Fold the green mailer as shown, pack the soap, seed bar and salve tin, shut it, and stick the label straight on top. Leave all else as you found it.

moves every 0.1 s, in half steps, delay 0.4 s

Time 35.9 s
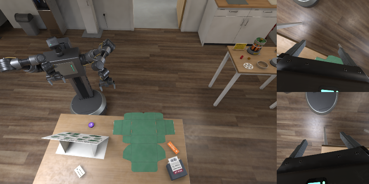C553 R304782479500600500597500524110e243703460 L425786464500600500597500524110e430710527

hold
R500498500 L500498500
R500490500e500490500 L500490500e500490500
R500480500e500480500 L500480500e500480500
R500468500e500466500 L498468500e500466500
R498458500e500458500 L498458502e500458500
R498448500e498450502 L500448502e498450500
R500440500e496446504 L500440500e496446500
R500442500e498446504 L500440500e496446500
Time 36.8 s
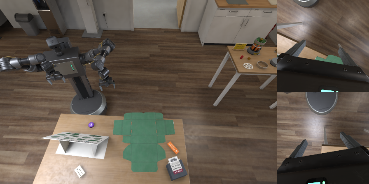C553 R304779479500600500597500524110e243702460 L425784464500600500597500524110e430709527

R500446500e500450500 L500446500e498448500
R498448500e500450500 L500448500e500450500
R500448500e500450500 L500450500e500450500
R500452500e500450500 L500452500e500452500
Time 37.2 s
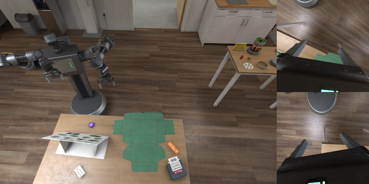C553 R304769479500600500597500524110e243693461 L425774464500600500597500524110e430700527

R500454502e500452500 L500452500e500452500
R500454502e502454498 L500454500e500454500
R500450500e500452500 L500450500e500452500
R500452500e500452500 L500452500e500452500
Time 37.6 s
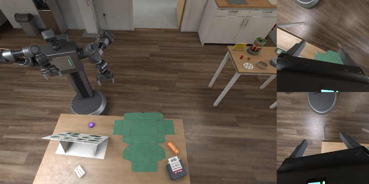C553 R304759479500600500597500524110e243683461 L425764464500600500597500524110e430690527

R500452500e498450500 L500450500e500452500
R500454500e500452498 L498452500e500452500
R498452500e500452500 L498452500e500452500
R498452500e500452500 L500452500e500452500
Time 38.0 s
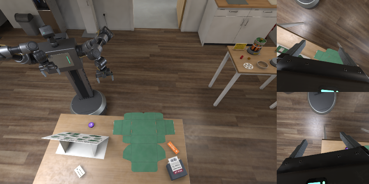C553 R304751479500600500597500524110e243675461 L425755464500600500597500524110e430681527

R500450500e500452500 L500452500e500452500
R500452500e500452500 L500452500e500452500
R500454500e502454498 L500454500e500452500
R500456500e500454498 L500454500e500454500
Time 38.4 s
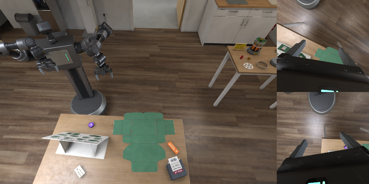C553 R304742479500600500597500524110e243665461 L425746464500600500597500524110e430672527

R500452500e500454500 L500452500e500454500
R500452500e500452502 L500452500e500454500
R500452500e500452500 L500452500e500452500
R498458502e502454498 L498458502e502454500
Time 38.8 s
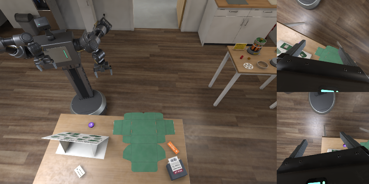C553 R304733479500600500597500524110e243657461 L425738464500600500597500524110e430663527

R498466502e503458494 L498466502e506458499
R500476500e503470494 L500476500e506472499
hold
hold
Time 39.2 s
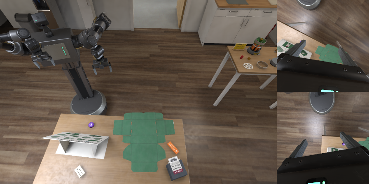C553 R304724479500600500597500524110e243648461 L425729464500600500597500524110e430655527

hold
hold
hold
B500500501
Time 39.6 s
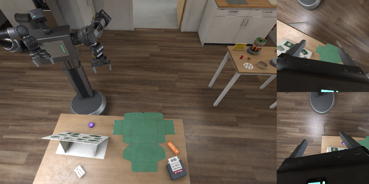C553 R304720479500600500597500524110e243642460 L425725464500600500597500524110e431649527

B500500506
B500500515
B500500525
L502500504 B500500534
B500500542
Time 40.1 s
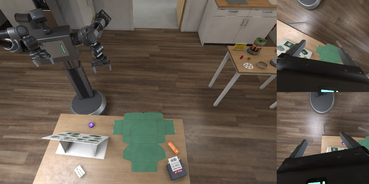C553 R304720479500600500597500524110e243642460 L425725465500600500597500524110e431649527

B500500550
L500498504 B500500557
B500500564
B500500569
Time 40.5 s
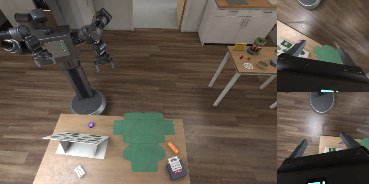C553 R309720480500600500595500530110e250642457 L430725472500600500595500530110e432649535

L502500502 B500500575
B500500580
R500498502 B500500584
B500500586
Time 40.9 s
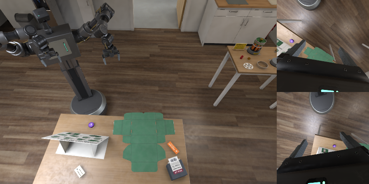C553 R321720482500600500589500545110e266642451 L442725495500600500590500545110e434649557

R500500502 L498498502 B500500588
B500500588
R498500502 B500500587
B500500586
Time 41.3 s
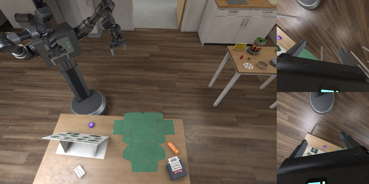C553 R337720490500600500577500563110e291642446 L453725528500600500578500563110e431649587

B500500583
B500500580
B500500577
B500500571
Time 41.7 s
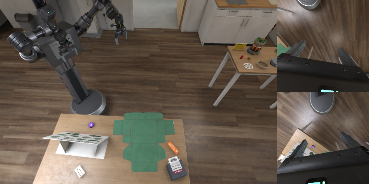C553 R353720502500600500559500581110e319642448 L456725568500600500559500580110e420649620

B500500565
B500500559
B500500550
R500500496 L500500496 B500500542
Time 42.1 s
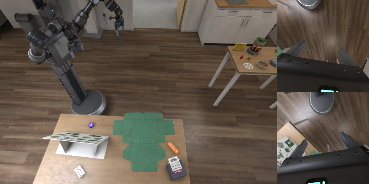C553 R365720516500600500539500592110e343642456 L449725604500600500539500592110e402649646

B500500534
B500500526
L502498496 B500500517
L502498496 B500500508
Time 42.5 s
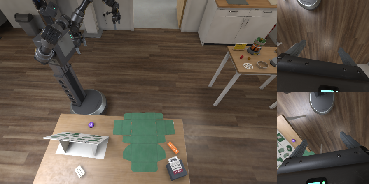C553 R371720529500600500523500597110e360642466 L439725630500600500523500597110e386649663

B503500502
R500500496 B508500500
B515500499
B522500499
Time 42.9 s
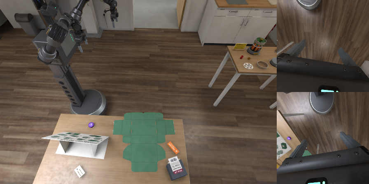C553 R373720534500600500515500599110e367642471 L433725640500600500515500599110e378649669

B529500500
B535500500
B541500500
B546500500
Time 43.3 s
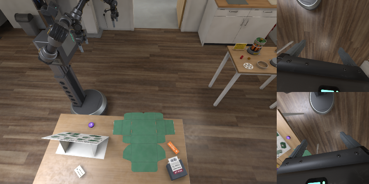C553 R375720534500600500515500599110e370642470 L435724640500600500515500599110e380649669

B553500500
B558500500
B561500500
B565500501
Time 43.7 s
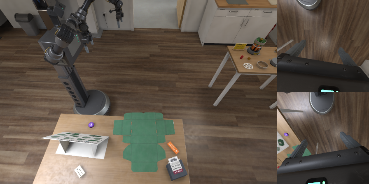C553 R389720532500600500515500599110e384642468 L449725638500600500515500599110e394649667

B569500501
B573500501
B575500500
B576500500
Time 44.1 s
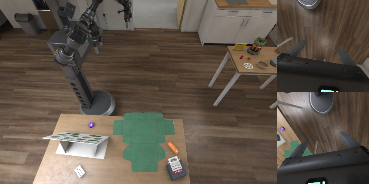C553 R412720528500600500515500599110e407642465 L472724634500600500515500599110e416649663

B577500500
B578500501
B577500501
B577500501
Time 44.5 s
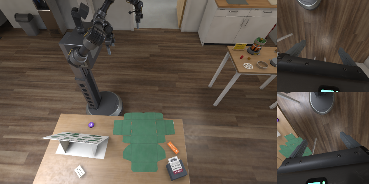C553 R440720524500600500515500599110e436642461 L500724630500600500515500599110e445649659

B576500500
B574500500
B571500501
B569500501
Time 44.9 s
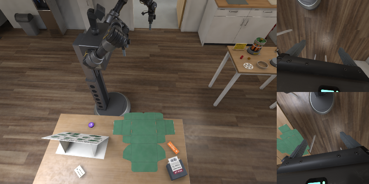C553 R472720519500600500514500599110e467642456 L532725626500600500515500599110e476649655

B564500500
B560500500
R494498501 B556500501
B551500501
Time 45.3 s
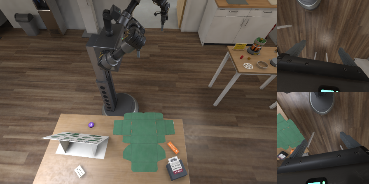C553 R503720515500600500514500599110e497642452 L562725622500600500515500599110e506649650

B545500500
B540500500
B534500500
B527500500
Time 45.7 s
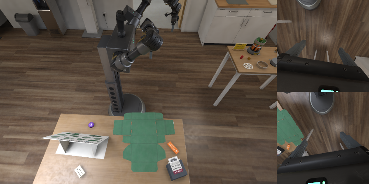C553 R528720512500600500514500599110e523642448 L587725618500600500514500599110e531649647

B520500500
B514500500
hold
B502500498
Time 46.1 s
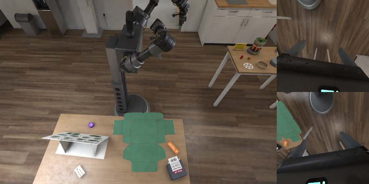C553 R545720509500600500514500599110e539642446 L604725616500600500514500599110e548649644

B501500492
B503500483
B504500474
L505502493 B505500466
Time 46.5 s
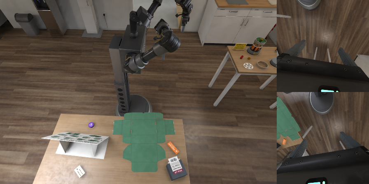C553 R551720508500600500514500599110e545642445 L610725615500600500514500599110e554649643

B507500459
L502500496 B509500452
B510500446
R498500498 L500498498 B510500438
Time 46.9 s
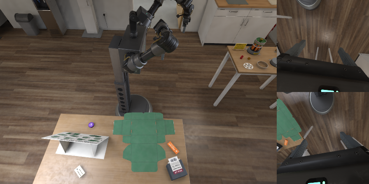C553 R550720506500600500518500598110e543642442 L613724610500600500518500598110e559649640

B511499433
B512499428
R500500496 L500500496 B514499424
L500500496 B514499420
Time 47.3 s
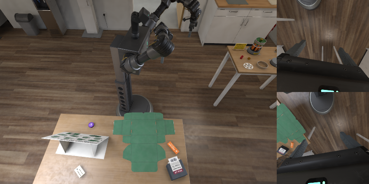C553 R549720495500600500531500595110e534642433 L626725590500600500531500595110e576649627

B514499417
B515499414
B516499413
B515499411
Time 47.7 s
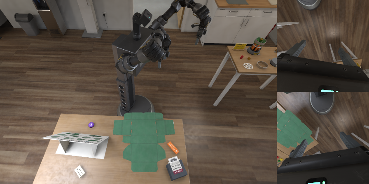C553 R545720480500600500549500587110e517642422 L639725557500600500549500587110e598649604

B515499410
B515499411
B515499413
B515499414
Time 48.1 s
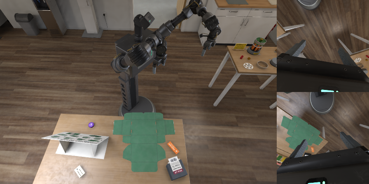C553 R536720463500600500569500573110e496642413 L646725515500600500569500573110e617649570

B515499418
B514499420
B513499425
B512499430
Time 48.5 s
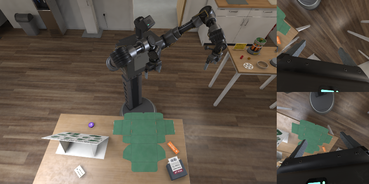C553 R523720448500600500585500553110e471642411 L643725470500600500585500553110e628649531

B511499436
B510499442
B509499448
L502500504 B508499455
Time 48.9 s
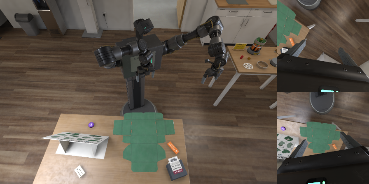C553 R508720437500600500595500533110e449642413 L630725433500600500595500532110e630649495

B507499463
B505500471
R502498502 B504500479
B502500487
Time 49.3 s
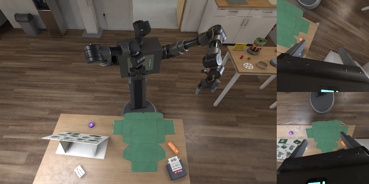C553 R495720432500600500599500516110e434642418 L615725407500600500599500516110e625649469

L502498504
R502500502
hold
hold
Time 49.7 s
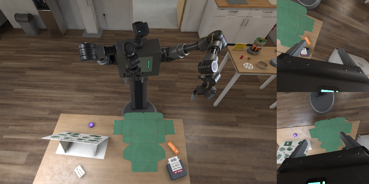C553 R489720430500600500600500507110e426642422 L605725395500600500600500507110e622649455

L500500500
hold
hold
hold
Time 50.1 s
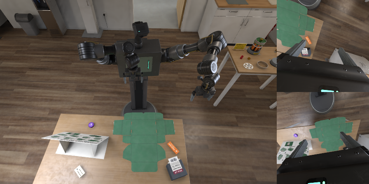C553 R488720430500600500600500506110e425642422 L605725394500600500600500506110e621649454

hold
hold
hold
hold
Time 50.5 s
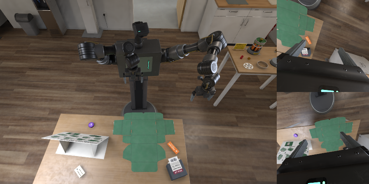C553 R488720430500600500600500506110e425642422 L605725394500600500600500506110e621649454

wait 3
L507500505500502500500
L517500510498506502500
L530500519498512504500
L543500528496516504500
L554504539495522507500
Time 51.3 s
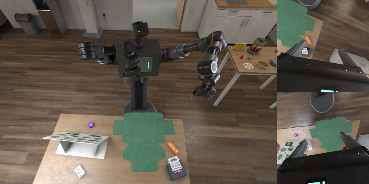C553 R488720430500600500600500506110e425642422 L605725394500600500600500506110e621649454

L561510546493528509500e549516567
L564518554493534511500e552524575
L563526560491540513500e557534581
L555538565488546515500e563552586
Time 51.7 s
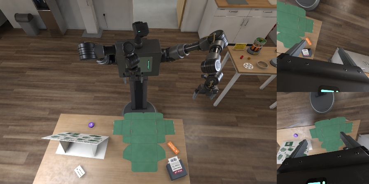C553 R488720430500600500600500506110e425642422 L611725398498600499600502498110e625650458

L545550566486552518500e563564586
L531564567482558522500e563580584
L513574563478566524500e560594576
L489584553474572525500e555606567
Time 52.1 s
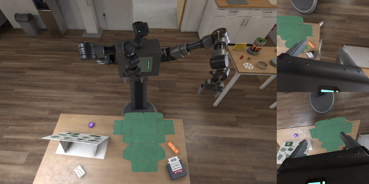C553 R488720430500600500600500506110e425642422 L622728408489599495596509475110e635655472

L468590544468578525500e548618553
L445592532463582528500e540626538
L422588520457586529500e533632523
L401580510453588529500e524634501
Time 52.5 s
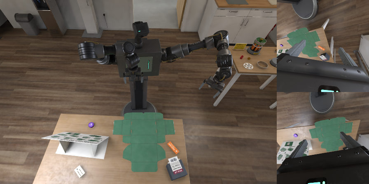C553 R489720431500600500600500506110e425642422 L627741420472595490577517439110e647669488

L384572502447590528500e516636484
L373558497443588528500e505626471
L365546494438588527500e497620454
L362530492438586527500e488606441
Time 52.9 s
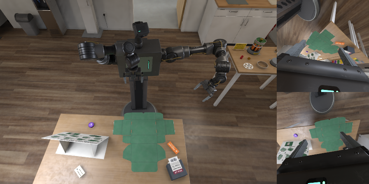C553 R489720431500600500600500506110e425642422 L617757425449585488532506406110e655692496

L365520494438582525500e483592429
L371510497440576524500e477580432
L380502503442568524500e475566432
L392496507448562522500e473554434
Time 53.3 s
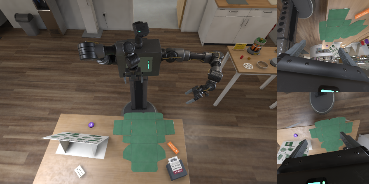C553 R489720430500600500600500506110e425642422 L593768425430571495478471407110e657716491

L407494510454554519500e473542436
L421492510459548516500e476530444
L437492509467538513500e479522454
L454492507475528511500e484512463
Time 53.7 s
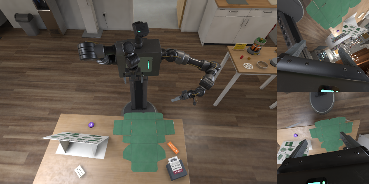C553 R488720430500600500600500506110e425642422 L569770425420559507448436444110e653732478

L471496507483518506500
L485498506490510503500
hold
hold
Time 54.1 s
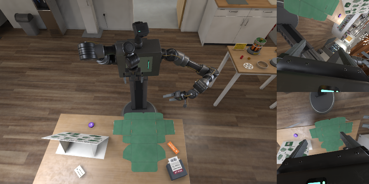C553 R488720430500600500600500506110e425642422 L555769426418554517443420479110e648739467

hold
R493520487500516500460 L502518480496500484460
R485542471500536500460 L505540455492502465460e477482432
R474574448500562500460 L508566423486504441460e455458382
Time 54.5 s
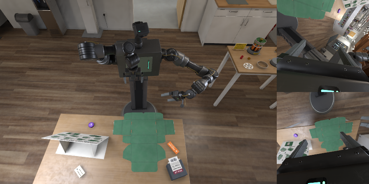C553 R488720430500600500600500506110e425642422 L552768427418553519444418488110e647740464

R467596431500580500460e481554454 L513586398480506422500e434432354
R462610422500592500460e479556456 L518594383477506410460e409418337
R460610422500596500460e477562456 L524594381474506406460e387410339
R460610426500596498460e477574452 L524588383475504414460e374410352
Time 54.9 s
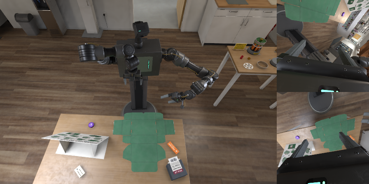C553 R487725428500600500600500492097e425644420 L553773423425564518434426490103e645740459

R462610428498596498460e474586448 L524584385478504424460e364418375
R464610425498594500468e477590452 L518582385485500449462e378436406
R464610423498594500500e478590458 L512582386491498473500e397460434
R464608425498594500500 L508584387495494490500e415496453
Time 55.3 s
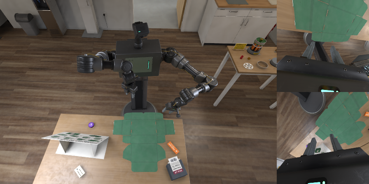C553 R480745414499600501579501439040e422655412 L556790402470595509405470501045e630726431

R466606427498598500500 L505580391
R468602429498600500500 L503568409498496500500
R466602429498604500500 L499554432498496502500
R465600431498604500500 L498532462
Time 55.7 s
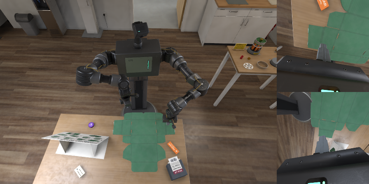C553 R473765400500600501530501404000e417671403 L559806381500600501400499503000e608714412

R467600431498604500500
R469598433498604500500 L498502498498500500500
R469598433498604500500
R469598431498604500500
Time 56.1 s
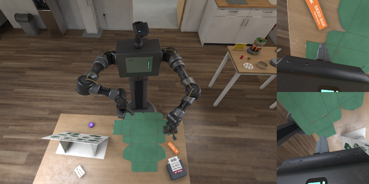C553 R467785387500600501466501406000e413688397 L560817365500600501400500500000e594719407

R467596431498602500500e506580497
R474580442498586498500e510564497
R481558458498564498500
R491532475498536500500
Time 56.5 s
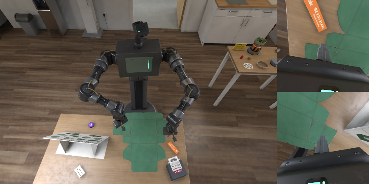C553 R461803374499600501415500447000e411704395 L560818364500600500400500500000e593720406

R497514488498516500500
R502500496498504500500
hold
hold
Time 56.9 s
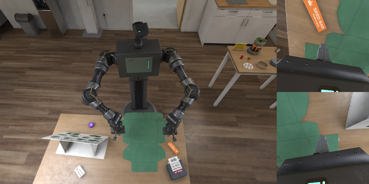C553 R456817364500600501400500496000e413717395 L559818364500600500400500500000e593721406

R500500500
hold
R500508500 L500508500
R500524500 L500524500
R502546500 L502546500
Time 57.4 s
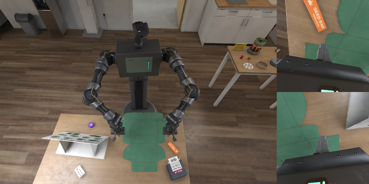C553 R456818364500600500400500500000e413719395 L560818364500600500400500500000e593721406

R504564500 L504564500
R504566498 L504566500
R502560500 L502560502
R502544500 L500544500
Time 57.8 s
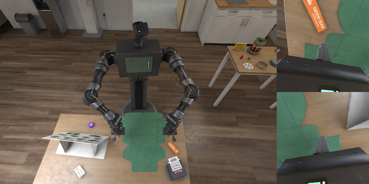C553 R456821364500600500400500500000e414720395 L559821364500600500400500500000e592722406

R500532500 L500532502
R500522500 L500524500
R500518500 L500518500
R500514502 L500512500
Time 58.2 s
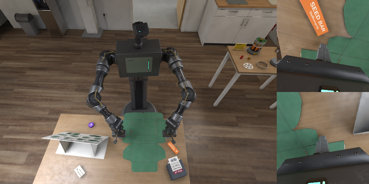C553 R457832363500600500400500500000e417728396 L560832364500600501400500500000e589730407

hold
L500510500
hold
hold
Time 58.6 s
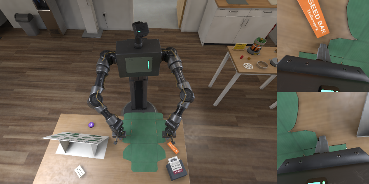C553 R457836363500600500400500500000e419731396 L560836364500600500400500500000e587733407

R508506501 L494506501
R514502501 L486502501
R520502502 L480502500
R522502500 L478502500
R516502500 L484502500
R512500501
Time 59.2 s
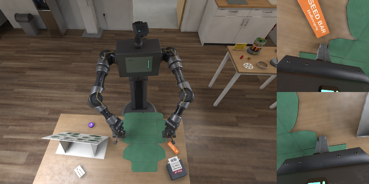C553 R457836363500600500400500500000e419732396 L560836364500600500400500500000e587733407

hold
L490500501
R512490501 L488490501
R514478501 L488478501
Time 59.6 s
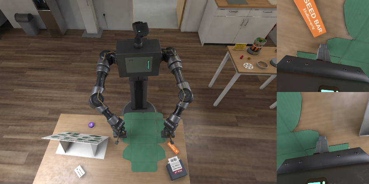C553 R458836363499600500400499500000e421732396 L558836364501600500400501499000e585733406

R518464500 L482464500
R524456501 L478456498
R532452501 L470452499
R538454500 L464456500
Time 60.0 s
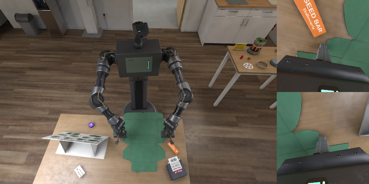C553 R459836363498600500400498500000e421732396 L558836364501600500400501499000e585733406

R534470500 L468470499
R522488500499500492500 L480490500501500506500
R494512499500500480500 L508512499500500518500
R470530499500498466500 L530532499500500534500
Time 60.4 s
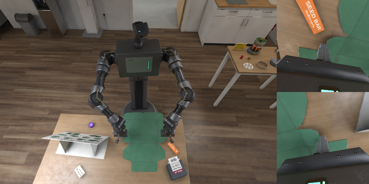C553 R460829363498600500400498500000e421727395 L556829364502600500400502499000e587728406

R464552500502498458500 L538552500501500544500
R472558499500500458500 L528558501501500544500
R486546501500500462500 L514546501500500536500
R498526500499500470500 L502526500499500528500
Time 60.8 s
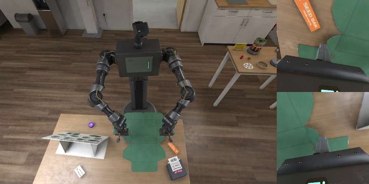C553 R463824363502600500400502500000e419725395 L554824364498600500400498499000e588726406

R510508499500500478500 L490508499498500520500
R516504500500500484500 L484502500500500516500
R520494500500500478500 L480496502501500524500
R522488500499500468500 L478488500499500532500
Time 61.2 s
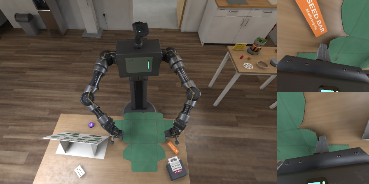C553 R458834363527596500404527500000e402734401 L559834364472596501404472499000e600735412

R518476500500502464500 L482476500500500536500
R520468502501500468500 L478468500499500530500
R526464501500500480500 L472464501500500518500
R530466501499500494500e500486496 L470466499
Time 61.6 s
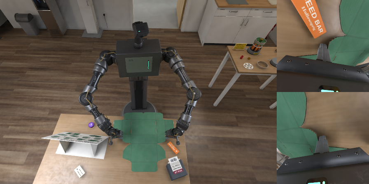C553 R460835363540592500408540499000e399737403 L556835364460592501408460499000e602738414

R536470498499500508500e520472482 L466468500499500494500
R538474500500500520500 L464474500500500482500
R544478501501500528500 L456478501501500472500
R550480501502500534500 L450480499500500466500e446460461
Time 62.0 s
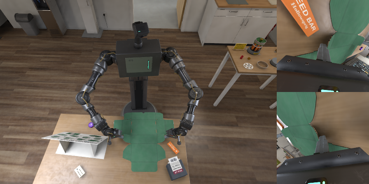C553 R464830363557582500418557500000e392739406 L553830364444583500417444499000e606740417

R558488500499500532500 L442488500501500468500
R560500500499500526500 L438500498499500474500
R562516502500500518500 L436516501500500482500
R560530500499500512500 L440530500501500488500
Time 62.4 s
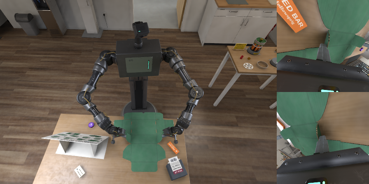C553 R471825363549587500413549500000e398734402 L546825364451587500413451499000e604735414

R550540501 L450540501
R538542500 L462542500
R524538501 L474538501
R516532500 L484532500
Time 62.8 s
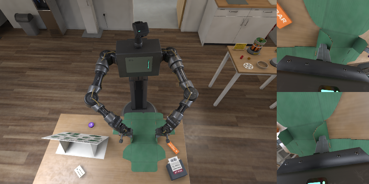C553 R482824363533594500406533500000e415730397 L535824364467594500406467499000e592731408

R508520501 L494520501
R502506500500500500500 L498506500
R494486501500500504500 L506488501500500496500
R484468500501500508500 L516468500499500492500
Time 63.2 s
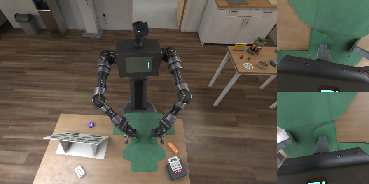C553 R490832363531595500405531500000e425735396 L527832364469595501405469499000e582736407

R466450500501500512500 L534450500499500488500
R448446501499500514500 L550444501501500486500
R434456501500500516500 L566456501500500484500
R426472506500500516500 L575472504500500484500
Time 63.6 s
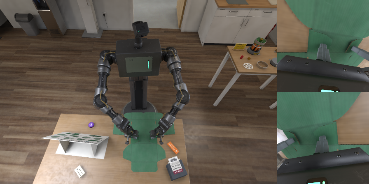C553 R490833363530595500405530500000e427736397 L526833364470595500405470499000e581737407

R427490530501500514500 L574492531501500486500
R434502557501500512500 L567502559501502488500
R439508587501500512500e441496510 L561508588501502488500
R442512603501500512500e445496512 L557510603501500488500
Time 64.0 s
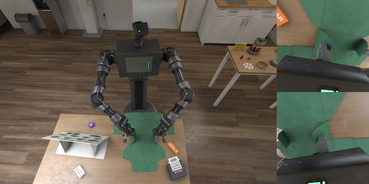C553 R482824363522598499402522500000e422728395 L535824364478598500402478499000e586729406

R452514614499500512500 L546514614501500488500e566502531
R462518619501500510500 L537518619501500490500e555508530
R472520620501500510500 L527520620501500492500e545510527
R474520619501500510500 L525520620501500492500
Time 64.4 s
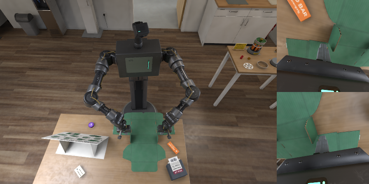C553 R469824372514599500401514500000e411726396 L548824372486599500401486500000e598727409

R477520623501500510500 L523520622501500490500
R476522619501500510500 L522522618501500492500
R482528592 L518528593501500494500
R488534562500498504500 L511534563502500496500
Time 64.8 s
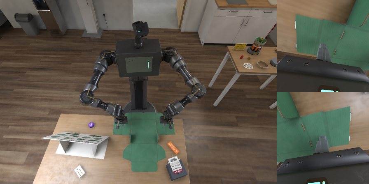C553 R461827393507600500400507500000e404727399 L555826394493600500400493500000e609728415

R495532529 L505532530
R497528510 L501526510
R498520500 L500518500
R500514500 L500512500
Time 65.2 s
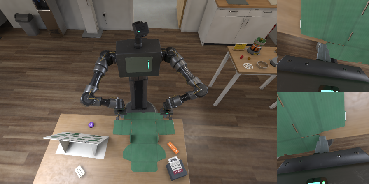C553 R457831415501600499400501500000e404734400 L559830415498600500400498499000e614733420

L500506500
hold
hold
hold
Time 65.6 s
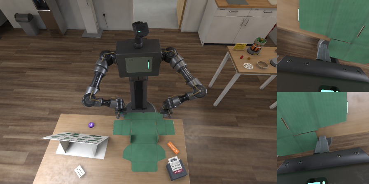C553 R456836418500600500400500499000e404738401 L560836419500600500400500499000e614737421

hold
R506504501 L492498499
R514502501 L486498499
R520502502 L480498498
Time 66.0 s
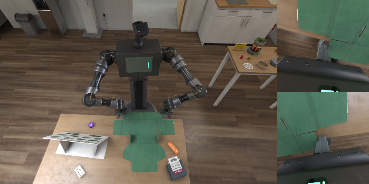C553 R456836418500600500400500499000e405739401 L560837419500600500400500500000e614738421

R520502500 L482500500
R516500500
L490500501
hold
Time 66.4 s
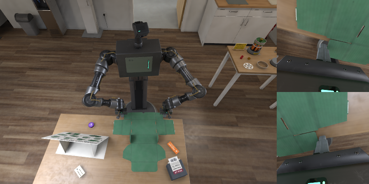C553 R457836418500600500400500499000e406739401 L559836419499600500400499500000e613738420

L490498499
R514490501 L488488499
R514478501 L488478499
R518464500 L482464500
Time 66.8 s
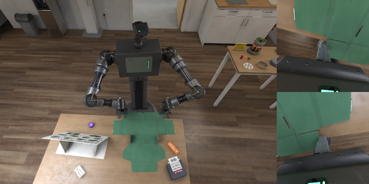C553 R458836418499600500400499499000e408739400 L557836419501600500400501499000e611738419

R524456499 L476456501
R530452499 L470452501
R536456500 L466456500e478468478
R532468499 L470472499
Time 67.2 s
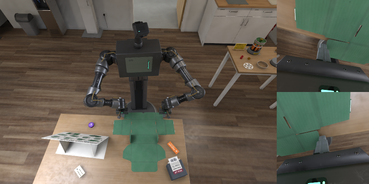C553 R458835418498600500400498499000e408738400 L558835419501600500400501500000e611737419

R520488500501502494500 L482490500501500506500
R494512499502500482500e436508519 L508512499502500518500
R472530499500500466500 L530530501502500534500
R466550500499500456500 L536550500501500544500
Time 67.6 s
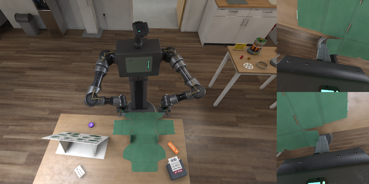C553 R461826419499600500400499499000e412732398 L554826419501600500400501499000e608732416

R472554501499502456500 L528556501499500544500
R484544502500500464500 L514544501498500536500
R496524498499500472500 L502526500499500528500
R510510497498500480500 L490510497498500520500
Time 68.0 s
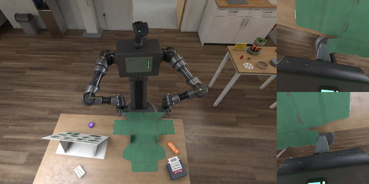C553 R461827418508600501400508499000e402733400 L555827419492600501400492499000e616732420

R518504498500502482500 L484504498500500518500
R520496500501500476500 L482496500499500524500
R522486502500500466500 L482488502499500532500
R520476500498500464500 L482476502500498536500
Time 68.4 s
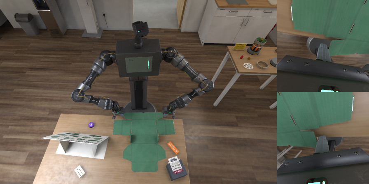C553 R458835419531595501405531500000e380741415 L558835419469595500405469500000e631738437

R522468500499500468500 L478468500499500532500
R526466499500500480500 L474466501500500520500
R530466499 L470466497501500506500
R536470500501500508500 L466470498501500492500
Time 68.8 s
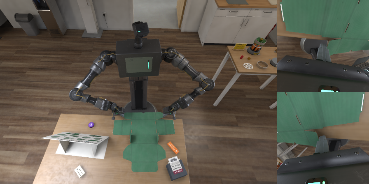C553 R461835418545590501410545500000e374744421 L555835419455589500411455500000e635740442

R540472500500500520500 L462474500500500480500
R544476501499500530500e595474412 L456478501501500472500e446482423
R550480501500500534500 L450480499500500466500
R556490498499500532500 L443488498501500468500
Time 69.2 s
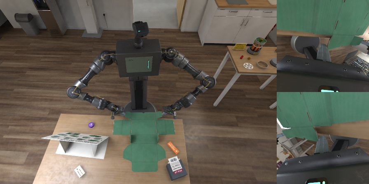C553 R465829419557582500418557500000e369744425 L551828419443582500418443499000e637740446

R562502498499500528500 L438500498499500472500
R562516498500500520500 L436516501500500482500
R561528502499500512500 L438528500499500488500
R548538501 L450538501
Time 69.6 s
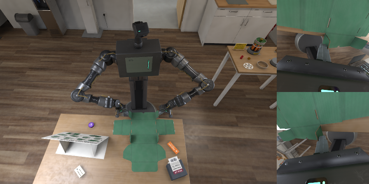C553 R473824419544590500410544500000e384740412 L543824419456590501410456499000e629737434

R538542502 L460542502
R524540499 L476538501
R516532500 L486532499
R506520499 L494520499
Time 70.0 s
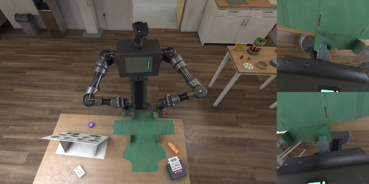C553 R484826418532595500405532500000e406739401 L532826418468595500405468499000e612739420

R502506500500500500500 L498506500
R494486501500500504500 L506486499500500496500
R484468500501500508500e510462483 L516468500501500492500
R466450500501500512500 L534450498501500488500
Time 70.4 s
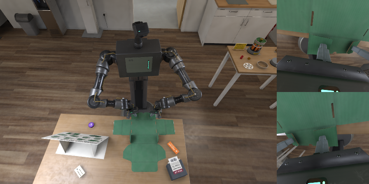C553 R490833418531595500405531500000e412745402 L526833419469595500405469499000e605745418

R450446499499500514500 L550446501501500486500
R434456501500500516500 L566456501500500484500e523444494
R425472496500500516500 L574474496500500484500e528452501
R424492470502500516500 L573492468501500486500
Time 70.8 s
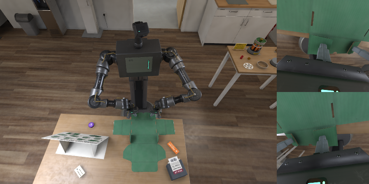C553 R489831419529596500404529500000e414743401 L527831419471596500404471499000e605743417

R427502437501500514500 L570502438501500486500
R425512415501500514500 L576510418501500486500
R412514411499500514500 L590514414501500486500
R396520424499500514500 L605518425501500488500
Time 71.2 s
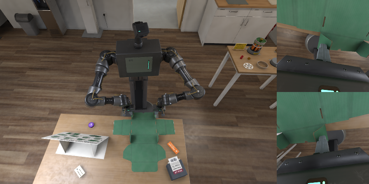C553 R478823418520598500402520500000e411734398 L538823419480598500402480499000e609733416

R385522440499500512500e436482523 L616522440501500488500
R378524446499500512500 L623526449499500488500
R382526450499500512500 L620528453499500488500
R404534462499500510500 L597534462499500490500
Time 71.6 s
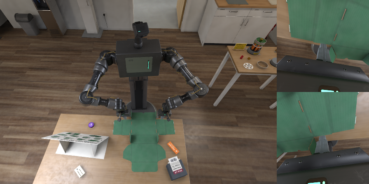C553 R464824405511599500401511500000e401729400 L552824405489599500401489499000e613729418

R437538474499500506500 L562538475499500492500
R468534487 L531534487
R487526495 L512524495
R498518502 L502516500
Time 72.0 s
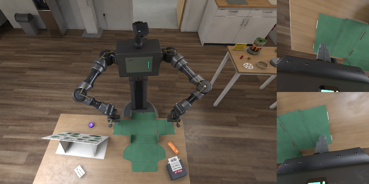C553 R442829394503600500400503500000e390726404 L574829395496600500400496499000e620728423

R502512502 L498512502
R502506500 L498508500500500500500
hold
hold
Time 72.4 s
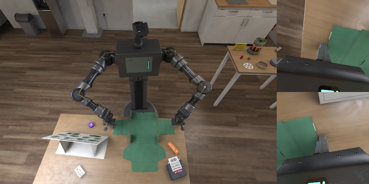C553 R433835391500600500400500500000e386729407 L583835391500600500400500499000e621730424

R510504499 L494504501e495496494
R518502496 L488502503
R526502497 L482502502
R528502497 L480502502
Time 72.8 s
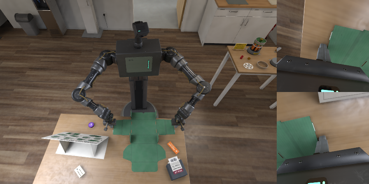C553 R433836391500600500400500500000e387730407 L583836391500600500400500499000e620731423

L486500499
R514500501
hold
R512498501 L486498499
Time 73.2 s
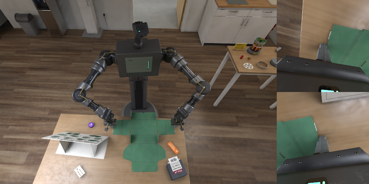C553 R435836391500600500400500499000e389730406 L581836392500600500400500499000e619730423

R512490501 L486490499
R514476501 L486476499
R520460500 L482460500
R526450499 L476450501
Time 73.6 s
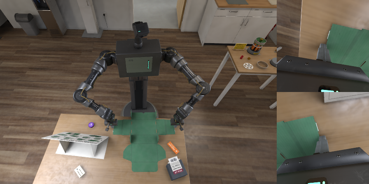C553 R436836390499600500400499500000e390731405 L581836392502600500400502499000e619730422

R532448501 L468448499
R536450500 L464452498
R532466501 L466468498
R522486500501498494500 L478488498501500508500
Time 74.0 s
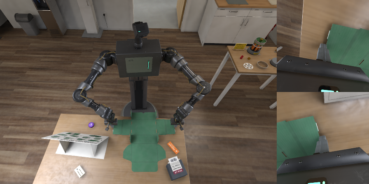C553 R436833391498600500400498500000e389728405 L581833392502600500400502499000e619728422

R494512499502498482500e456508525 L506512499500500520500
R472534499500500466500e409520556 L530534499500500534500
R464554500499500456500 L536556498499500544500
R470562501499500456500 L528562499499500544500
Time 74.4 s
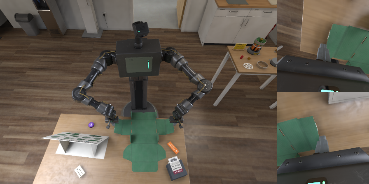C553 R440824391499600500400499500000e391723403 L577824392502600500400502499000e619723421

R486548499500500464500 L512548501498500536500
R498528498499500472500 L500526500499500528500
R512508497498500478500 L490510499498500520500
R518502500500500482500 L484504500500498516500
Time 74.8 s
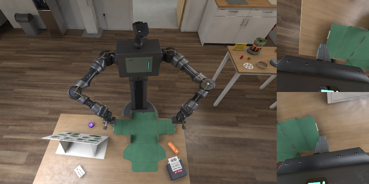C553 R437829391515599500401515500000e379726411 L580829392485599501401485499000e627727428

R520494502499502476500 L480494500499498524500
R520484502501500468500 L478484500499500532500
R526472501500500464500 L474472501500502536500
R530464501501500468500 L470464499499502532500
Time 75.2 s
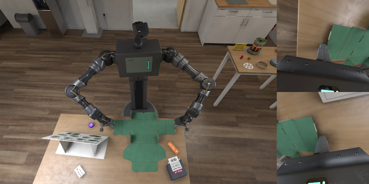C553 R436835390534594500406534499000e371732418 L581835392466594500406466499000e631733434

R540460500500500478500 L462462500500500522500
R542464500 L460466500
R542466500501500506500 L462468498499500494500
R540470502500500518500 L462472500500500482500
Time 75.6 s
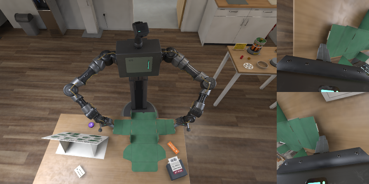C553 R438833391549587500413549500000e367734423 L579833392451587500413451499000e634734438

R542476502499500528500 L460476500501500472500e478468464
R540480502499500530500 L458480500501500470500
R542478500501500528500 L458478498501500470500
R544472499501500524500e564468443 L454472499499500476500
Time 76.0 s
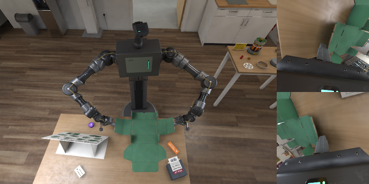C553 R444826390556583500417556500000e366733424 L573826392443582500418443499000e635733439

R556460500500500516500 L444460500500500484500
R564452501 L436452501
R579448502 L424448500
R587456501 L413456499
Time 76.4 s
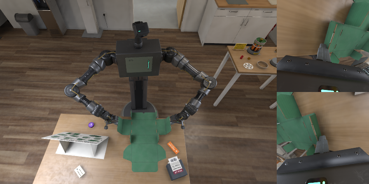C553 R451822391541591500409541500000e374729415 L566822392459591500409459499000e630728432

R591472501 L409472497
R589490501 L411490497
R585504501500500504500 L415504499500500496500
R576512500501500508500 L424512500501500492500
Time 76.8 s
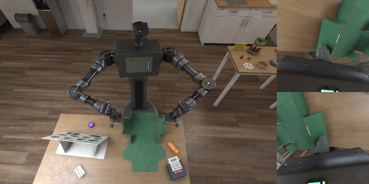C553 R463814391534594500406534500000e385723407 L555814391466594500406466499000e624724425

R564516501501500512500e593498470 L436516501501500488500e421500456
R548516501499500514500 L452516499501500486500
R526512499 L474512501
R508504499499498506500 L492504501
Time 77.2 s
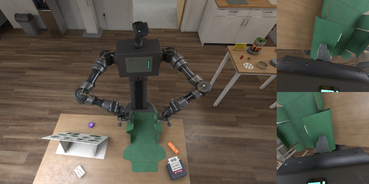C553 R479810391534594500406534500000e399723400 L538810391466594500406466499000e613724417

R480488500500500504500 L520486500500500498500
R454470499500500504500 L546470501500500496500
R424460500500500504500 L578460500499500494500
R399462498501500506500 L599462502501500494500
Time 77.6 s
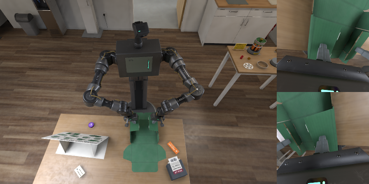C553 R489813391527596500404527500000e414723395 L528813391473596500404473499000e601724410

R381478500499500510500 L615478502501500490500
R375496499499500514500 L623496501501500486500
R385514498500500518500e442482522 L617516500500500482500
R403518500502504520500e467488513 L597520502500498480500e526488517
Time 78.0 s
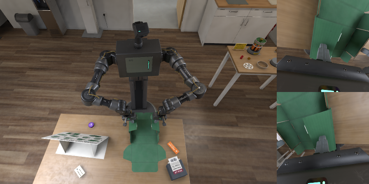C553 R482809391524597500403524500000e409719396 L535808391476597500403476499000e606721412

R444492506502522522500 L555494506502478480500
R483458510502542520500 L517456508504458479500
R507442513502550518500 L491440513504448483500
R509444513501546514500e543448483 L489444511503454486500e463430478
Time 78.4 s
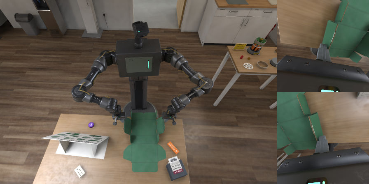C553 R461807391517599500401517500000e394715401 L557807391483599500401483499000e618717419

R507464509503530510500e533452489 L493464509501470490500e466438481
Re521464494 L496482502501486494500e479452488
R500498500502504502500 L498496502e489484495
R500498498
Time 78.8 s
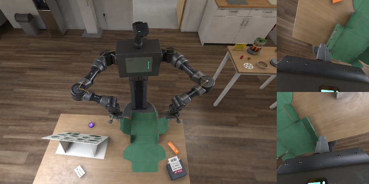C553 R454802392504600499402504520000e396709400 L563802393495600500403495478000e617711418

hold
hold
hold
hold
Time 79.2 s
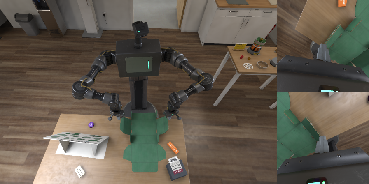C553 R455798393500600500406500533000e400702399 L562797394500600500406500465000e613702416

R518502518500524500540 L476502499500480500540
R538502538500550500540 L451502495500456500540
R561500564500578500540e560502482 L419500490500430500540
R572502575500594498540e586488481 L404500488500416500540
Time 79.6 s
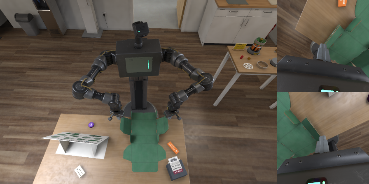C553 R455797393500600500406500534000e400702399 L562797394500600500406500465000e612702416

R575512581500602496540e590498480 L394510487502410504540
R572528577497602494540 L394522489503410510540
R564552570497596488540 L396540487506412517540
R554574555494584485540 L402558486506418523529
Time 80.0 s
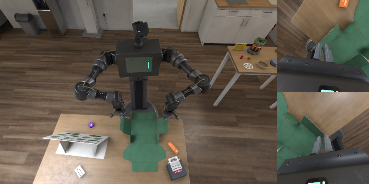C553 R461798399500600500418500557019e406703397 L555797393500600500417500444018e607704412

R536594538497564486533 L414574485507428525500
R522602520497540490500 L430586487506444523500e484586504
R509594507497520494500 L457598492504466516500e487580507
R502578500e490580515 L479608496501482508500
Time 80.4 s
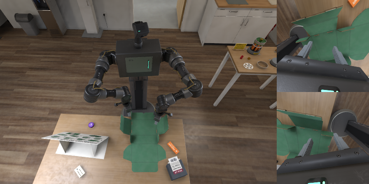C553 R474802413503600497468504595077e422707393 L535801391494600501461499408075e593710406

R500546498 L494600501
R500522498 L500582500
L502556500
L502538500
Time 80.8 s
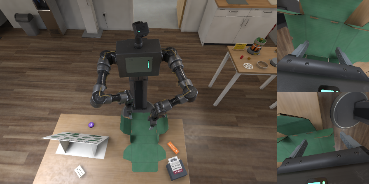C553 R479820418508599493499507600110e426725394 L521816388480598501498501400090e589726406

L502528500
L500526502
L500520500
hold
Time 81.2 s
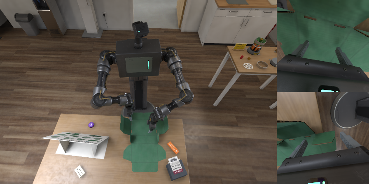C553 R479826418509599493500507600110e425732396 L521832388479598500501501400090e586737408

hold
R500500496
hold
hold
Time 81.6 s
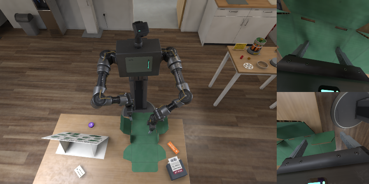C553 R480826418509599492500508600110e425732396 L521835388479598500501500400090e586739408

hold
hold
R501502494
hold
hold
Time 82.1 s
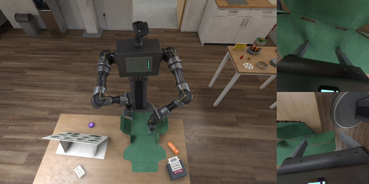C553 R479826418509599492500508600110e425732396 L521835388479598500501500400090e585739408

hold
R498500482
R496496464
R495480454
R497462452
R498450446
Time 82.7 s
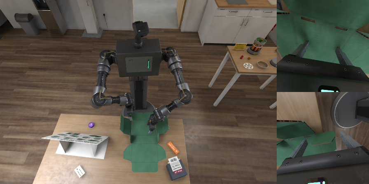C553 R480826418509599493500508600110e425732396 L521835388479598500501500400090e585739408

R501452432
R502462419
R501476413
R500492424498500500500e494480499
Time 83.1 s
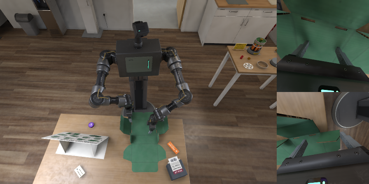C553 R479823412509599493500507600110e421728395 L521835388479598500501500400090e585739408

R500504442496500500500
R498510462
R499514486492500501500
R503514530484500500500
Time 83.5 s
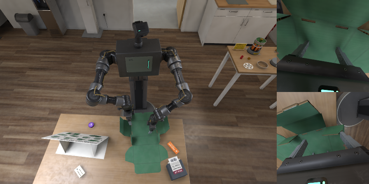C553 R479814401509599495500505600110e418720394 L521835388479598500502500400090e585739408

R510516575476500502500
R533534607469502509500
R558550613466504518500e712542506
R582562588465502516500e748536528
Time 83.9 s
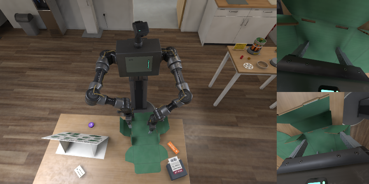C553 R479813394509600496499504600110e418718394 L521835388479598500502500400090e585739408

R586566553467502508500e714540548
R568552517476500502500e633538544
R540532496486500499500e563528528
R516514476e517504508
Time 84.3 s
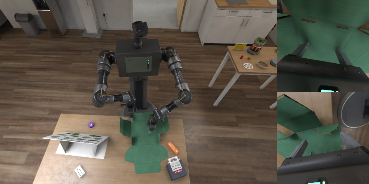C553 R484818411504598481500519598110e437724394 L521835388480598500502500400090e586739408

R507504469494500499500e500498500
R503486470492500501500e502484496
R501470472492500501500
R501462470498500500500
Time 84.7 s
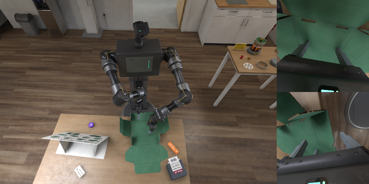C553 R497827418500594465500535594110e466730401 L521835388479598500502500400090e585739408

R500464462506500499500
R499474450516500500500
R498486442524500499500
R497508436534502500500
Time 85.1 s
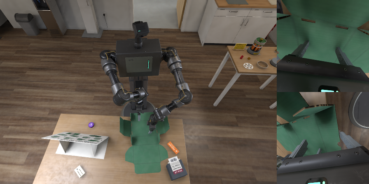C553 R498825413500592461499539592110e467728401 L521835388479598500502500400090e585739408

R499528436540502500500
R500552442542502500500
R502562458540500498500
R500562480532500499500
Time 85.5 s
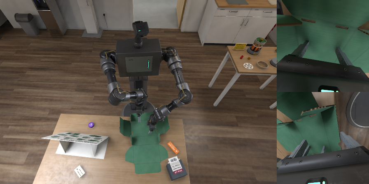C553 R498820407500595470499530595110e457722397 L521835388479598499502500400090e585739408

R500552496524500498500
R500546504514500499500
R498540500
R500524496
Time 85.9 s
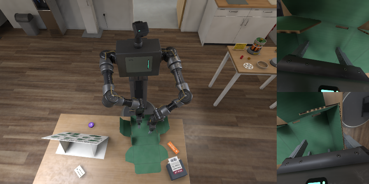C553 R498827398499600496499504600110e447726395 L521835388479598500502500400090e585739408

hold
L498510498
L498500496
L501484492500502498500
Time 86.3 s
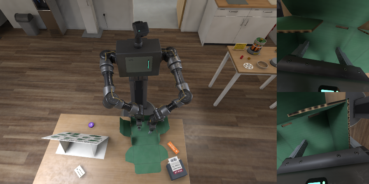C553 R498834398500600507499493600110e447732396 L521835388479598500502500400090e585739408

L509464487500502496500
L518436482501502494500
L526420477501500490500
L532420464501500488500e496428482
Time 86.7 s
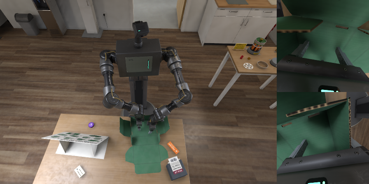C553 R498835398500600505499495600110e447732396 L521835388479598500501500400090e585739408

L537432452500500484500
L543448433502500482500
L548464421502500482500
L549482412
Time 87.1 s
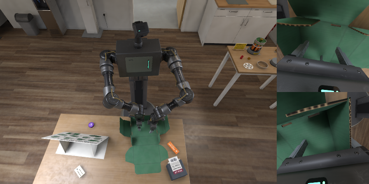C553 R498835398500600505499496600110e447732396 L523825386483599500501500400090e586732406

L547498415500500500500
L539510430499500508500
L531512447499500510500
L517510468499500508500
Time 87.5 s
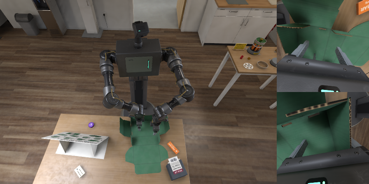C553 R498835398500600504499496600110e447732396 L531814375494600500501500400090e583720404

L506506483
L501504494
hold
hold
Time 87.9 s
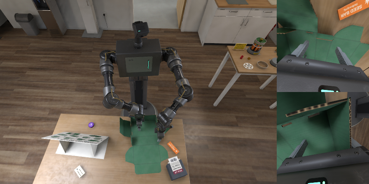C553 R498835398500600504499496600110e447732396 L538814362491600500501500400090e581720403

hold
L500504496
L499506494
hold
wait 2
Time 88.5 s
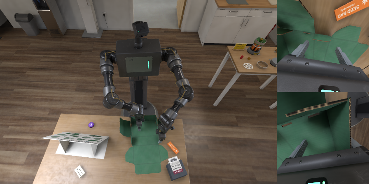C553 R498835398500600504499496600110e447732396 L539814360489599500501500400090e582721403

L510530503500494500500
L521556508500488500500
L520570514502488500500
L509558511
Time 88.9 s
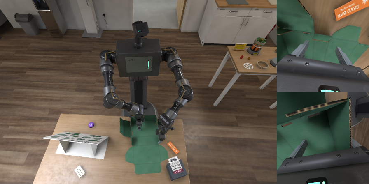C553 R498835398500600504499496600110e447732396 L539815360489599500501500400090e581721403

L501536514
L498516516
L499498514
L499492510
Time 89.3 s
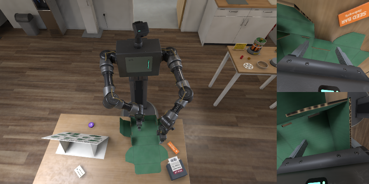C553 R498835398500600504499496600110e447732396 L542823362490599499507500400090e583726404

L500480516e518480502
L499468524e524472501
L498458536506500499500
L495460549510500501500
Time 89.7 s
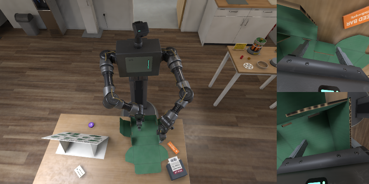C553 R498835398500600504499496600110e447732396 L542826364490599499507500400090e585729405

L494464557516500502500
L495476565518502502500
L491486569518502500500
L491498571514502501500
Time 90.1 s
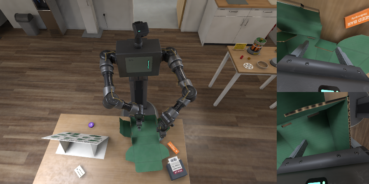C553 R498835398500600504499496600110e447732396 L542819369490599499507500400091e589725406

L491512569
L494522559510500501500
L496526541
hold
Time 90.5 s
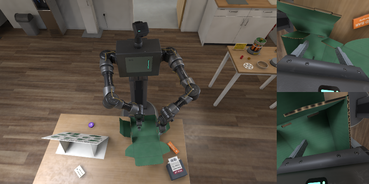C553 R498835398500600504499496600110e447732396 L540813379489599505507506400091e594721407

L501524508
hold
L502522504
hold
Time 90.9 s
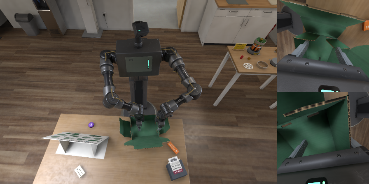C553 R498835398500600504499496600110e447732396 L539813388489599506507506400090e597722408

hold
R500506500520502502500 L501526508510502497466
R500500498532502503500 L499528514512502495500
R500500498530502503500 L499534524513502489500
L497536526513500487500
R498510500510500501500 L495530525511500487500
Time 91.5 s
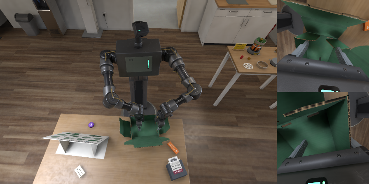C553 R498835398500600504499496600110e447732396 L539813388489599506508506400090e597723408

L496524517509500491500
L497522508
R498508500 L500522500
R498488500 L500522500
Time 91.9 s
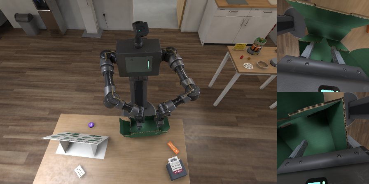C553 R498833397499599516500484599110e449732397 L538816392495599509507509401055e593724407

R498460500 L500522500502502500500
R500418498
R498388498502496500500
R477380496496480502500
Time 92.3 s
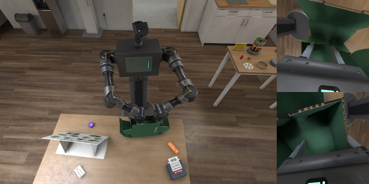C553 R498833397499599516500484599110e449732397 L538817394499599511508511401054e590725406

R453394495488458505500e475386491
R423410490481430508500e471372495
R402426488473412511500
R389440481469402509500
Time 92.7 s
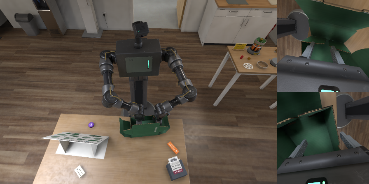C553 R498820398499598518499482598110e446724395 L538817394499599512508512401054e590725406

R388452471466404504500
R389474453463408494500e360472511
R393492439460416484500
R403506434464424480500
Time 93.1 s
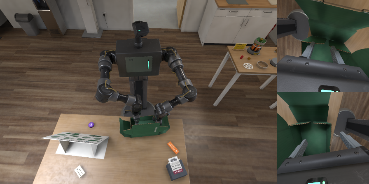C553 R485802397491599504462493592110e440702393 L538817394499599512508512401054e589725406

R411508439466434479500
R420510444470440481500
R422510446470442479500
R422514448472444479500
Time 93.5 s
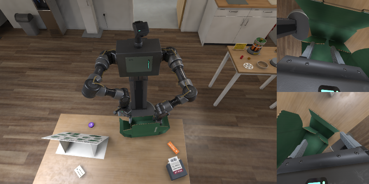C553 R465796390499597476417513554110e416695395 L538817394499599512507512401054e589725406

R431522459478458478500
R447532473486478479500e424544580
R470530485494492485500e462528544
R489520491 Le498506500
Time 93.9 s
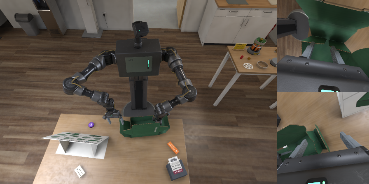C553 R449797380525589461406531512110e377706411 L537817394499599512507512401054e589725406

hold
hold
hold
hold
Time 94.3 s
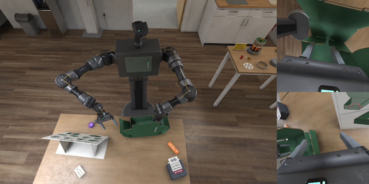C553 R438802375542581458410543491110e360714427 L537817394499599512508512401055e589725406

R502502496
hold
R504504496
hold
hold
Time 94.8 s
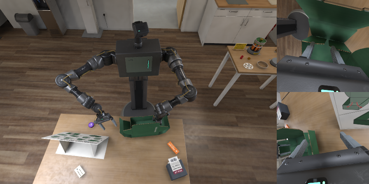C553 R438802375543580458411544491110e359715428 L537817394499599512507512401054e589724406

hold
R512540497502500496460
R524576499501500492500
R534594502503500490500
R540574502501502490500
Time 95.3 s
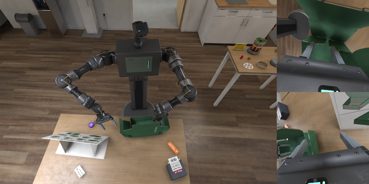C553 R438802375543580458411544491110e359715427 L537817394499599512507512401054e589724406

R544540501501500490500
R551512503501500490500
R569486503501500490500e527504473
R587476507e540502462
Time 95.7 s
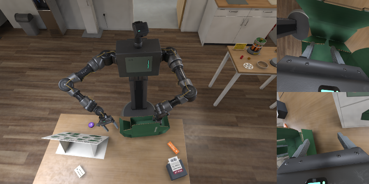C553 R442815375547578459413548491087e362723425 L537817394499599512507512401054e589724406

R591478505501500494500e546506459
R583490503502500496500e543514465
R579502504e550516463
R583506505e562516457
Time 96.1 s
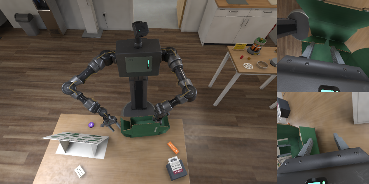C553 R453816376552575459416554492070e366728422 L537817394499599512507512401055e589724406

R581512506500500504500
R573518504499500508500
R563520503500500516500
R555518502498498520500
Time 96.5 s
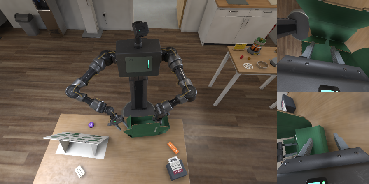C553 R468814378554574460417556492070e374730415 L537817394499599512507512401055e589724406

R538510500500498516500
R522506498499500510500
hold
R502504496500500502500
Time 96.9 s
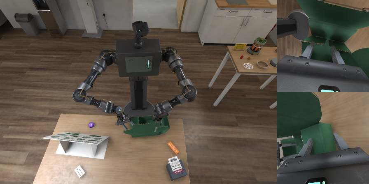C553 R481816379549577459414551492070e387733407 L537817394499599512507512401054e589724406

hold
hold
R502510496499500514470
R500518498499500528500
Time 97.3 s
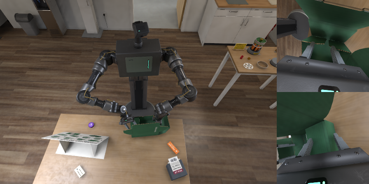C553 R485817379545579458411546492070e396732403 L537817394499599512507512401054e589724406

R502532498497500549500e624468453
R500542496496500559500
R504548496494500559500
R506550495495500547500
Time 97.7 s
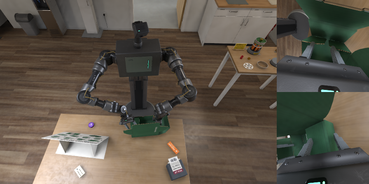C553 R485818379542581458410542491070e397732402 L537817394499599512507512401055e589724406

R502546496497500530500
R500538496
R500526496
hold
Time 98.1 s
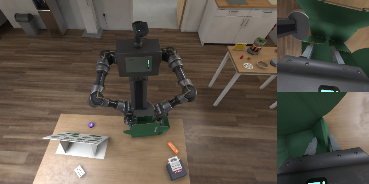C553 R484824379513589455401509490041e421728395 L537817394499599512507512401054e589724406

hold
hold
R490504497500500500490
R479504496500500500490
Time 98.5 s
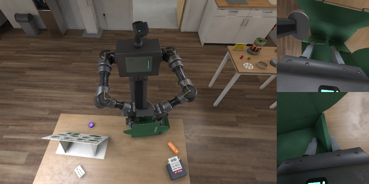C553 R484829379504589455401500490040e432731395 L537817394499599512507512401054e589724406

R477504496502500500490
R487502495502500500467
hold
hold
hold
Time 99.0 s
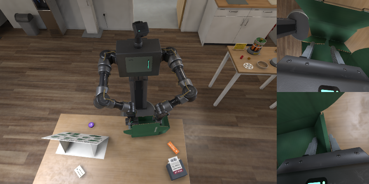C553 R483830379505589455401500490033e430732395 L537817394499599512507512401054e589724406

hold
R506512495500500500497 L504520500502500500515
R506522495
R506532495
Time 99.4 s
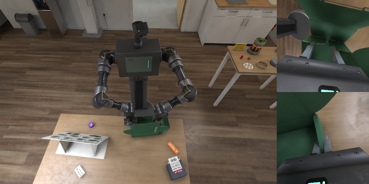C553 R481830379505589455400500490009e428731395 L537817394499599512507512401054e589724406

R504540496500498500509 L503516494
R504548498 L503496492e504484500
R502544496498500500509 L505472491500502500500e504454496
R503540494 L510442501496522496500e495412490
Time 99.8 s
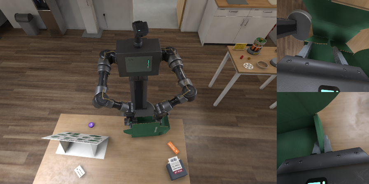C553 R481830379504589455400500491009e429731395 L537818395499599512507512401068e589724406

R503534490e505528508 L516420514491544491500e489396491
R503522490e506518503 L521414528484570486500
R503512488e506510501 L529424529480584482500e492424501
R503510488 L546442515472588485500e519444510
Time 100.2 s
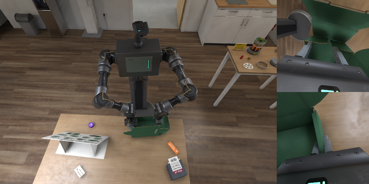C553 R481832380503592460400499491010e429733395 L538815395499599511506511401069e589721405

L564460499467588491500
L586482479462582502500
L597498464463576510500
R501514492490500499500 L600508457463568514500
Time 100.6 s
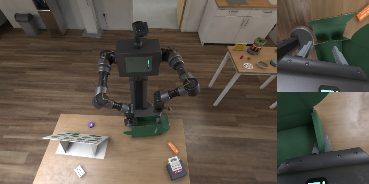C553 R481832380504592460400500490010e429732395 L542800400511599497463501407069e588704405

L592510460467562513500
L585510465467556513500
L583512467467554513500e645558674
L583514469469550515500
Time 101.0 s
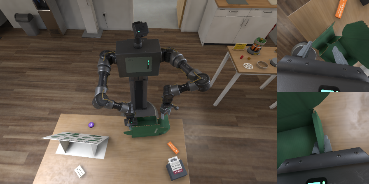C553 R481832380504591459400500490010e429732395 L557796397500595470422481440069e607701412

L572524474476536517500
L553532484486518518500
L527528493
L512516495
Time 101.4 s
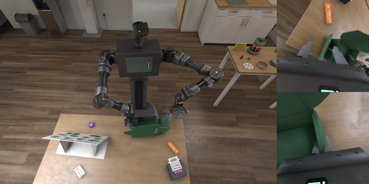C553 R481832380504591459400500490010e429732395 L573798391479587455409466477069e639712439

L502506496498500502500
hold
hold
hold
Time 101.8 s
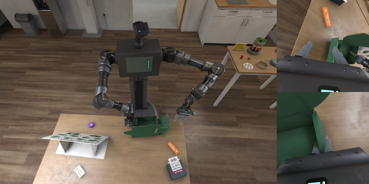C553 R481832380504591458400500490010e429732395 L582802389466581452410457491069e649718458

L485538494500500504500
L471570489501500508500
L461586490501502512500
L459572490499500512500
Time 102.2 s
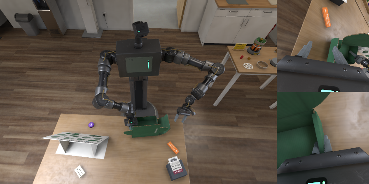C553 R481832380504591458400500490010e429732395 L582802389466580451410456492069e649719459

L457544494499500512500
L451514493499500510500
L435488491499500508500
L414478489499500506500e471508455
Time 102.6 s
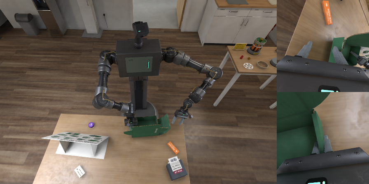C553 R481832379504591458400500490010e429732395 L577814388461578451413452492069e647725455

L414482489499500506500e469506451
L423490490
L427502492500500504500
L421506490
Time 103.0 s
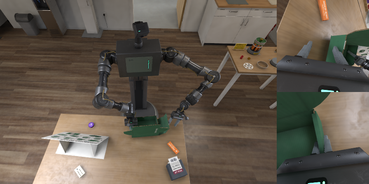C553 R481832379504591458400500490010e429732395 L567816387457575451416446492069e644730451

L419514490502500498500
L427518492501500490500
L437518493502500484500
L449516493504502479500
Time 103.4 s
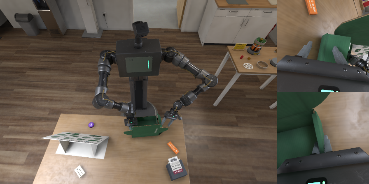C553 R481832379504591458400500490010e429732395 L552814385454574450418444492069e638732442

L463510494502502484500
L479506494
hold
hold
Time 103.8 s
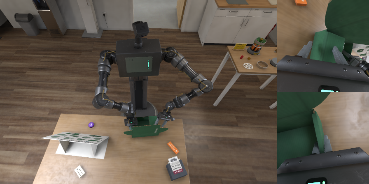C553 R481832379504591458400500490010e429732395 L539816384459577450414449492069e627736432

hold
hold
hold
L502510498503500486470e471484473
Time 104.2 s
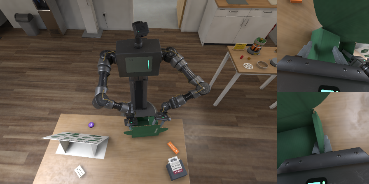C553 R481832379504591458400500490010e429732395 L536817384463579451412454492069e621736426

L502518498503500472500
L498532498505500451500
L498542498508500439500
L500546496506500441500
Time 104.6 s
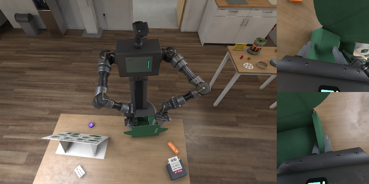C553 R481832379504591458400500490010e429732395 L536817384463579451412454492070e621736426

L501546494505498451500
L504542496503498470500
L506534497
L504520498
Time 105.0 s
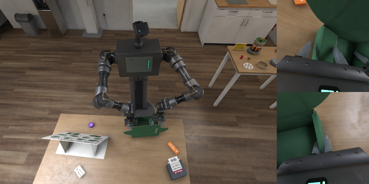C553 R481832379504591458400500490010e429732395 L536823384488588454402482492070e605732414

L502512498
hold
hold
L512506499500500500460
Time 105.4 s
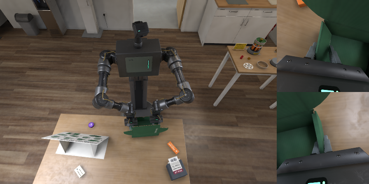C553 R481832379504591458400500490010e429732395 L536829384504589455400499491040e587734407

L522504500
L524506499
hold
hold
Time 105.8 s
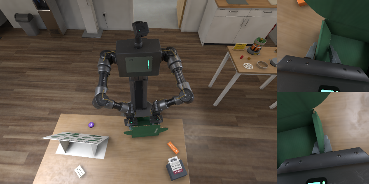C553 R481832379504591458400500490010e429732395 L536830384504589455400500491040e587735408

hold
L498502496
hold
hold
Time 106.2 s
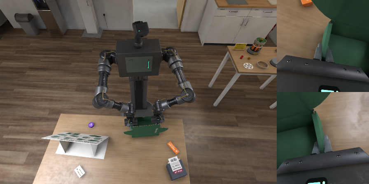C553 R481832379504591458400500490010e429732395 L540830385504589455400500491009e590735408

hold
hold
L498512496498500500509
L498522496
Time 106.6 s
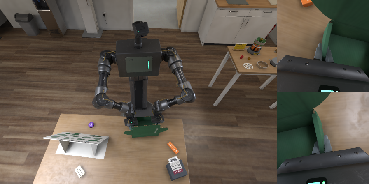C553 R481832379504591458400500490010e429732395 L540830385504589455400500491008e590735408

L498532496e498516502
L498538496500500500509
L498542496
L499542494
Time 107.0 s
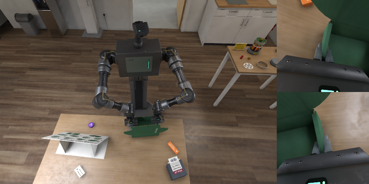C553 R481832379504591458400500490010e429732395 L540830384504589455400500491009e590735408

hold
L499534492
R501514494 L499520490
R501510492 L499508490
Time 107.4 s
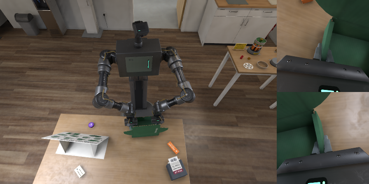C553 R481832379504591458400500490010e429732395 L540832385504591459401500490010e590735408

L499504490486502499500
R499508492492502499500 L499504490
hold
R499510494
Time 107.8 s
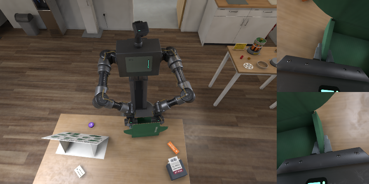C553 R481832379504591458400500490010e429732395 L540832385504592461401500490010e590736408

hold
hold
R499504494494502501540 L499504494494502501540
R501500494494502501540 L499498494494502501540
R501500494494502499540 L499498494494502501540
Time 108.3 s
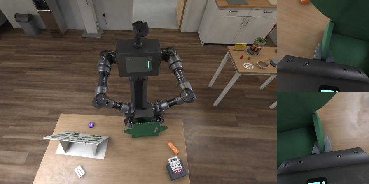C553 R481832379504590457400500490010e429732395 L540832385504591458400500490010e590735408

R502496496494502499540 L500498496494500499540
R499480506496500500540 L501482508496500500529
R496456521500500500531 L500460520500500500500
R494422537506500499500e503440492 L502426534504500502500
R489398547512504501500 L503404546510498501500e488410479
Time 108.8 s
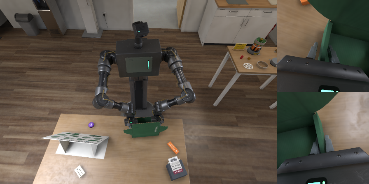C553 R481831379504590457400500491024e429732395 L539831384504590457400500491041e590735408

R479394548518514500500e499402490 L517400546512490501500e490392479
R468408544524532498500e489400495 L536416538512476503500e496388484
R453434531533558492500e464418500 L570448519511452505500e522414500
R444452522543580487500e436442507 L601474502509428509500e554442514
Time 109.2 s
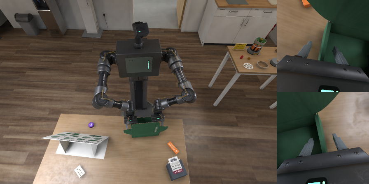C553 R481824382504590457400500491070e429727394 L540825387503590457400499491070e590731407

R437466517547594485500 L622494493509412509500
R437470513548598481500 L630500490507406511500
R436478505542598476500 L630500490507406511500
R435484497535598468500 L628500491505406512500
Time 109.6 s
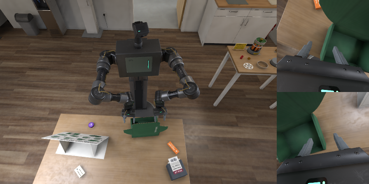C553 R475806390500595470400503509070e427709393 L545808394506593463403498477070e591712405

R435490491528600463500 L628500493507406509500
R436494487524596461500 L624502493507408509500e571496549
R444496486519582466500 L626504491507414509500e570496553
R459496488511560475500 L622508489505424510500e564502552
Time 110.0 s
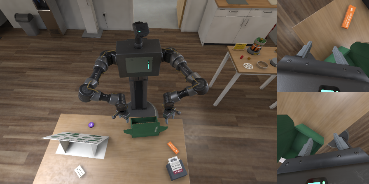C553 R464801392502600498424503565070e407706396 L569808393518595475431494428070e607708412

R479498492506534485500 L624514491503432508500e551512547
L626518491503438506500e545512542
L626522489503440506500
L617518488503444506500
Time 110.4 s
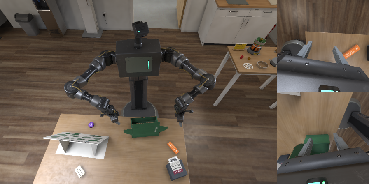C553 R452799390527596505476502597070e380712409 L592808391521597492484495401070e621708422

L595514490503452506500
L572508493502464504500
L540504496502480502500
L518502498500492500500
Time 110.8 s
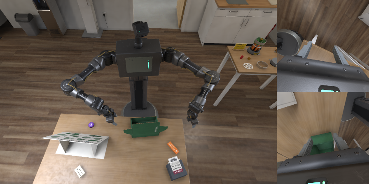C553 R450799389534594503491500600070e374714413 L615811389518598502527498404070e631710430

hold
hold
L500500500
hold
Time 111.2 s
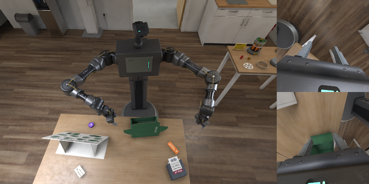C553 R450799389534594503491500600070e374714413 L630813388513599508550501414070e633713432

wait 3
R498498504 L500498502
L500498504
R498498504
hold
hold
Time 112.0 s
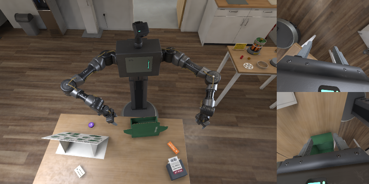C553 R450799389534594503491500600070e374714413 L630813387513599508551500414070e633713432

hold
B500500499
B502500495
B504500487
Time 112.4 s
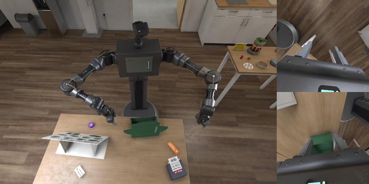C553 R449799390534594503491500600070e373714413 L630813388513599508551500414070e633713433

B508500478
R496502498 L496500496 B510500470
B513500462
L496500496 B516499453
B519499446
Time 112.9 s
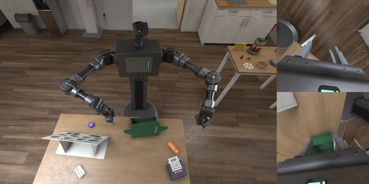C553 R447798390534594502493500600070e372714414 L628813384513599508549500413070e632713430

R498500500 B521499440
L498500498 B522499435
B524498428
R498500502 B526498424
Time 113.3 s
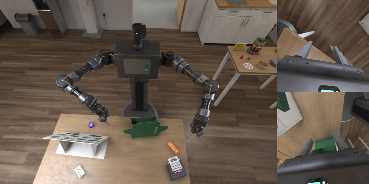C553 R433799391534594498505500600070e363714423 L612813364514599506538500408070e623713411

L496498500 B528498420
B529498418
R498500500500502500500 B530498413
B530497413
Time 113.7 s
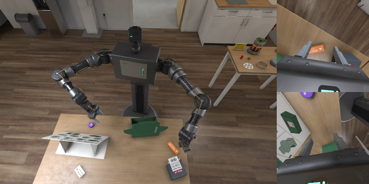C553 R412799396533594492524500597070e349714440 L582813335515599503520500402070e603713381

B530497412
B531497411
B530497415
B530497415
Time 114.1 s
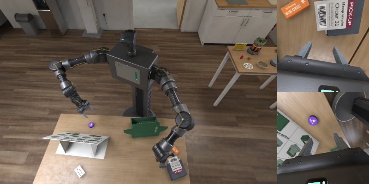C553 R386799407530594484546500589070e336714464 L537813307515599500496501400070e569713347

B529498417
B528498422
B527498424
R502500502 B525498427
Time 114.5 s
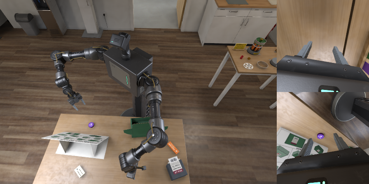C553 R363799426525594477567500574070e329714494 L485813291515599496471500404070e525713322

B522498435
B520498441
R504498500 L504498500 B518499448
B516499455
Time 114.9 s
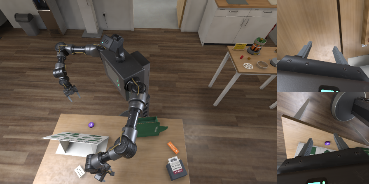C553 R347799446520594472582500557070e330714521 L435813288514599493451500413070e481713309

R502498498 L504500498 B514499461
B511499468
R500500498500498500500 L504498500 B507499478
B504499486
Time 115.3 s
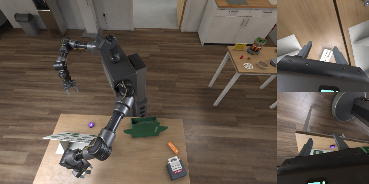C553 R339799463515594469590500543070e334714541 L400813293512599491437500422070e446713306

R504498498 L508498499
hold
hold
L498500500
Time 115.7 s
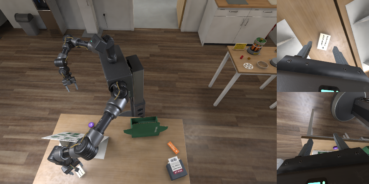C553 R335799472513594468593500536070e337714551 L383813297512599489431501427070e428713307

hold
hold
hold
hold
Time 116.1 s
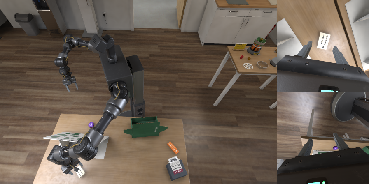C553 R336799472512594468593500536070e338714551 L383813297511599490431500428070e427713307

B500500500
hold
hold
hold
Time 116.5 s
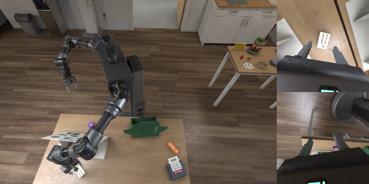C553 R336799472512594468593500536070e338714552 L382813297511599489431500428070e426713307

hold
L502510500500500500515
L504524500
L504540498500502500500
L506552497
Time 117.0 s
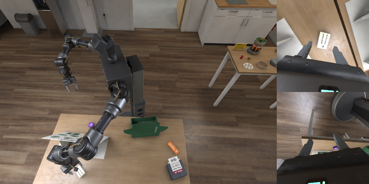C553 R336799472512594468593500536070e338714552 L382813297511599489431500428070e426713307

L506558497
L506560497500502500500
L504558498
L502556500
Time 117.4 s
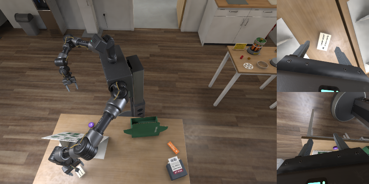C553 R336799472512594468593500536070e338714552 L383818297511599489430500428085e426715307

L500548500
L500536500
L500520500
hold
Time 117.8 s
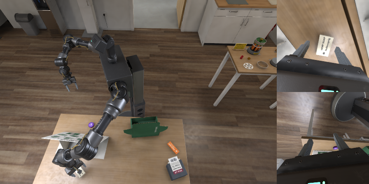C553 R336799472512594468593500536070e338714552 L384829297512599490429501429085e424722309

hold
hold
L500500500500500500496
hold
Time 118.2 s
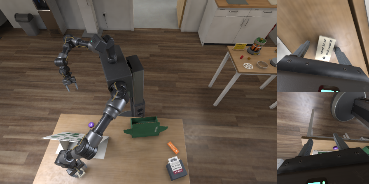C553 R336799472512594468593500536070e338714552 L384835297511599489429501429085e422727310

hold
L500500500500500500496
hold
L500500500500500500496
hold
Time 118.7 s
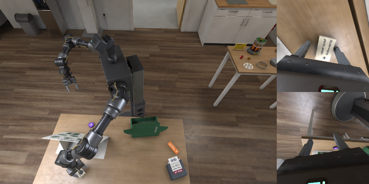C553 R336799472512594468593500536070e338714552 L384835297511599489429501429081e422727310

L500500500500500500496
hold
L500498502500500500496
hold
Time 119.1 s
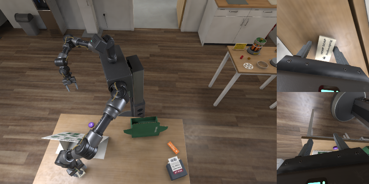C553 R336799472512594468593500536070e338714552 L384835297511599489429501429073e422727310

L500498500500500500496
hold
L500500500500500500496
hold
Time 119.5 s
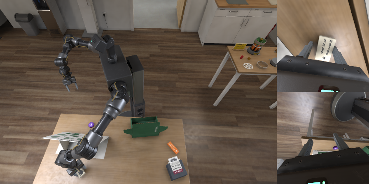C553 R336799472512594468593500536070e338714552 L384835297511599489429501429065e422727310

L500500500500500500496
hold
L502500500500500500496
hold
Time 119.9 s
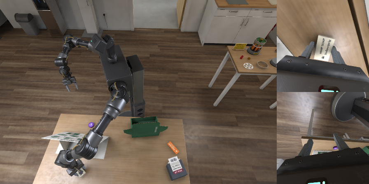C553 R336799472512594468593500536070e338714552 L384835297511599489429501429057e422727310

L500500500500500500496
L500500500
hold
hold
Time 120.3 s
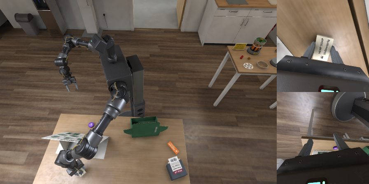C553 R336799472512594468593500536070e338714552 L384835297511599489429501429050e422727310

hold
L500482500
L500460500
L500430500e518448484
L502410500e520436482
L504398500500500500500
L502398500
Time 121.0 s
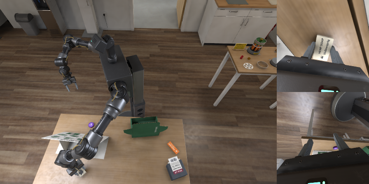C553 R336799472512594468593500536070e338714552 L384833297511599489429501429049e423727310

L502416500
L500438500
L500466500
L500484500
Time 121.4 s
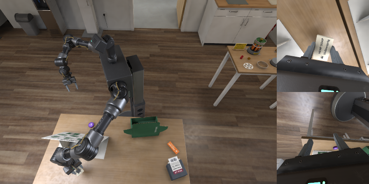C553 R336799472512594468593500536070e338714552 L384817297511599489429500429049e426716307

hold
hold
L500500500
hold
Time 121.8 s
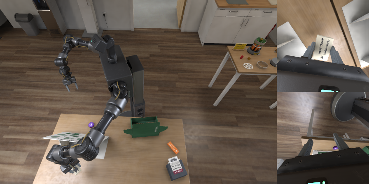C553 R336799472512594468593500536070e338714552 L384806297511599489429500429049e430709305

hold
B499500502
B498500507
B495500515
B492500524
R504498498 L506500497 B488500533
R504498498 B486500540
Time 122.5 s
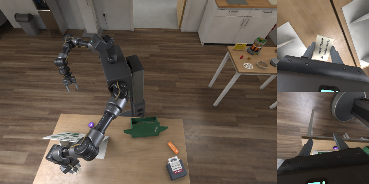C553 R336799472512594468593500536070e338714551 L384806296511599489429500429049e430709305

B484499548
L502498500 B481499555
L502498500 B478499561
R502498500 B477499565
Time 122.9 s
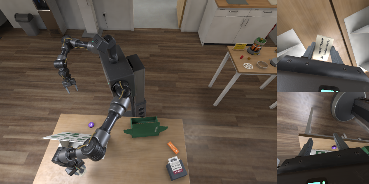C553 R338799465514594469591500542070e335714545 L397806293512599490434500425049e442709305

B476498572
R502498500 L502498502 B473498578
R502500498 B471498581
L504498502 B471498582
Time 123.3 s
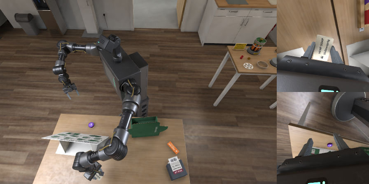C553 R345799449519594472584500555070e331714527 L430807288513599492446501416049e473709306

B471498586
B470497589
B470497588
B469497589
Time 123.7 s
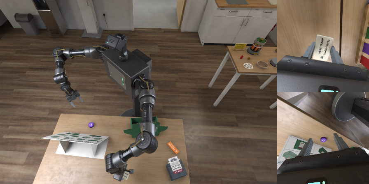C553 R360799428525594476570500572070e329714501 L478807289515599495465500406049e516709316

B469497586
B470497585
B471497582
B473498577
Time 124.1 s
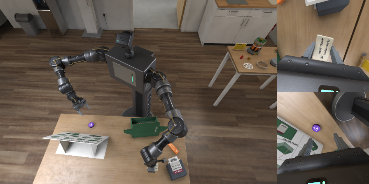C553 R382799409530594483550500587070e334714472 L531806304515599499490500401049e561709339

B474498574
B476498570
L498498500 B478498565
B480498558
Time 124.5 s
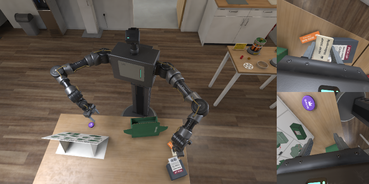C553 R408799396533594491527500596070e346714445 L578806331515599502514500401049e598709372

R498500500 L498500498 B483498551
R496500500 B485499544
L496500496 B488499536
B490499529
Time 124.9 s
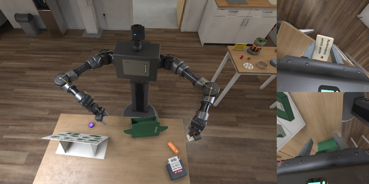C553 R431799391534594498507500600070e360714426 L611806361514599506534500406049e622709406

B493499522
R498500500 B496499513
L498498498
R496502498 L496498496
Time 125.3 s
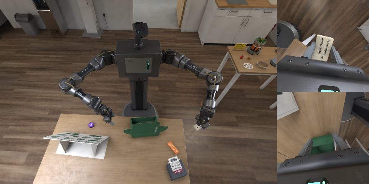C553 R446799390534594502494500600070e371714416 L628806383513599507546500411049e633709429

hold
hold
hold
L502500502
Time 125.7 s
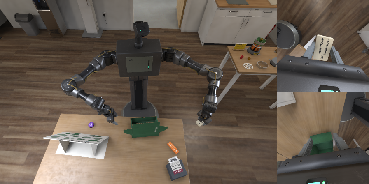C553 R450798390534594503491500600070e374714413 L633806390513599508549500413049e636709436

hold
hold
hold
B500500500
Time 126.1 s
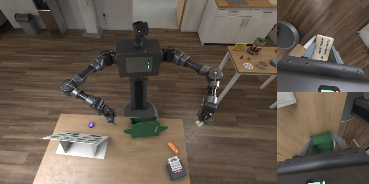C553 R450799390534594503490500600070e374714413 L632806390513599508549500413049e636709436

hold
hold
hold
hold
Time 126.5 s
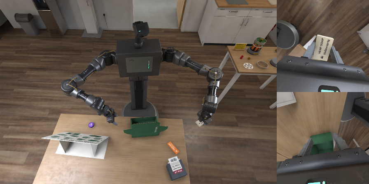C553 R450799390534594503490500600070e374714413 L633806390513599508550500413049e636709436

L474500501500510500500
L446500502500522500500
L406500502500538500500
L382500502500548500500
L362500502500554500500
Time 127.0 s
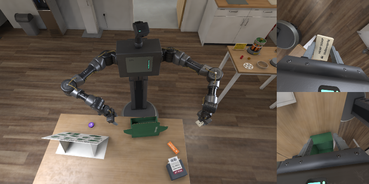C553 R450799390534594503490500600070e374714413 L633806390513599508550500413049e636709436

L362502504500556500500e451496451
L362502502500558500500e442492444
L360502503500564502500
L360502503502572502500
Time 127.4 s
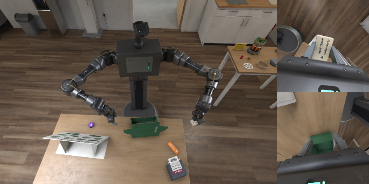C553 R451799390534594503490500600070e374714413 L618807390515599505531500405049e633709433

L358502505500580500500
L362502502500584500500
L360502503500586500500e406500446
L360502503500586502500e402498450
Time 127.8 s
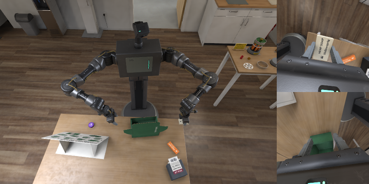C553 R450799390534594503490500600070e374714413 L592807391516599499493500400049e623709423

L358502503500586502500e395498453
L360502505500586500500
L360502503500584500500
L373516501500576500500
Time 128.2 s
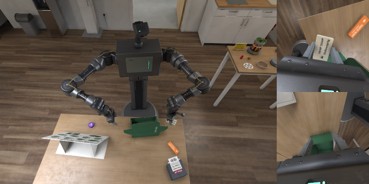C553 R450799390534594504490500600070e374714413 L566808391513599492444501417049e607709412

L393536499500566502500
L433574495498542502500
L471602491498520502500
L497610492e483578506
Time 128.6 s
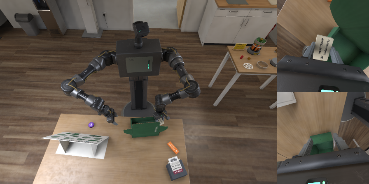C553 R450799390534594503490500600070e374714413 L540808392507599486408501460049e587709405

L506596495
L504562498
L502536500
L502516500
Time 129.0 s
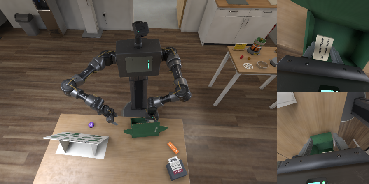C553 R450799390534594503490500600070e374714413 L525820391502599485400500490049e575719403

L502508502
L502504500
hold
hold
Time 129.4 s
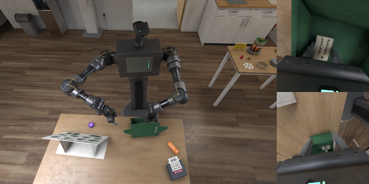C553 R450799390534594503490500600070e374714413 L525833390501599484400500491049e574728404

R500500500500500500517 L502502500500500500513
hold
hold
hold
hold
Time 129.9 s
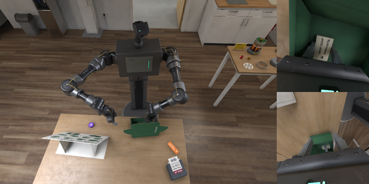C553 R450799390534594503490500600070e374714413 L525834391502599484400500491049e573729404

hold
hold
hold
R488502501498492502500 L500486500
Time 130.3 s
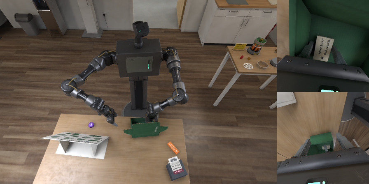C553 R450799390534594503490500600087e374714413 L525835390502599484400500491062e573729404

R468504503493474507500 L500458500
R436508507485452512500 L500420502
R407512510476428519500 L499384510
R385514512472414523500 L516378516
R377516513470408525500 L549398523e557416502
R379518513470408525500 L589438529
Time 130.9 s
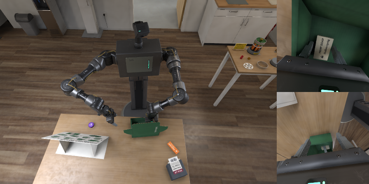C553 R448799390532595504484501599087e374714413 L525832390501599484400500491062e574728404

R382518510470410523500e450488556 L624468531
R382526510474416523500e444496562 L644488533
R386536508478426520500 L650494533
R386548510480434518500 L648494531
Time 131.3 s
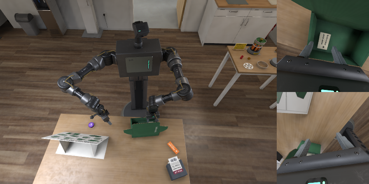C553 R429802392518598501438511577087e367711419 L528811393501599484400500491062e580713403

R384554510480438516500 L644494527
R394552509481446514500 L631496498500494498500e611488581
R416542507485458512500e468516560 L610498452500486498500e568490553
R448526503491472507500 L587498406498478498500e529492525
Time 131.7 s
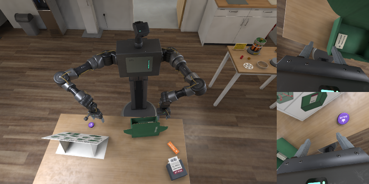C553 R407806394507599491406509532087e357710430 L553807398501599484400500491062e604708411

R474512499 L571498376498472498500e498494498
L550502362498466498500
L525500353496458498500
L499500351496454498500
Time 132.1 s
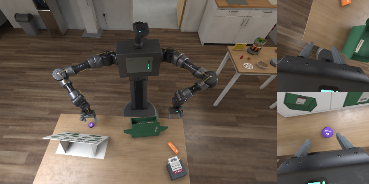C553 R388816396502598481400502497087e348715445 L577806399502599484401500487062e625706425

L481506355494452497500
L455520374496460496500
L427544397496470498500
L414556427496480498500
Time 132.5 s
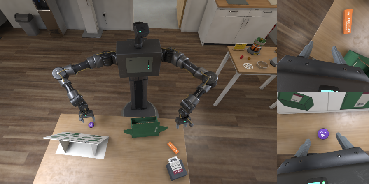C553 R385817395502598480400500490087e347715447 L588806375506599484406500467062e621706422

R500500500 L420552450496488498500
L443536470
L468520487498498500500
L488508497
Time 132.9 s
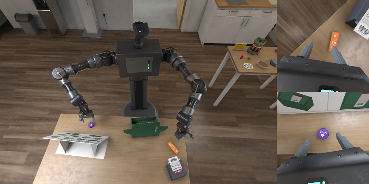C553 R384817395502598479400500491087e347715447 L581810351511598484417501444062e600713409

hold
hold
hold
hold
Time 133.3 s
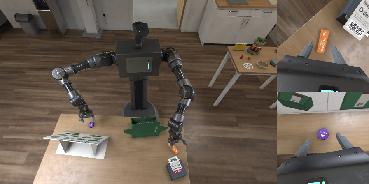C553 R384818395502598479400500491087e347715447 L570817344513598484421500439062e584721404

L500512500500500500509
L502524500
L504544500500502500500
L506554499
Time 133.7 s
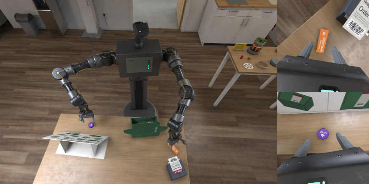C553 R384817395502598479400500491087e347715447 L570817343513598483421500439062e584721404

L504562500
L502560500
L500550500
L500536502
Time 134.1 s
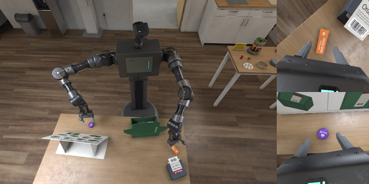C553 R384817395502598479400500491087e347715447 L570821343513598483420500439071e582724404

L500520502
L500510500
hold
hold
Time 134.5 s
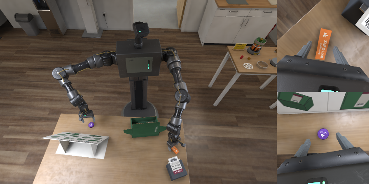C553 R384817395502598479400500491087e347715447 L571832343512598483420500440071e578733405

hold
L500498500500500500496
hold
hold
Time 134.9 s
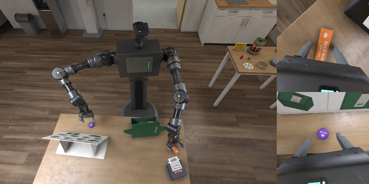C553 R384817395502598479400500491087e347715447 L571835343512598483420500440071e577735406

L500500500500500500496
hold
L500500500500500500496
hold
L500500502500500500496
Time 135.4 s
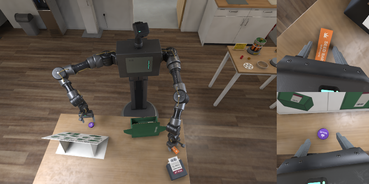C553 R384817395502598479400500491087e347715447 L571835343512598483420500440067e577735406

hold
L502500500500500500496
hold
L500500500500500500496
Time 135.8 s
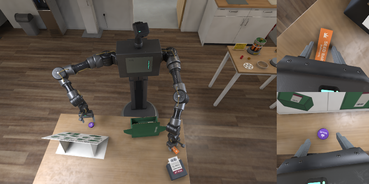C553 R384817395502598479400500491087e347715447 L571835343513598483420500440059e576735406

hold
L500500502500500500496
hold
L500500500500500500496
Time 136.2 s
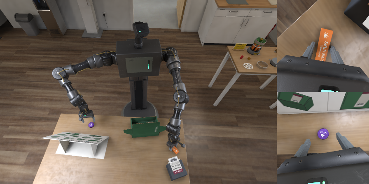C553 R384817395502598479400500491087e347715447 L571835343513598483420500440051e577735406

hold
L500500500500500500496
hold
L502500500500500500496
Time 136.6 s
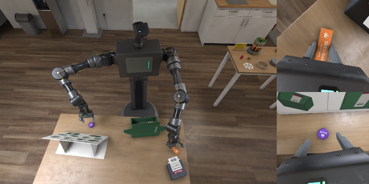C553 R384817395502598479400500491087e347715447 L571835343513598483420500440043e577735406

hold
hold
hold
hold
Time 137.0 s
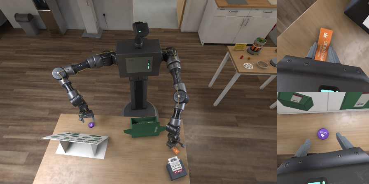C553 R384817395502598479400500491087e347715447 L571835343513598483420500440036e577735406

L500472500
L502442502e530444495
L517404508500502500500
L535390523
L562390540500506500500
L579404560502512502500
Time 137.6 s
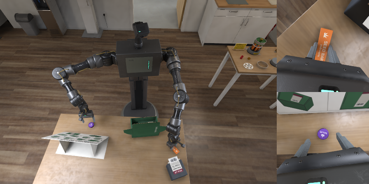C553 R384818395502598479400500491087e347715447 L571834343513598483420500440035e577735405

L574432589502524502500
L554460613502534500500
L530484636500544500500
L511494644502546500500e602476574
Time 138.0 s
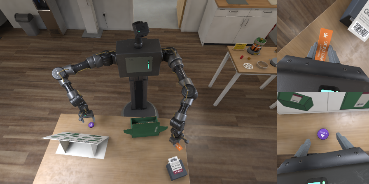C553 R384818395502598479400500491087e347715447 L576816346513598483419500441035e592718406

L487498648502544500500e577484560
L463500645502538500500e546492539
L442502635502532502500e520502516
L426504618502526502500e491504491
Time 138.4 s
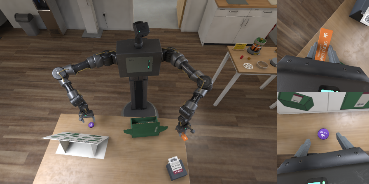C553 R385817395502598479400500491087e347715447 L587806365509598480409500458035e616708418

L401502577502518500500
L381504531502510500500
L360504492
L352504473
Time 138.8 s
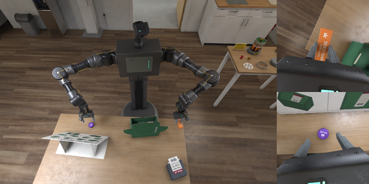C553 R384817396502598479400500491087e347715447 L582806392504598479402500482035e627706426

L350504467e345506426
L352504469e349508441
L354504469e351506455
L354504469
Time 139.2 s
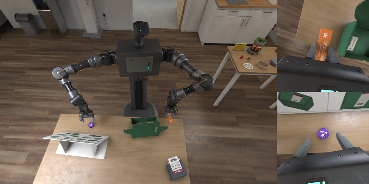C553 R385817396502598479400500491087e347715447 L562807401502598479400500490035e612707416

L362512468
L378528471
L421568474
L461604478
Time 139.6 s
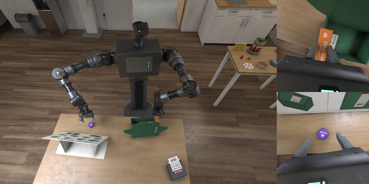C553 R384817395502598479400500491087e347715447 L534807395503598480401501490035e584709404

L493618487
L503600494e489572511
L506568499e495546509
L504540502498502500500e498524504
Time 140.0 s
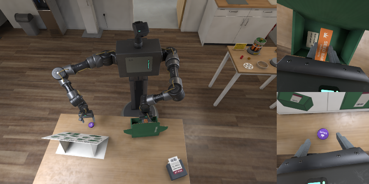C553 R384818395502598479400500491087e347715447 L511813389503598480401501490035e562714401

L502518500
L502508500
hold
hold
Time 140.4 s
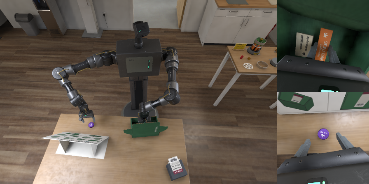C553 R385817395502598479400500491087e347715447 L510832387502598480400500490035e558728403

L502500500500500500513
hold
hold
hold
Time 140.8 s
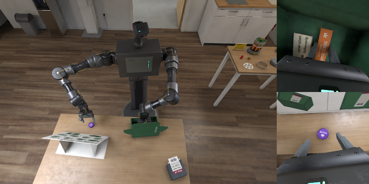C553 R384817395502598479400500491087e347715447 L510834387502598479400500491035e558730404

hold
hold
L500496500
L500474500
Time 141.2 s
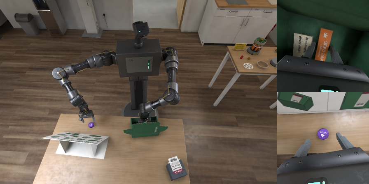C553 R384817395502598479400500491087e347715447 L510834387502598479400500491048e558730404

L500446502
L501406506
L505382512502496500500
L524382518504486502500
L553404525508472503500e558426496
L592436533513454505500
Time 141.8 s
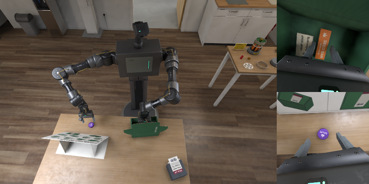C553 R384818395502598480400500491087e347715447 L510828387502598479400500491048e559727403

L620458536515440506500
L639474540517432508500
L639476540517428510500
L635476540519426512500e652486550
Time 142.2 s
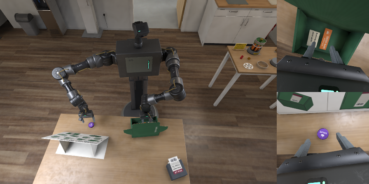C553 R384818395502598479400500491087e347715447 L516808391503598482402499480048e565713401

L624478535520424514500
L605484525518420522500
L588490513517414530500
L573494502514410539500
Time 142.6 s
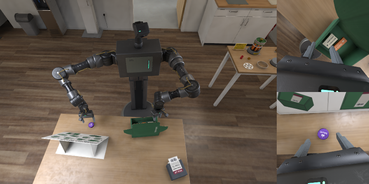C553 R385817395502598480400500491087e347715447 L540802398502600493420497440048e590708405

L564494497512410539500
L554496496510424533500e594520593
L540496496509444525500
L520498496506468515500
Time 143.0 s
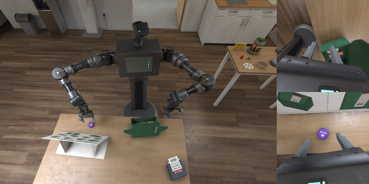C553 R384818395502598479400500491087e347715447 L559799402487599502461497408048e617708419

L506498497
L500500498
hold
hold
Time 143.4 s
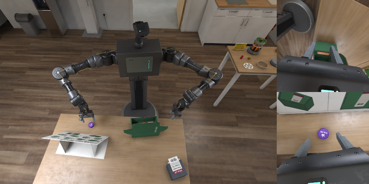C553 R385817396502598479400500491087e347715447 L568799401468595498506500400048e636713436

hold
hold
R500512500
R502524500
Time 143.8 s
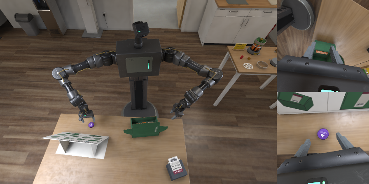C553 R384818395502598479400500491087e347715447 L569799401466594497509500400048e638713438

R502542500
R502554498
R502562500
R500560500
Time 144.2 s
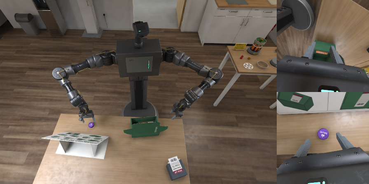C553 R384818395502598479400500491087e347715447 L569799401466594497509500400048e638713438

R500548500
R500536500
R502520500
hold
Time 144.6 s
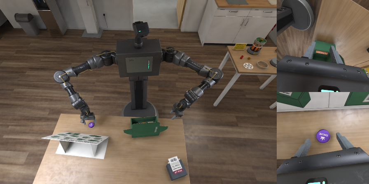C553 R385829395502598480400500491087e349719443 L569799401466594497509500400048e638713438

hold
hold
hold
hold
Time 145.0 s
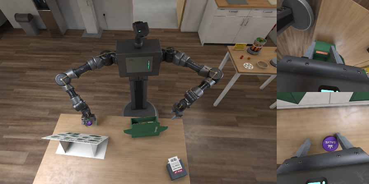C553 R385835395502598480400500491087e351723441 L569799401466594497509500400048e638713438

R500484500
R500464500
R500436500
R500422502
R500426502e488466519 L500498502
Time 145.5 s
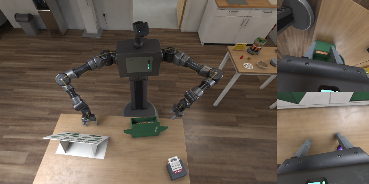C553 R385835395502598479400500491087e351723441 L569799401466594497509500400048e638713438

R500444500e491472513
R500468500e495482507
R500486498
hold
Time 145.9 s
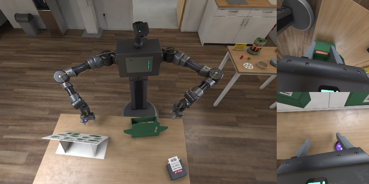C553 R385825395502598479400500491087e349719445 L569799401466594497509500400048e638713438

hold
hold
R483500514
R463500530
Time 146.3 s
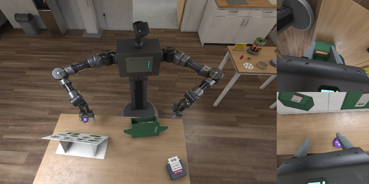C553 R385818395502598479400500491087e347715446 L569799401466594497509500400048e638713438

R435500551
R420500563
R426500558
R444500544
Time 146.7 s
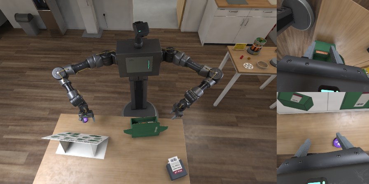C553 R383817396502598480400500491087e347715447 L569799401466594497509500400048e638713438

R470500523
R487500509
R496500500
hold
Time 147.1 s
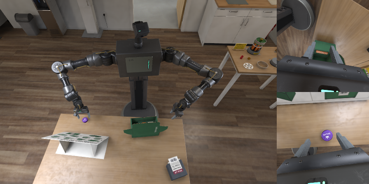C553 R370818407502598479400500491087e341715463 L568798401466594497509500400048e638713438

hold
hold
hold
R502510498
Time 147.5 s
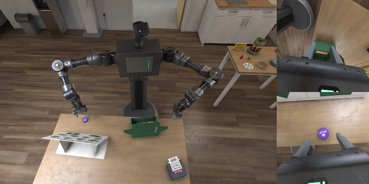C553 R367818409502598479400500491087e340715467 L569799401466594497509500400048e638713438

R502524498
R500542498
R500554498 L500500500
R500560498
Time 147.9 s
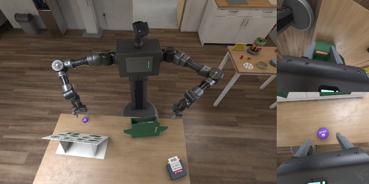C553 R367818409502598479400500491087e340715467 L569798401466594497509500400048e638713438

R500560500498500500500
R500550500
R500536500
R500518500
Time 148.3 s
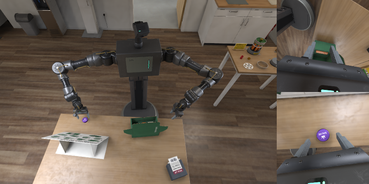C553 R367826408502598480400500491087e341716464 L569798401466594497509500400048e638713438

R500508500
hold
hold
hold
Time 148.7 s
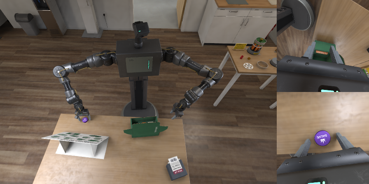C553 R367834408502598479400500491087e343720459 L569799401466594497509500400048e638713438

R500500500500500500496
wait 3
R500500502500500500496
hold
R500500500500500500496
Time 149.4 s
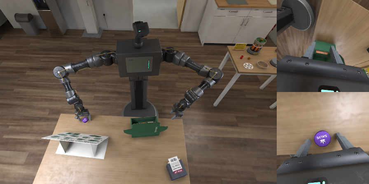C553 R367835408502598479400500491087e343720458 L569799401466594497509500400048e638713438

hold
R500500500500500500496
hold
R500498502500500500496
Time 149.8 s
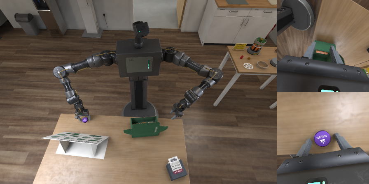C553 R367835408502598479400500491079e343720458 L569799401466594497509500400048e638713438

hold
R500498500500500500496
hold
R500500498500500500496
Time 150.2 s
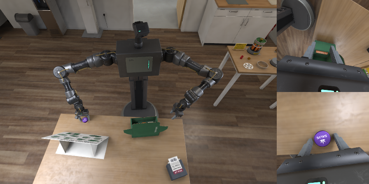C553 R367835408502598479400500491071e343720458 L569799401466594497509500400048e638713438

hold
R500500500500500500496
hold
R500500502500500500496
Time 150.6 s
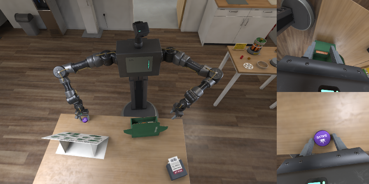C553 R367835408502598479400500491063e343720458 L569799401466594497509500400048e638713438

hold
R500500500500500500496
hold
R500500500500500500496
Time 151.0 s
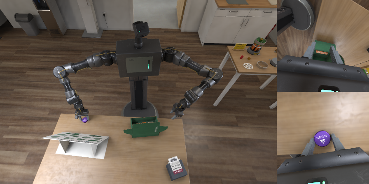C553 R367835408502598479400500491055e343720458 L569799401466594497509500400048e638713438

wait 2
R502474500
R506444499
R525416493
R550410493
R591422486
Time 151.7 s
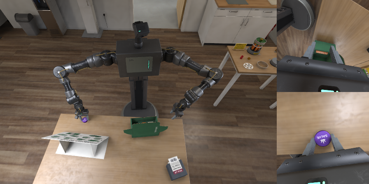C553 R367835408502598479400500491051e343720458 L569799401466594497509500400048e638713438

R621444481
R642462475
R646466475e555496374
R646466477e572490362
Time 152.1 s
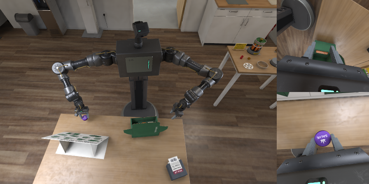C553 R373820407502598478400500491051e341716463 L569798401466594497509500400048e638713438

R647466479e589486356
R649472478e609488354
R649480478
R648490476
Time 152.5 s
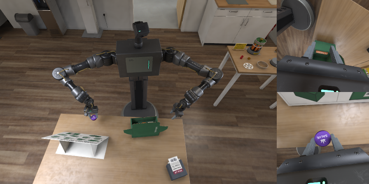C553 R398812403502598479400500491051e347716447 L569799401466594497509500400048e638713438

R648498476
R649502478
R651500478e660500417
R651500478e662496433
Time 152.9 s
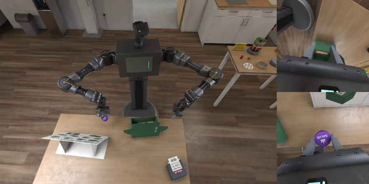C553 R425808399502598479400500490051e366714420 L569799401466594497509500400048e638713438

R651498478e665478447
R649500478e661478463
R646500477
R636510478
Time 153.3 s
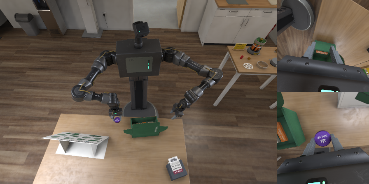C553 R453808394502598479400500491051e394715401 L569798401466594497509500400048e638713438

R620526477
R580566480
R542604481
R511618489
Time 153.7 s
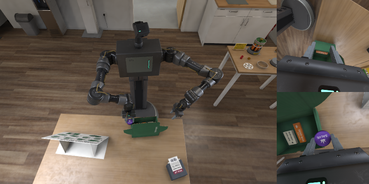C553 R481808390502598479400500491051e424712393 L569799401466594497509500400048e638713438

R497602492
R494568499
R496538500
R498518502
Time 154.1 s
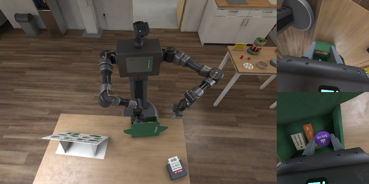C553 R495821386501598479400499491051e441721394 L569799401466594497509500400048e638713438

R498508500
R498504500
hold
hold
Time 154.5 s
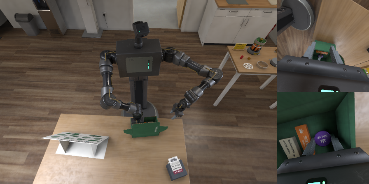C553 R495833386502598479400500491051e442732396 L569799401466594497509500400048e638713438

R498500500500500500514 L498498480498498504517
L495498456499500508500
L492496422497500514500
R500502498 L490494403498500518500
R500512498 L490494388498500520500
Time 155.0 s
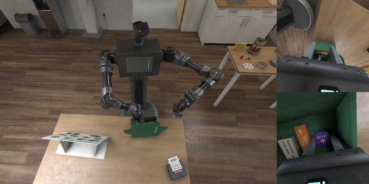C553 R495834386502598479400500491051e442733396 L569799401466594497509500400048e638713438

R498520498 L490494384498500520500
L490496386498500520500e448508445
R498516500 L486500389498500518500
L475502400497500514500
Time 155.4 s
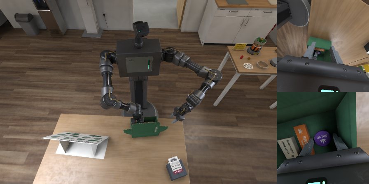C553 R495834386502598479400500491065e442733396 L568798389459591496509500400048e635715435

R498516500502502500500 L459502420497500510500
L449502455
L448500481498498504500
L464500498
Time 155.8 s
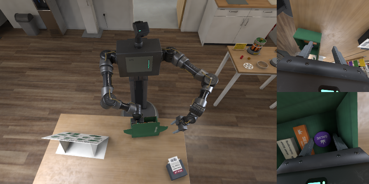C553 R495835386502598478400500491065e442734396 L566797368447585496509501400065e625716425

hold
L496502498
hold
hold
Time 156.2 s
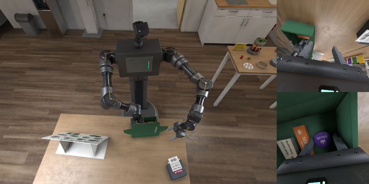C553 R495835386502598479400500491065e442734396 L557797358443582495508500400065e616719418

hold
hold
hold
L502502496
L501502494
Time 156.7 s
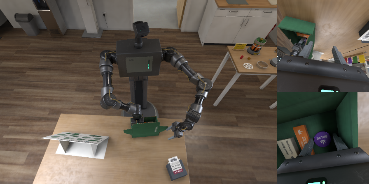C553 R495835386502598479400500491065e442734396 L555797358443582494509500400065e616719418

hold
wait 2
L497502510
L495502527500500502500
L489502545499500512500
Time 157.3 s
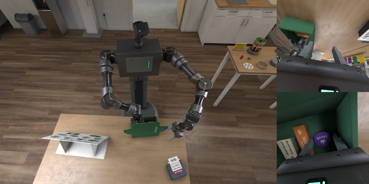C553 R495835386502598479400500491065e442734396 L555797358443582495509500400065e616719418

L480502556498500520500
L466502558499500528500
L451500551497502530500
L436500543497502532500e521540528
L429500532497502530500e508540519
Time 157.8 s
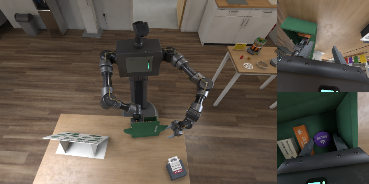C553 R495835386502598479400500491065e442734396 L554797362441580494509500400065e620721421

L427500516499500530500
L430500499499500530500
L435500475497500532500
L441502456497500530500
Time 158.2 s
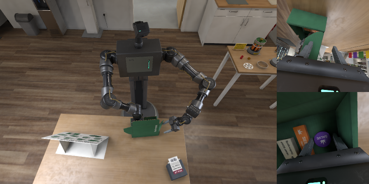C553 R495835386502598479400500491065e442734396 L547798372427568493509499400065e627728429

L459504452499498524500
L476502460499498514500
L489502475
L495502486500500502500
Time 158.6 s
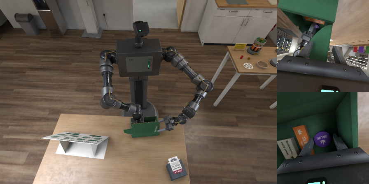C553 R495835386502598479400500491065e442734396 L534797374415553493508500400065e625737429

hold
hold
hold
L500502502500498500460
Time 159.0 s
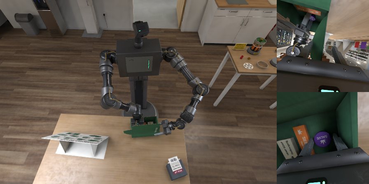C553 R495835386502598479400500491065e442733396 L528797367410543492509500400065e618742426

L499500506500498500460
L497500512500500500460
L496498517
L498498516500500500460
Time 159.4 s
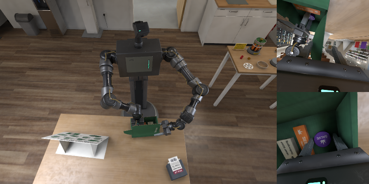C553 R495835386502598479400500491065e442733396 L528797366410542492508500400065e618742426

L497498512500500500463
hold
hold
L500508498
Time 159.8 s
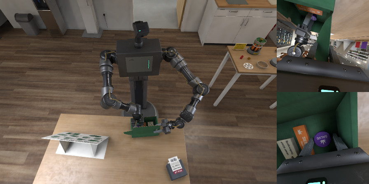C553 R495835386502598479400500491065e442733396 L527797369410542492509500400030e619742427

L500514498
L500516498
hold
hold
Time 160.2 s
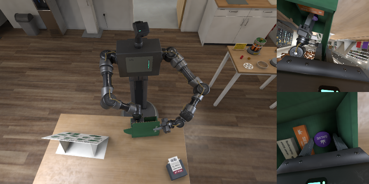C553 R495835386502598479400500491065e442733396 L527797371410543493508499400008e620742428

R498492500502500500521
R498466500
R498426504
R493396511500502500500
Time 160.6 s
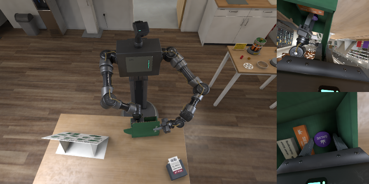C553 R495835386502598478400500491065e442734396 L527797371409542493507499400008e620742428

R488384521502508500500
R479392526508518497500e477410488
R458418520519542492500e447422491
R437440511529564485500e411448497
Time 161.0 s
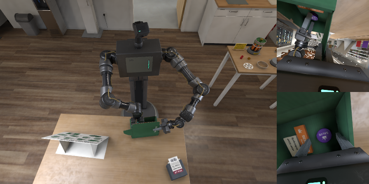C553 R495827386503598479400501490085e441730395 L527797370409541492508499400008e620743428

R420456504536582480500e374482505
R414464501540588478500e357496515
R412466501542592478500
R413466499542592476500
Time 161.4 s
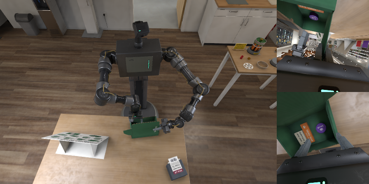C553 R490808391503599485400504508086e436715393 L527797370409541492508499400008e620743428

R421464490540588476500
R427466473536584474500
R442470442527578473500
R461476416519568472500
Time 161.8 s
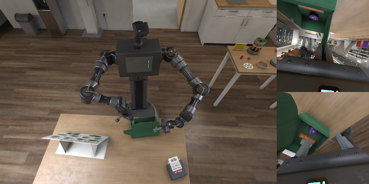C553 R474801391515599505422509561086e411712395 L527797370409541492508499400008e620743428

R486480405511556475500
R511484416508546479500
R543490451505528485500
R563496487
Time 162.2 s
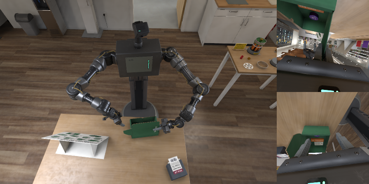C553 R461795385536593511465502594086e386715405 L527797370409541492508499400008e620743428

R552500513500502498500
R535498525500498496500
R524500538499496490500
R521502544500494484500
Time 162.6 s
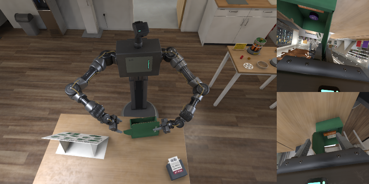C553 R464792372550587505491500600086e382718408 L527797370409541492508499400008e620743429

R529502551502492478500
R535502551501492476500
R545502546501492474500
R550502537501494476500
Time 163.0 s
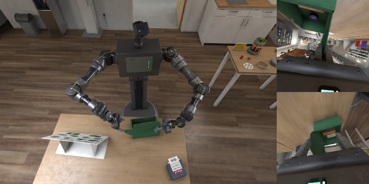C553 R467792377551586503495500600086e382720408 L529797370409541491509499400008e621743429

R551502525502494478500
R548502513502496482500
R536502502501496488500
R528502497499498492500 L491516507500502498500
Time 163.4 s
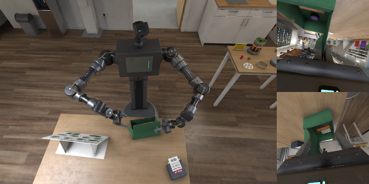C553 R472793385562578504493500600085e377726413 L529797370409541490510499401008e621743429

R515508506 L492516515487502495500
R504516520 L491514527471502493500
R498528536500500500500 L492516539451504491500
R495538547e486520518 L491520549435504491500e537518548
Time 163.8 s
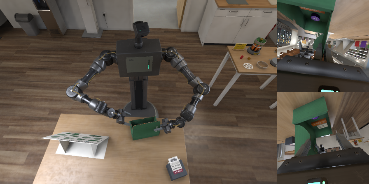C553 R480793389570571506491500600085e378731413 L528797370409541490510499401008e621743429

R495552551e488528519 L494526555423504492500e536528557
R497560549e490534521 L496530555421504492500
R498558538 L497532547429504493500
R499550528 L499528532443502494500
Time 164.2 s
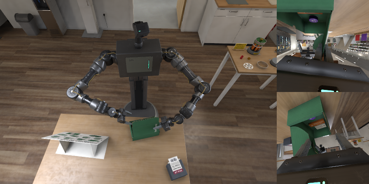C553 R481796393570571506491500600085e377734414 L527797374411541481510477403008e625744433

R499530514 L498520520463500496500
R501516508 L499512510482500498500
R500504502
hold
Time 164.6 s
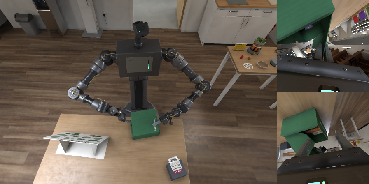C553 R480806401570571506492500600086e375740418 L526802382412532464507434425008e630750443

hold
hold
R496484484499496506515
R490466467497494512500
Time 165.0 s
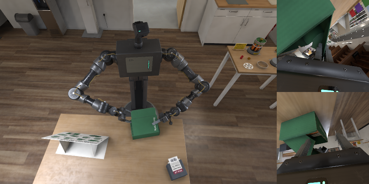C553 R480809402570571506491500600086e375742419 L526804384413528460506425434008e631754447

R484440443496490521500
R483426435497490528500
R494406440497490532500
R506398457496494537500e568390437
R522392476494496537500e582380437
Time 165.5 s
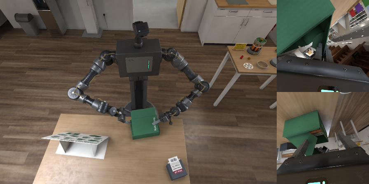C553 R479806399567574507489501599101e376739417 L526804384413528460506425434008e631754447

R535394486494498539500e600380441
R555418492496500537500
R578448494495500533500e638414453
R600484496495500527500e659428463
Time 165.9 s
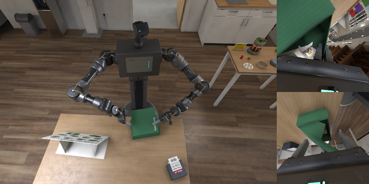C553 R478789389550586508484500599101e384723407 L526804384413528460506425434008e631754447

R612504494495500525500
R610514495496500521500
R598514498498500516500e645472499
R559518508497500510500e593478504
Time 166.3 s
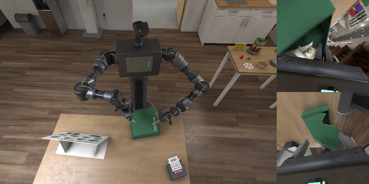C553 R489775388531595505484500599101e405704397 L526804384413528460506425434008e631754447

R522524520496500504500
R497536530494500501500
R491544531492500497500
R493554525492500497500
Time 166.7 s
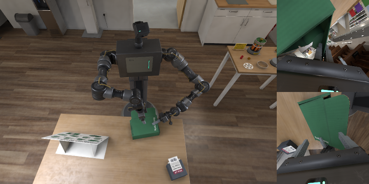C553 R509778387518598503484500599101e434697394 L526804384413528460506425434008e631754447

R495562515490500499500
R500566496490500499500
R502562478488500499500
R504554463488500497500
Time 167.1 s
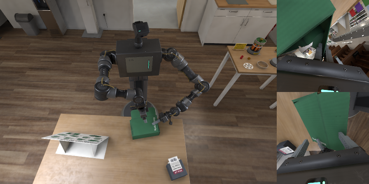C553 R509784392518598499484504599101e439698394 L526804384413528460505425434008e631754447

R506544457488500497500
R507534455490500497500
R506526459 L499500506
R503524474 L497504508494502501500
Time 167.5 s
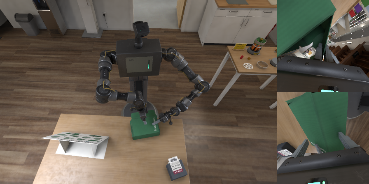C553 R509795392518598494484509598101e439706393 L526804384413529460506425434008e630754447

R501526490496500500500 L497508512486502499500
R498534500 L497514514476502499500
R499538506 L498518516470504499500
R499536506 L498520516466504500500
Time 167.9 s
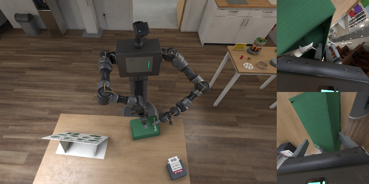C553 R511801385519598491484513598101e440711393 L526804384413529459506425434008e631754447

R499532506 L498522516466504500500
R497528512502500500500 L497520514470502497500
R496524519504500502500 L497520512474502497500
R496514517 L499514510484502498500
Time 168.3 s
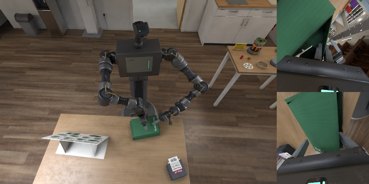C553 R510807385519598490484513598101e441715393 L526807385414523455505415447008e630758449

R499506508502500500500 L499510508490502499500
hold
R500498498
hold
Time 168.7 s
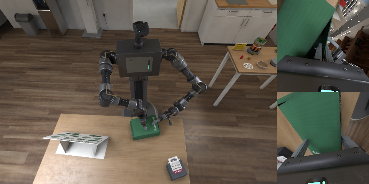C553 R510812388518598492483511598101e441719393 L526810387414515452503407464008e628763452

hold
L500504504500502500514
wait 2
L500498500
hold
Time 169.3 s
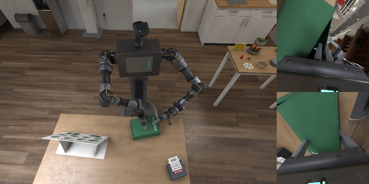C553 R510813389519598492483511598101e441720393 L526810387414514452503406466008e628764453

hold
L511498505
L530496517
L559490530502498500500
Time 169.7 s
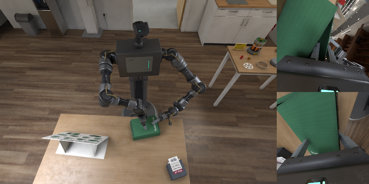C553 R510812389519598492483511598101e441720393 L526811388413515452503406466022e628764453

L587484541506496499500e562454550
L603476540516486496500e571438559
L603470525527472491500e571426559
R500504504506500501500 L595466506541458484500
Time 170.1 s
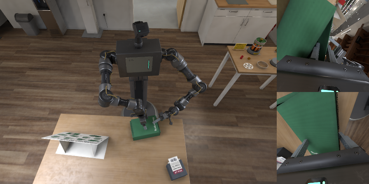C553 R510812389519598492483511598101e441720393 L529810389413515452503406466022e629763454

R499510512512496503500 L590462491552448480500
R498516520518496502500 L575466472550446479500
R497518524520496502500 L561474449542448480500
R496518523520498502500 L538488422528456479500
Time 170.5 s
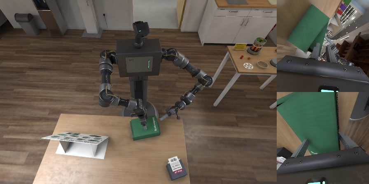C553 R510812389519598492484511598101e441720393 L547806395420524445504410456022e641753464

R496518519519500504500 L517500394514464480500
R497518514514500503500 L499508375504470479500e449514401
R497512508510500503500 L492512366500472480500e436516392
R498498504 L492512366500472480500e428512391
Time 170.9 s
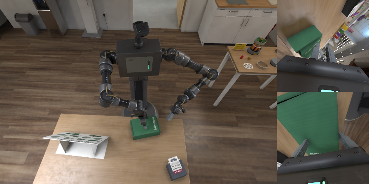C553 R509814392517598502482502598101e441721394 L560800390446551433512426434022e648740468

R498482502502500502500 L492514368500472480500
R501460486498500504500 L492512368500472480500
R506438459493500509500 L490512368500472480500
R512428438492498515500 L492510384500476482500
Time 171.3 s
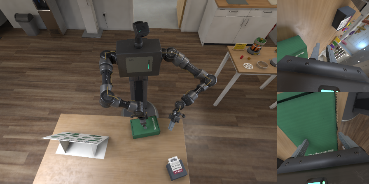C553 R509815393516598508482495598101e442723394 L561801367467559426516427434022e640741451

R517424428490498519500 L492508406499480486500
R515432432492500519500 L496506438499486490500e445500457
R512448446494500515500 L499504470
R506466465495500511500
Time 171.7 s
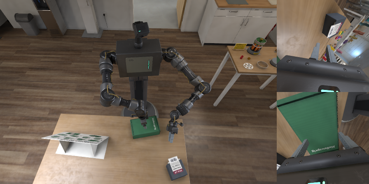C553 R509808389512599506482497598101e444718393 L560804343488562422519425437022e625744433

R502482482
hold
hold
hold
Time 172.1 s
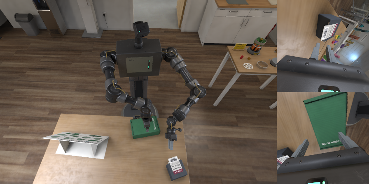C553 R512796377502600501482499598101e456707395 L559805332498562421520423439022e614744424

hold
hold
hold
hold
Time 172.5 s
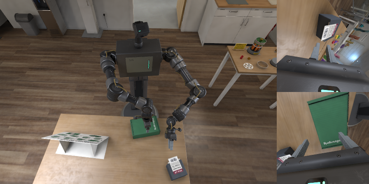C553 R512795376500600500481500598101e459705396 L559805332498562421519423439022e613744424

L500500502
hold
L500498502
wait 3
L501510494494500499508
L505520485487500495500
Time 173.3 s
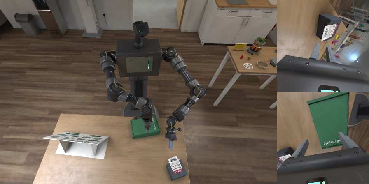C553 R512795376500600500481500598101e459705396 L559805332498562422519423439022e614744424

L508534477477500492500
L513540468471500491500
L514544464467500489500
L516540460467500489500
L516530456471500491500
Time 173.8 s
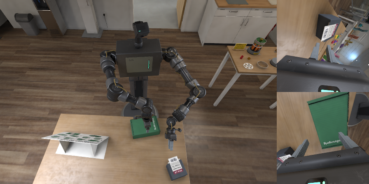C553 R512795376500600500481500598101e459705396 L559806331498559420519421441030e613746424

L515522452479500494500
L514512458485500495500
L509506469
L504502483
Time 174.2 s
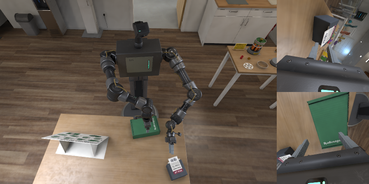C553 R512795376500600500481500598101e459705396 L562814325501543410513411457030e607752424

L501500492498500500500
hold
L500500500
hold
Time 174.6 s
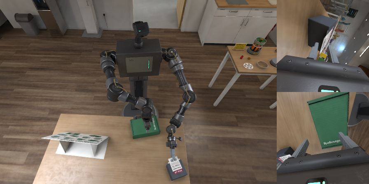C553 R512795376500600500481500598101e459705396 L564817317503534406510406467030e599757422

hold
L500496500500500500470
L500494500
L500490500
L500490502
hold
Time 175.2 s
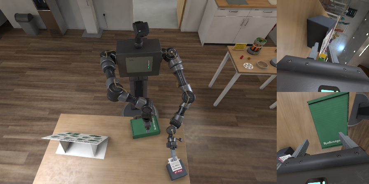C553 R512795376500600500481500598101e459705396 L565817316502533406510406468030e598758422

L498498502
hold
hold
R482514504498500500460e488494497 L498476504
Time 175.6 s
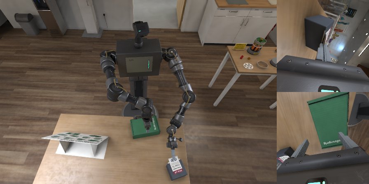C553 R512795376500600500481500598101e459705396 L565816316502533405510406468000e599757422

R468526505498500500460e479494496 L497452506
R468524505500500500460e477496494 L494422519e550448497
R484512504500500500460e488498497 L487414532
R498502502500500500460 L474432561500502500500
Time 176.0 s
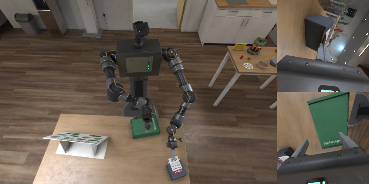C553 R512795376500600500481500598101e459705396 L565815316502533406510406468000e599756422

R502500502500500500460 L463464588500504500500
R502498500500500500472 L455488609500506500500e528492517
L452494614
R498500500 L446494614500506500500
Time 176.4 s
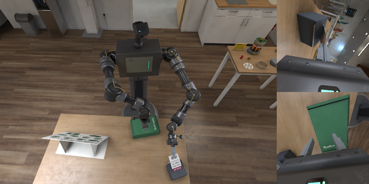C553 R508798376500600500482500598055e455704395 L564804319503533406510406468000e607749422

L446496614
L448496614500506500500e468536497
L450498614e455572513
L456500603500504500500e459610547
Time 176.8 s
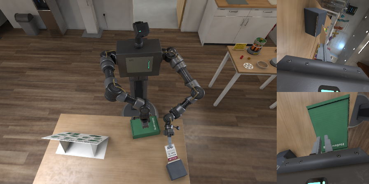C553 R508798377500600500481500598013e456704396 L556799337500533406509406467000e613746425

L457500593498504500500e466652596
L463500588e464672638
L464496594496502498500e447672666
L460494603498502498500e428650674
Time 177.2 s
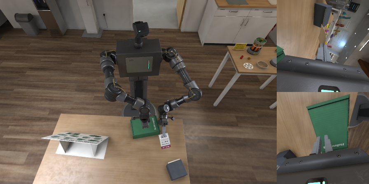C553 R508799377500600500481500598013e456704396 L546798358496534406508406466000e610752425

L455496607498502498500e413624668
L446498600e401598653
L431502576498500500500e391574628
L416504545498500500500e378554603
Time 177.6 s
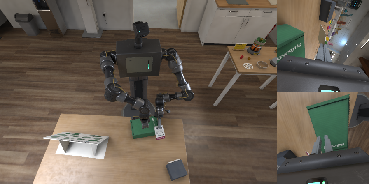C553 R508799376500600500481500598013e456704396 L538797375493534406507406465000e603780446

L399508511e367536578
L392510489e364522561
L406510482e382510545
L430508485e413504531
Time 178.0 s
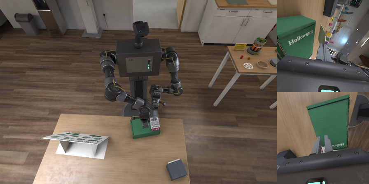C553 R508798377500600500481500598013e456704396 L529796393491534406506406466000e586800474

L461504492e454500517
L483502496e481500506
hold
hold
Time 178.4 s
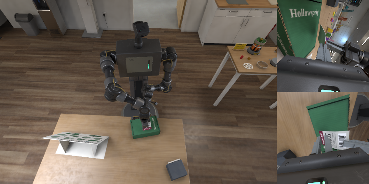C553 R508798377500600500481500598013e456704396 L510798393492533406506406466000e561804486

hold
hold
hold
L498510500
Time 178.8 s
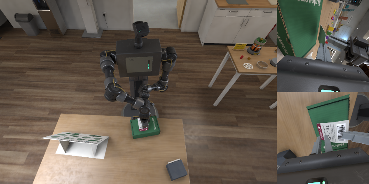C553 R508798377500600499481500598013e456704396 L505799392492533406507406466000e555804488

L496522500
L496532502
R500502500 L497538506
R498512500 L497540512500502500500
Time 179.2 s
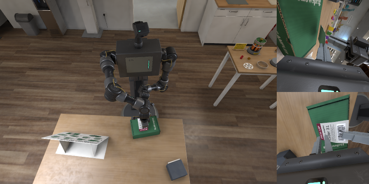C553 R508798377500600500481500598013e456704396 L505799392491533406506406466000e555804488

R498528500 L497542514
R498546500 L497542514
R498560500 L497538512
R498562498 L499526508
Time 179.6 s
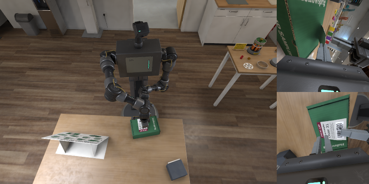C553 R508799376500600500481500598013e456704396 L505804392492533406506406466000e557805489

R496554498
R498542500
R498534502
R500526500
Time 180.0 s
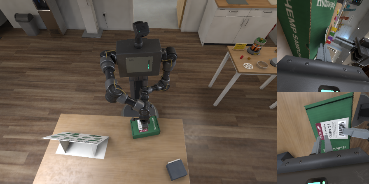C553 R508806377500600500481500598013e456709396 L504811395491533406506406466000e560805492

R502518500
hold
hold
hold
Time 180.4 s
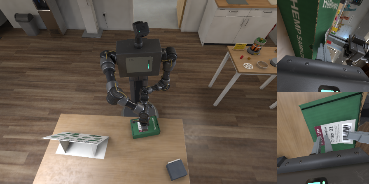C553 R507815376500600500481500598013e457716396 L504813395491533406506406466000e561805492

L500500502500500500513
R502508500502500500500
hold
hold
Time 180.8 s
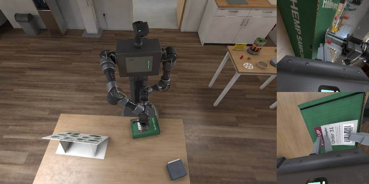C553 R507816376500600499482501598012e458717396 L504813395491533406506406466000e561805492

hold
L500500498
L500496500
L503494514
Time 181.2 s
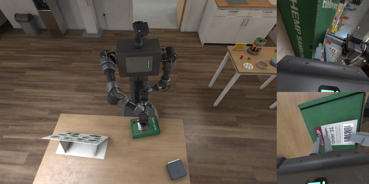C553 R507816376500600500482500598012e458717396 L504813395491533406506406467013e561805492

L509492531
L528486541
R502506502 L550480539e544500532
R500498502 L575474526e565498523
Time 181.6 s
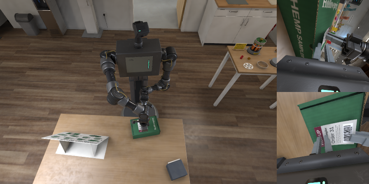C553 R507816376500600500482500598012e458717396 L504812396491533406506406467013e561805492

R499488510 L590472515e578494514
R496482535 L597472504e587488507
R490484559 L596474498e590484499
R488500556 L596474496e596480494
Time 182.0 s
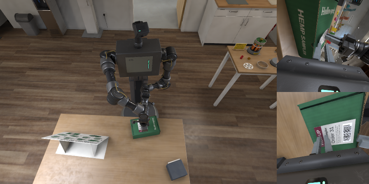C553 R507816376500600499482501598013e458717396 L508810402491533406506406466013e564805498

R491514533 L596476494e599474490
R497522508 L595478490e603466489
R500520500 L593480488e605458487
R502514500 L580482492e591458488
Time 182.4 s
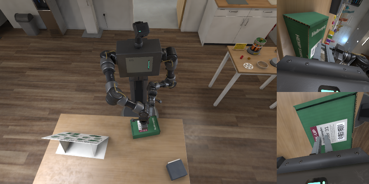C553 R507814382500600500481500598013e455715395 L525805404491533406506406466013e580803500

R500508502 L560486496e571464491
R500496504 L534492496e538480496
R499486510 Le516492498
R494480535
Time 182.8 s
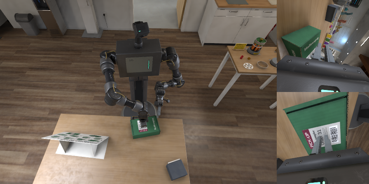C553 R506816386500600500482500598012e453717395 L543801403491533406506406466013e599798498

R488484558
R488500556
R493514533
R497524510
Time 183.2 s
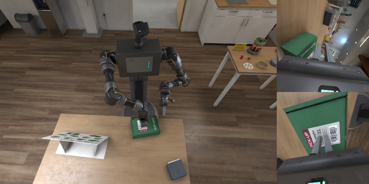C553 R506816386500600500481500598013e453716395 L551799402491533406506406466013e609793497

R500524502
hold
R500510500
hold
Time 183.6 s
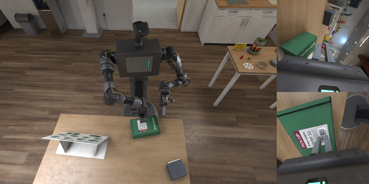C553 R504815395500600500482501598013e451716394 L551798402491533406506406467013e609793497

hold
hold
hold
hold
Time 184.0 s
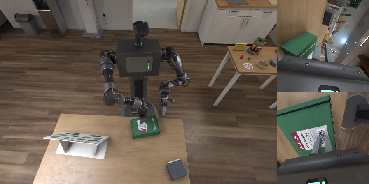C553 R504817395500600499482501598013e451718395 L551798402491533406506406467013e609793497

L502502498
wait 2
L500500498
hold
R500506500502500500540 L500500498500498500540
R500492500502500500540 L500500498500498500540
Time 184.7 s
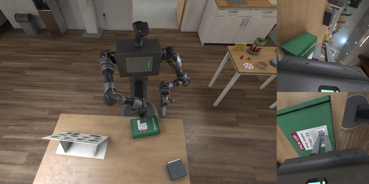C553 R504817395500600499482501598012e451718395 L551799402491533406506406467013e610793497

R498472498502500500540e500472496 L500500498500500500540
R491444493500500498540 L500500498500500500540e504496496
R479424490500500498539 L500500500500500500535e506494495
R462418484501500494500 Le504490498
R448426479503500494500
R441428472503500492500
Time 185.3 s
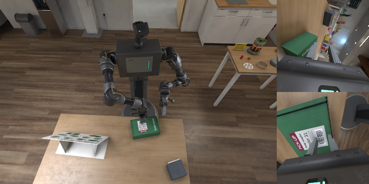C553 R504815395500600500482500598041e451716394 L551799402491533406506406467045e609794497

R441430472503500492500
R453444477501500492500
R466456485
R481476492
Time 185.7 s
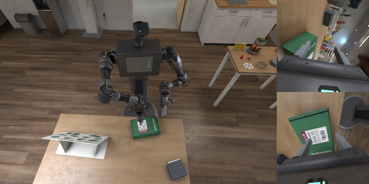C553 R498801393503600500482500598080e441705393 L551799402491533406506406467080e609793497

hold
R498498498502500500500
hold
hold
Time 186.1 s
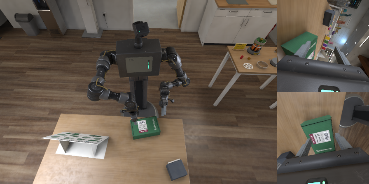C553 R489790388508600501482500598080e427698394 L551799402491533406506406467080e609793497

hold
hold
hold
hold
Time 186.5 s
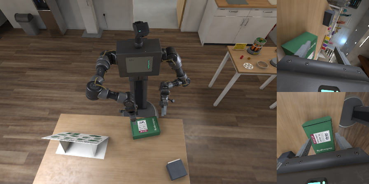C553 R488789387508600502482500598080e426697394 L551799402491533406506406467080e609793497

L500500502
hold
hold
hold
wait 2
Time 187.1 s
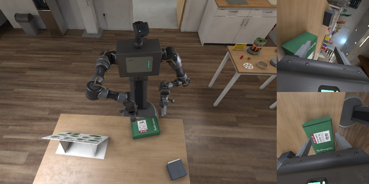C553 R488789387508600502482500598080e426697394 L551799402491533406506406467080e609793497

hold
hold
hold
hold
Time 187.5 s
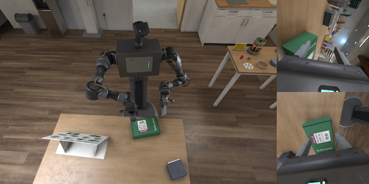C553 R488789388508600502482500598080e426697394 L551799402491533406506406467080e609793497

hold
hold
hold
hold
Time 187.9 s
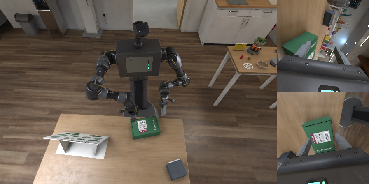C553 R488789388508600502482500598080e426697394 L551799402491533406506406467080e609793497

done
